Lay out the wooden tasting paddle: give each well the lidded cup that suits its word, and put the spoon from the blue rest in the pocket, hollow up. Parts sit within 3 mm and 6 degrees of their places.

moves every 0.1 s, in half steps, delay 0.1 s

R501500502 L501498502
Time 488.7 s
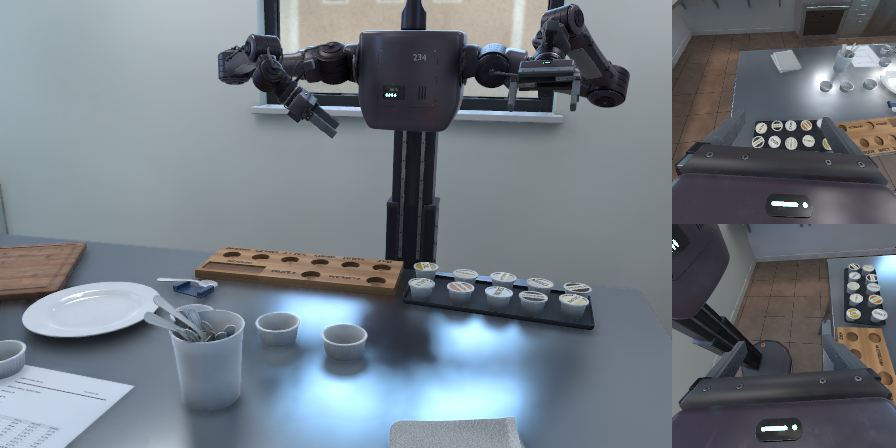C517 R500554629578563499494505400110e424517704 L604532554470557423408505540110e678526645

hold
R499498503 Le495508491
L500500504e495520489
Le490520485
Le490518485
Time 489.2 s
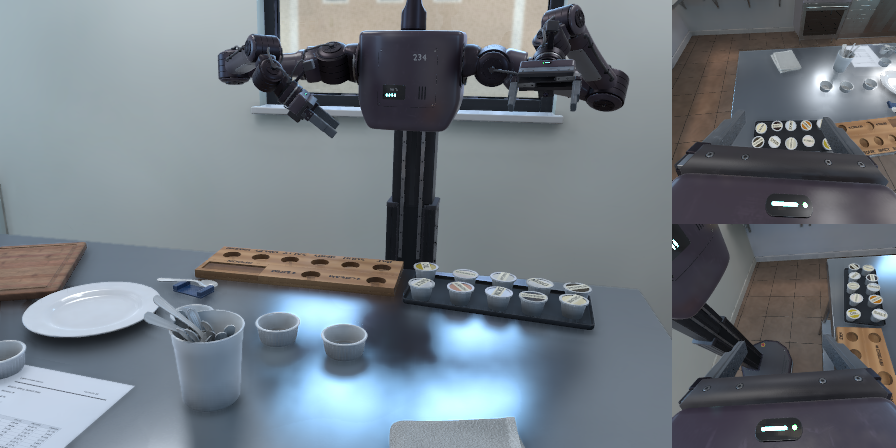C517 R500554629578563499494505400110e424517704 L605532554470557423408505540110e677528643

Le490520485
Le489524483
Le490518485
hold
hold
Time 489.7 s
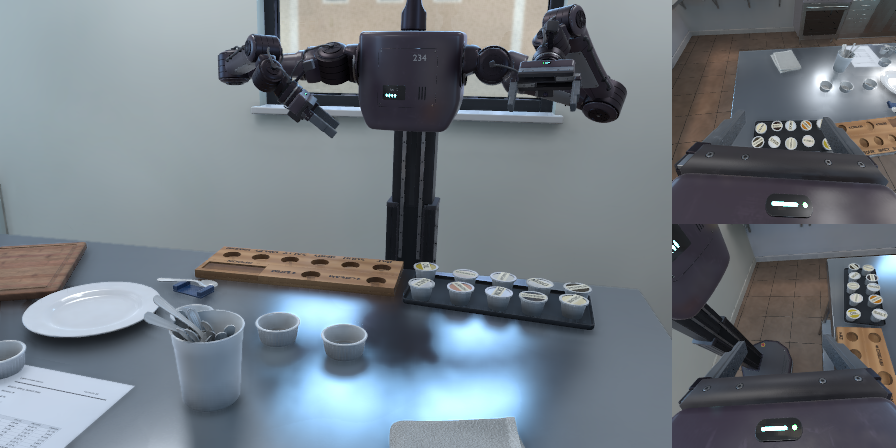C517 R500554629578563499494505400110e424518704 L604532554470557423408505540110e674535639

hold
R508506485500506500460 L495512489500500500460e504482503
R517512462500510500460 L485528474500498500460e514464509
R523518443498514501460 L478540462501498502460e510458502
R526520433498518501500 L474548455e506450495
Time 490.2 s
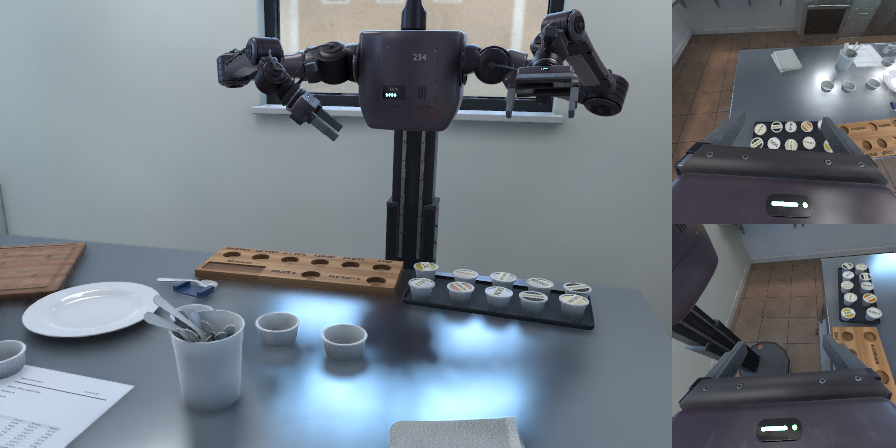C517 R502556623578563495489505401110e424520701 L602536550471557423408505539110e676531640

R525520435498518501460 L479546455500498500460e504460487
R522516446498516501472 L483538464500498500470e484516470
R518514457498514501500 L483530471e475552465
R517514460500512500500 L480532474
R517514455500514500500 L481534472500498500500
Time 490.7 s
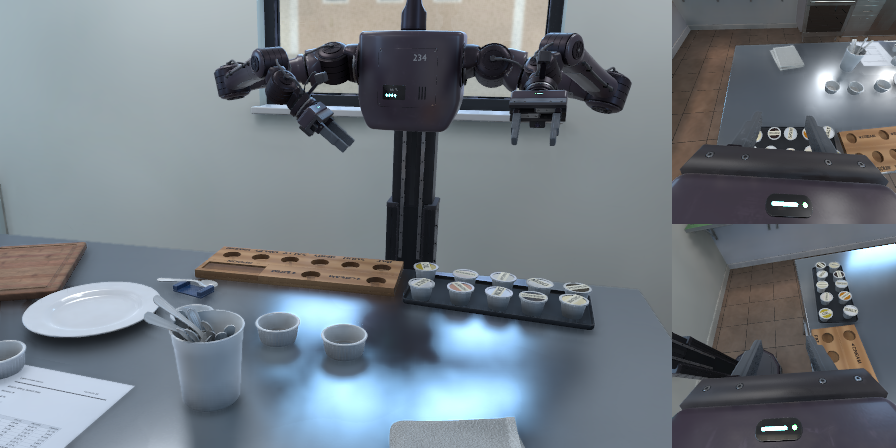C517 R508561607576563483475505403062e425527688 L597548538471558424408505538062e674529635

R523518436498518501500 L475546456501496502500
R532526414498524501500 L467562440
R536530400498526501500 L463572432503498501500
R538530399498526501500 L462574430503496501500
R537530405498526501500 L463570433
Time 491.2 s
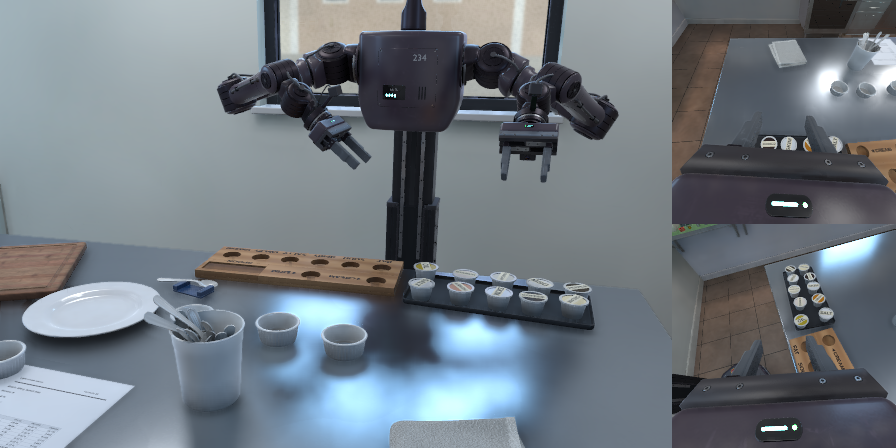C517 R517568585571563468456504410062e430535673 L588564522473559424407503536062e663544625

R534526413496526502500 L465564441500498500500
R527520430496522502500 L474550455
R518514452498516501500 L481534467500498500500
R508506476 L489516483
R502500495 L496502497498498501500
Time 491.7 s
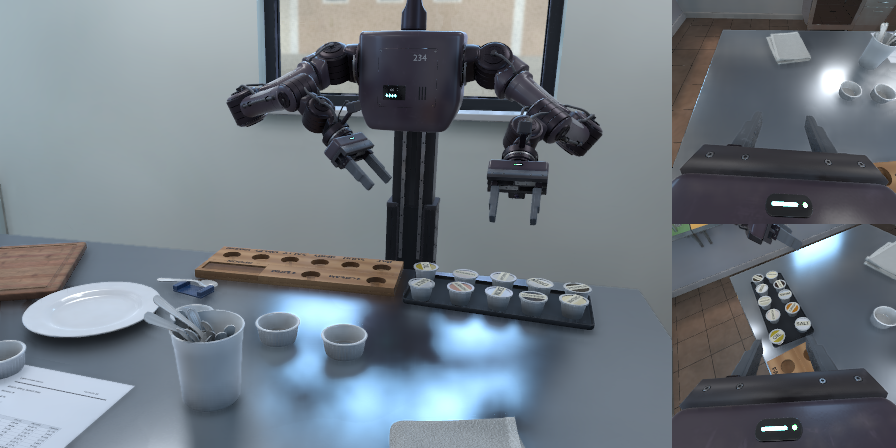C517 R525575565563564455440503420062e439542658 L581579508474560424406503534062e651553618

hold
hold
hold
hold
hold
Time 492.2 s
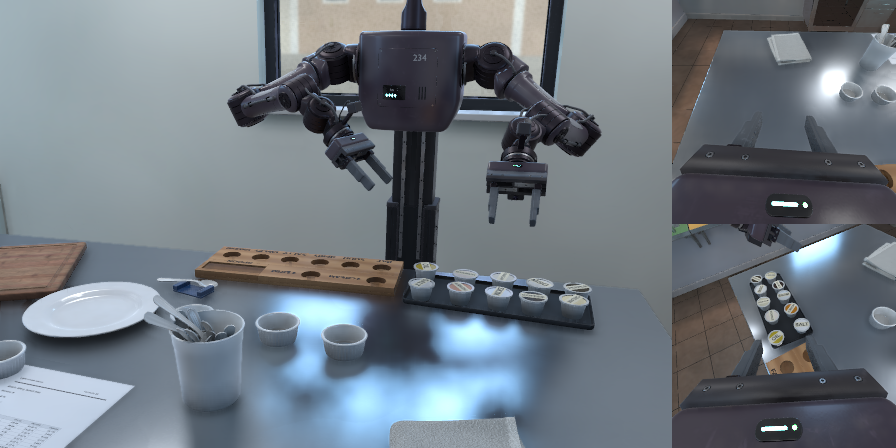C517 R525575564563563455440503420062e440542657 L581579508475560424406503533062e650553618

R498498505 L499496503
hold
L500496504
hold
hold
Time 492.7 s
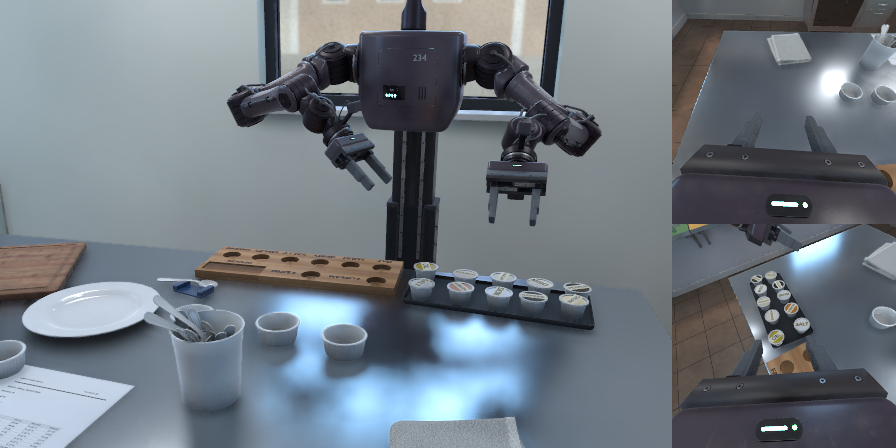C517 R524574565563563455440503420062e440542658 L581579508475560424406503533062e650553618

B498501504
B492505518
B485510535
B480513547
B479513548
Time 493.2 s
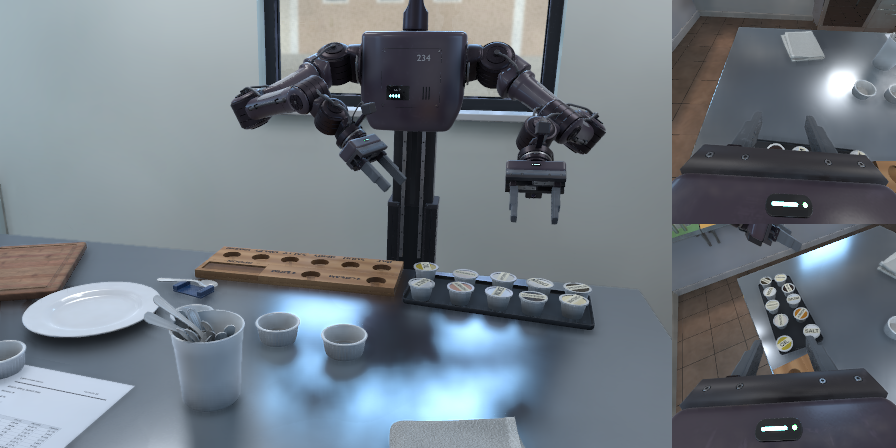C517 R537575566566563460446503416062e445542654 L597579513481560422404503526062e657553625

B483510538
B491506520
hold
hold
hold
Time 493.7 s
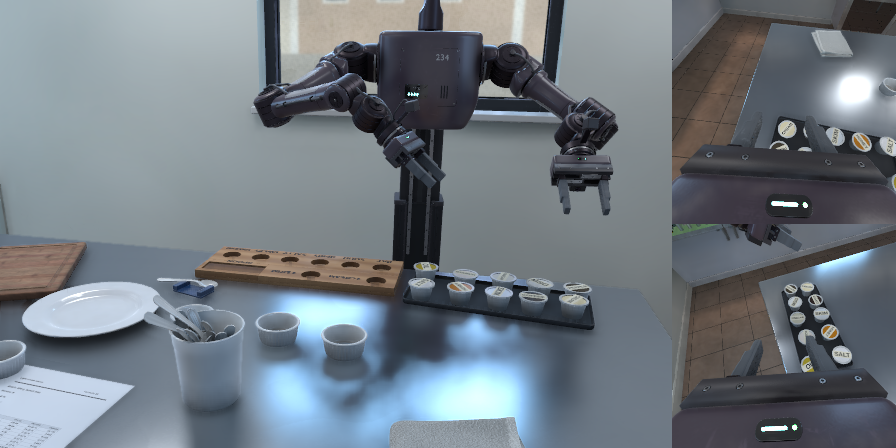C517 R556574570569564466454502411062e457542647 L621579524487559421402503517062e671553643

hold
R513492511498500501500
R507494510
hold
hold
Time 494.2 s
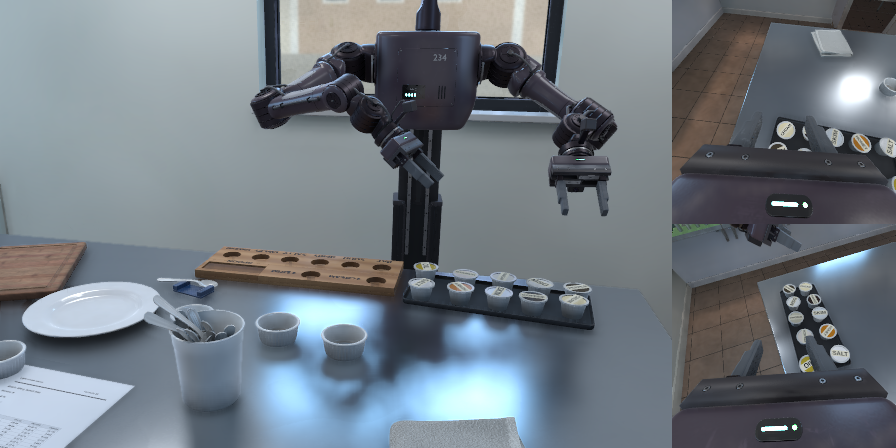C517 R556574570569563465454502411062e456542647 L621579524488560421402503517062e671553643

hold
hold
R500504504 L500502504
R501516506e503518496 L503516505e496518497
R500532504e503536496 L500532504e495536496
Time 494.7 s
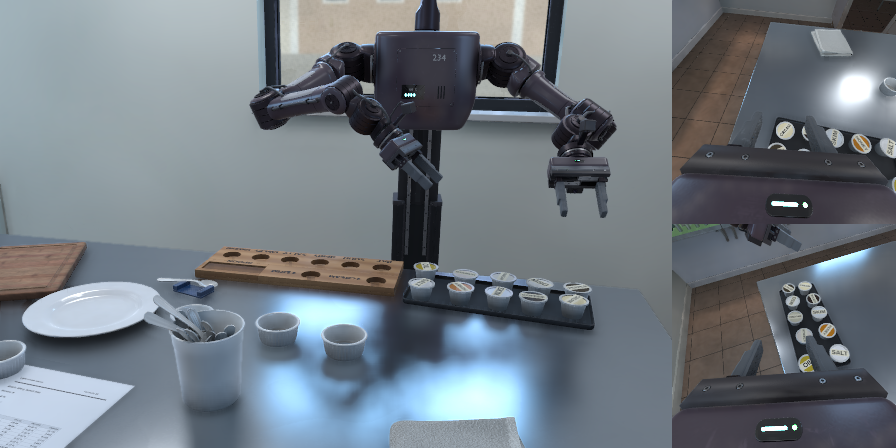C517 R555575570569563466454502411062e457542647 L620580523488560421402503517062e671553643

R498546501e503544496 L499546503e495546496
R497550499e504546498 L498548501e495546496
R498544501e504544498 L498546501e496544497
R500538504e504542498 L499540503e495542496
R500536504e503540496 L498536505e495542496
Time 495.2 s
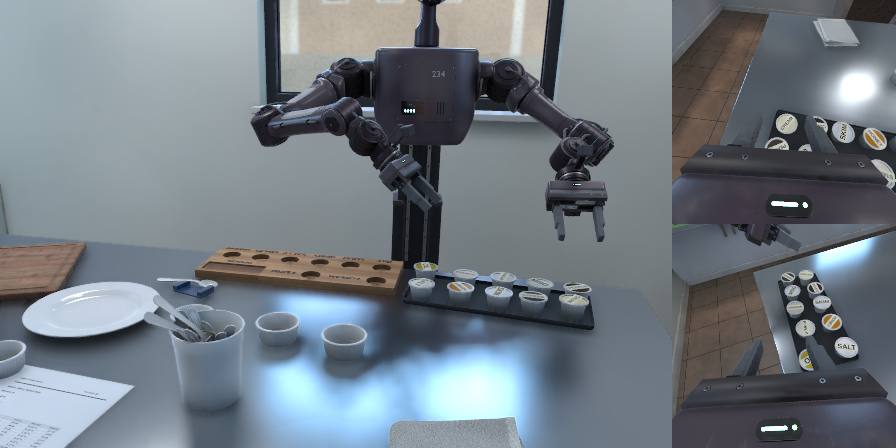C517 R555588569569563466454503411062e457553648 L620593523488560421402503517062e671564643

R499538503e503540496 L500536504e495542496
R498534501e503538496 L499532503e495540494
R499522503e504534494 L498522501e494536492
hold
hold
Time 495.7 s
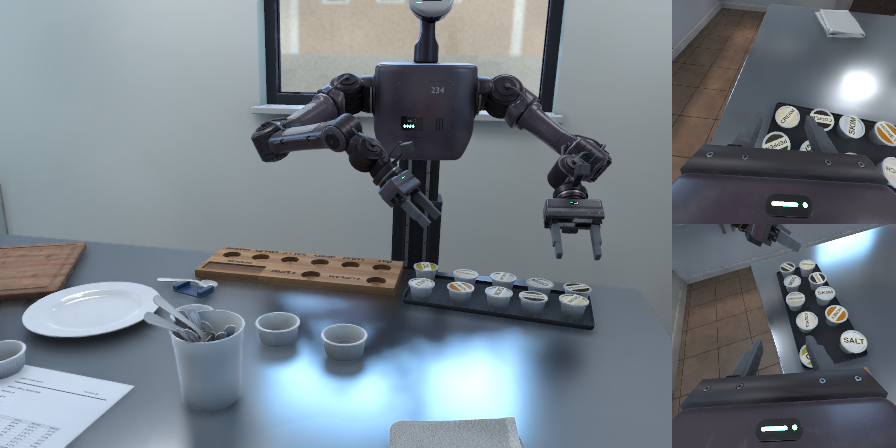C517 R555597570569563466454503411062e457564647 L620602523488560421402503517062e671575643

L500496504
hold
hold
R508502485500506500500 L497500495
R519500463500512500500 L494500488500498500500
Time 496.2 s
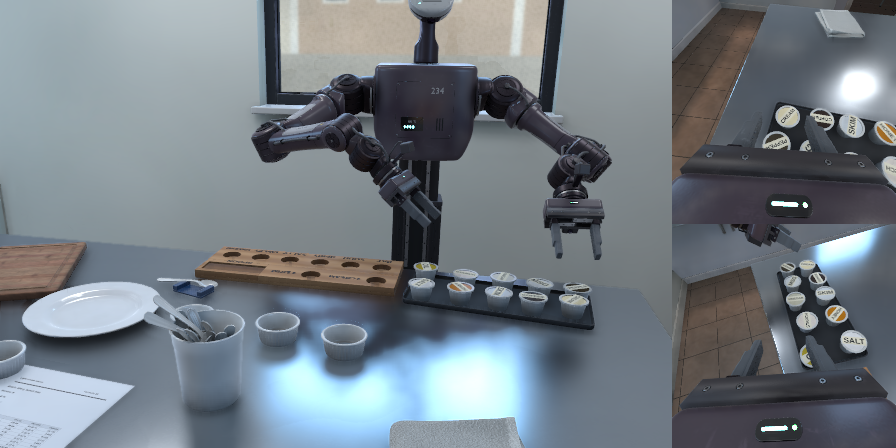C517 R556597569569563465453502412062e457564647 L620601523488560421402503517062e671576643

R534500440498518501500 L492504480503498501500
R544502423498524501500 L491508473503496501500
R548502414498528501500 L488514468503496501500
R551504411498530501500 L487520466503496501500
R551506411498530501500 L490524471503496501500
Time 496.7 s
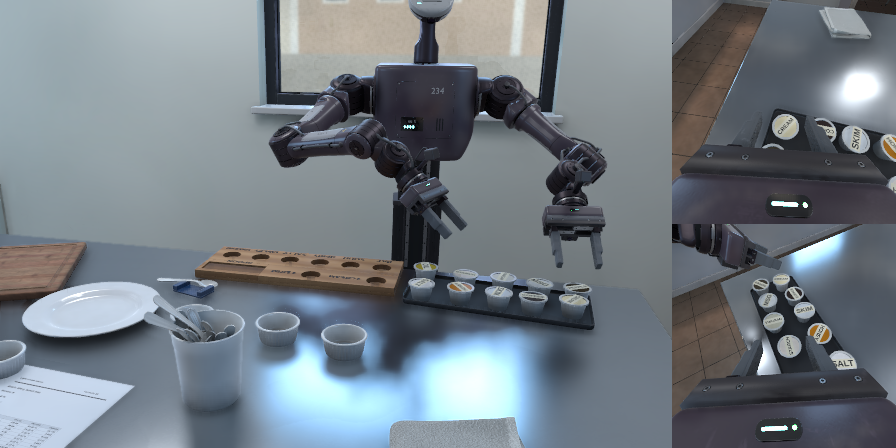C517 R567598549560564451436502423062e470565637 L618604515489561422401502515062e665576637

R549512412498530501500 L493526481501496502500
R548520414498530501500 L494526492501496502500
R544530419496528502500 L496520497
R534540435496526500500 L498514501500498500500
R523548452497524499500 L497512504
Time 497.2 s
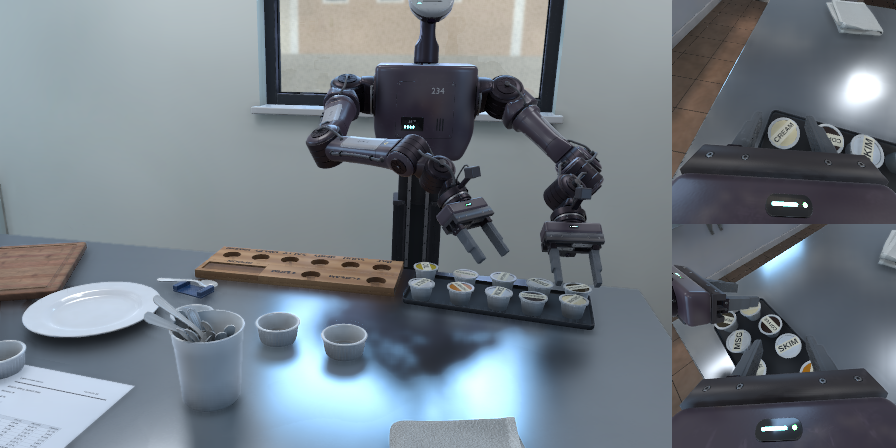C517 R581604525544564437418500443062e494563625 L617611511491563422401500511062e660578633

R511542474498518501500 L497508504
R503530492498510501500 L496504502
R496520502 L497502504
R497510504499502498500 L499500503
R497502504
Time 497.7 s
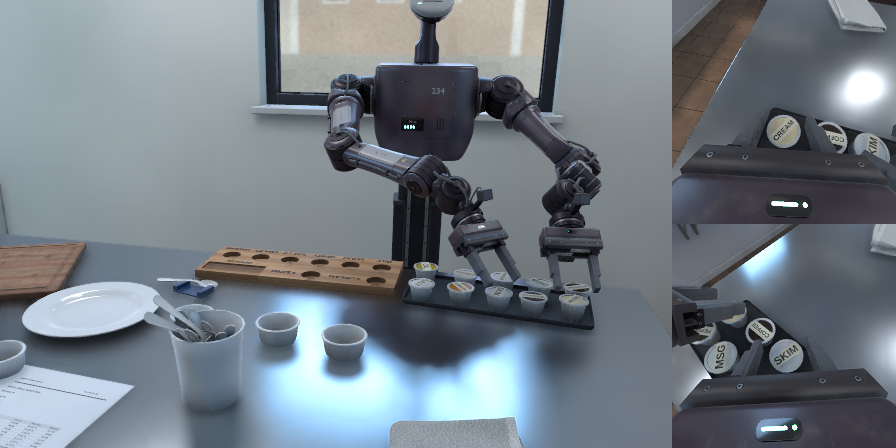C517 R583614520537563432412500452062e506565625 L616614511491563422401500511062e660578634

L499498503
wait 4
L497496504
R498496505 L498496505
hold
hold
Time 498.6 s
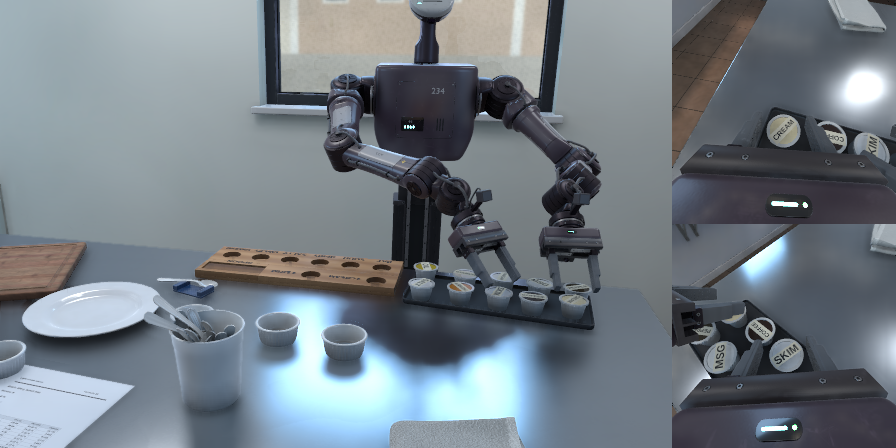C517 R583614520537563432412500453062e505565625 L616614511492563422401500511062e660578634

hold
R496512502 L496512502
R495526503 L496526500503500501500
R497530504 L496532502
R497524504 L497526504
R497512504 L497514504
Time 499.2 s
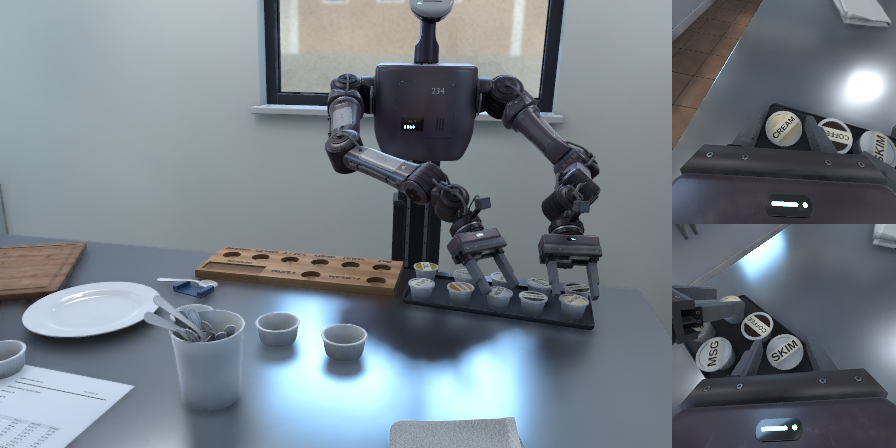C517 R583619520537563432412500453062e506567626 L616618510491564423401500511062e659579634

L497500504
hold
R497498504500500500497 L497498504500500500497
R497498504500500500496 L499498503500500500496
L499498503
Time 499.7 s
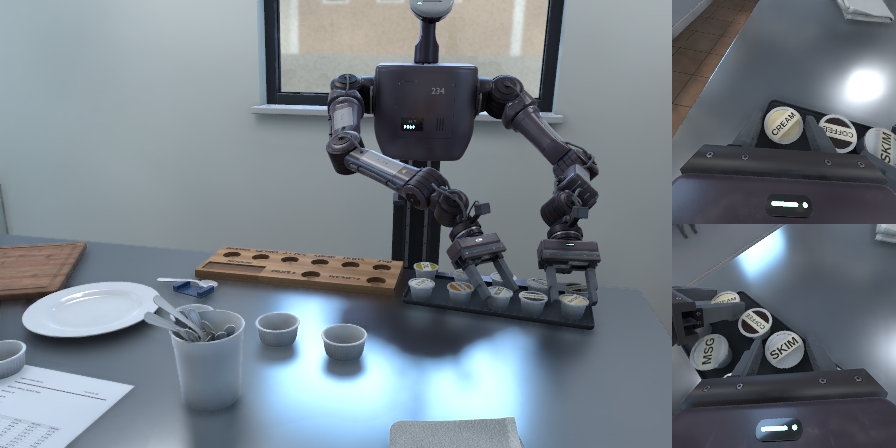C517 R583621520537563432412500453062e507567626 L616621511491564423401499511062e659580634

hold
R497498504500500500497 L497498504499500498497
hold
R497498504500500500497 L499498503500500500497
L499498503
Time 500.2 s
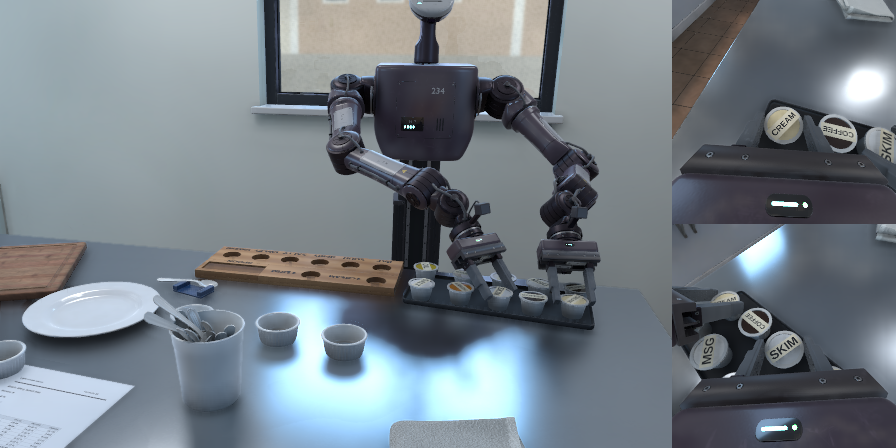C517 R583621520537563432412500453054e507567626 L616621511492563423401500511055e659580634

hold
L499498503500500500496
L499498503500500500508
hold
hold
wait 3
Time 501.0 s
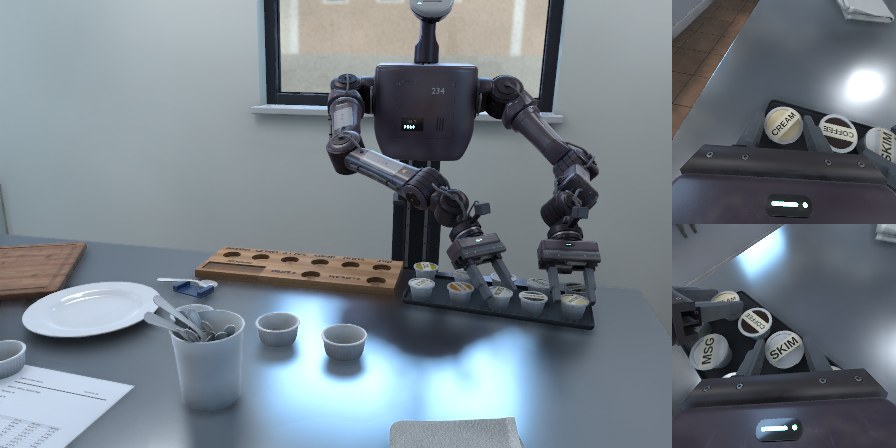C517 R583621520537563432412500453054e507567626 L616621511491563423401500511054e659580634

hold
R497480504 L497480504
R496460505 L496460505
R482438509498504501500 L481436507498504501500
R464430517500508500500 L464428514500508500500e491494487
R432440526499512498500 L434438525499512498500e481500485
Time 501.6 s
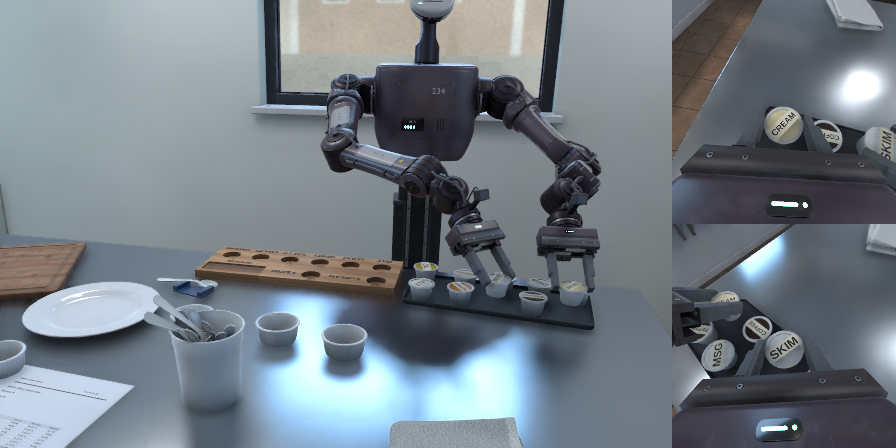C517 R581612521535563431411499454054e503565625 L614612512490563423401499513054e659578633

R406460535500516500500 L408460536500516500500e475506486
R393476537500516500500 L394476539500518500500
R393484537500516500500 L394482539500518500500
R396490538500518500500e429518541 L397486540500518500500
R396492538500518500500 L395488541498520501500
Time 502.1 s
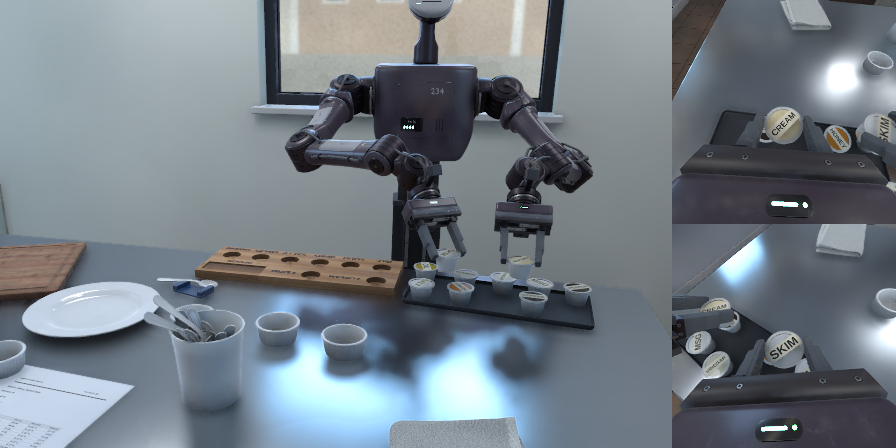C517 R554603530524563426405499468054e481567631 L588603521478564426404500528054e654579630

R394496539500516500500 L395492541498520501500
R391496538500516500500 L396496542500518500500e454510485
R392500540502518499500 L395498541500518500500e450510485
R392502540500518500500 L395500541500518500500e450506485
R394504539500516500500 L397502540500518500500e450504485
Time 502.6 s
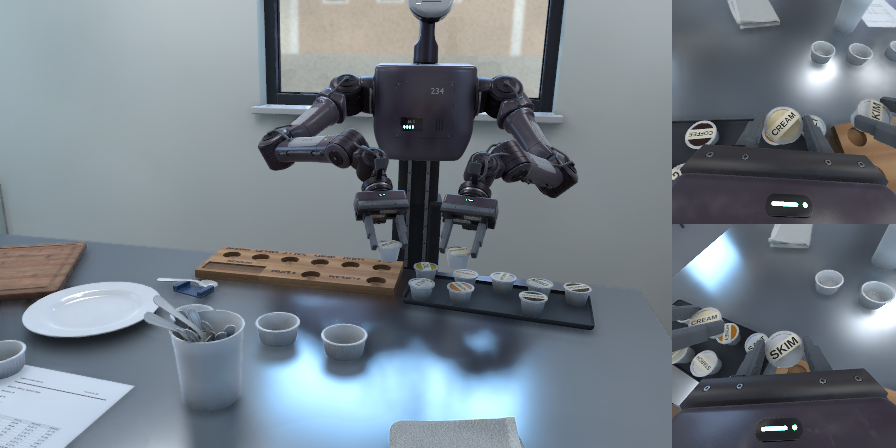C517 R525602540512563423401500484054e462569645 L558602531465563431411500545054e643582627

R396504538500516500500 L399504540501518502500
R398508537500518500500 L399508540501518502500
R399514536500516500500 L401512540498518501500
R407522534500516500500 L409520538498516501500
R419528530500514500500 L424528532500516500500
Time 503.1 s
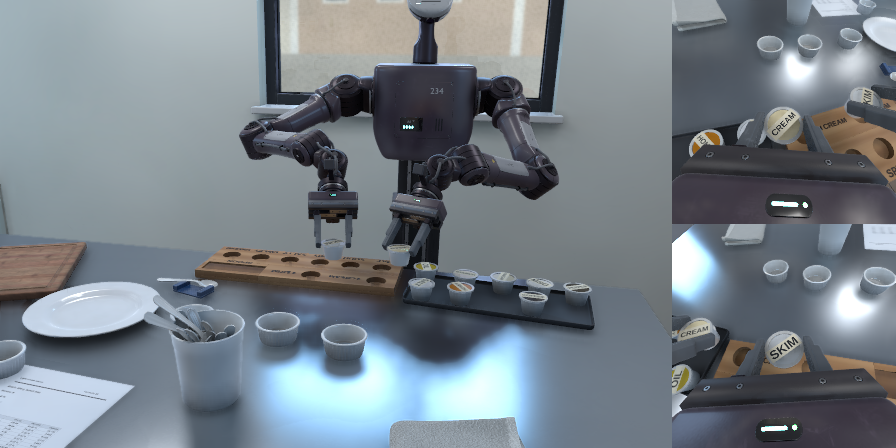C517 R496605549500563422400500500054e447565662 L530605541454563438420500560054e630582623

R449528519500510500500 L453528522500512500500
R478526509498506501500 L480526510498506501500
R496520505 L497518504e492508506
R502510504501502502500 L504510503
R502504504
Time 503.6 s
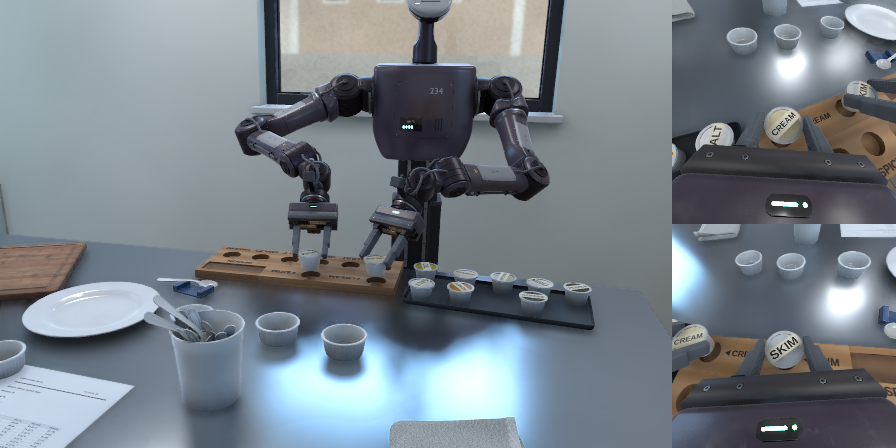C517 R486613553495563422400500507054e442563670 L520612544449563441424500565054e624583623

L502500504
hold
hold
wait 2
R505496502 L505496502
R507496501 L507498501
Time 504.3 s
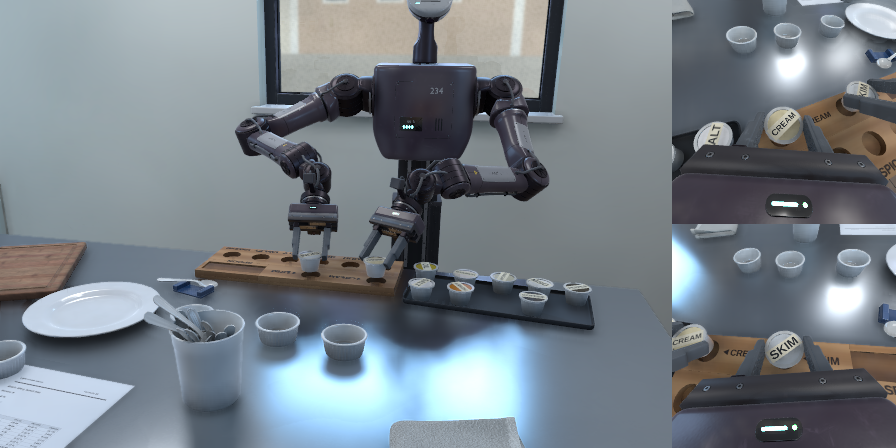C517 R486613553494563423400500507054e443564670 L520613545449563441424500565054e624584624

R507496501 L505498502
hold
hold
hold
R501508502 L502508504500502500500
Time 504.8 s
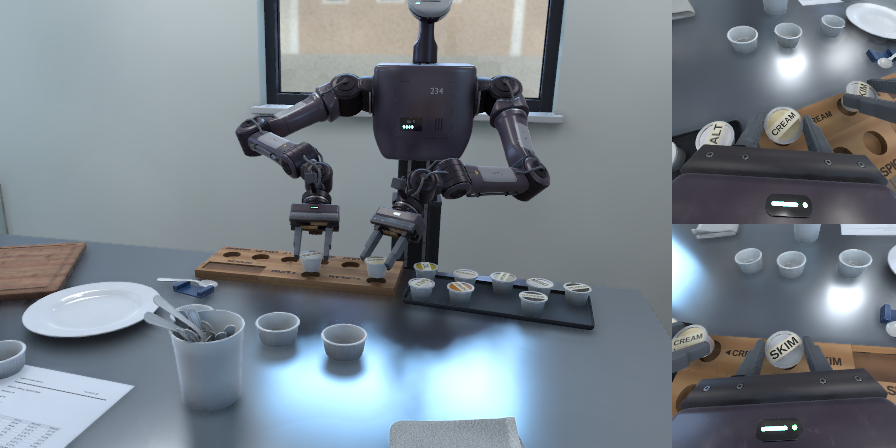C517 R486613553494563423400500507054e443564669 L521613545449563441424500565054e624584624

R503518501497500499500 L503518505
R503522501 L502522504
R501518502 L503516501
R502514504 L504514503
R504512503500500500508 L504514503500500500510
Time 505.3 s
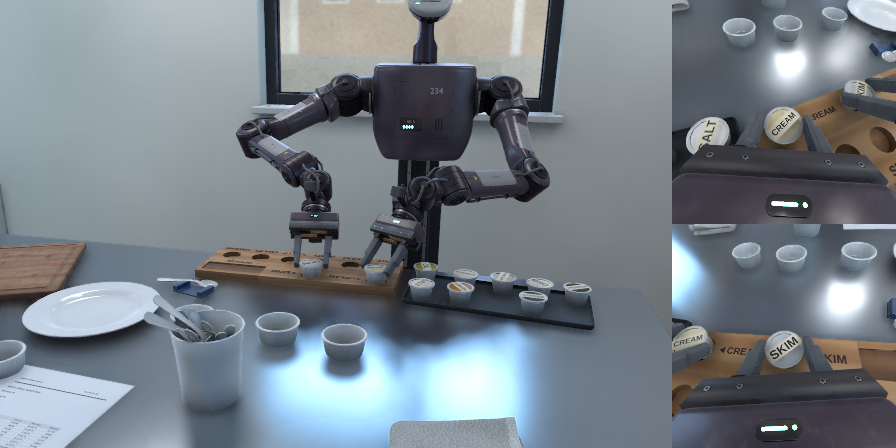C517 R486618552495562422400500507054e443565670 L521618545449563442425500566054e624584624

R504506503 L502508504500500500507
hold
hold
hold
hold
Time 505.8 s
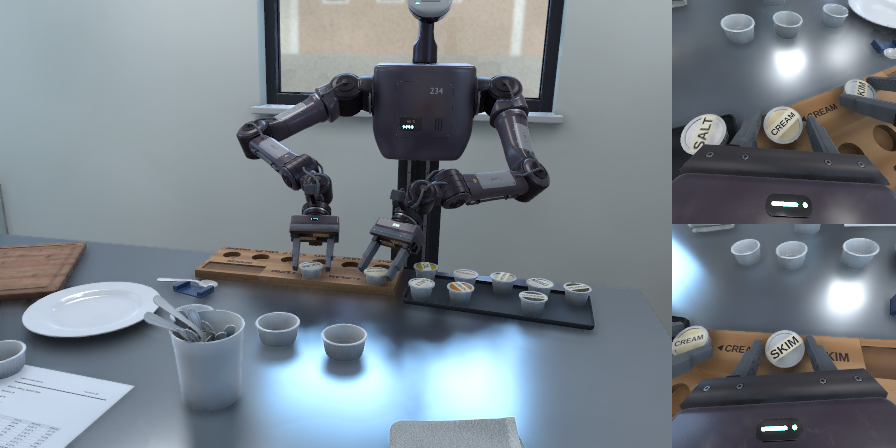C517 R487620552495562422400500507062e444566670 L521620545449563442425500566062e625585624

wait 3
R501498502
R498498501
hold
R501498502
hold
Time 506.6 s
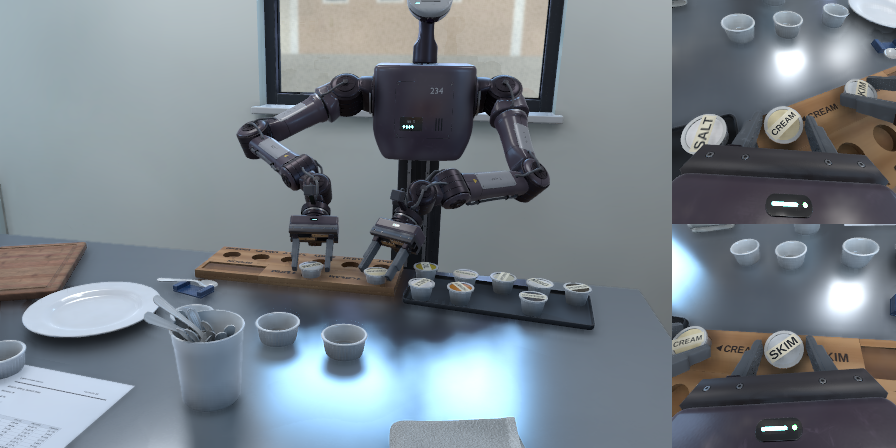C517 R486620552495562422400500507062e443566670 L521620545449563442425500566061e625585624

hold
R504482503 L503484501
R505464502500498500500 L505468502
R515452499501488502500 L517454507500498500500
R530450493503476501500 L531448513502496499500
R550460488503470501500 L558456522504492498500
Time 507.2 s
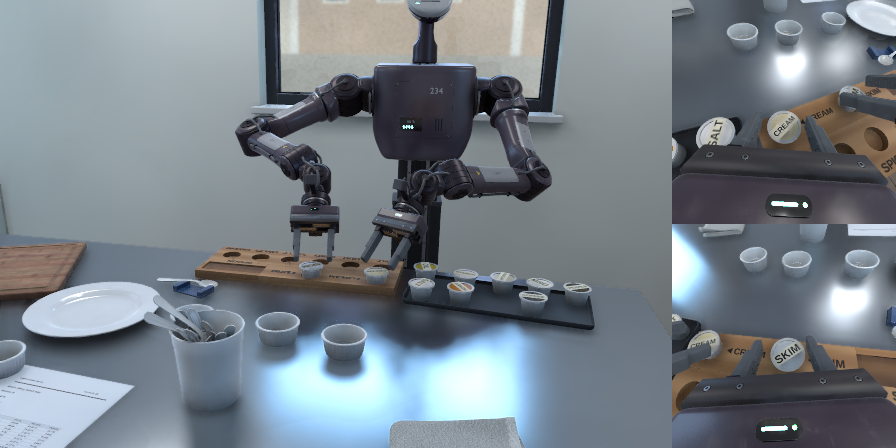C517 R488612552500563422400500501062e443564670 L523612546450563441424500565061e626584624

R568476483503466501500 L580472529504492498500e547516521
R578488480503464501500 L591488532504492498500
R579494479503464501500 L588500531504490498500
R576498481503464501500 L573512528504492498500
R574502482503464501500 L554522522504494498500
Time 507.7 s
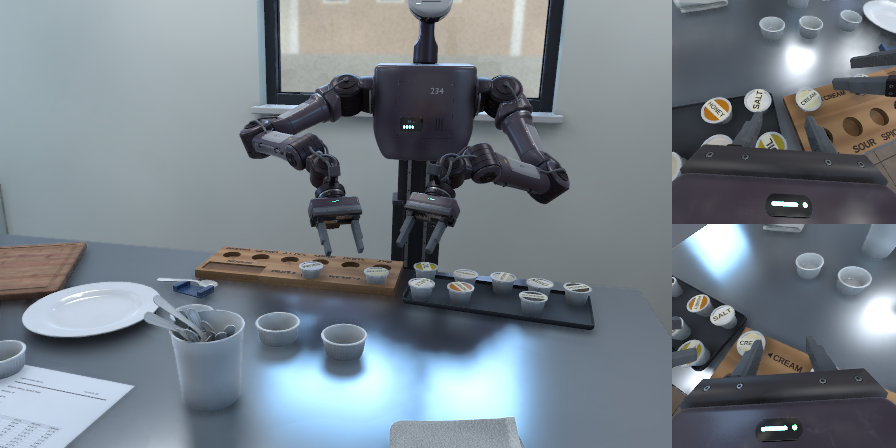C517 R507608546524565428405500468062e447564661 L544608553456566439419500558061e640587630

R572504483503466501500 L531524513
R568502483500468500500 L512522505
R554502488500474500500 L504514503
R538500494503482501500 L502508504
R520496499500490500500
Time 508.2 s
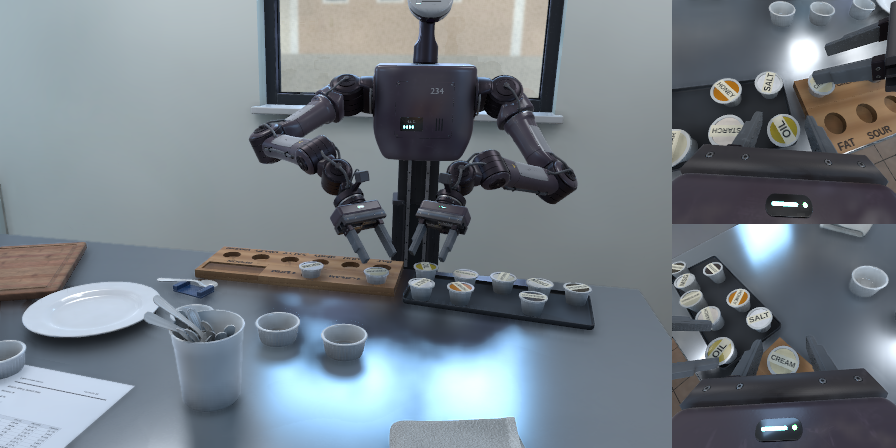C517 R524609542543567439418500442062e455565650 L550613555457567439418499557061e646588634

hold
R501500502500500500500
R501498502
hold
hold
L498500501
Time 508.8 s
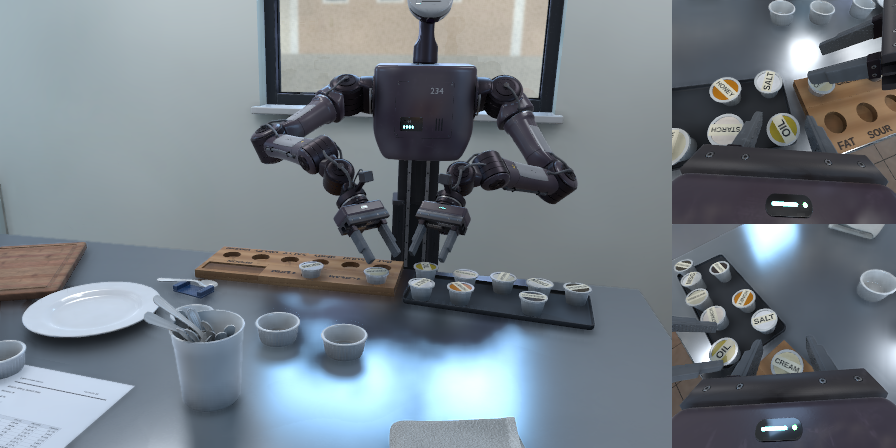C517 R526609541545567440420500440062e456565648 L550614555458567439418499557061e647588634

hold
hold
hold
L499512503499498498500
L498526501497496499500
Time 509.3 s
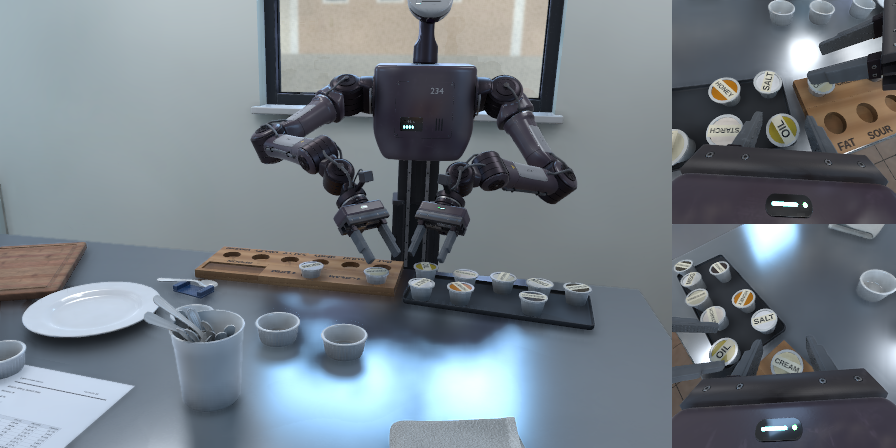C517 R526609541545567440420500440062e456565648 L549614555458567439418500557061e646588634

L498530501
L501526502
L504514503
hold
hold
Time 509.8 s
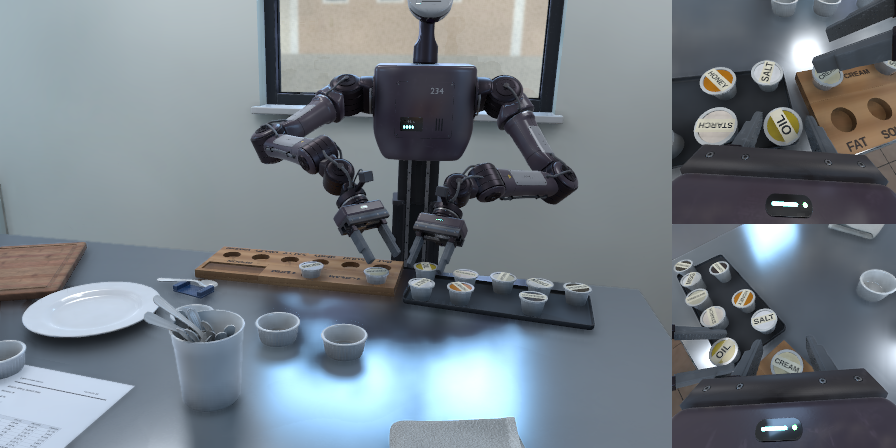C517 R526609541545567440420500440062e456565648 L549621555459567438417500555061e647589635

L499498503500500500497
L499498503500500500496
L501498502
hold
hold
L501498502500500500497
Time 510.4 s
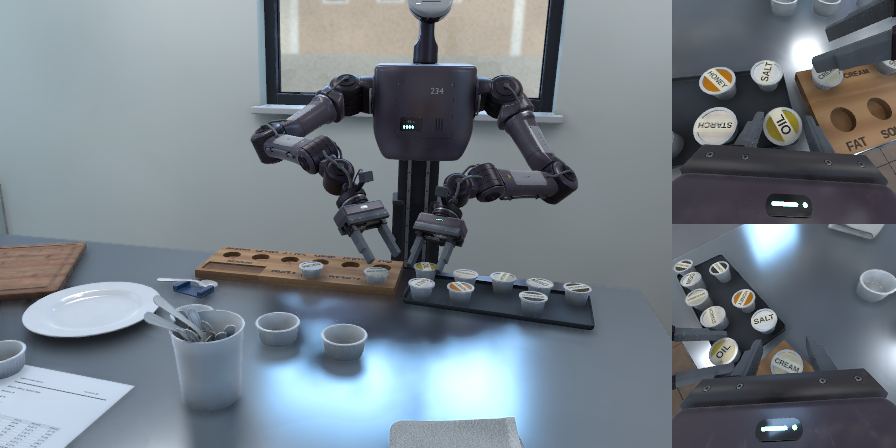C517 R526609541545567440420500440062e456565648 L549621555459567438417500555057e647589635

hold
L501498502500500500497
hold
hold
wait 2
L501484502
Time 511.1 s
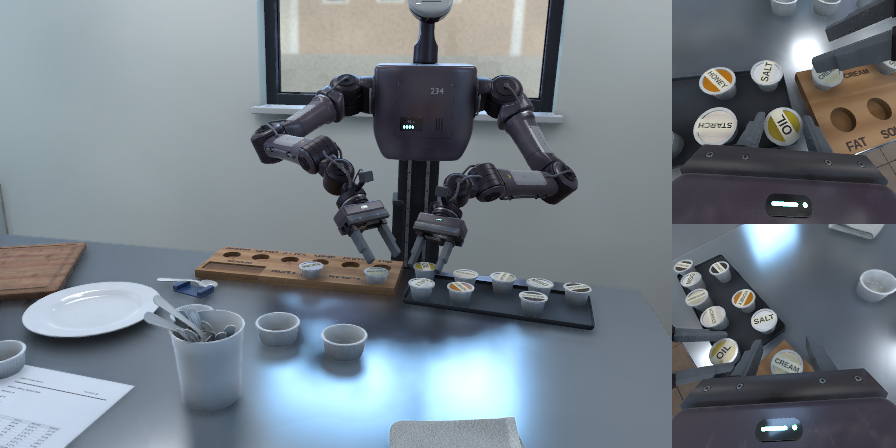C517 R526609541545567440420500440062e456565648 L549621555459567438417500555054e647589635

R504498503 L504464503
R521498501 L510440502500502500500e489498492
R542496499 L521430502500504500500e492496493
R569494494 L550438501500504500500e515490499
R589494490 L579454500500506500500e542484508
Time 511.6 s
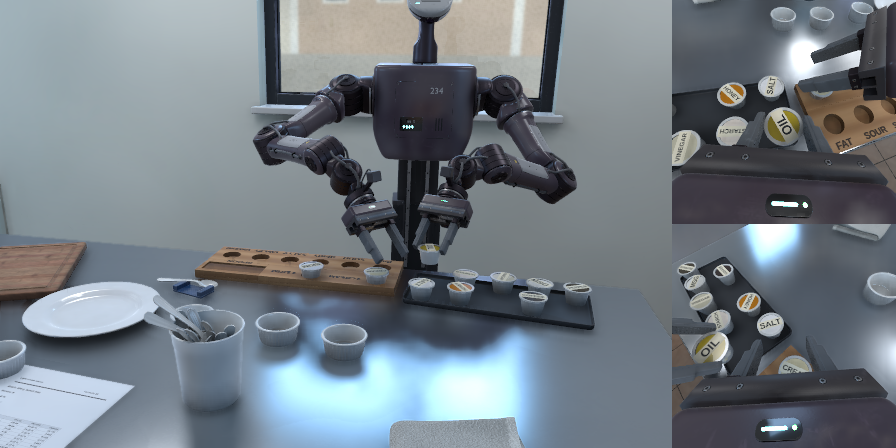C517 R532609541545566440420500440062e459566646 L552608555458567439418500557054e646588634

R603492490 L597472500500506500500e559482519
R605488491 L601484500500506500500
R603486490 L599490501500506500500
R601488491 L598496502500508500500
R601488491 L598500502500508500500
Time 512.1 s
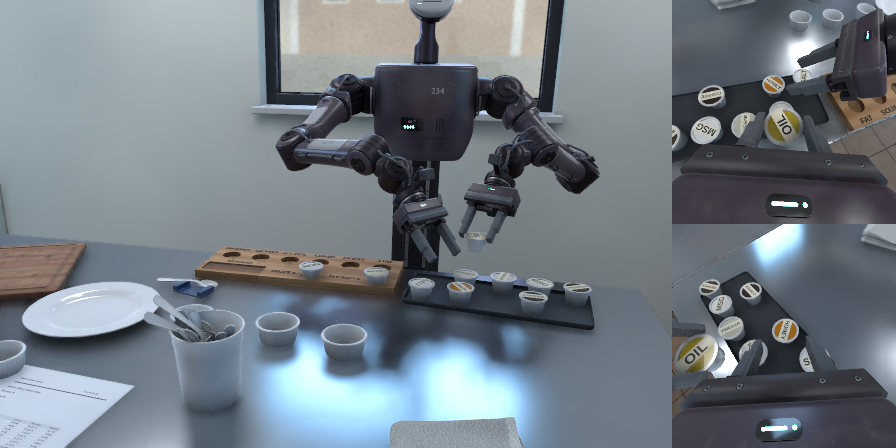C517 R560607537545567441420500440062e474567635 L579602555454567441421500562054e663583641

R601490491500502500500 L598500499500506500500
R601492491 L598502499500506500500e549474542
R601496491 L597504500500506500500
R599500492 L593504502500506500500
R597504493 L586502501499506498500
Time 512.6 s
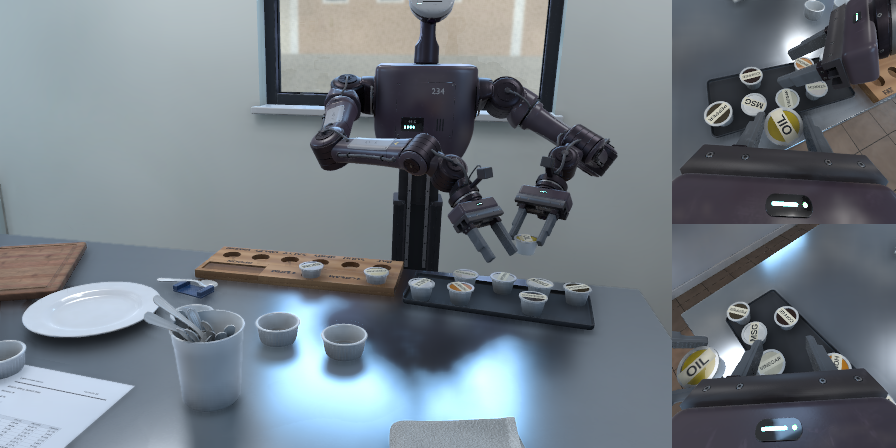C517 R589605534544567440420500441062e497565625 L606604555450567445426500567054e679574653

R584516493 L566500502
R569526494 L544498502500502500500
R539530498 L521498502
R514526502
R499520503500500500500
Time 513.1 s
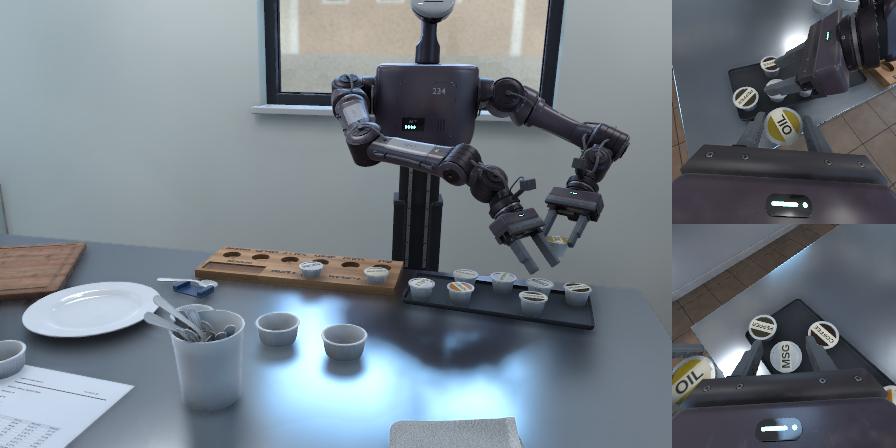C517 R608612532544567440420500441062e519562624 L620604554449567446428500569054e685567660

R496510505
hold
hold
hold
hold
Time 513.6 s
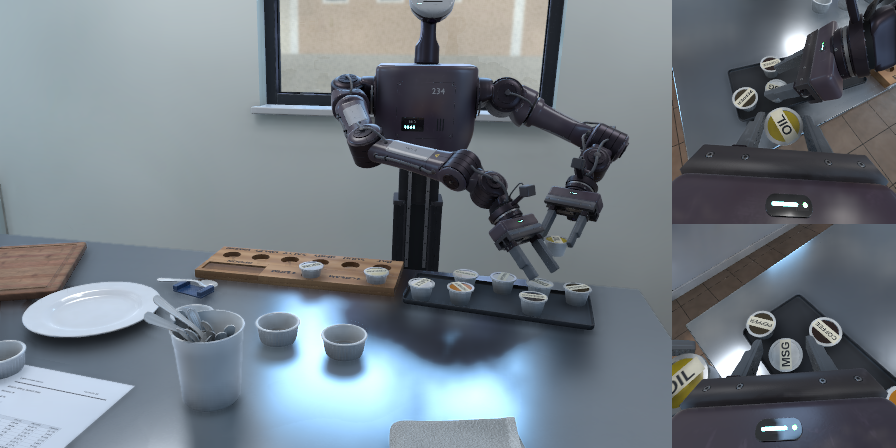C517 R608614532544567440420500441062e520563625 L620604554449567446428500569054e685567660

hold
R496498505
R494498505 L496498505
hold
hold
hold
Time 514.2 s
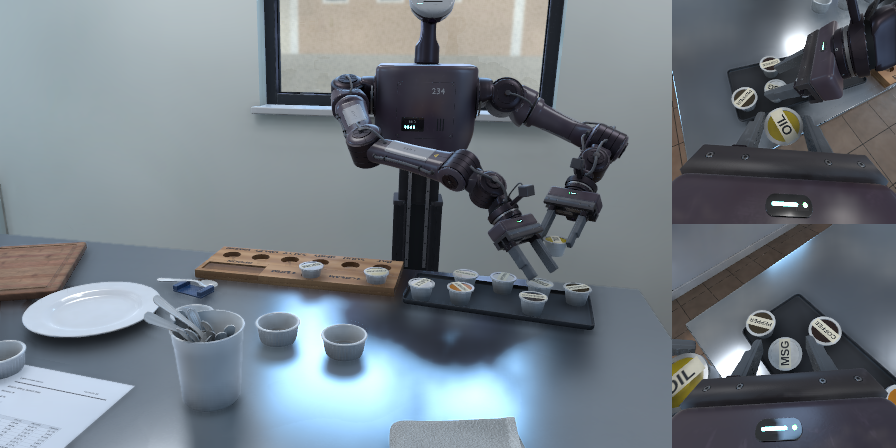C517 R608614532544567440420500440062e519563625 L620604555449567446428500569054e685567660

R497510504
R496524505
R496528505
R497524504
R498514505 L499496503
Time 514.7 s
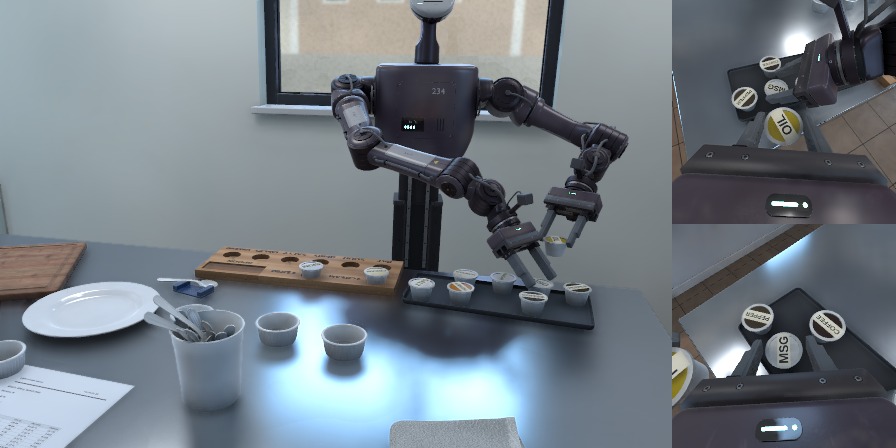C517 R607619532544567440420500440062e520564625 L620604555449567446427500569054e685567660

hold
hold
R496496502500500500497
R496496502500500500496
hold
hold
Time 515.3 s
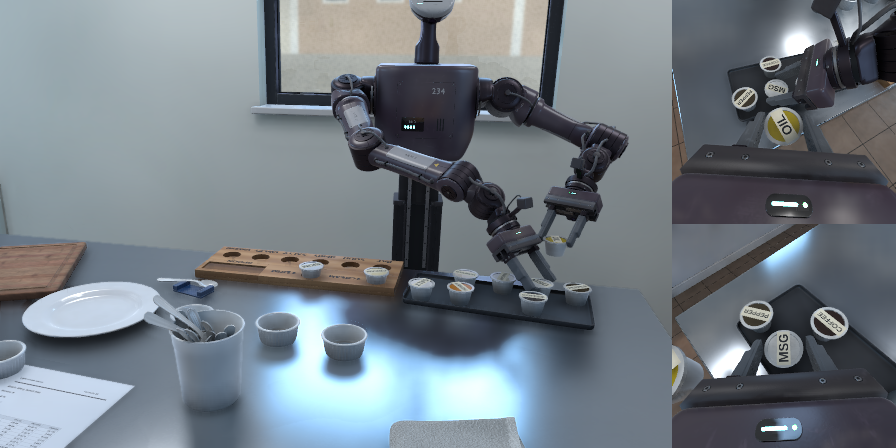C517 R608621532544567440420500440062e520565626 L620604554449567446427500569054e685567660

R497498504499500498497
hold
R497498504500500500497
hold
hold
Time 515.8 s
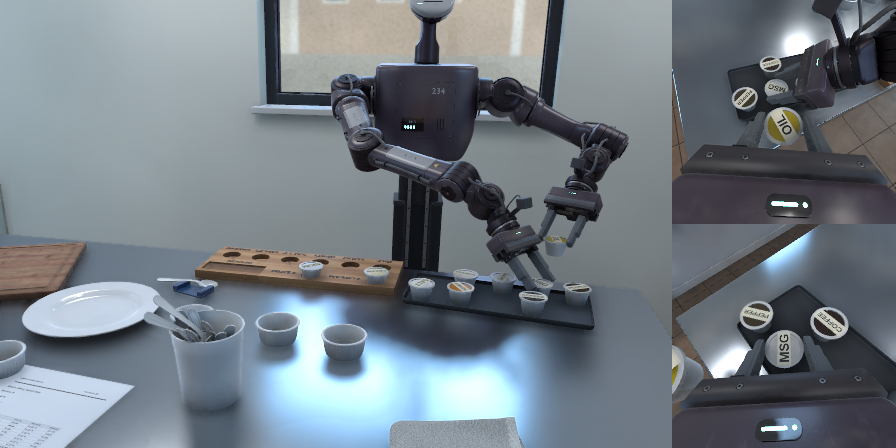C517 R608621532544567440420500440055e520565626 L620604555449567446427500569054e685567660

R497498504500500500496
R497498504500500500508
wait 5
R497480504
R494460505
R479440511500506500500
R454436519500510500500 L494496505
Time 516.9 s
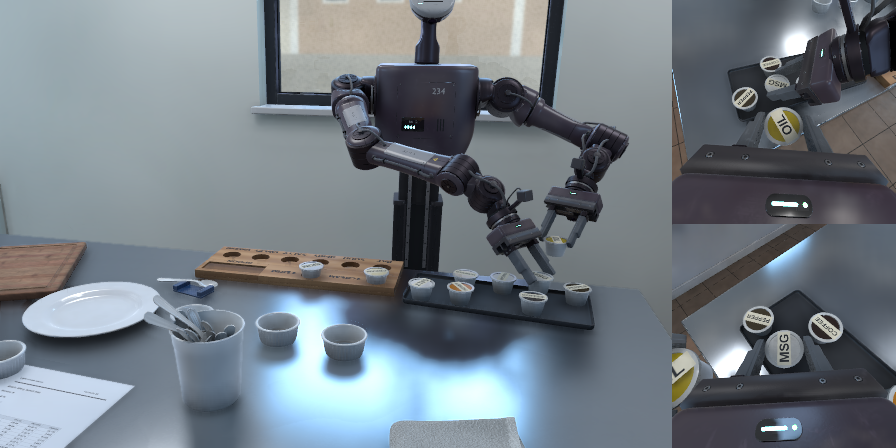C517 R607615532544567440419500441055e519564625 L620604554449567446428500569054e685567660

R423448526499514498500e425514503 L477496507
R401466531499518498500 L456496507
R394480534500520500500 L430496509
R394484534500520500500 L410494513
R393488537500520500500 L400494515
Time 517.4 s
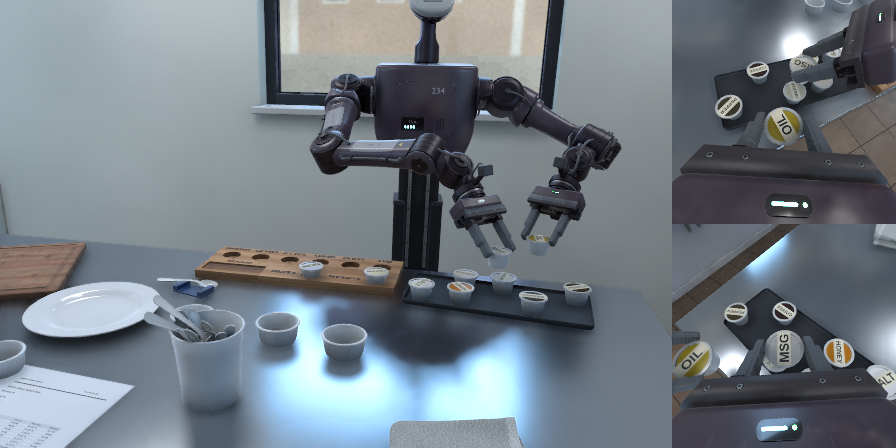C517 R584605540534567434411500454055e497567627 L608604556449567446428500569054e682570657

R393490537500520500500 L397492515e449544457
R392492535500520500500 L396490515
R392494535500522500500 L396492515498502501500
R390494536500522500500e439512543 L395492514
R390496536500520500500e443510547 L395494514
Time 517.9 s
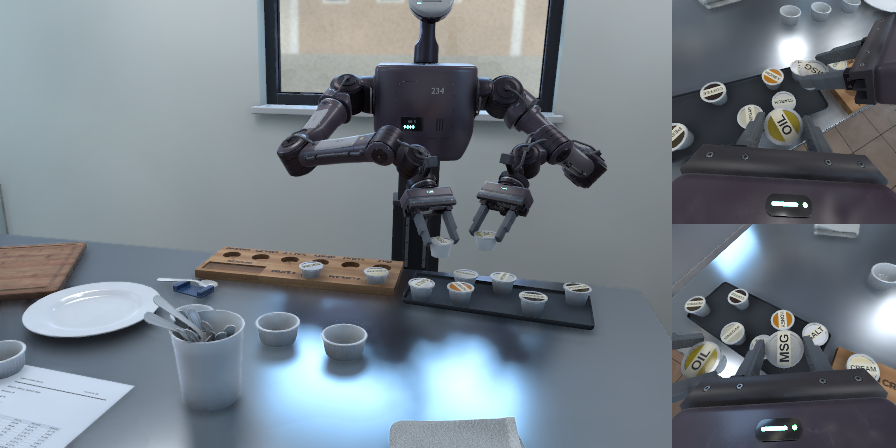C517 R554603549520566428404500472055e475571636 L579602559449567446428500569054e669580645

R390496536500520500500 L396494515
R390498536500520500500 L397496515
R393498537502520499500 L397500515
R393498537502522499500 L396502515
R393498537501522502500 L397506515e420514476
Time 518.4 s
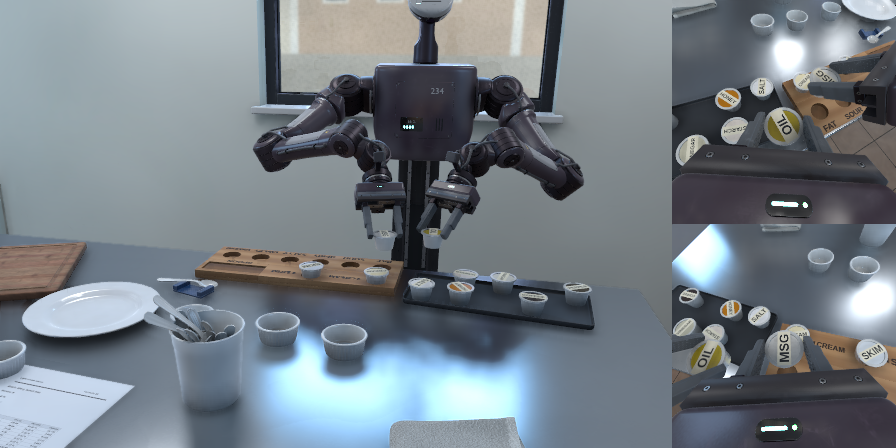C517 R524602558507567426400501491055e458571651 L550602562449567446428500569054e650585634

R392498535501520502500 L402514514
R394498534500520500500 L412524513
R397500535500520500500 L430532509
R398502537498520501500 L461534507
R397500535498520501500 L487528505
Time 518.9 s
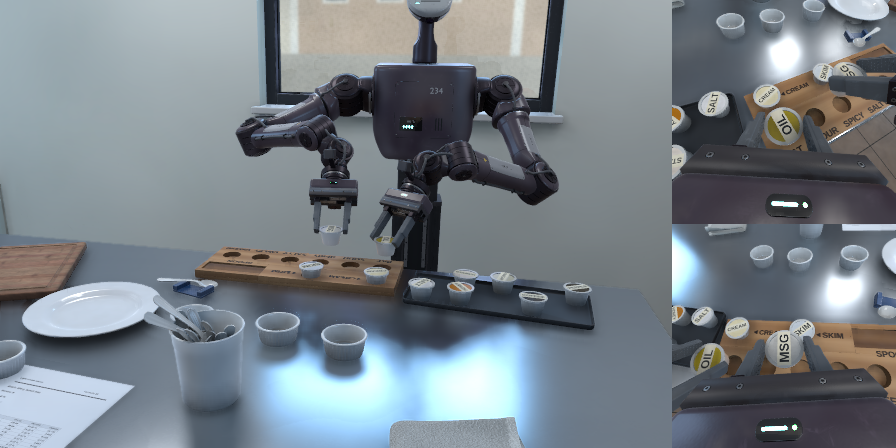C517 R494603567492567426401500511055e443564668 L526609565449567446428501570054e632588629

R397500535500520500500 L501520502
R398502537500520500500 L504510500
R398506537501520502500 L504504503
R397506535501520502500 L504500503
R395508536500520500500
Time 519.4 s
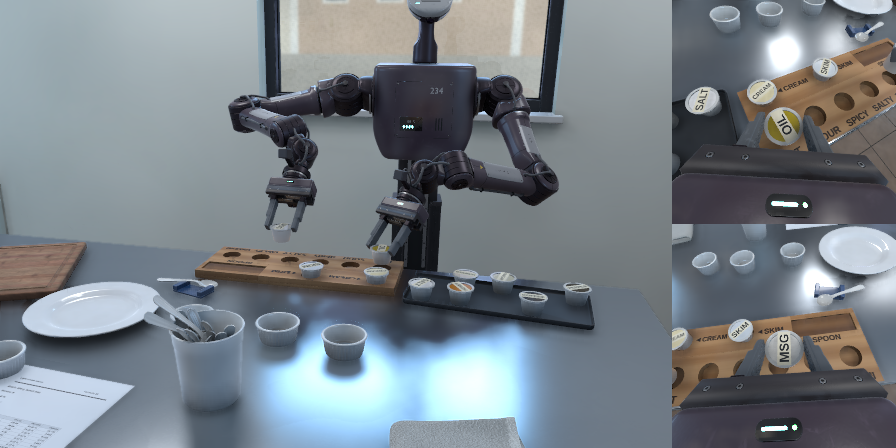C517 R465604577478567429404500530055e435550687 L525613565449567446428501569054e632588629

R398512537500520500500
R405516533498520501500
R416520530498518501500
R441524521500512500500
R471524513500508500500
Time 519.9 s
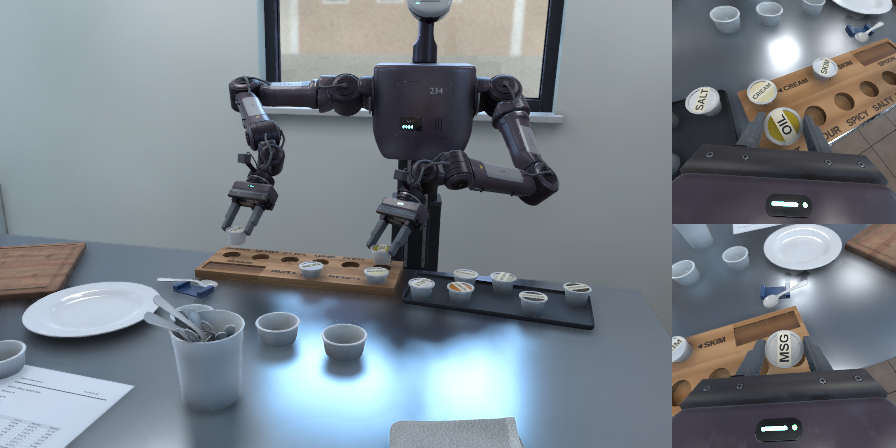C517 R438609585466567434411500546055e433537698 L525613565448567446428501569054e633588629

R490518507
R500510504
R504502503
hold
hold
hold
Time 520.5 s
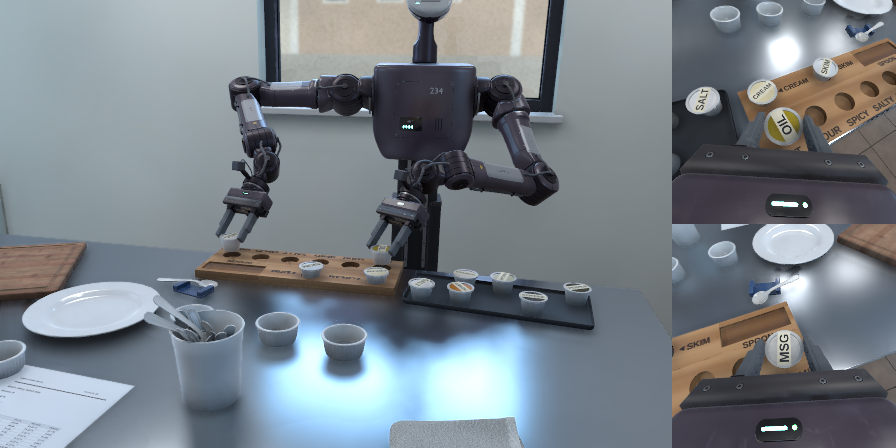C517 R436613586464567435412500548055e433537699 L525613565448567446428501569054e633588629

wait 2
R504498500 L504496500
R506498499
L505498502
L504498503
hold
R502496504
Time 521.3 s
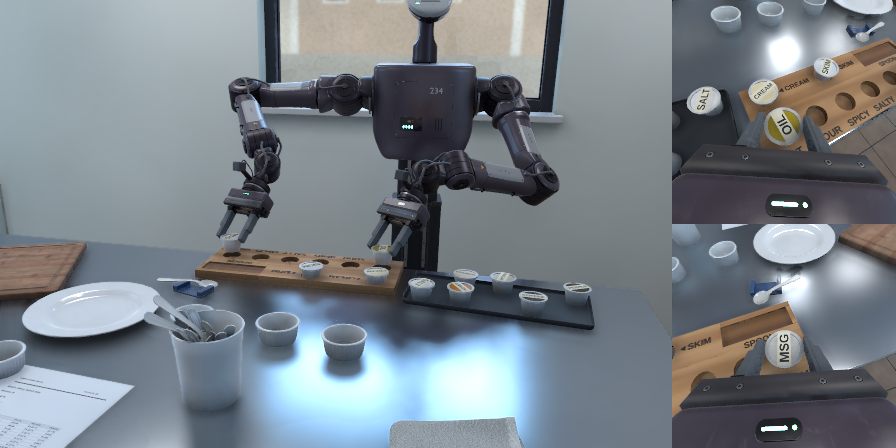C517 R436613585464567435412500548055e433538698 L525613564448567446428500569054e633588629

R502502504 L501504502
R501512502501500502500 L501514502
R500518500 L503520501
R502518499 L504520503
R504516503 L504516503501500502500
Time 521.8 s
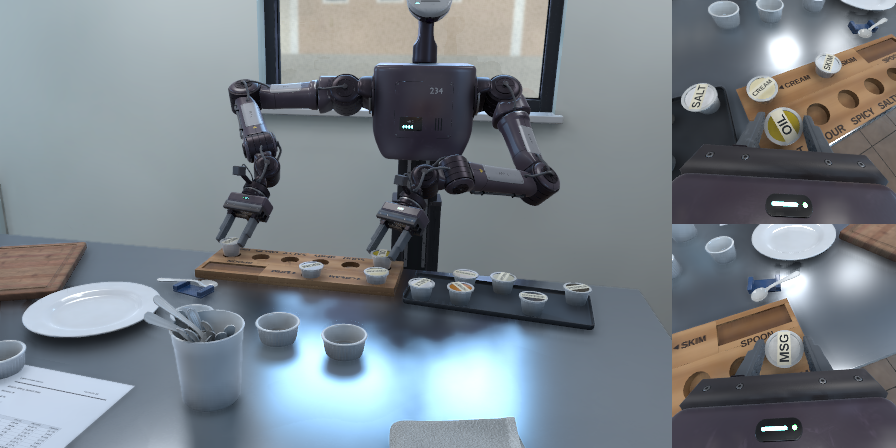C517 R436617585464567435412500548055e433539698 L525617564449567446428501569054e633588629

R502512504500500500510 L502514504501500502508
R502508504500500500507 L502510504
hold
hold
hold
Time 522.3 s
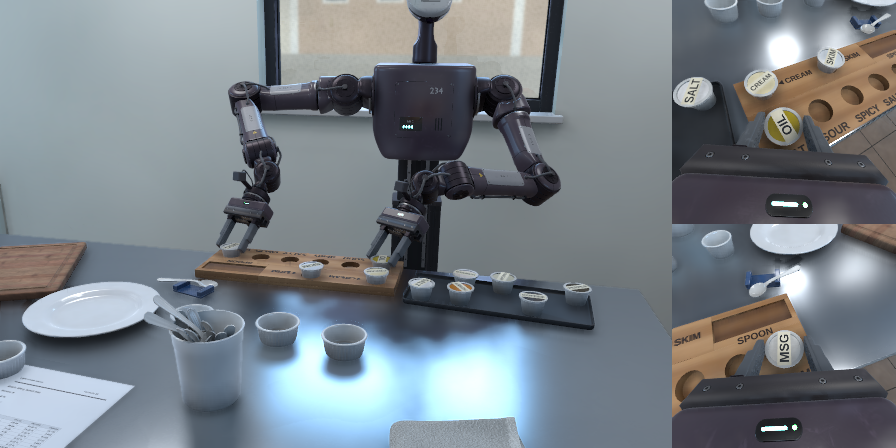C517 R436620585464567435412500548061e433541697 L525620564448567446428500569061e634589630

hold
R503498501
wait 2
R503494501 L501496502
R504480503 L501486502
R507464501500498500500 L504472500e490502498
R527452491500492500500 L513460498500496500500
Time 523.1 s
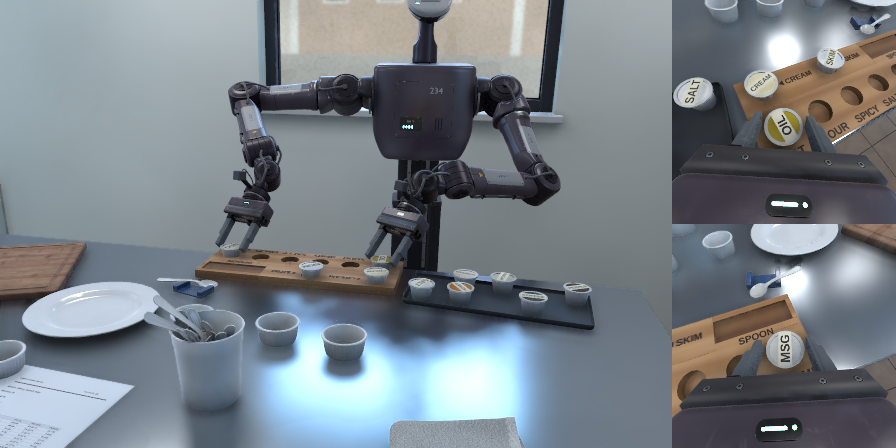C517 R436618585464567435412500548062e433540697 L525619564448567446428500569062e634589630

R553446477500486500500 L524452494500492500500
R579458466500484500500 L550454483500488500500
R593470459500482500500 L572466474500486500500
R601478455500480500500 L581476470500484500500
R602484454500480500500 L585482468500484500500e530498510
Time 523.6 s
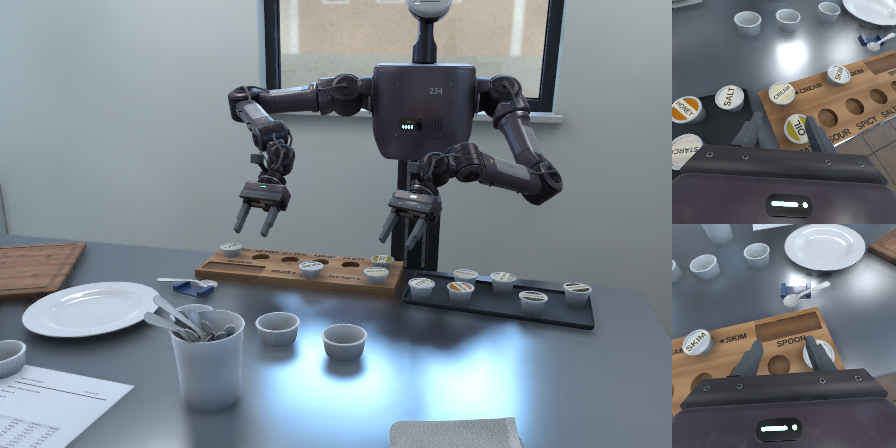C517 R452607578473567431407500537062e434545693 L535608561453567442422500563062e637588630

R602488454500480500500e520558434 L585484468500484500500
R601490457500480500500e525550431 L583488469500484500500
R601490457500480500500e529544429 L584490470500482500500
R601492457500480500500e536546430 L586492470500484500500
R601494457500480500500e540542430 L585494468500484500500
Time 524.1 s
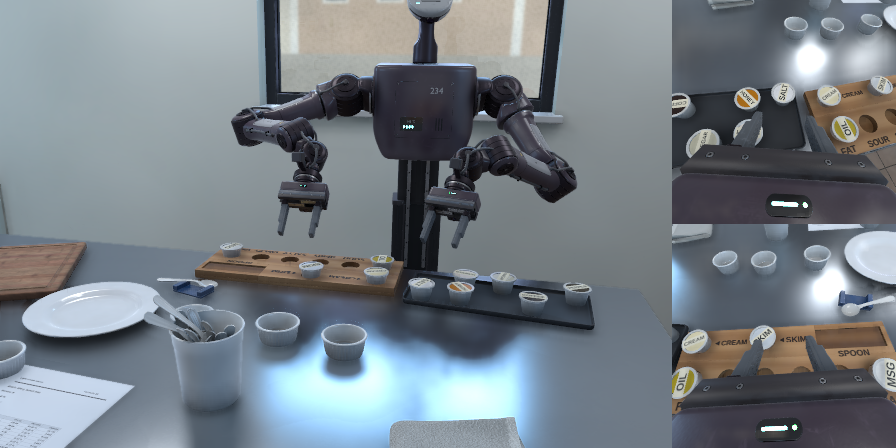C517 R480604565487567427402500518062e439560675 L558604551463567436413500550062e647587633

R603496456500480500500 L585496468500484500500
R603496456498480501500 L586496470500484500500
R601496457498480501500 L586496470500484500500
R600498458500480500500 L586498470500482500500
R601498457499480498500 L586500470500482500500
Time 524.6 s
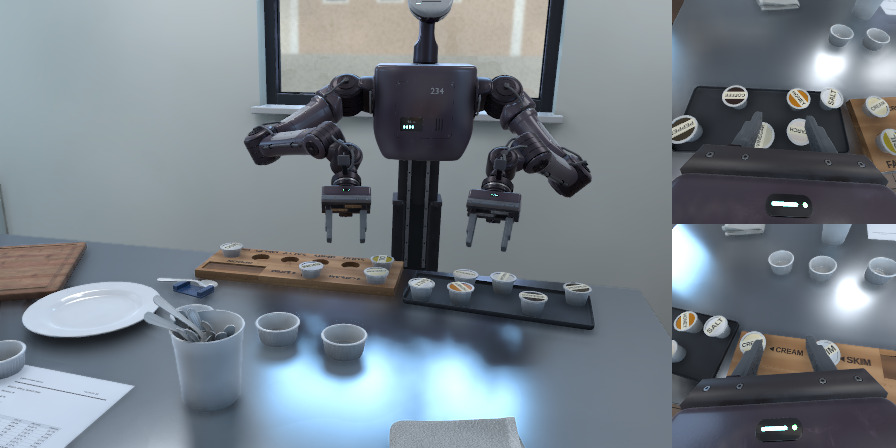C517 R508604552500567426400499499062e452569657 L581603542473567431407499536062e657584637

R601500457499480498500 L584504470499484498500e522492511
R600502458500480500500 L583504469499484498500
R598504459500480500500 L581506470500484500500
R598504459499480498500 L582508471500484500500
R598508459499480498500 L580514472500484500500
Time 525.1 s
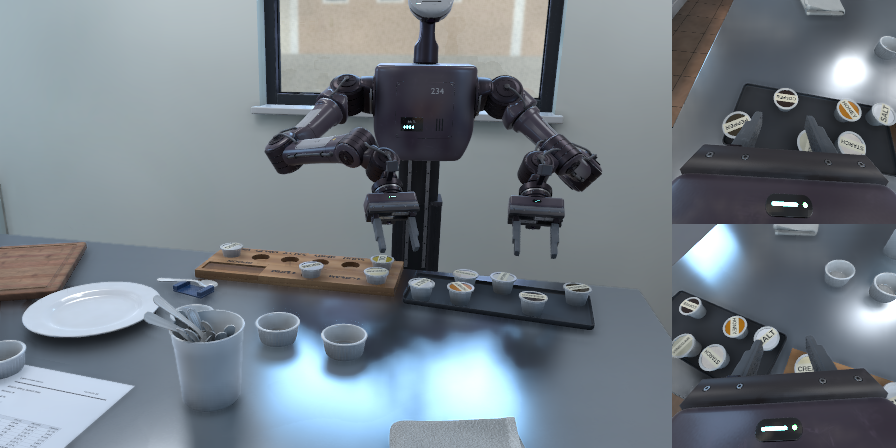C517 R536604539515567428402500480062e468571641 L605605533484567427402500521062e665581640

R596512460500482500500 L574516473500484500500
R589518463500482500500 L559522479500486500500
R576522468499484498500 L540524486500490500500
R548526480499488498500 L522522495499494498500
R522526491497492499500 L505516502499496498500
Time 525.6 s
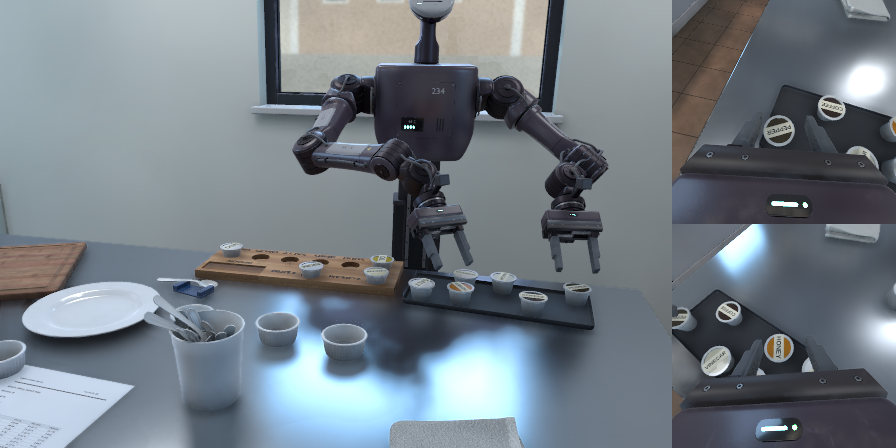C517 R562609528527568432407500463062e487568629 L623611526494567426400499508062e669578643

R504520500 L497510504
R497512504 L496504502
L497502504
hold
hold
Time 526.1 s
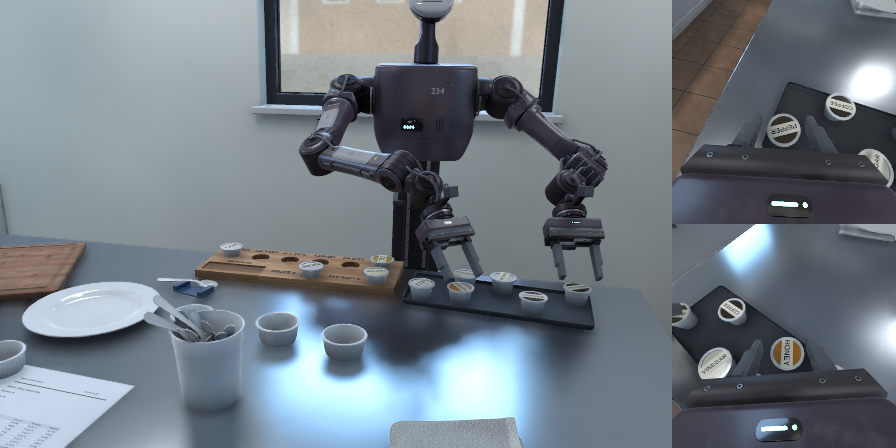C517 R565614526530567432408500460062e490569629 L624614526495567426400500506062e669579643

hold
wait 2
R496498505
R494498505 L495496503
hold
hold
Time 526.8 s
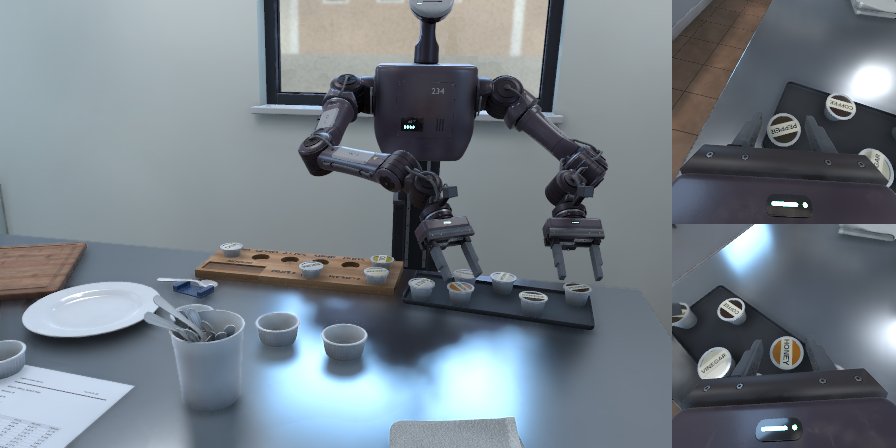C517 R565614527530567432408500460062e489569629 L624614526495567426400500506062e669579643

hold
R496512500502500499500 L496512502
R495526498 L496526502498500501500
R496530500 L496532502
R496524502 L499526503e490512503
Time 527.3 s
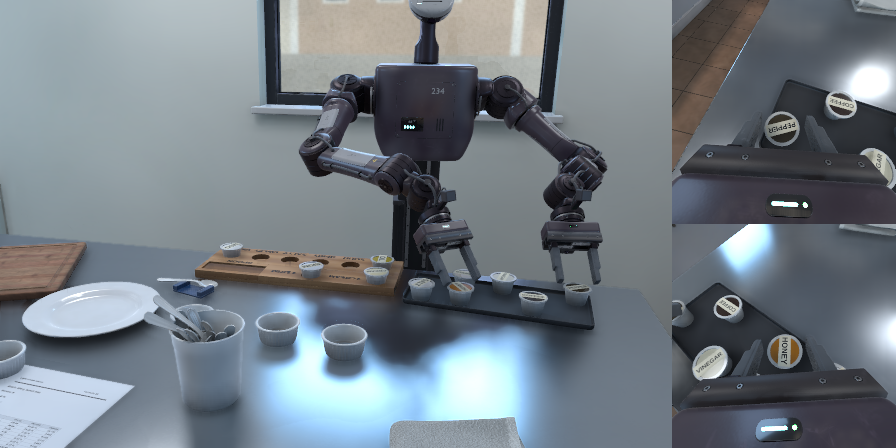C517 R564617526530567432408500460062e490570629 L623617526495567426400500506062e668580644

R497514504 L497514504
hold
hold
R497498504500500500497 L499498503499500498497
R499498503500500500496 L499498503499500498496
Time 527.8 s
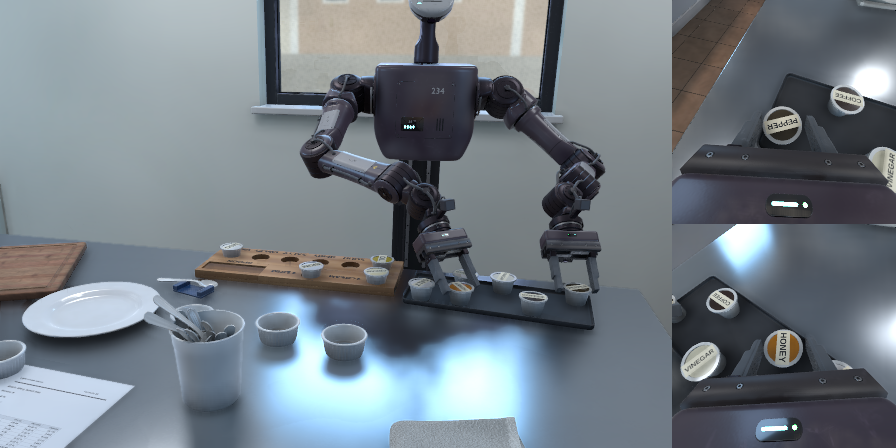C517 R564621526530567432408500460062e490571630 L623621526495567426400500506062e668581645

L499496503500500500500
hold
hold
R497498504500500500497 L496498502500500500497
hold
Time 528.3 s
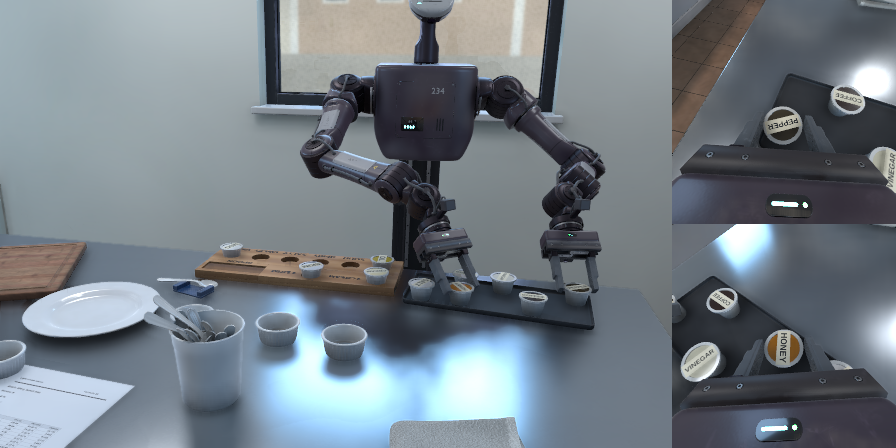C517 R565621526530567433408500460055e490571630 L623621526495567426400500506055e668581645

R496498502500500500497 L499498503500500500497
L499498503
hold
R499498503499500498496 L499498503500500500496
R499498503499500498508 L499498503500500500508
hold
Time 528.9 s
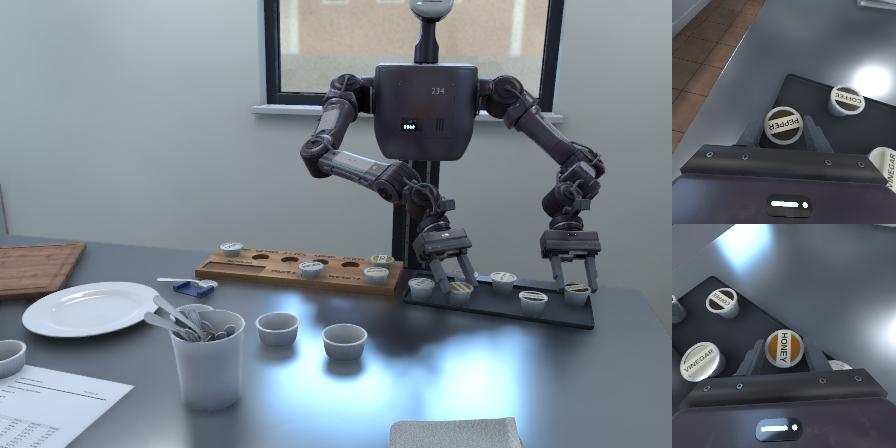C517 R564621526530567432408500460054e490571630 L623621526495567426400500506054e668581645

hold
hold
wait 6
R502498504
hold
hold
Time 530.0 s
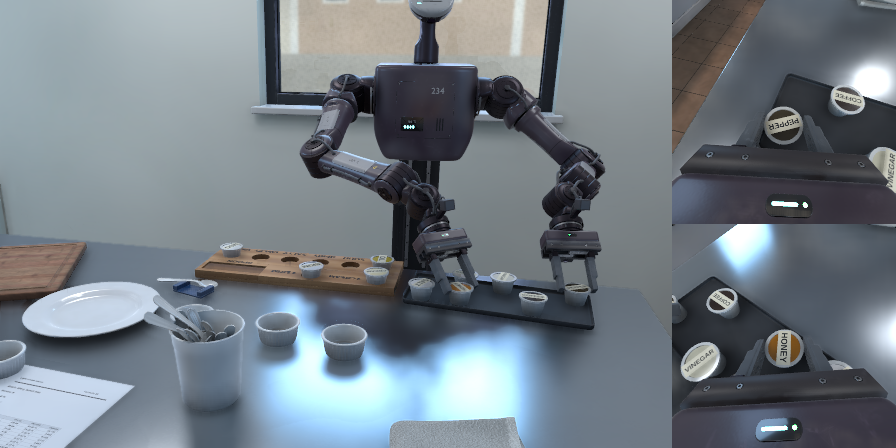C517 R565621526530567432409501460054e490571630 L623621526495567426400500506055e668581645

hold
R496486502 L497482504
R496472502 L497464504
R496450502498502501500 L491438505498504501500
R491440509 L479426511500508500500
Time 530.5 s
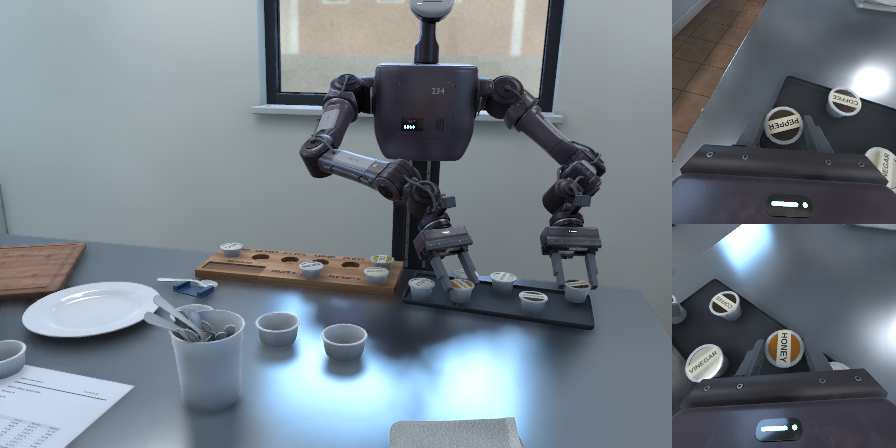C517 R565618526530567432408501460054e490570630 L623618526495567426400500506055e668580644

R471438522500506500500 L449434524499512498500
R446448535500510500500e459504517 L419454535499514498500
R430466543500512500500 L404474540500516500500
R423484546500512500500 L402486541500518500500
R422492549500512500500 L402494541500518500500e467520488
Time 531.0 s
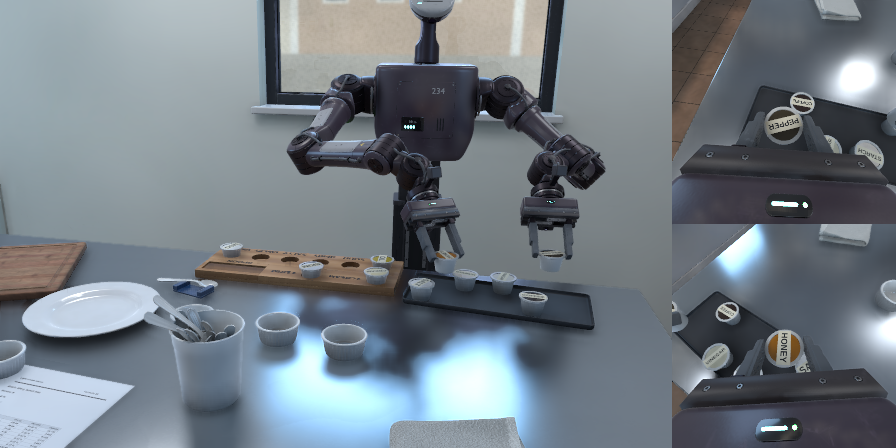C517 R555605532525567430406500466054e480569633 L608604532487567427402500518055e665580640

R425498550502510499500 L404500540500518500500e464522487
R427502546502510499500 L407502541500516500500
R433502541500510500500 L414500538498516501500
R448500534500508500500 L432500530498512501500
R465500525500504500500 L454500524501508502500
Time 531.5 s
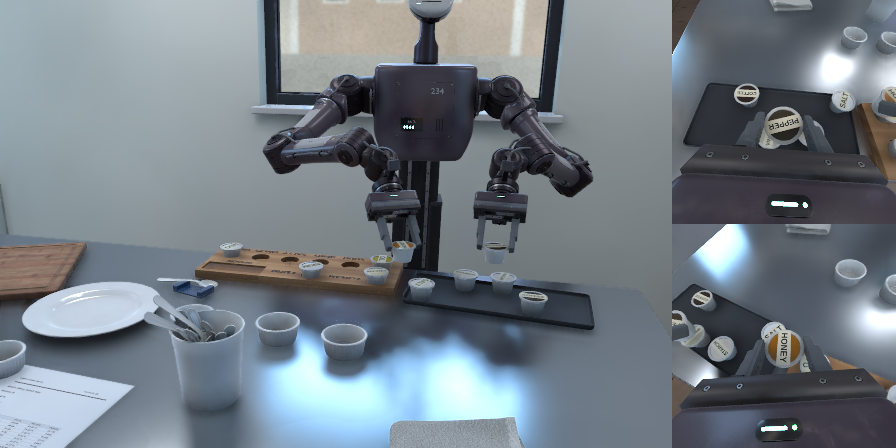C517 R534604544518567428403500476054e464571644 L582604542475567430406500533055e657584637

R484498513500502500500 L478498514
L496498505500502500500
L503498501
hold
hold
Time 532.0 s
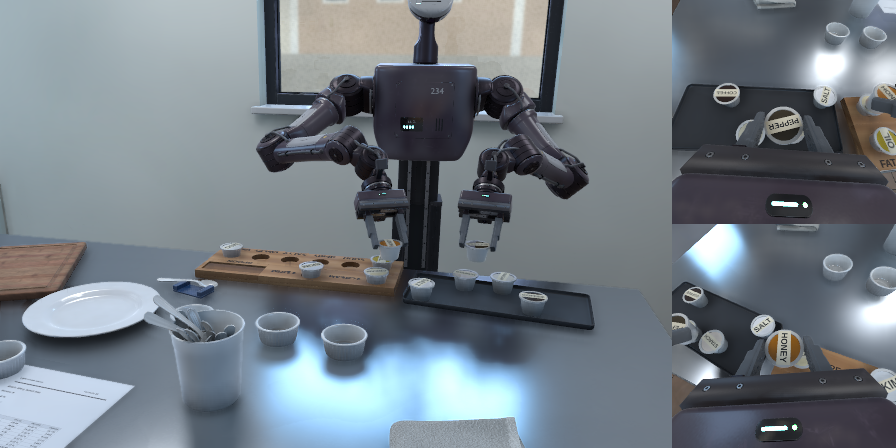C517 R529604547516568428402500478054e460571648 L575604545472567431407500537055e655585636

hold
hold
L502498504
hold
L501498502
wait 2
B500496498
B499485492
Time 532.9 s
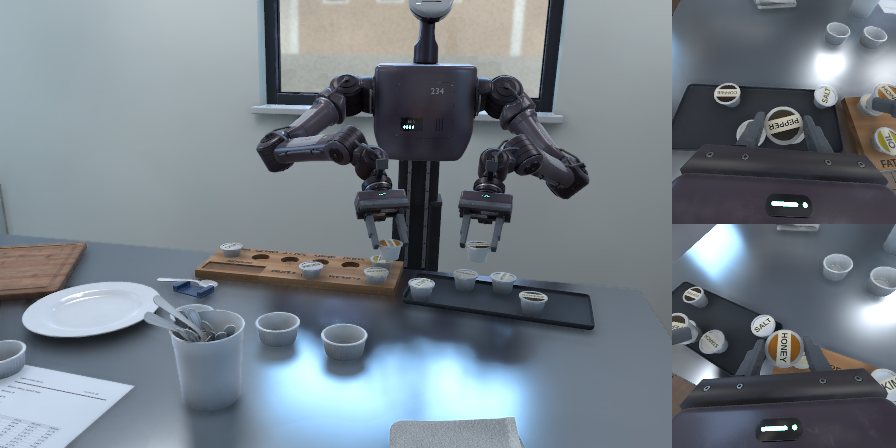C517 R530604547516568428402500478054e460571648 L575604545472567431407500537055e655585636

B497470483
B496458476
B495452472
B495452473
B496460477
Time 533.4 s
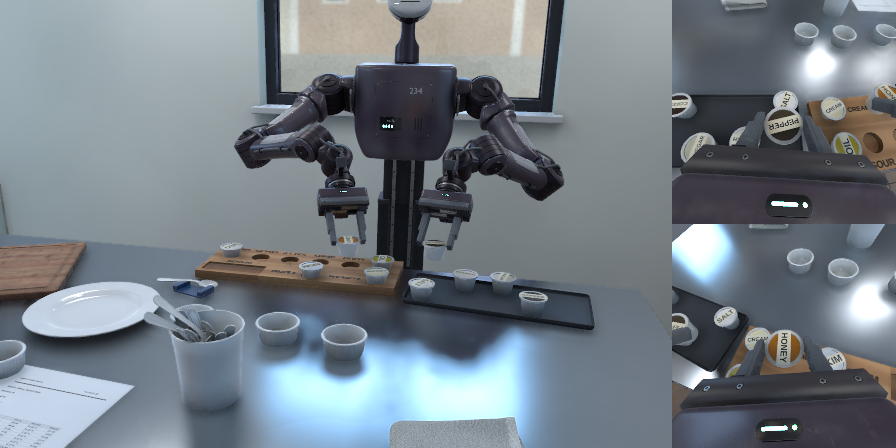C517 R502604554511568427401500485054e439570659 L547604549468567433410500544055e632585634

B498473485
B499489493
hold
hold
hold
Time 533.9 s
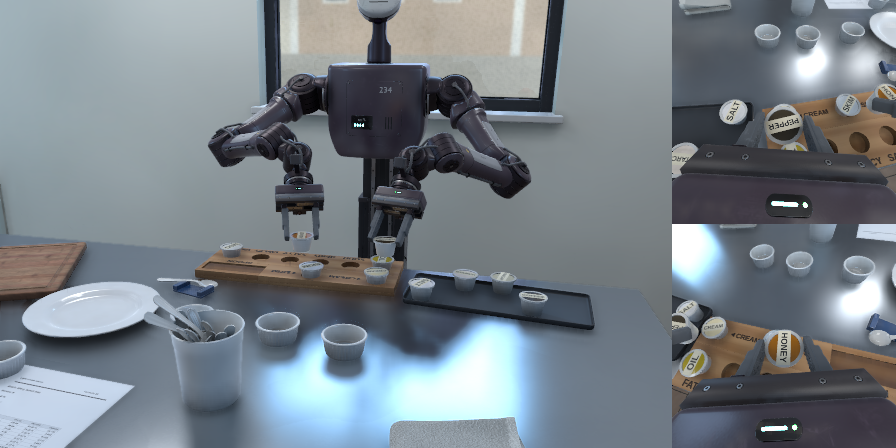C517 R482604560508567427401500490054e425571667 L527604552464567435412500548055e617585634

hold
hold
R496498505
hold
hold
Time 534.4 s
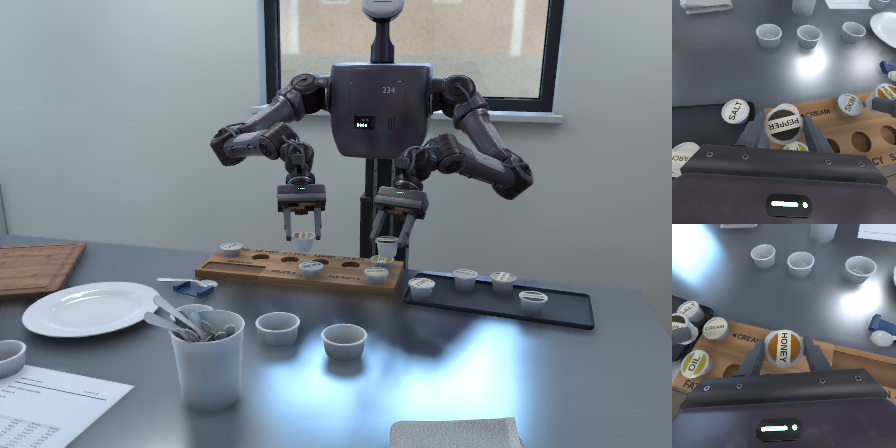C517 R482604560508567427401500490054e425571668 L527604552464567435412500548055e617585633

R490496512500502500500 L488498511500504500500
R473496523500506500500 L466496522500508500500
R456496536500508500500 L441494535500512500500
R443496547498510501500 L424492544500516500500
R433498553498512501500 L415492548500518500500
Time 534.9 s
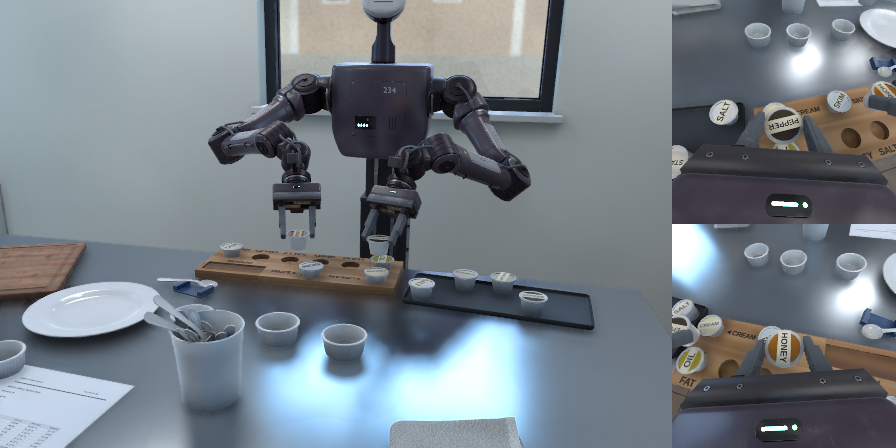C517 R477604564505568427400500493054e422570672 L520604556461567437415500553055e614586632

R432500555500512500500 L412496552500520500500e450508490
R434508554500512500500 L414504551500520500500e451508492
R438516550500514500500 L417512549500520500500e456506493
R456526536500512500500 L432522539498518501500
R473530523498508501500 L452532529499514503500
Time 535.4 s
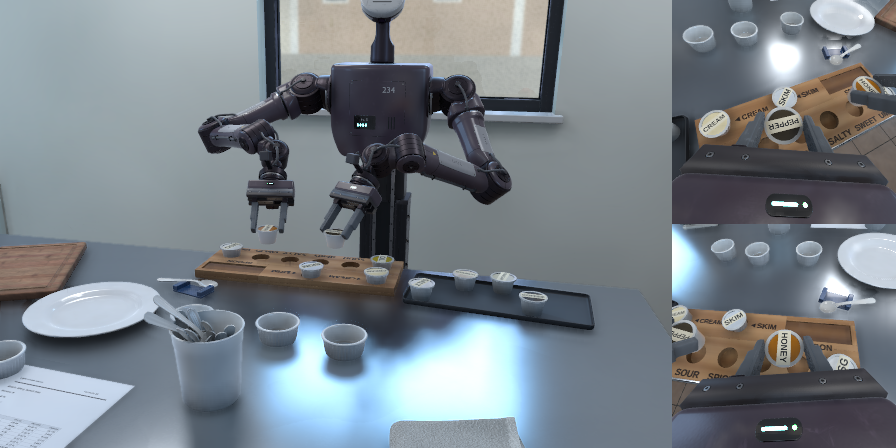C517 R458606578496567426400500505054e412565690 L496605569450567445426500567055e601588630

R489528513 L477532516501510502500
R500518504500502500500 L496524506
R504510503500502500500 L504514503
R504506503 L503508501
hold
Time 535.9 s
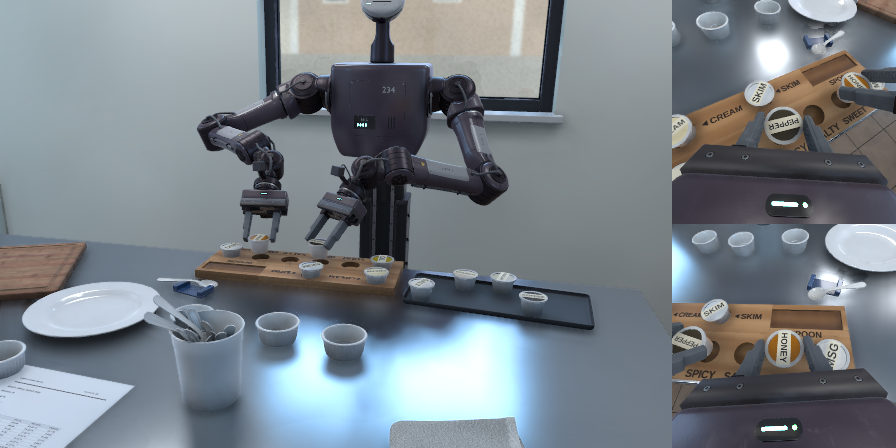C517 R454613581493567426400500510054e410565694 L489613573446567449432500573055e600588630

hold
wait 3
L504498503
hold
R503496501 L504498503
hold
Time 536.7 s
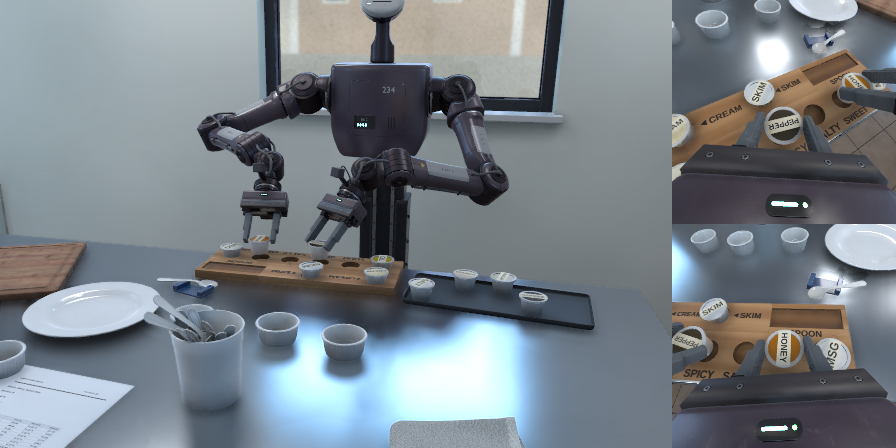C517 R454613581493567426400500510054e410565695 L489613573446567449432500573055e600588630

hold
hold
R505508502 L505508502498502501500
R505518502 L507518501
R504520500 L505520502
R503518501 L503518501
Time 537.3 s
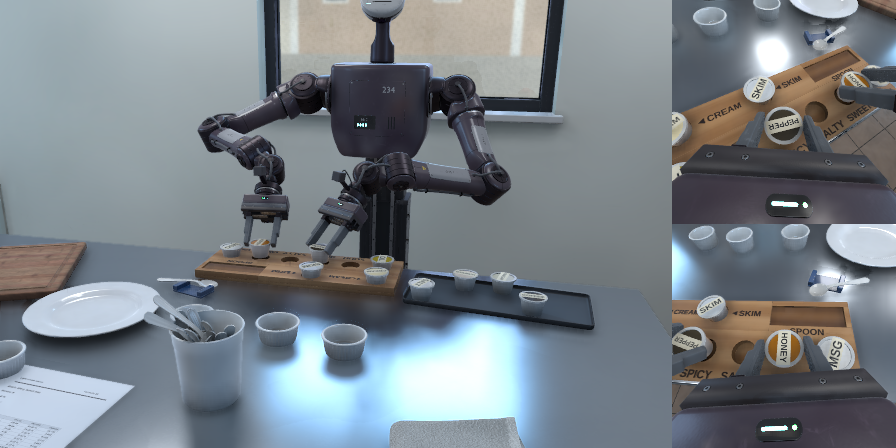C517 R454616581493567426400500510054e411566694 L489616573445567449432500573055e602588630

R504516503 L501516502
R504514503500500500510 L503512501500500500510
R504508503500500500507 L504508503500500500507
L504502503
hold
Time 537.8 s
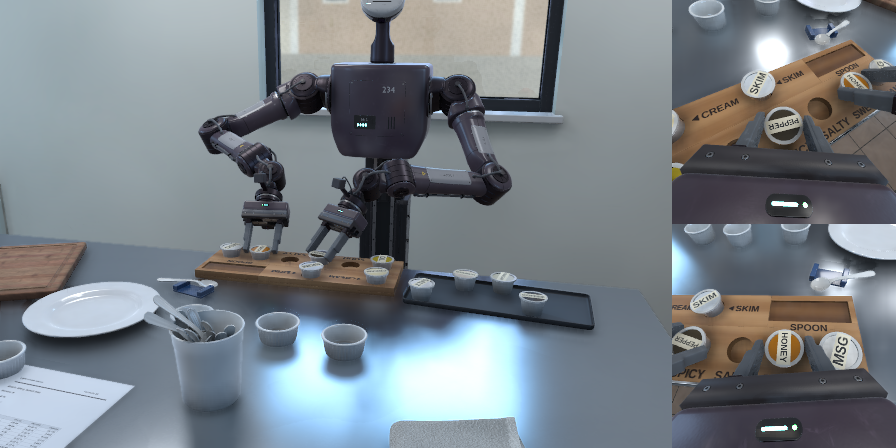C517 R455620581493567426400500510064e411567695 L489620573445566449432500573055e602589631

hold
hold
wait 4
R501498502
L500496500
hold
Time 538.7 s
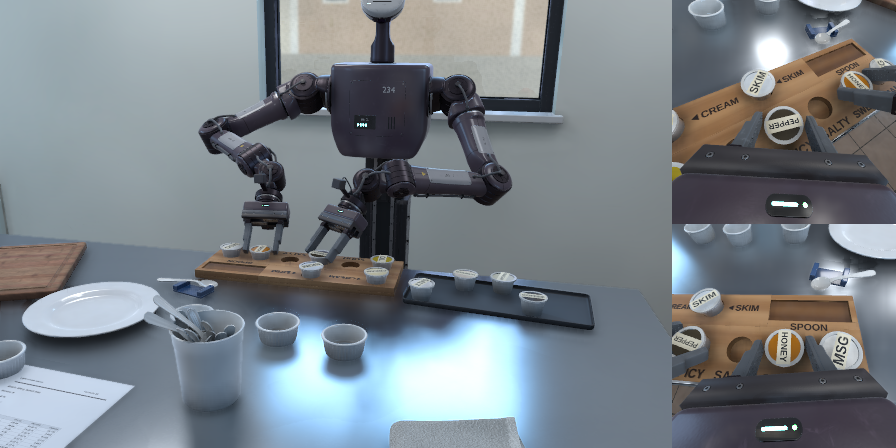C517 R455620581493567426400500510061e411567695 L489620573445567449432500573062e602589631

L503498501
hold
R503494501 L504496503
R503480501 L504482503
R506464499 L507464501
R526450489500496500500 L528448493500492500500
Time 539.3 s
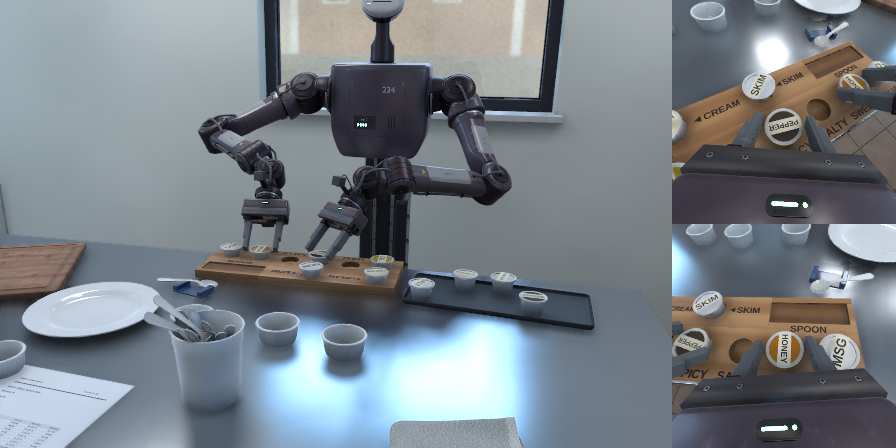C517 R455617581493567426400500510061e411567695 L489617573445567449432500573062e602589631

R553444475500490500500 L554444483500486500500e510500502
R575452462501486502500 L583454473500482500500e527502509
R590466452501484502500 L600468467500478500500
R597476448500484500500 L605478464500478500500
R598484450500484500500 L606484466500478500500
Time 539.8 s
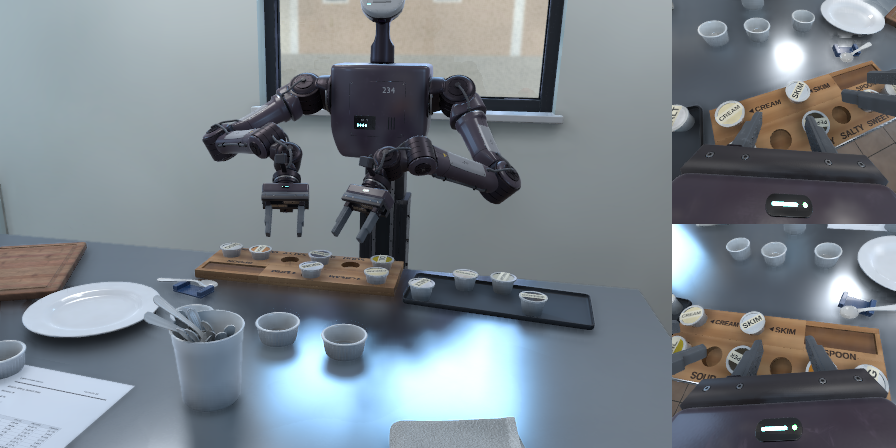C517 R472606571501567426400500498061e417570680 L509606566454567441421500562062e609588632

R598488450500484500500 L607488468500478500500
R598490450500484500500 L607492468500478500500e551488521
R596492451500484500500 L606494466500478500500e548488523
R596494451497484499500 L606494466500478500500e547484521
R596496451497484499500 L606496466500478500500
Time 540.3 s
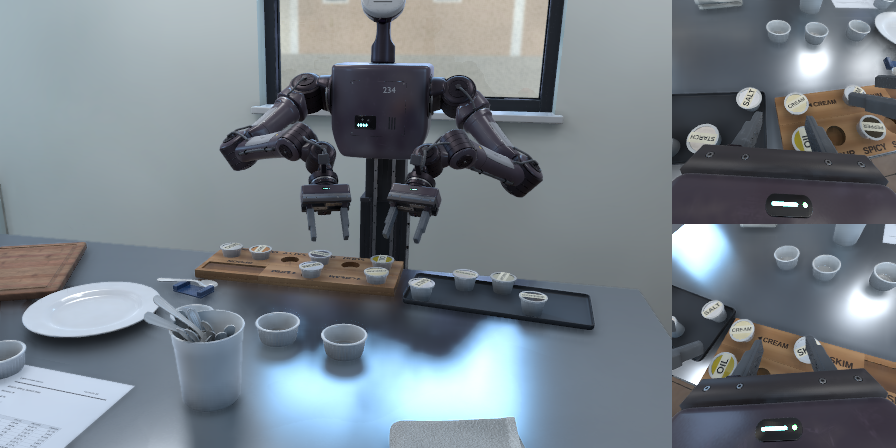C517 R500604556512567427401500483061e433572660 L538603556467566433410500544062e624585638

R596498451500484500500 L606500466499478498500
R595500449500484500500 L606502466499478498500
R593504450499484498500 L604504467500478500500
R593508450499484498500 L604508467500478500500
R593512452499484498500 L603512468500480500500e529484521
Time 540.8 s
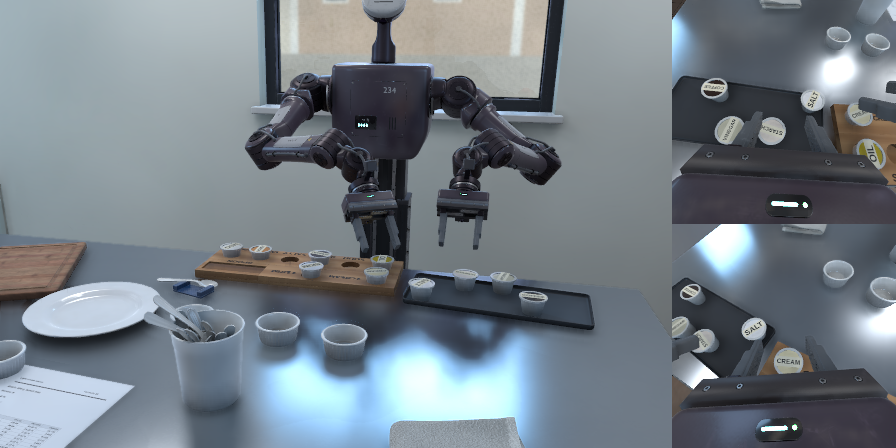C517 R527605541524567430405500468061e453569645 L568604546482567428403500524062e638578644

R584520457500486500500 L594518469500480500500
R568526463498488501500 L580526477500482500500
R542528476497490499500 L551528485499486498500
R518526491499494498500 L524526494499492498500
R502518499 L505518502
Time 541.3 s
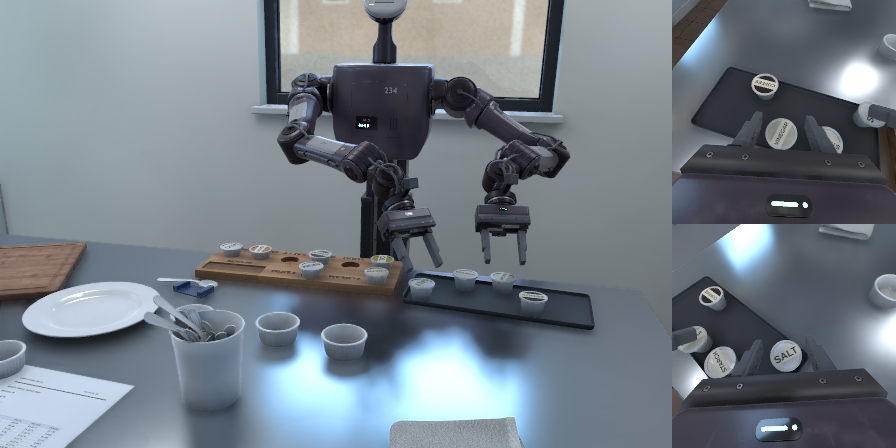C517 R546612531531567433410499457061e474563638 L590611539493567426400500509062e645574650

R497512504 L497510504
hold
L499500503500498500500
R497498504
hold
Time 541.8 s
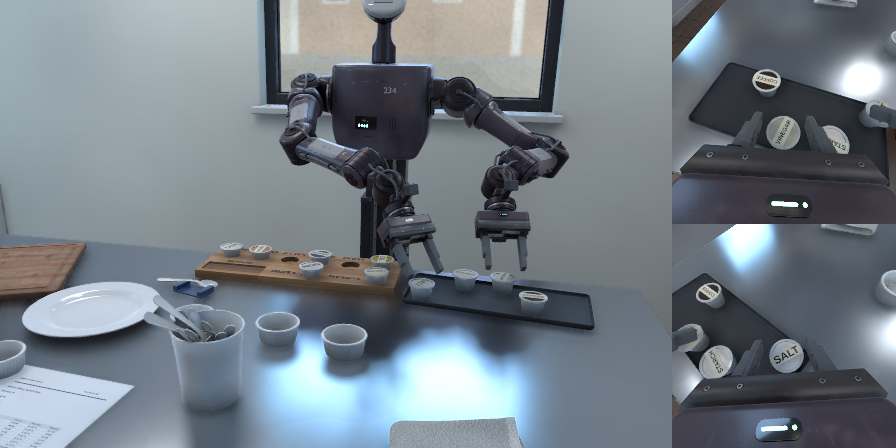C517 R546614531532567433410500457061e476564638 L590614539494567426400500507062e645574650

hold
hold
R496498505
R494498505 L496496505
R494498505
hold
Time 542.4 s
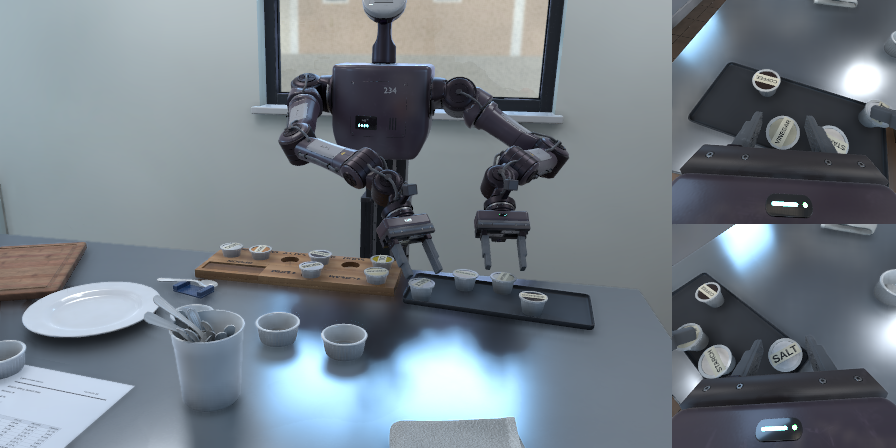C517 R546614531532567433410500457061e476564638 L589614539494567426400500507062e645574650

hold
hold
R498512505 L498512505
R496524506 L499526507
R498528505 L499532507
R497522504 L500526504
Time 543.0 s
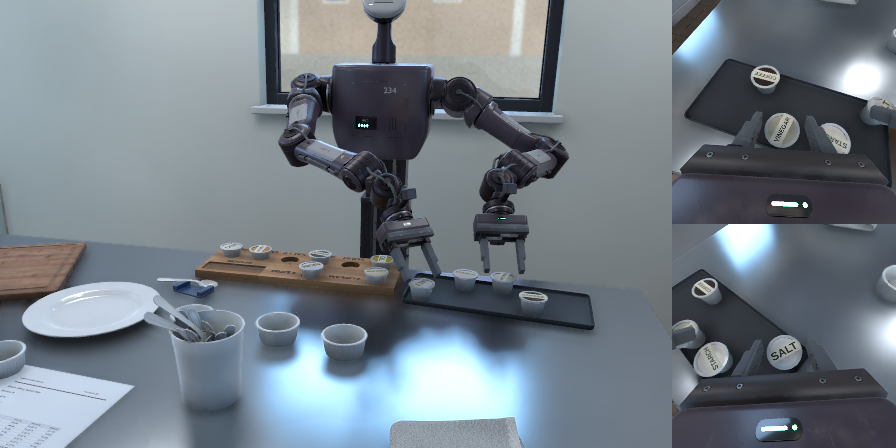C517 R545617531532567433410500457061e476565639 L589617540494567426400500507062e645575651

R497514504 L499514503
hold
hold
R498496505499500498497 L499496503500500500497
L499498503500500500496
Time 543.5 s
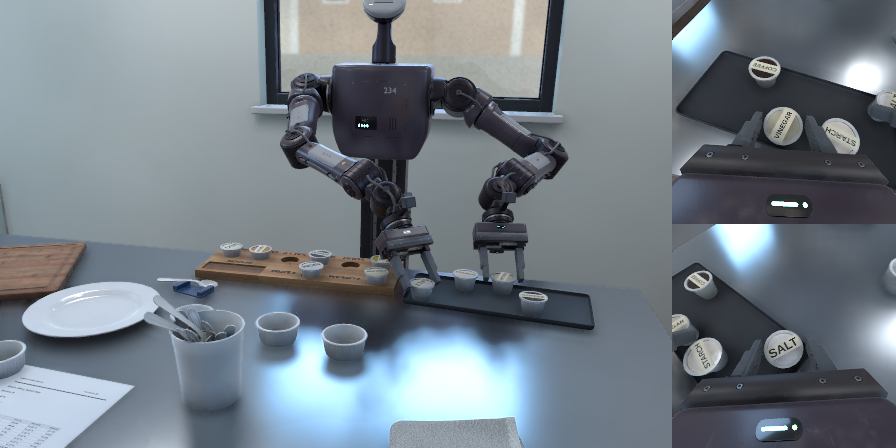C517 R545621531532567433410500457061e476566639 L589621540494567426400500507062e645575652

hold
hold
hold
R499498503498500501497 L499496503500500500497
hold
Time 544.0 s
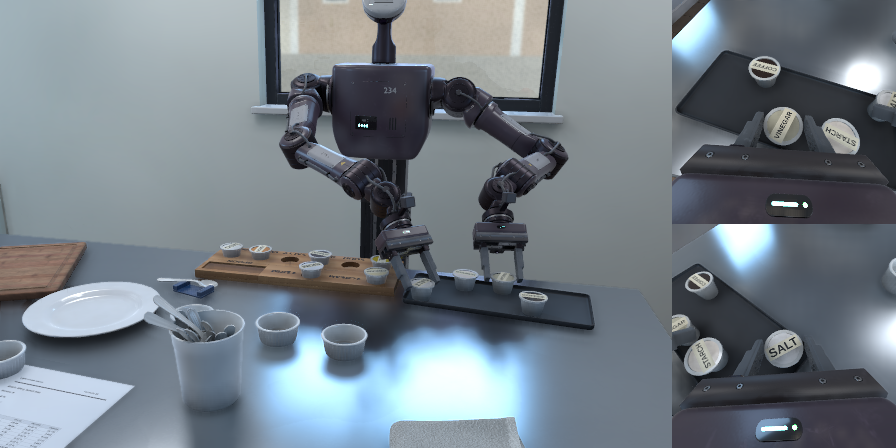C517 R545621531533567433410500457058e476567639 L589621540494567426400500507058e645575652

R497498504500500500497 L499496503497500499497
hold
L499496503500500500500
L499496503500500500496
L499496503500500500508
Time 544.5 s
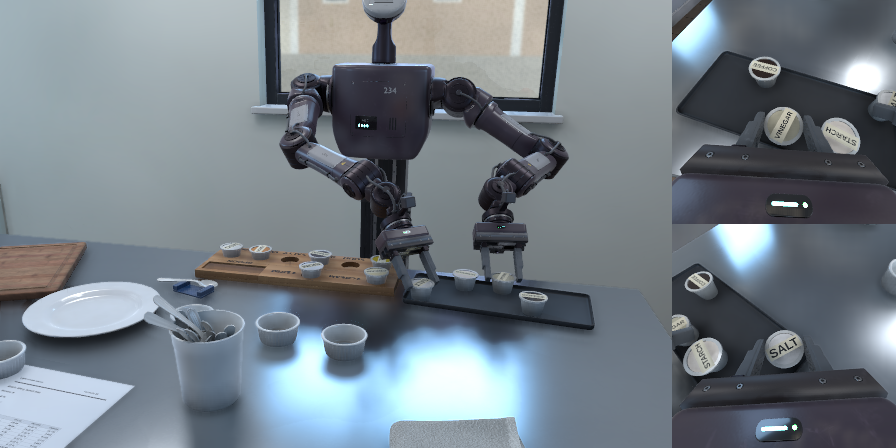C517 R545621531532567433410500457054e476567639 L589621540494567426400500508055e645575652

hold
hold
hold
hold
hold
R498480505 L497480504
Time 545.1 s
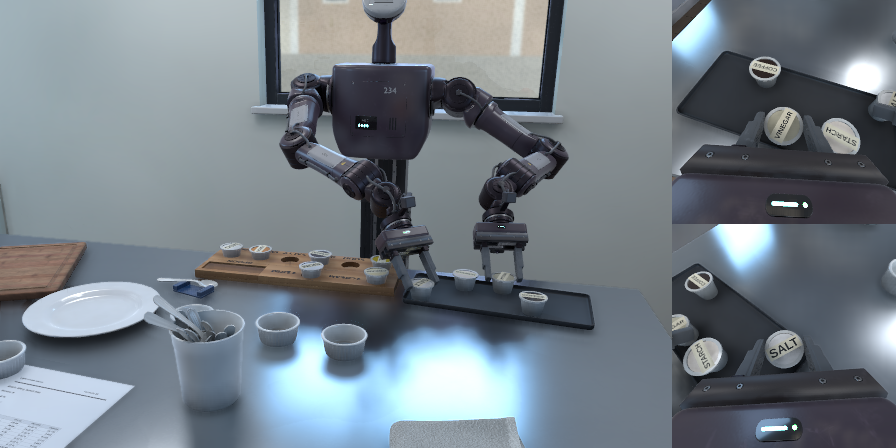C517 R545621531532567433410500457054e476567639 L590621540494567426400500508055e645575652

R496460506 L496460505
R486438512500504500500 L484440508500506500500
R469428523500510500500 L465428516500512500500
R443438538500514500500e440510515 L437440526500518500500
R420460550500518500500 L409458533500522500500e470520477
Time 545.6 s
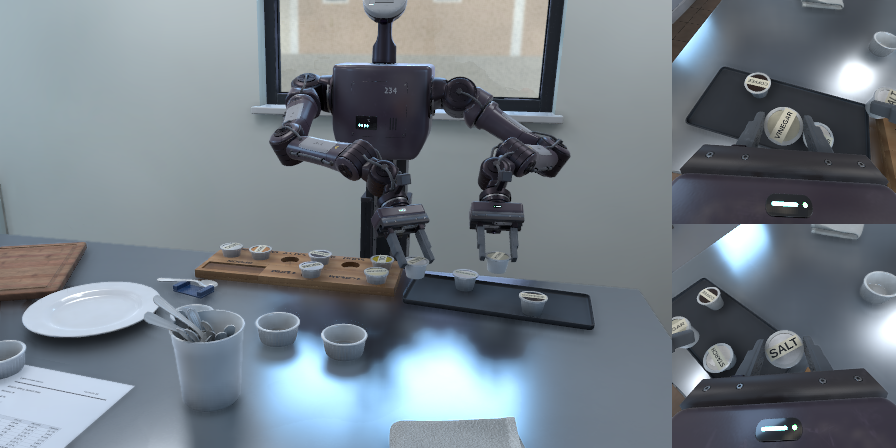C517 R541607534529567431408500461054e469564639 L584608542490567426401500514055e645573650

R408478556500520500500 L396474538500524500500e463528476
R407484559499520498500 L394484539500524500500e462526474
R408490561500520500500 L397488540500524500500e459524474
R408494561500520500500 L397490540500526500500e457524473
R408496561500520500500 L397496540500526500500
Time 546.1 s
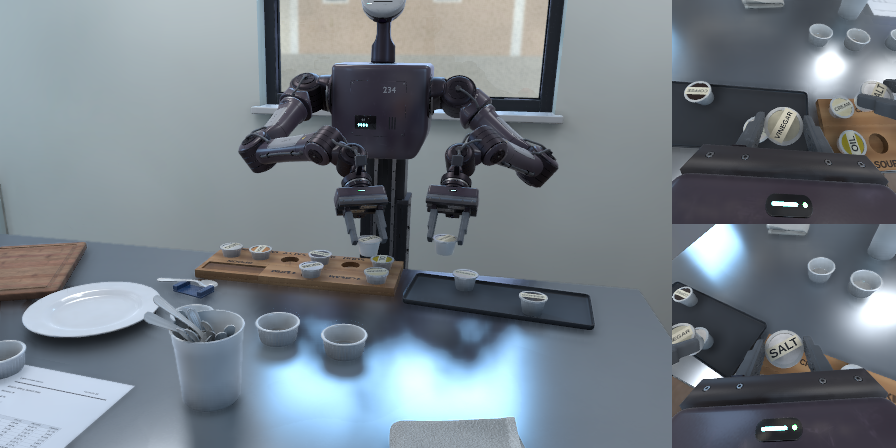C517 R516602550516566427402500479054e448571649 L556603551473567431407500536055e636579643

R408500561502520499500 L397498540500524500500
R407504559502520499500 L395500541498524501500
R405508560500520500500 L395504541498524501500
R406512562500520500500 L397510540500524500500
R409518560500520500500 L400512538500524500500e443518482
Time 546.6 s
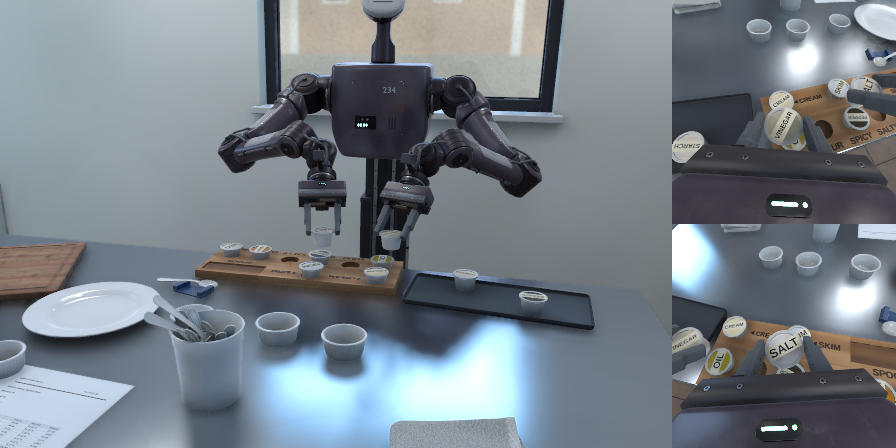C517 R490603566502566425400500498054e431575665 L527604562458567439418500557055e623584637

R419526553500518500500 L410522535500522500500e452518489
R432532544502516499500 L425530529500520500500e465514493
R458532528503512501500 L456530520500514500500
R484528513501508502500 L483526511501508502500
R498520505 L499520503499504503500
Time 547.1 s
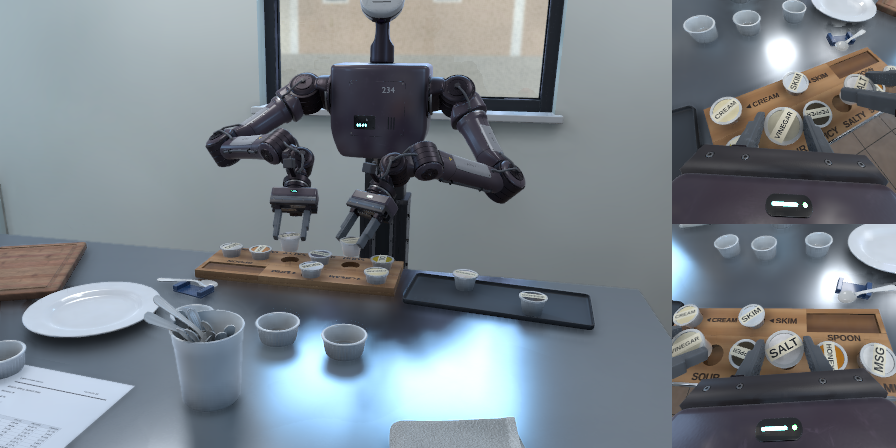C517 R472611577491567426401500512054e420574680 L507611569448567447429500570055e612588634

R501510502 L503512501
hold
L502498504
R502498504
hold
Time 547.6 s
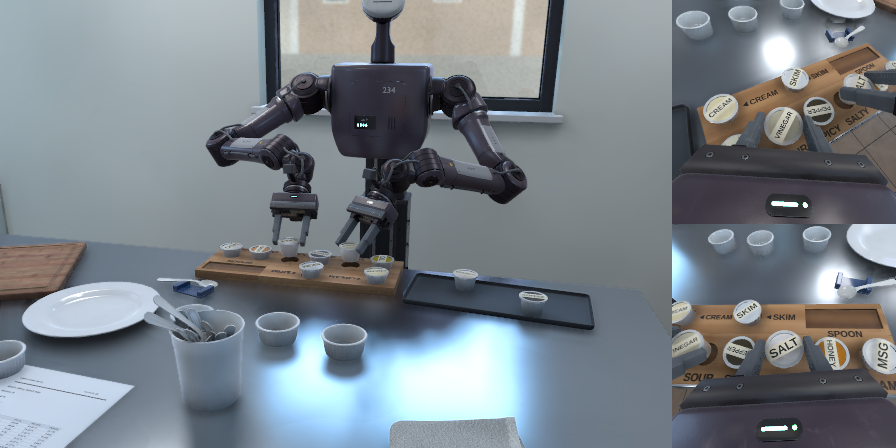C517 R472613577490567426401500513054e419574681 L507613569447567447430500571055e613589635

hold
hold
R503498501
R504498500 L504498503
hold
L503498501
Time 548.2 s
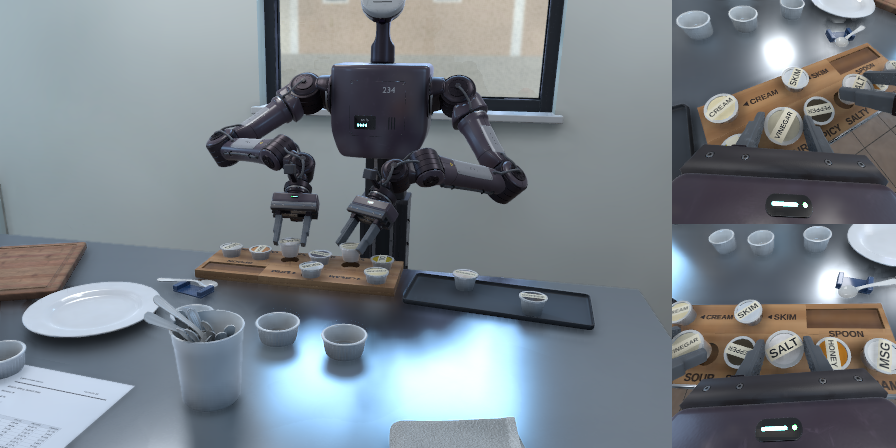C517 R473614576490567426401500513054e419574681 L507613569447567447430500571055e614589635

hold
hold
R501508502 L501508502
R501518502 L498518501502500499500
R501520502 L500522500
R501516502497500499500 L501518502
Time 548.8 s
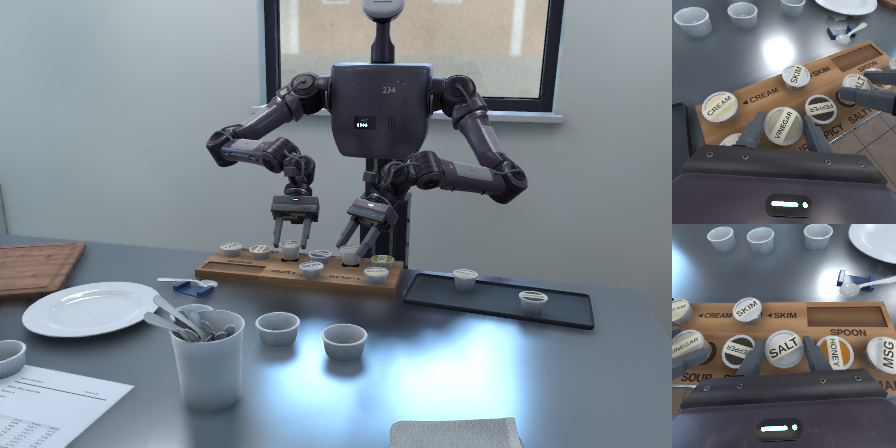C517 R473616576490567426401500513054e419574681 L507616568447567448430500571055e614589635

R500514504 L502514504
R500512504500500500507 L502512504500500500510
R501506502 L501508502500500500507
hold
R501500502
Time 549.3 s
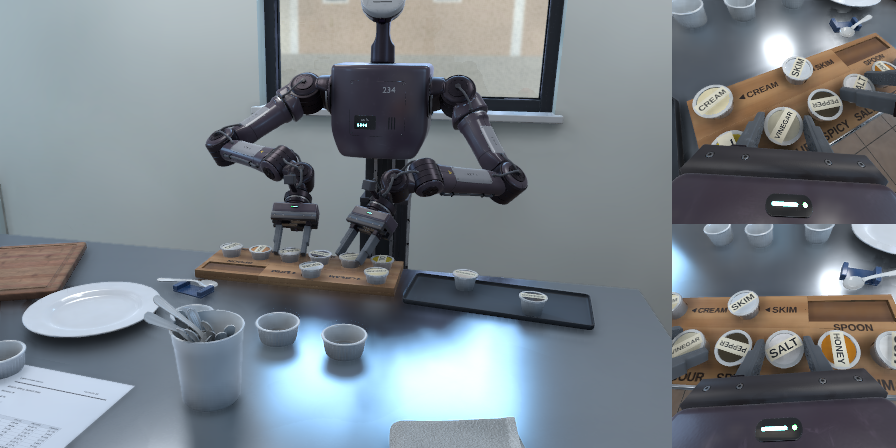C517 R473620576491567426401500513054e419574682 L507620568447567448430500571055e614589636

hold
hold
hold
hold
R501480502 L502492504
R498462505500502500500 L502484504
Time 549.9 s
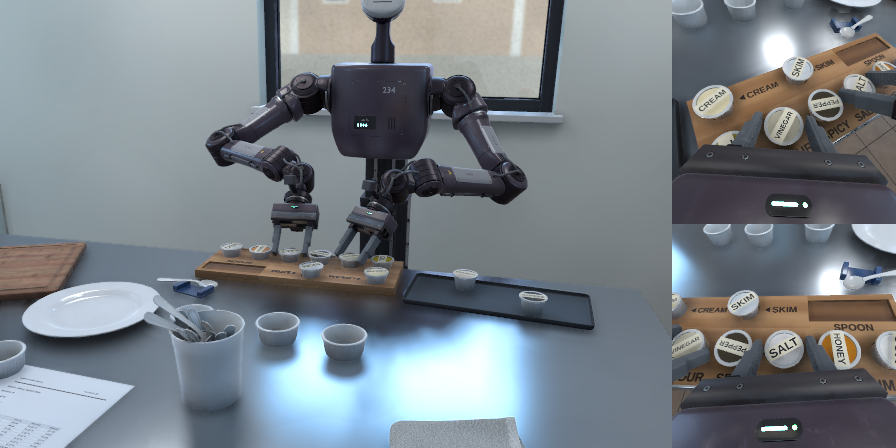C517 R473620576491567426401500513061e419574682 L507620568447567448430500571062e614589636

R480448522498514501500 L501476502
R457448543498526501500 L501472502
R434460561499534503500 L501466502
R426474570499536503500 L501466502
R437486557500528500500 L499476503
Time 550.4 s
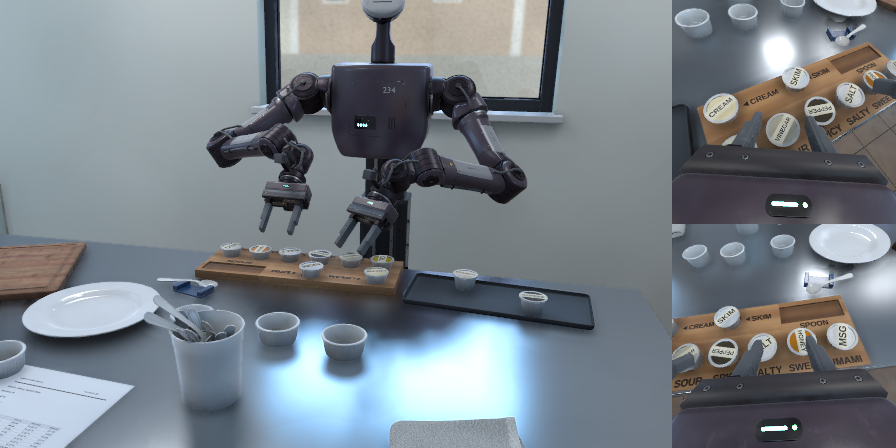C517 R462608586475566429405500532061e419575685 L507613568447567448430500571062e613588634

R456494541500520500500 L501486502
R465498533501516502500 L502490499
R473496530501514502500e538550512 L502492499
R469494532498516501500e573592537 L501492502e495504503
R446500552498526501500e593602567 L502494504
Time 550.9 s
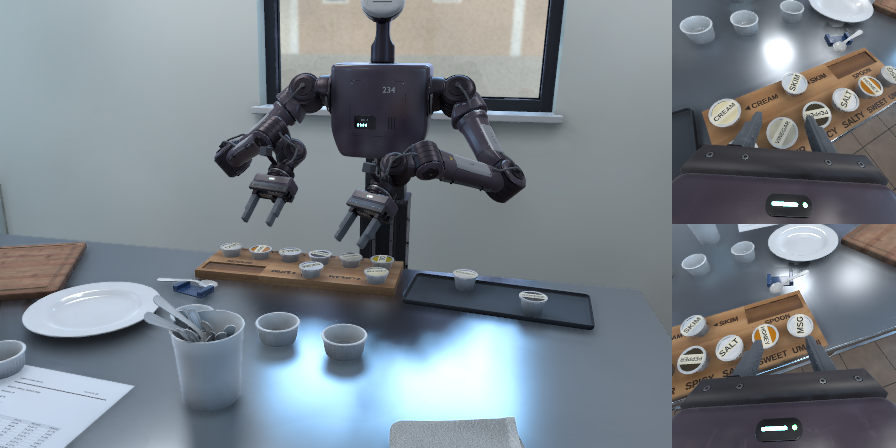C517 R450606596464565433412500548061e423584691 L507610568447567448430500571062e612587633

R422504576501536502500e575572585
R415502584501540502500e535528590
R416500581499540503500e500498588
R417502579499538503500e490488577
R417502579499538503500e498490562
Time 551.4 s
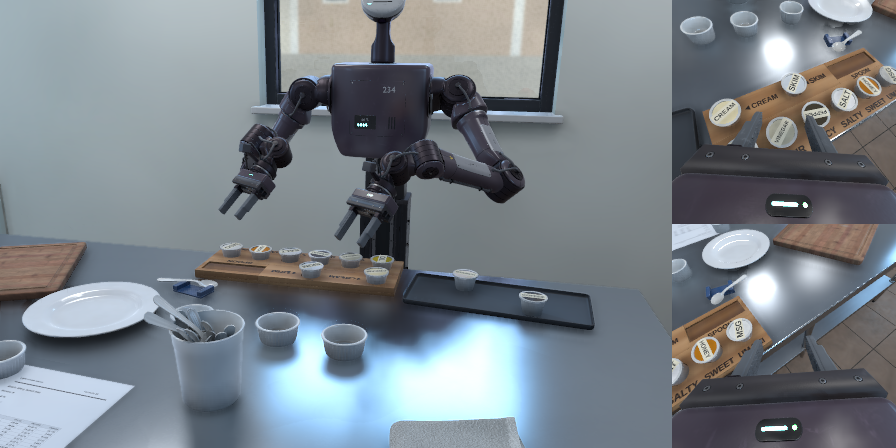C517 R429607616443565449433500574061e437599714 L507609569447567448430500571062e611588633

R419502578499538503500e504490552
R419504578499538503500e506492546
R419504580499538503500e508492541
R419504580499536503500e509494536
R419504580499536503500e509494531
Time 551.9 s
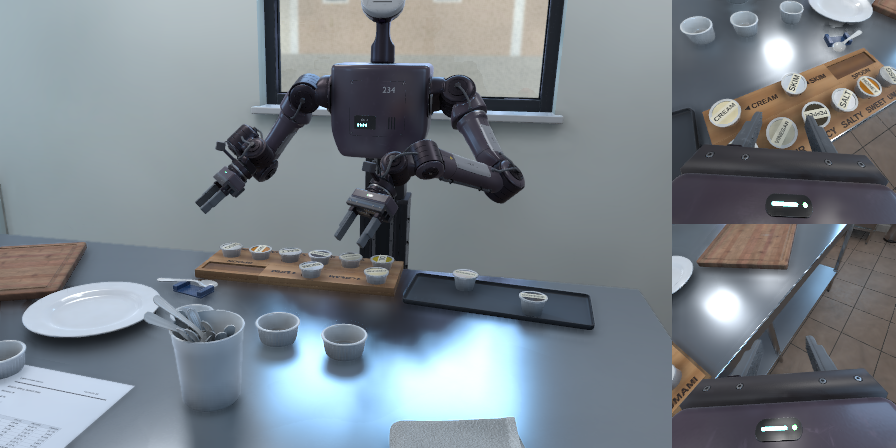C517 R405608638428563472463500593061e438596731 L507609568447567448430500571062e611588633

R421504579498538501500e508494525
R424504575498538501500e507494519
R429502572501534502500
R443500559501528502500
R462498540499520503500
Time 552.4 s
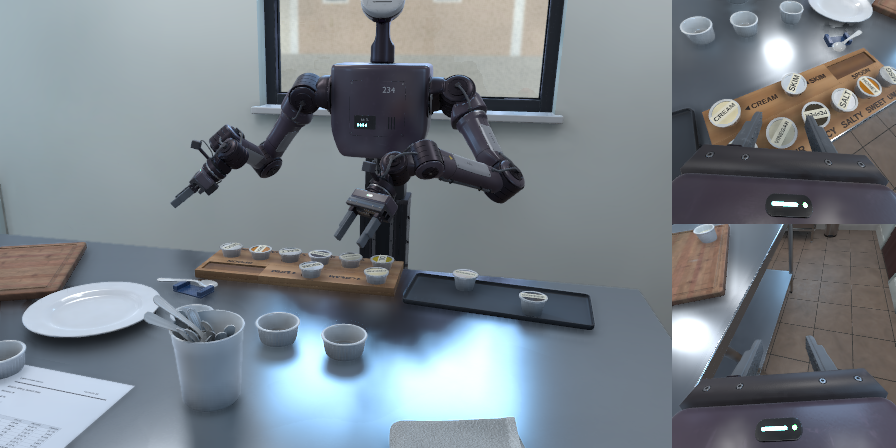C517 R384609658422562497496500600061e441595738 L507609568447567448430500571062e611588633

R481498521
R497498508500502500500
hold
hold
hold
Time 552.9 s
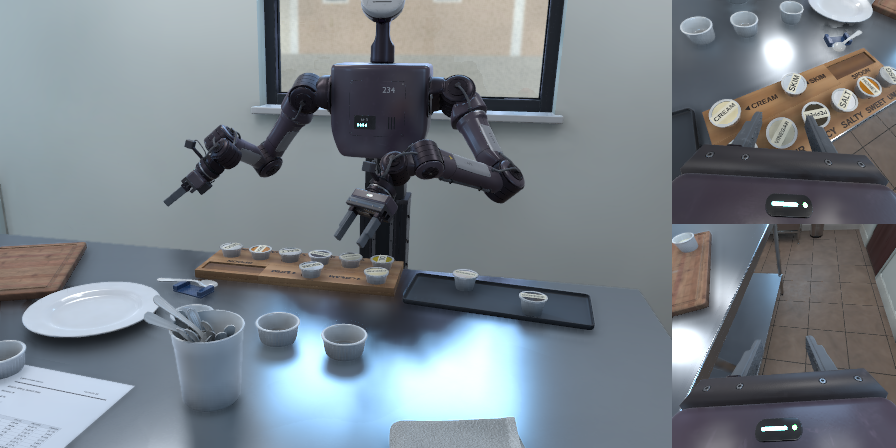C517 R380610662422562502502501600061e441594739 L507609568447567448430500571062e611588633

hold
B502501500
B506504500
B513509500
B520515500
L506502495500500500500 B527520500
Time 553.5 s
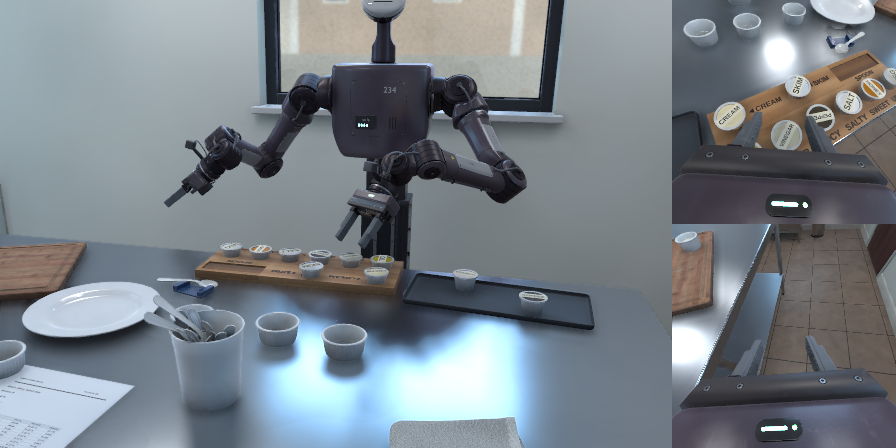C517 R381610658422562501502501600061e442594736 L508609565447567448430500571062e613588630

B532524499
B538527499
B542530500
B546534500
L501498502 B550536500
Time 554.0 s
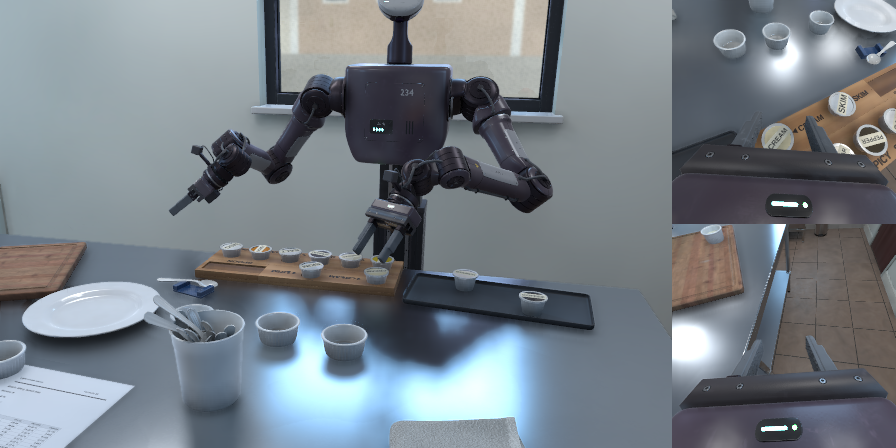C517 R391610634422562502502501600061e452594714 L518609541447567448430500571062e622588608

B553538500
B554539500
B555540499
B555540499
B554540500
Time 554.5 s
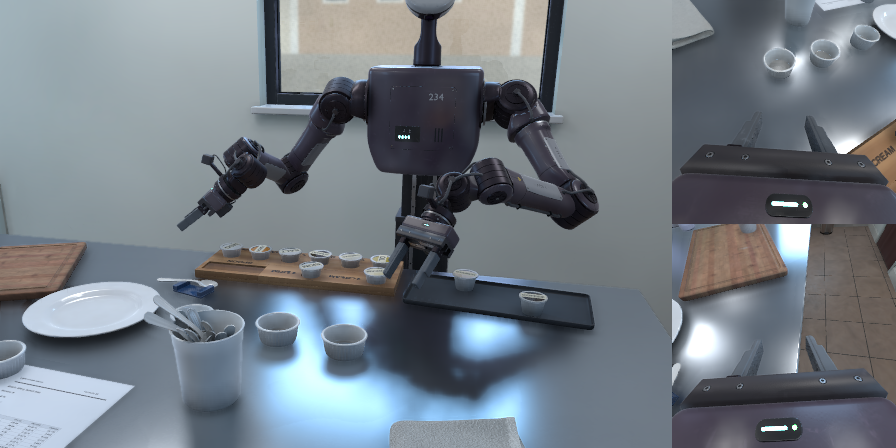C517 R405610600422562502503500600061e466594681 L532609507447567448430500571062e635588575

B552538500
B550536500
B548534499
B544532499
B538528500
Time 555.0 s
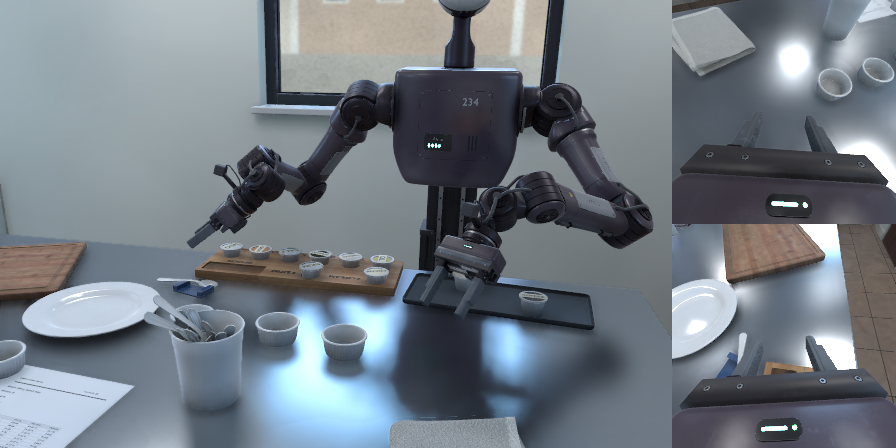C517 R419610569422562502503500600061e480594649 L545609475447567448430500572062e649588542

B533524500
B527520500
B521515500
B515510500
B508506500
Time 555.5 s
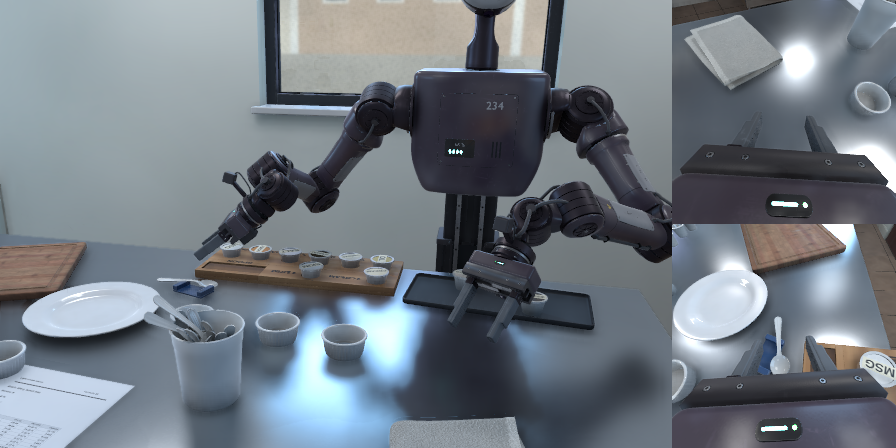C517 R427609551421562502503500600061e488594629 L553609457447567448430500572062e657588522

hold
hold
hold
hold
hold
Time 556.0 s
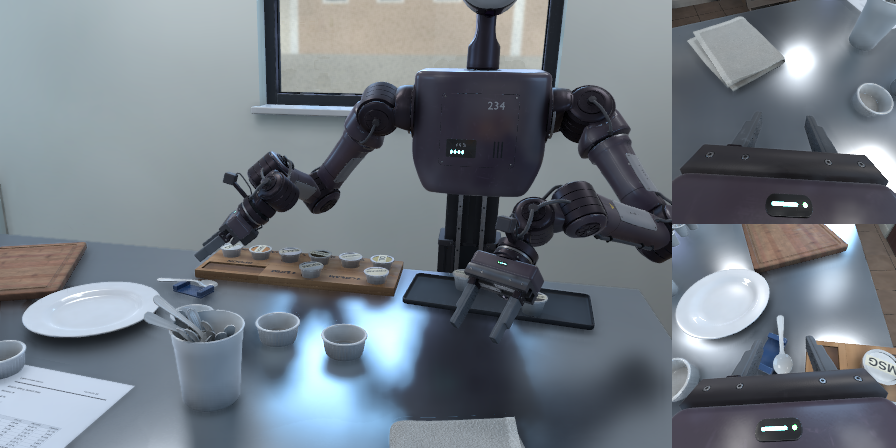C517 R427610550422562502503501600061e489594627 L553609456447567448430500572062e658588520

hold
hold
hold
hold
hold
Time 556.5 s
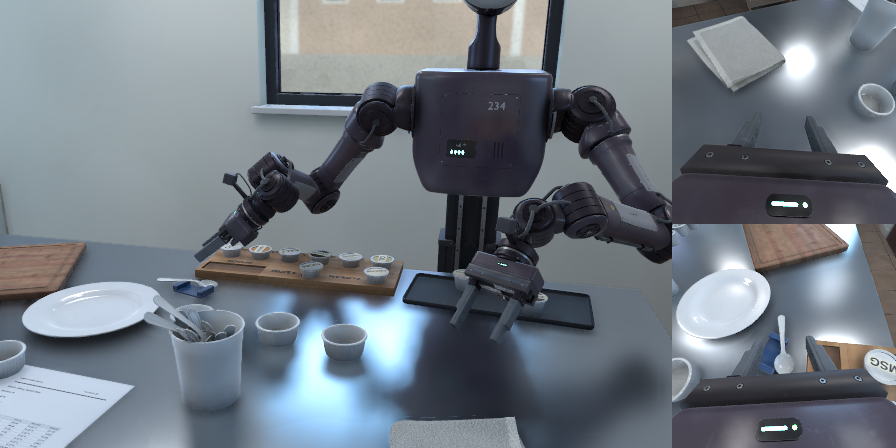C517 R427610550422562502503501600061e489594627 L553609456447567448430500572062e658588520

R499504494500500500460
R497510486501500502460
R499514489501500502460
R499516498
R501510502
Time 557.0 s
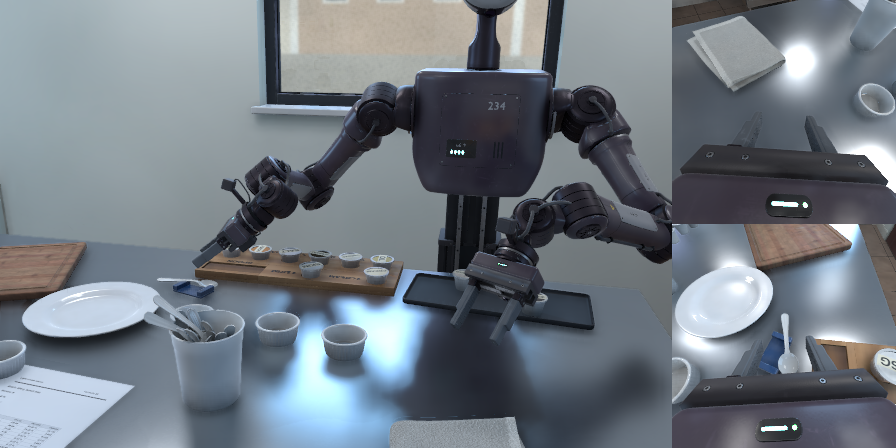C517 R426613547421562502503500600060e485592626 L553609456447567448430500571062e658588520

R504506503500500500465
hold
hold
hold
hold
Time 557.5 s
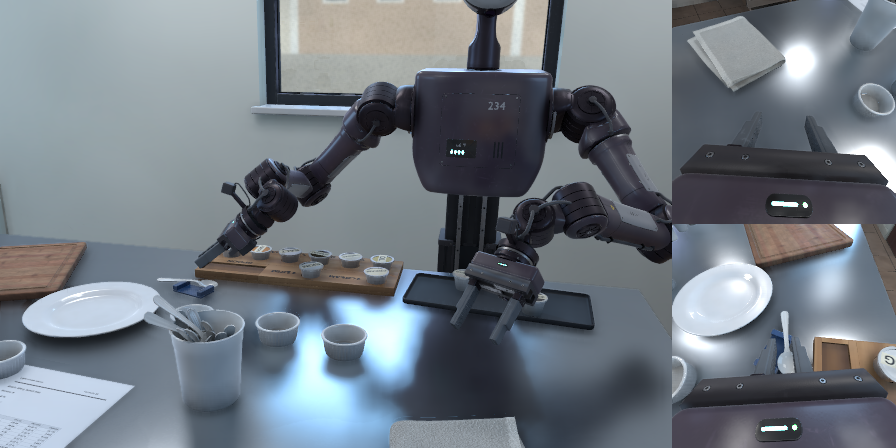C517 R426614547421562502503500600020e483590627 L553609456447567448430500571062e658588520

hold
hold
R490504503
R478514505
R474530507
R477542507
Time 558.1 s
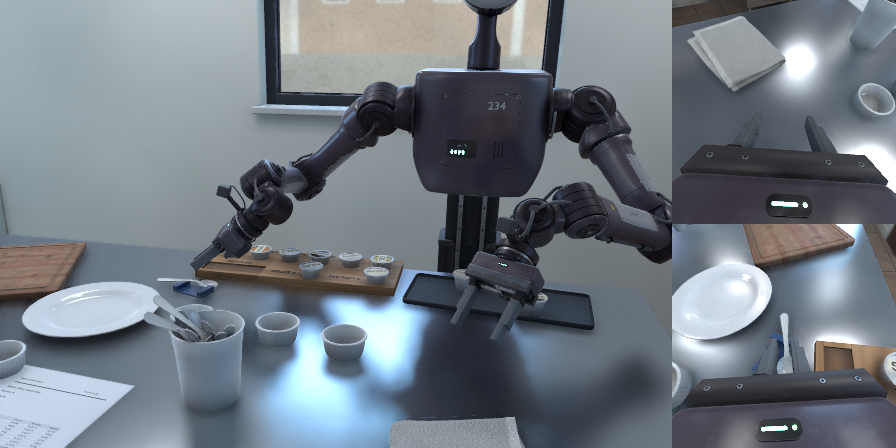C517 R423617548421562502503500600018e480586628 L553609456447567448430500572062e658588520

R487538505
R498528501
R504514500499500498500
hold
hold
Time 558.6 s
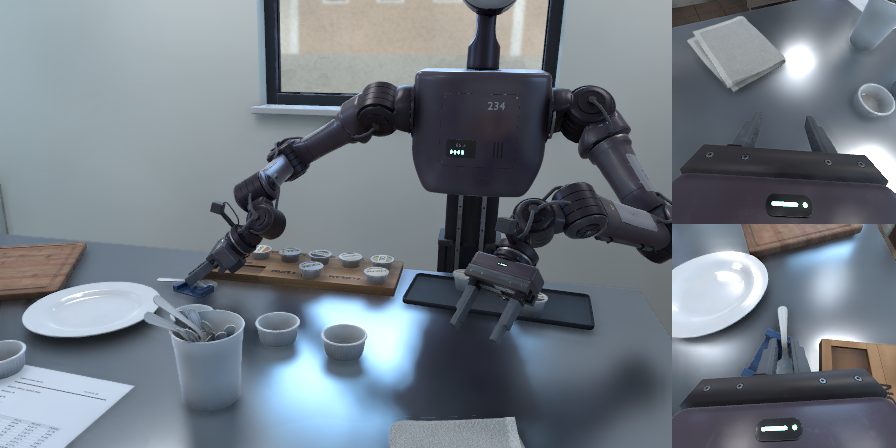C517 R420625548422562502503500600018e470574629 L553609456447567448430500572062e658588520

R502496504500500500497
R502498504500500500496
hold
hold
R503496501500500500497
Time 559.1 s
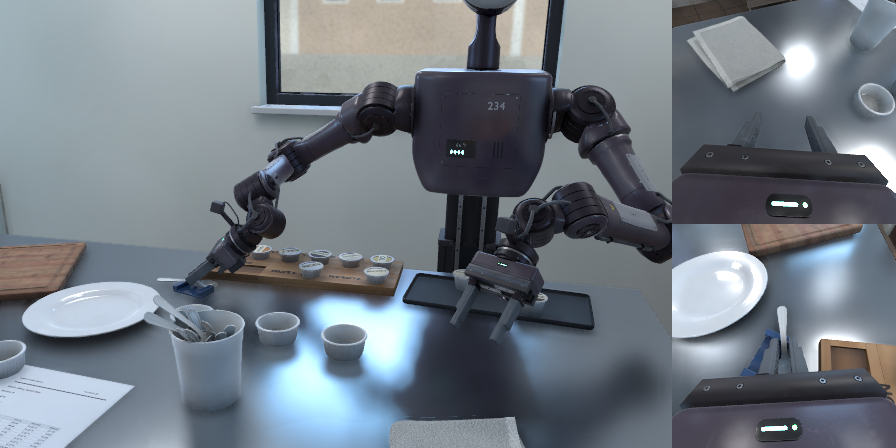C517 R420625548422562502503500600014e470574630 L553609456447567448430500572062e658588520

hold
R503498501500500500497
hold
hold
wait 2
R501480502
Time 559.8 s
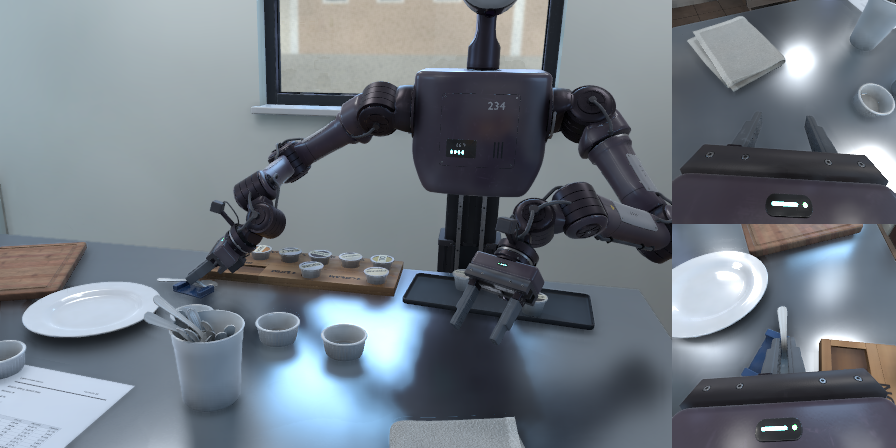C517 R420624548422562503503500600009e470575629 L553609456447567448430500572062e658588520

R504462498499498503500
R514448484501488502500
R525442465502474499500
R541452443502468499500
R552466431503464501500
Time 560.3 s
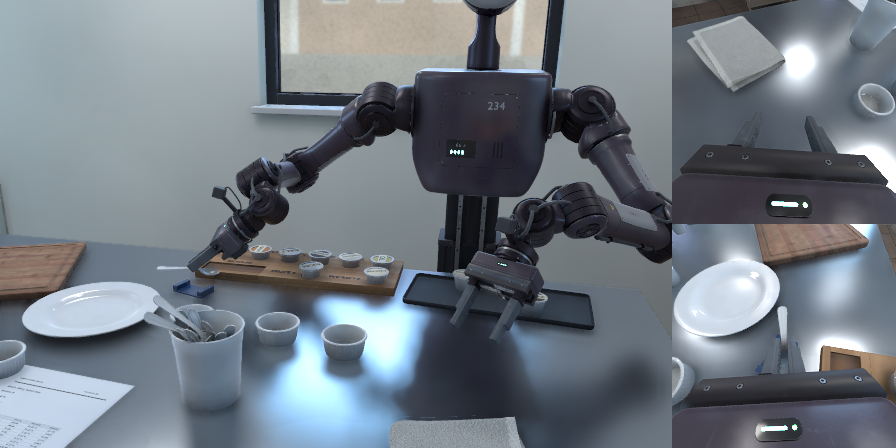C517 R422615544422562495493499600009e476582629 L553609456447567448430500572062e658588520

R561476426503462501500
R566482428502462499500
R572488434502464499500
R576490438502464499500
R581492443502462499500
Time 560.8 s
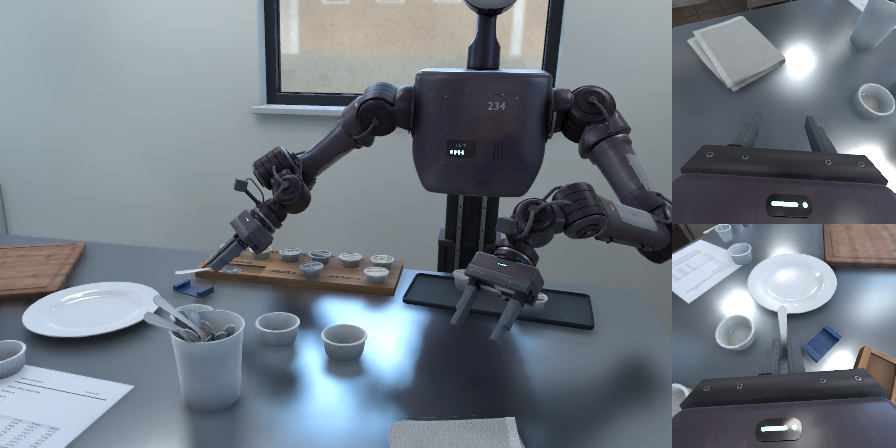C517 R439609524428563470459497591009e473583621 L553609456447567448430500571062e658588520

R583496446502462499500
R587498451502462499500
R591498458502462499500
R594498463502462499500
R595498467502462499500
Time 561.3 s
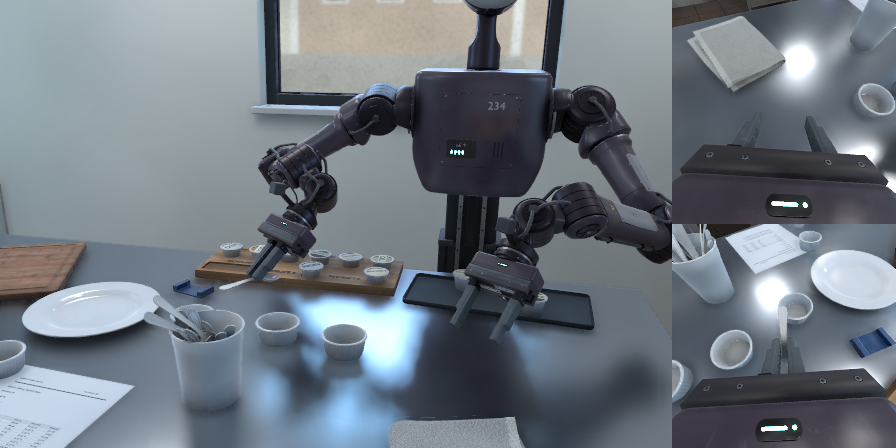C517 R462608510443564448430495571009e465575616 L553609456447567448430500571062e658588520

R596500473502462499500e485484480
R598500477502462499500e491492482
R599500478501462497500e496498479
R597500479502462499500e501510475
R595500480502464499500e510524470
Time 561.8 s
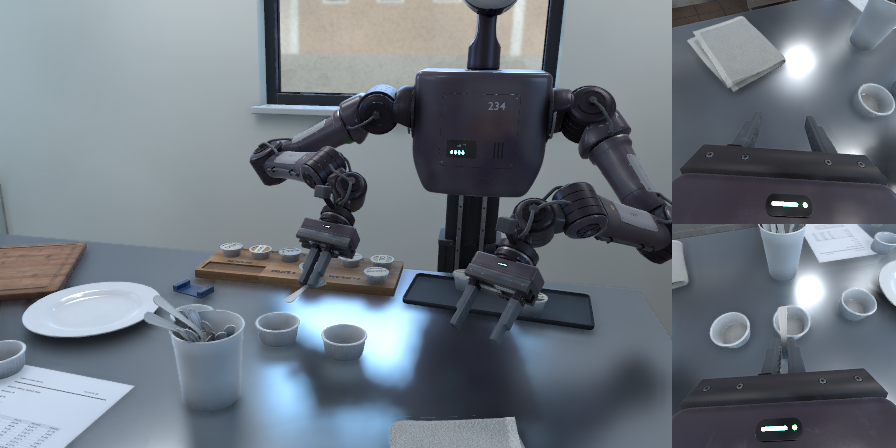C517 R489609502465566433409494541009e461572610 L553609456447567448430500571062e658588520

R589498477502466499500
R570498480502472499500
R547500482502480499500
R525500492
R509498500499496498500
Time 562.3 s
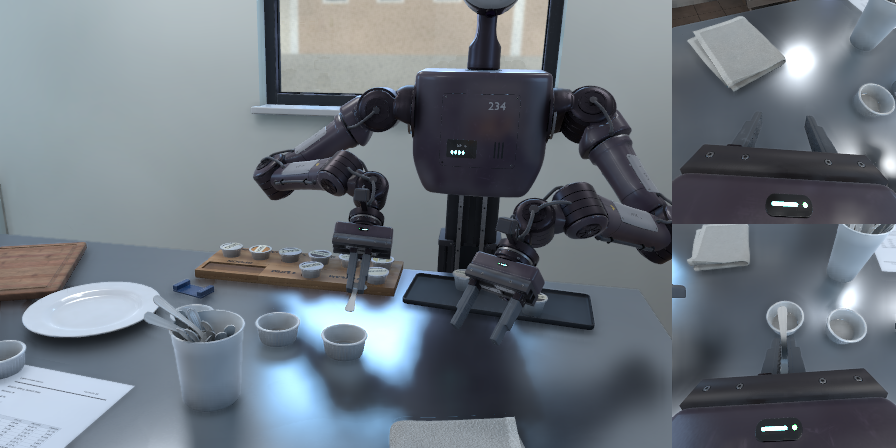C517 R509609496485567428401494514009e464579602 L554609456447567448430500571062e658588520

hold
R501498502500500500500
hold
hold
hold
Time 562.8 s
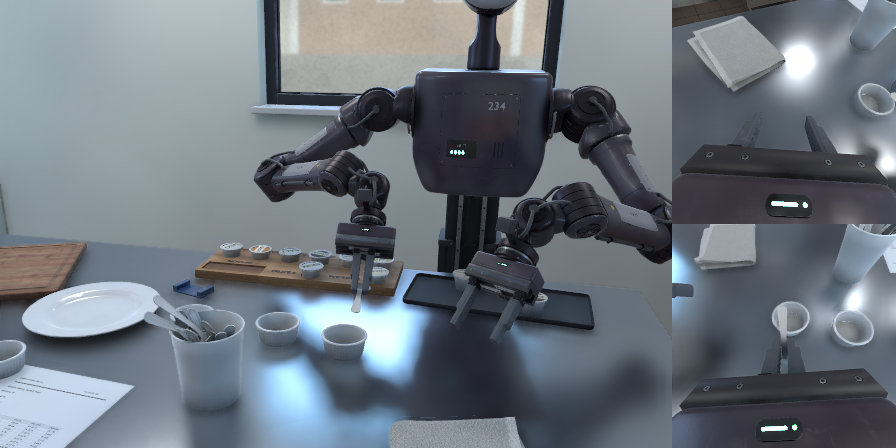C517 R510609496487567427401494513009e465580602 L553609456447567448430500572062e658588520

B498497500
B495491500
B492484500
B488478500
B485473500
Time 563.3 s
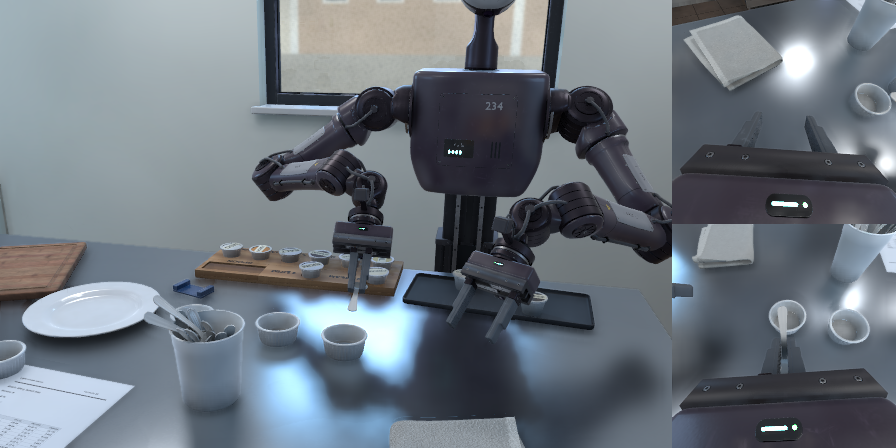C517 R508609498486567427401494513009e461580605 L551609458447567448430500572062e655588523

B482467500
B479462500
B477457500
B475453500
B472449500
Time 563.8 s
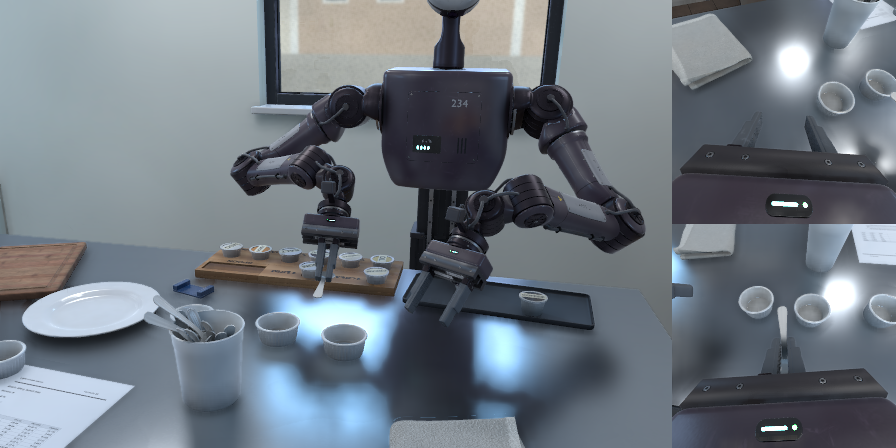C517 R491609513487567427401494513009e445580619 L535609473447567448430500572062e639588537

B470446500
B469443500
B468441500
B467440500
B467439500
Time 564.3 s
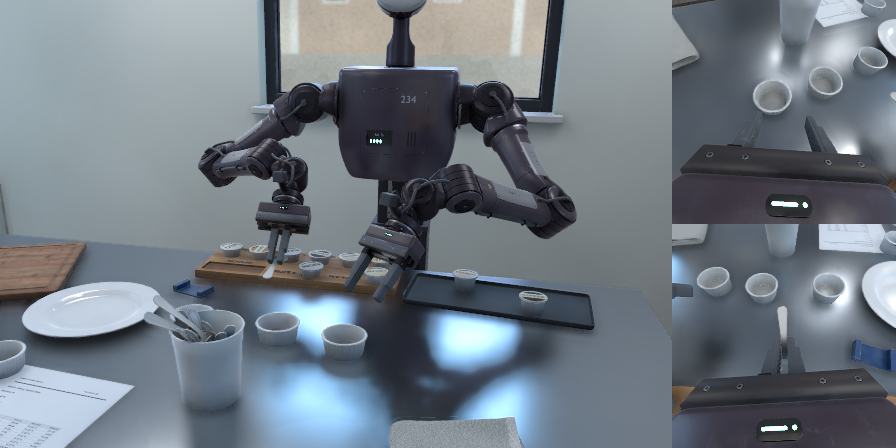C517 R465609536487567427401494513009e419580643 L508609496447567448430500571062e613588561

B467438500
B466438500
B467440500
B468441500
B469443500
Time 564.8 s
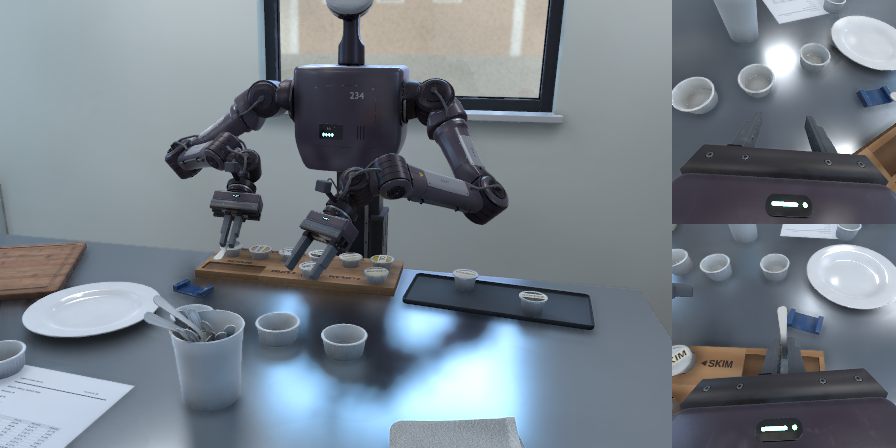C517 R436609562487567427401494513009e390580668 L479609522447567448430500571062e584588587

B471446500
B473450500
B475454500
B477459500
B480464500
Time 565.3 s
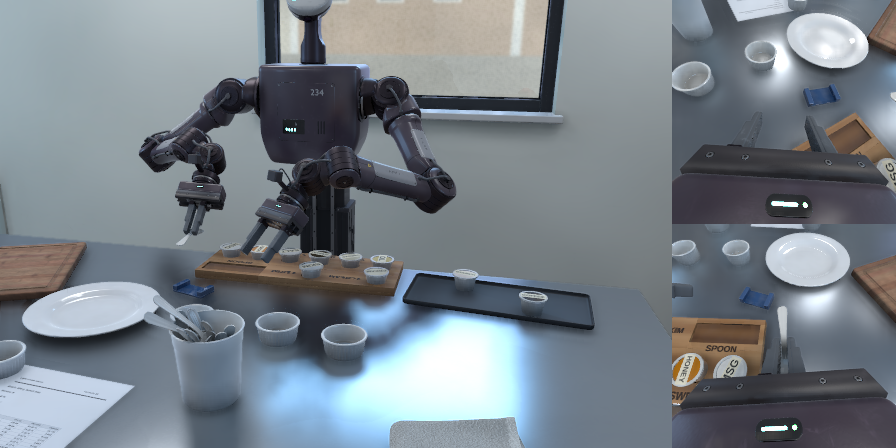C517 R411609584487567427401494513009e366580690 L454609545447567448430500571062e559588609

B483468500
B486474500
B489480500
B492486500
B495492500
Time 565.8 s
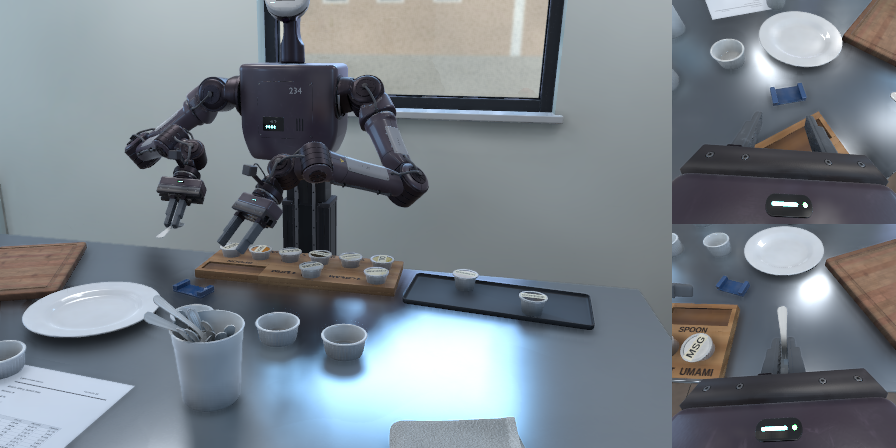C517 R397609597487567427401495513009e352580703 L440609557447567448430500571062e545588621

hold
hold
hold
hold
hold
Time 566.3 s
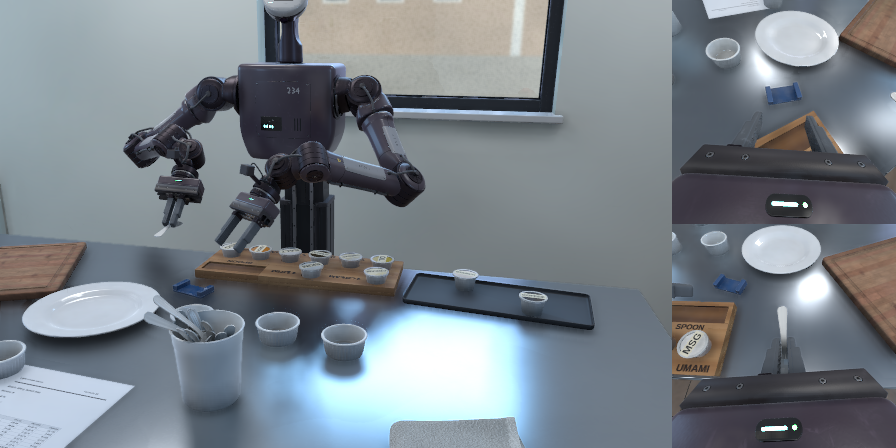C517 R396609598487567427401494513009e350580705 L439609558447567448430500571062e544588623

hold
hold
hold
R511498495500494500500 L511498499
R519498488500484500500 L519498497
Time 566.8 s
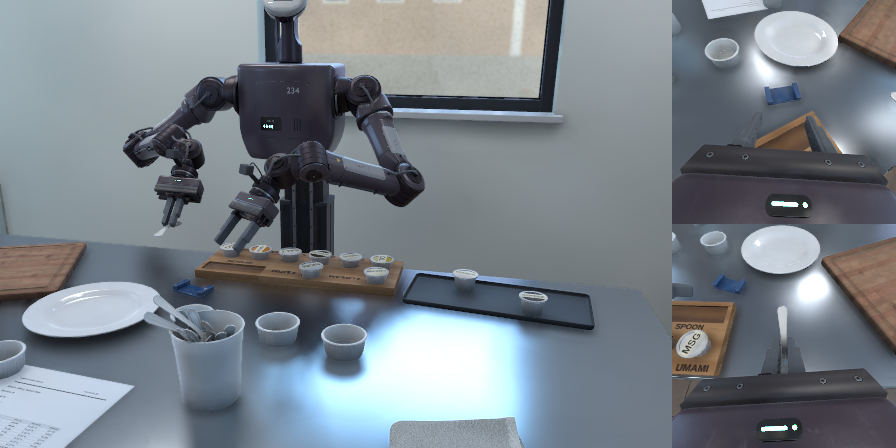C517 R396609598487567427401494513009e350580705 L439609559447567448430500571062e544588623

R529498483502476499500 L528498497
R537498476503470501500 L536500495
R542496472503464501500 L545500491
R541496470502464499500 L553498489
R542494472502464499500 L557498489
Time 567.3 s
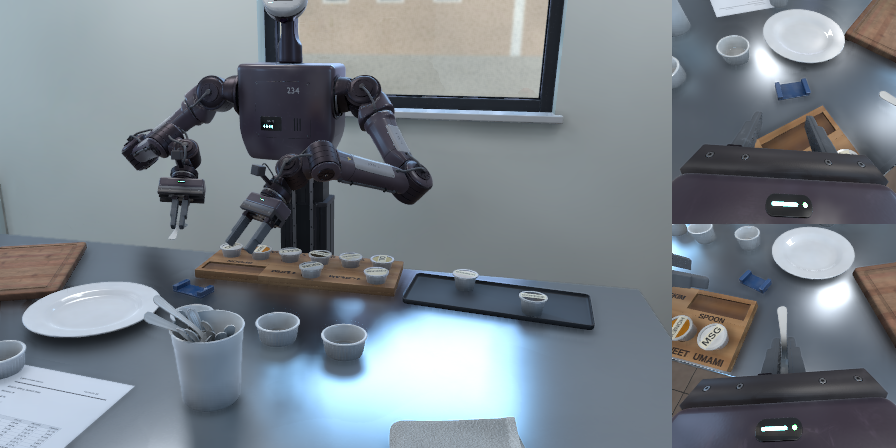C517 R404609593504569427401494488009e351581699 L447609557447567448430500571062e550586625

R543494474502462499500 L559498488
R542494472504462498500 L559500488
R542494472504464498500 L557498489
R542496472502464499500 L554498488
R542496472502464499500 L553498489e526490516
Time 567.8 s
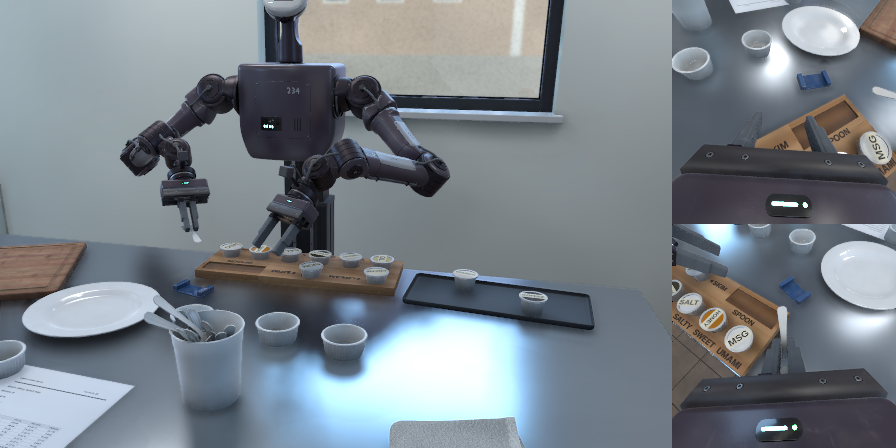C517 R415608584530570435411496455009e353583687 L463609553447567448430500571062e562582629

R540498473503464501500 L547500491
R540498473503464501500 L538500494
R540500473502464499500 L529498494
R541502475502464499500 L521498496
R539504475502464499500e520474434
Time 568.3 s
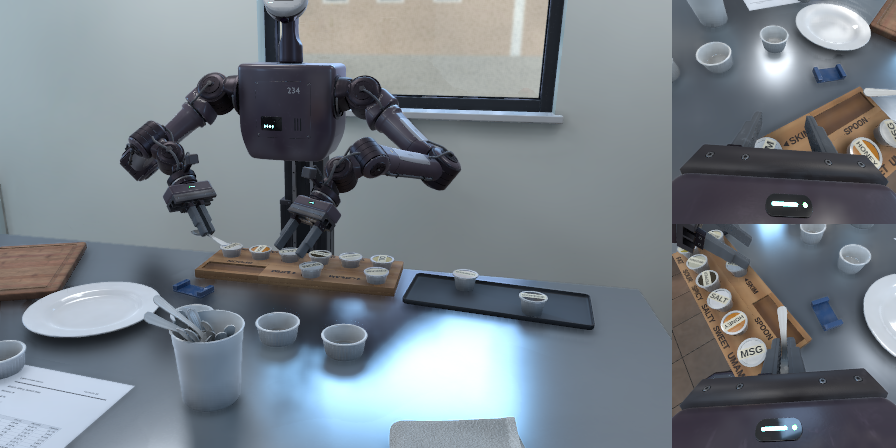C517 R427607576550571451432497427009e359583671 L474609550447567448430500572062e568579633

R538506474502464499500e521468431
R536510475502464499500e522462430
R536516477504464498500e522454433
R527522482502468499500e522456442
R519526488501472502500e523462452
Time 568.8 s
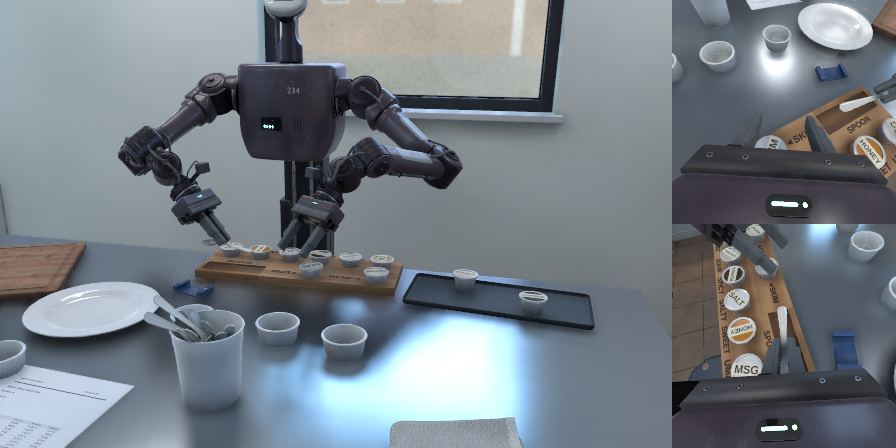C517 R438611568564572474462500408009e365574653 L475609550447567448430500571062e569578633

R510522497501480502500e518472466
R501516502500488500500e511482481
R497512504e503490492
R499508503e501492493
hold
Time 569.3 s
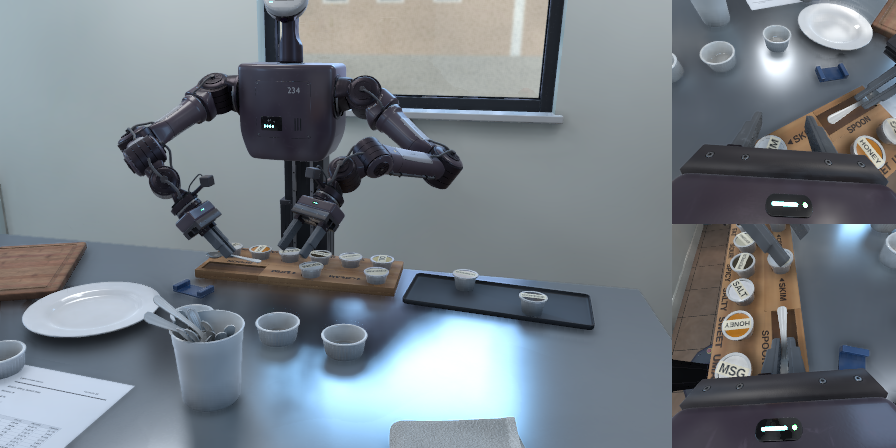C517 R440616566567572485478501403009e368567646 L476609550447567448430500571062e569578633

L501498502
hold
hold
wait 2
L499500503
R497500504 L497500504
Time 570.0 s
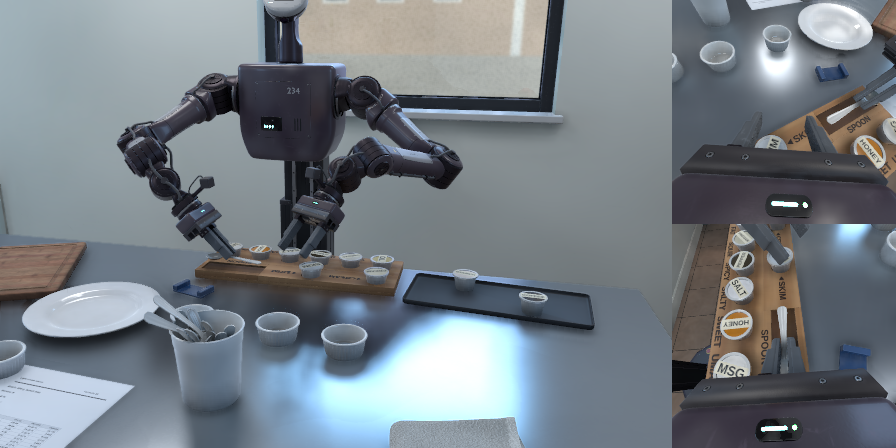C517 R440617566567572485477501403009e367567646 L476609550447567448430500571062e569578633

hold
hold
hold
R499508503
R497520504502500499500
R497524504
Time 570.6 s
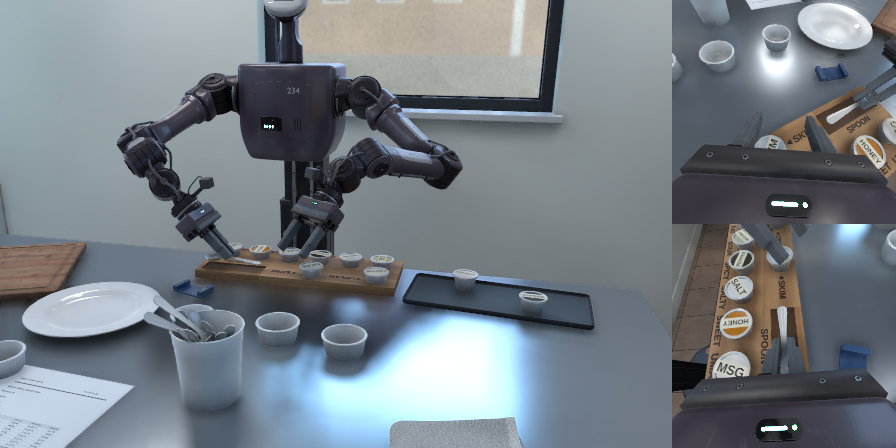C517 R440618566567572485477501403009e367567646 L475609550447567448430500571062e569578633

R499520503500498500509
hold
hold
R500502504
hold
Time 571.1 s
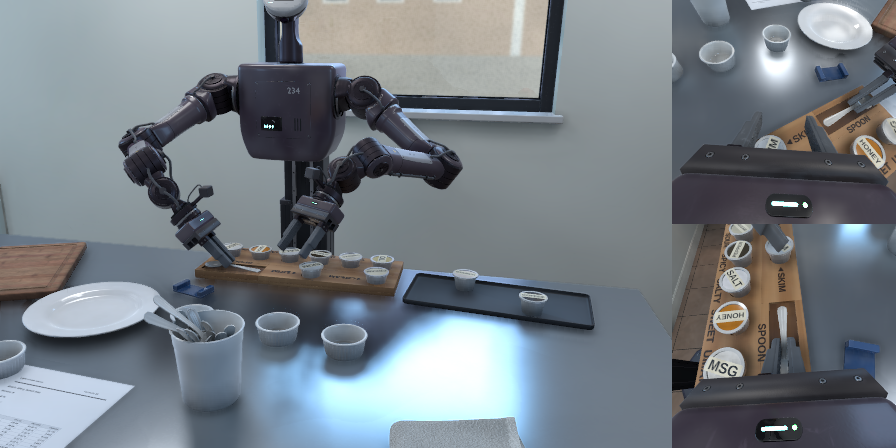C517 R440622566568572486478502402015e368568646 L475609550447567448430500571062e569578633

hold
hold
hold
R499482503 L502492513500500500539
R499464503500500500540 L506488524
R502446508500500500540e487472497 L509482540
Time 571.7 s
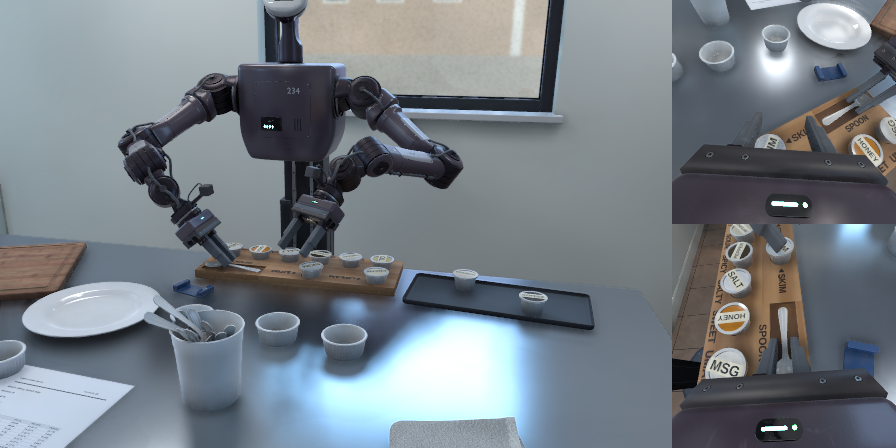C517 R440620566568572486478501402018e368568646 L476608551447567448430500571062e570578634

R503434519500500500540e479468502 L511476553
R507426539499500498540e471476513 L513468561
R513428561500500500540e464476523 L514468567
R516438575500500500540e462480531 L515468569
R518450583500500500540 L517468568
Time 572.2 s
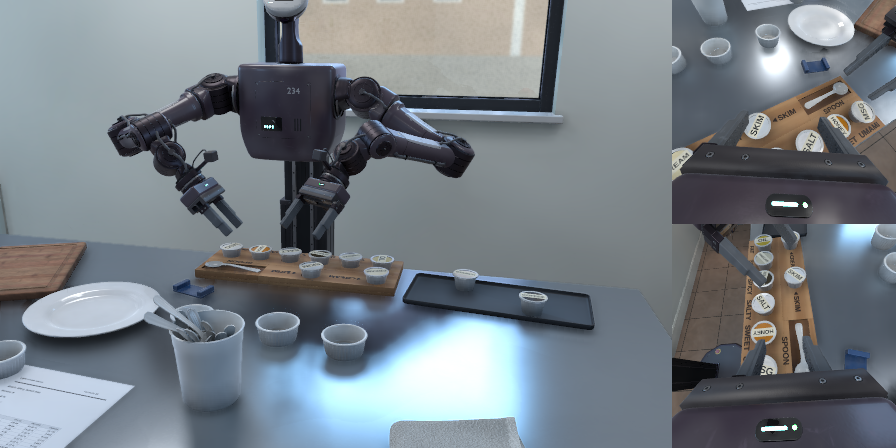C517 R442602576567572485478501403058e360561649 L479601567447567448430500571101e578572640

R519462585502500499540 L513470561
R519470580502500499535 L511474553
R515482564 L509480540
R509492545 L506486529
R506498524499498498500 L503492514
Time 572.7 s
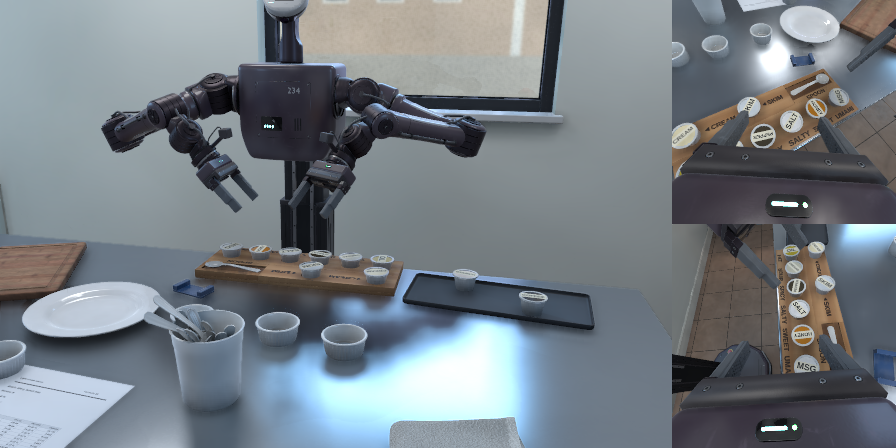C517 R447594596567573485477501403100e352561659 L483594581447567448430500571101e587560646

L500496504
hold
hold
R496500484500500500460
R491504460499500498460
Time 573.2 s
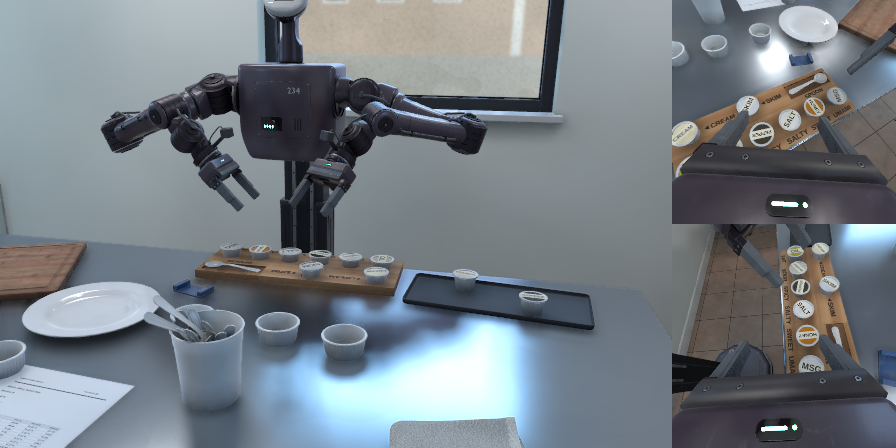C517 R447594597568572485478501402100e351561661 L483594582447567448430500571101e588558647

R484514434499500498460
R481524415498500496500
R479536407498500496460
R479548412498502496460
R485558431496502497460
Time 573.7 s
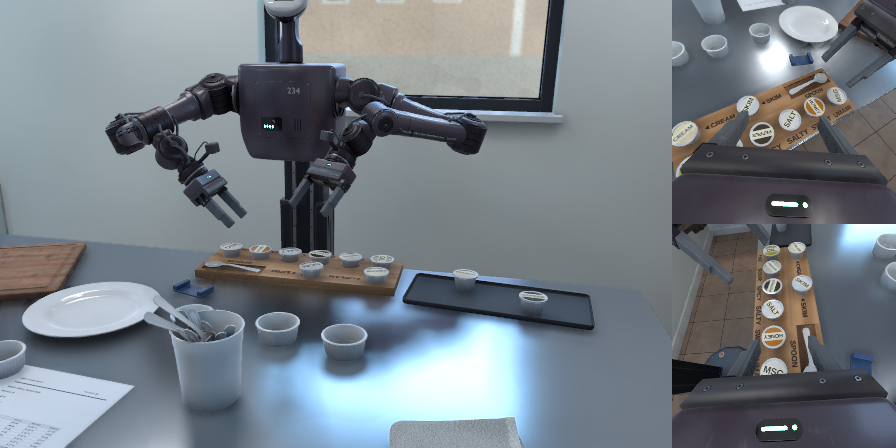C517 R443601576570570485478501402062e358561652 L483594581447567448430500571101e588558647

R489562452496500497460
R492552475497500499460
R496536493498502501471
R498520501
R499512503
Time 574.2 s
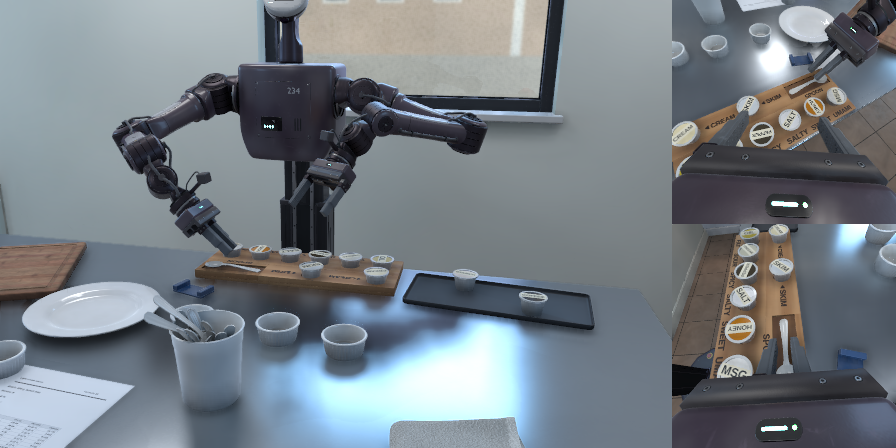C517 R441615566571569484478500403018e364563647 L483594582447567448430500571101e588558647

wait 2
R499498503
hold
R499500503
R501508502499500498500
R502518504
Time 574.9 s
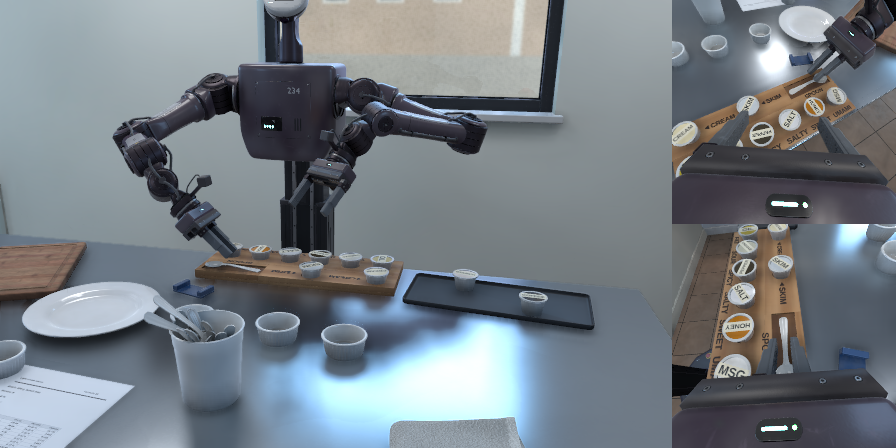C517 R441616566571569484477500403018e364564647 L483594582447567448430500571101e588558647

R501520502
R501516502
R499516503
R499514503499500498500
R499508503
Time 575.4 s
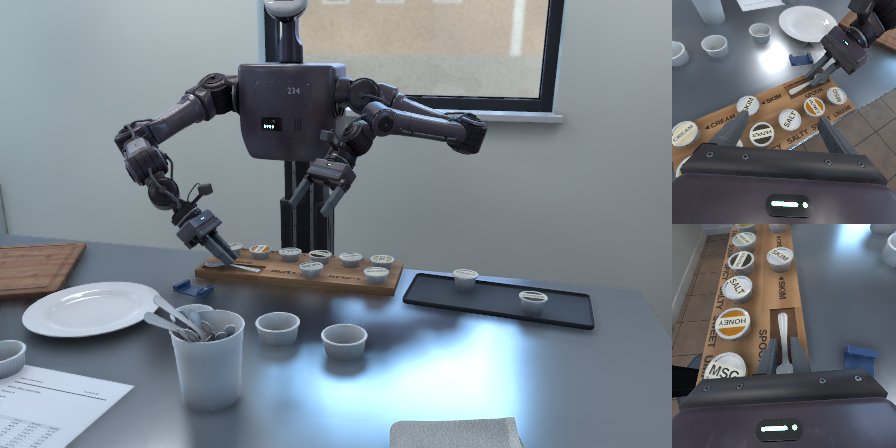C517 R441621566571568484478500403018e365566647 L483594582447567448430500571101e588558647

hold
hold
R499498503500500500497
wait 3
R499498503500500500496
hold
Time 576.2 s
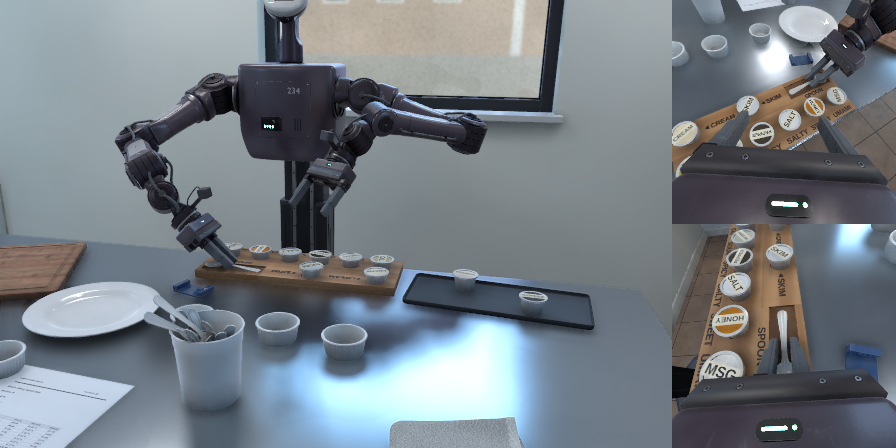C517 R441622566572568483478500403015e365566647 L483594582447567448430500571101e588558647

R500498504500500500497
hold
R499498503500500500497
hold
hold
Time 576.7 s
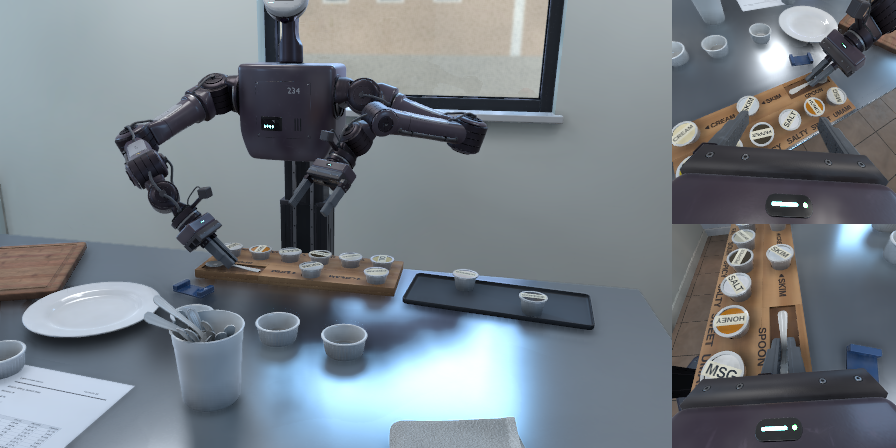C517 R441622566572568484478500403009e365566647 L483594582447567448430500571101e588558647

R501498502
hold
R502498504
R504498503
hold
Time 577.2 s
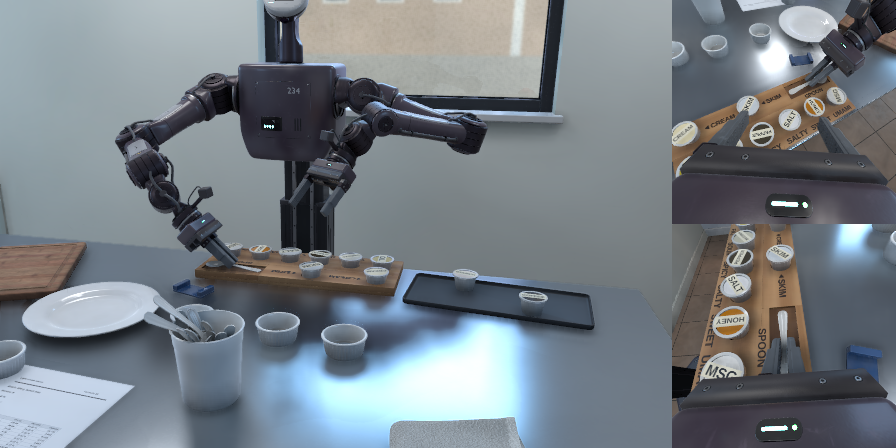C517 R442622566572568484478500403009e366566647 L483594582447567448430500571101e588558647

hold
hold
R499498503500500500509
hold
hold
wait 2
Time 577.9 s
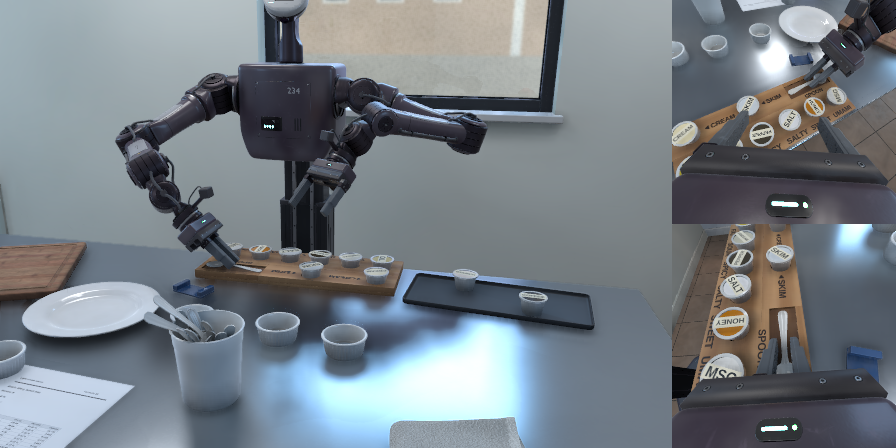C517 R442622566572568484478500403018e366566647 L483594582447567448430500571101e588558647

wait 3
R499484503
R498466505500500500540
R500446509500500500540
R503434519500500500540
R507428539500500500540
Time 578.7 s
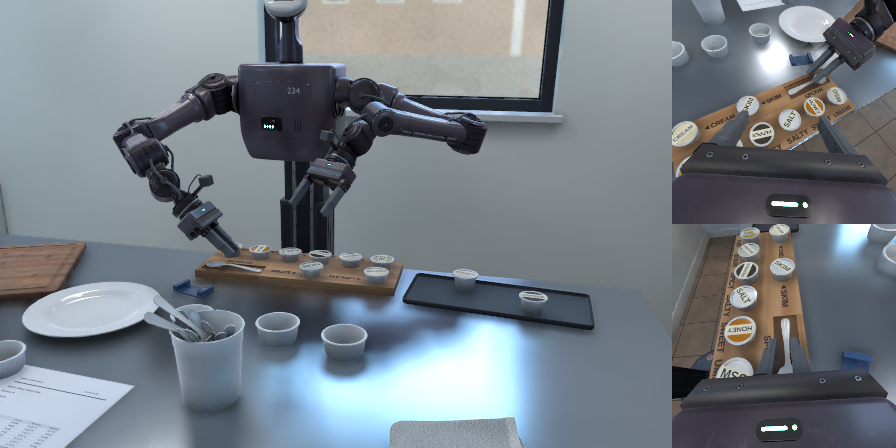C517 R442614567572568484477500403022e364564647 L483594582447567448430500571101e588558647

R511430562500498500540
R516440575499498498540
R518452583499500498540
R519462585500500500528
R519470580
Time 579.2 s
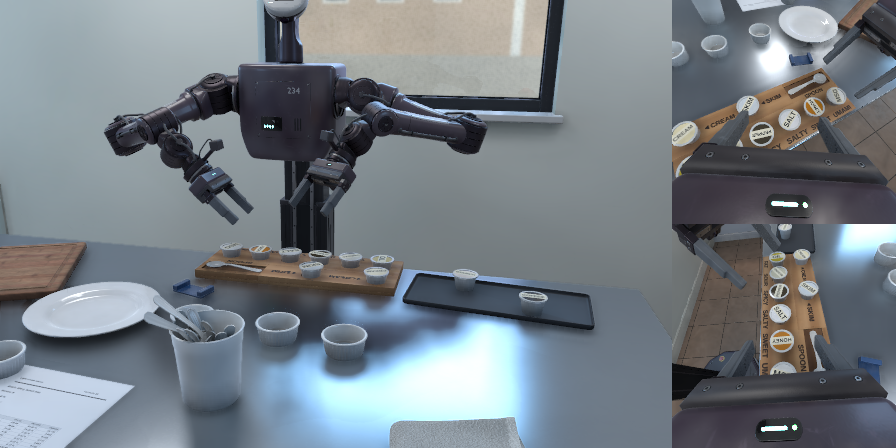C517 R446597585572568483478500403094e355562656 L483594582447567448430500572101e588558647

R515482564 L501500502
R510492546
R506496524
R502498508
hold
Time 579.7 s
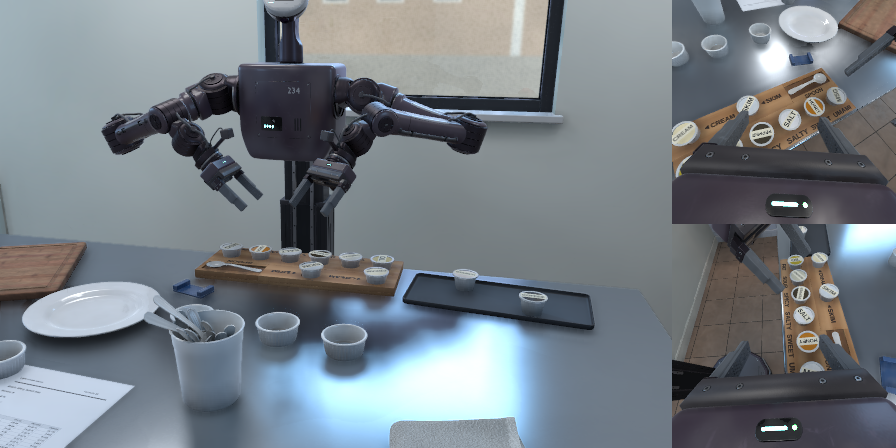C517 R449594597572568484478500403100e351563662 L483594582447567448430500571101e588558647

hold
hold
hold
hold
hold
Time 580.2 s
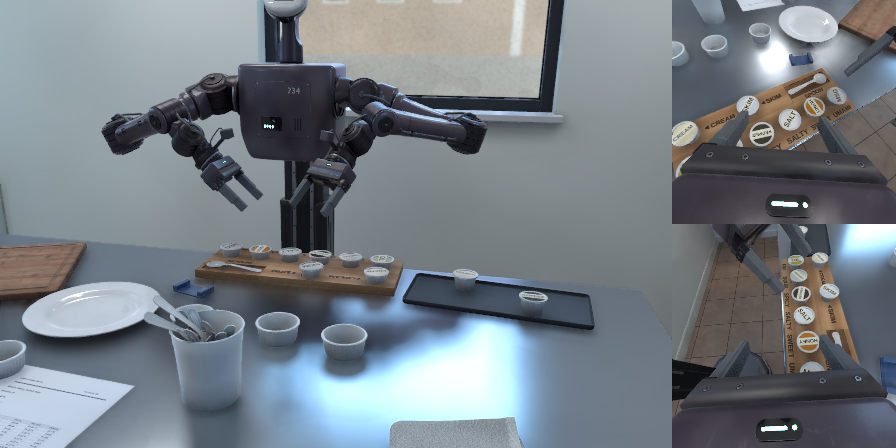C517 R449594597572568484478500402100e351563662 L483594582447567448430500571101e588558647

hold
hold
hold
hold
hold
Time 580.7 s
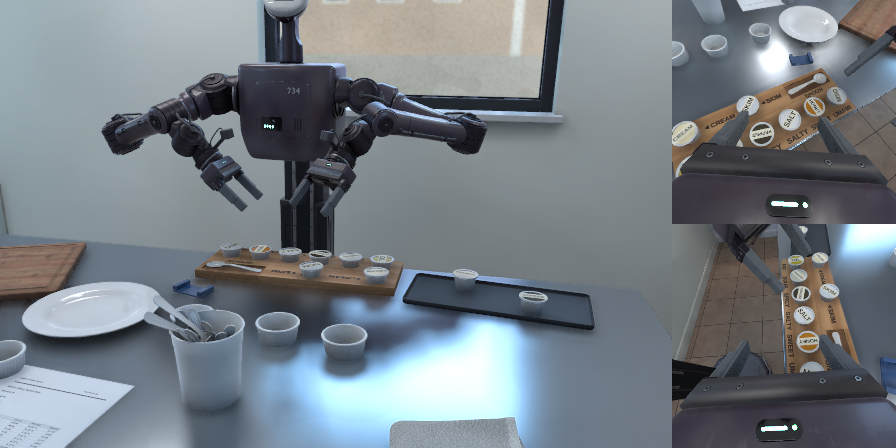C517 R449594597572568484478500402100e351563662 L483594582447567448430500571101e588558647

done
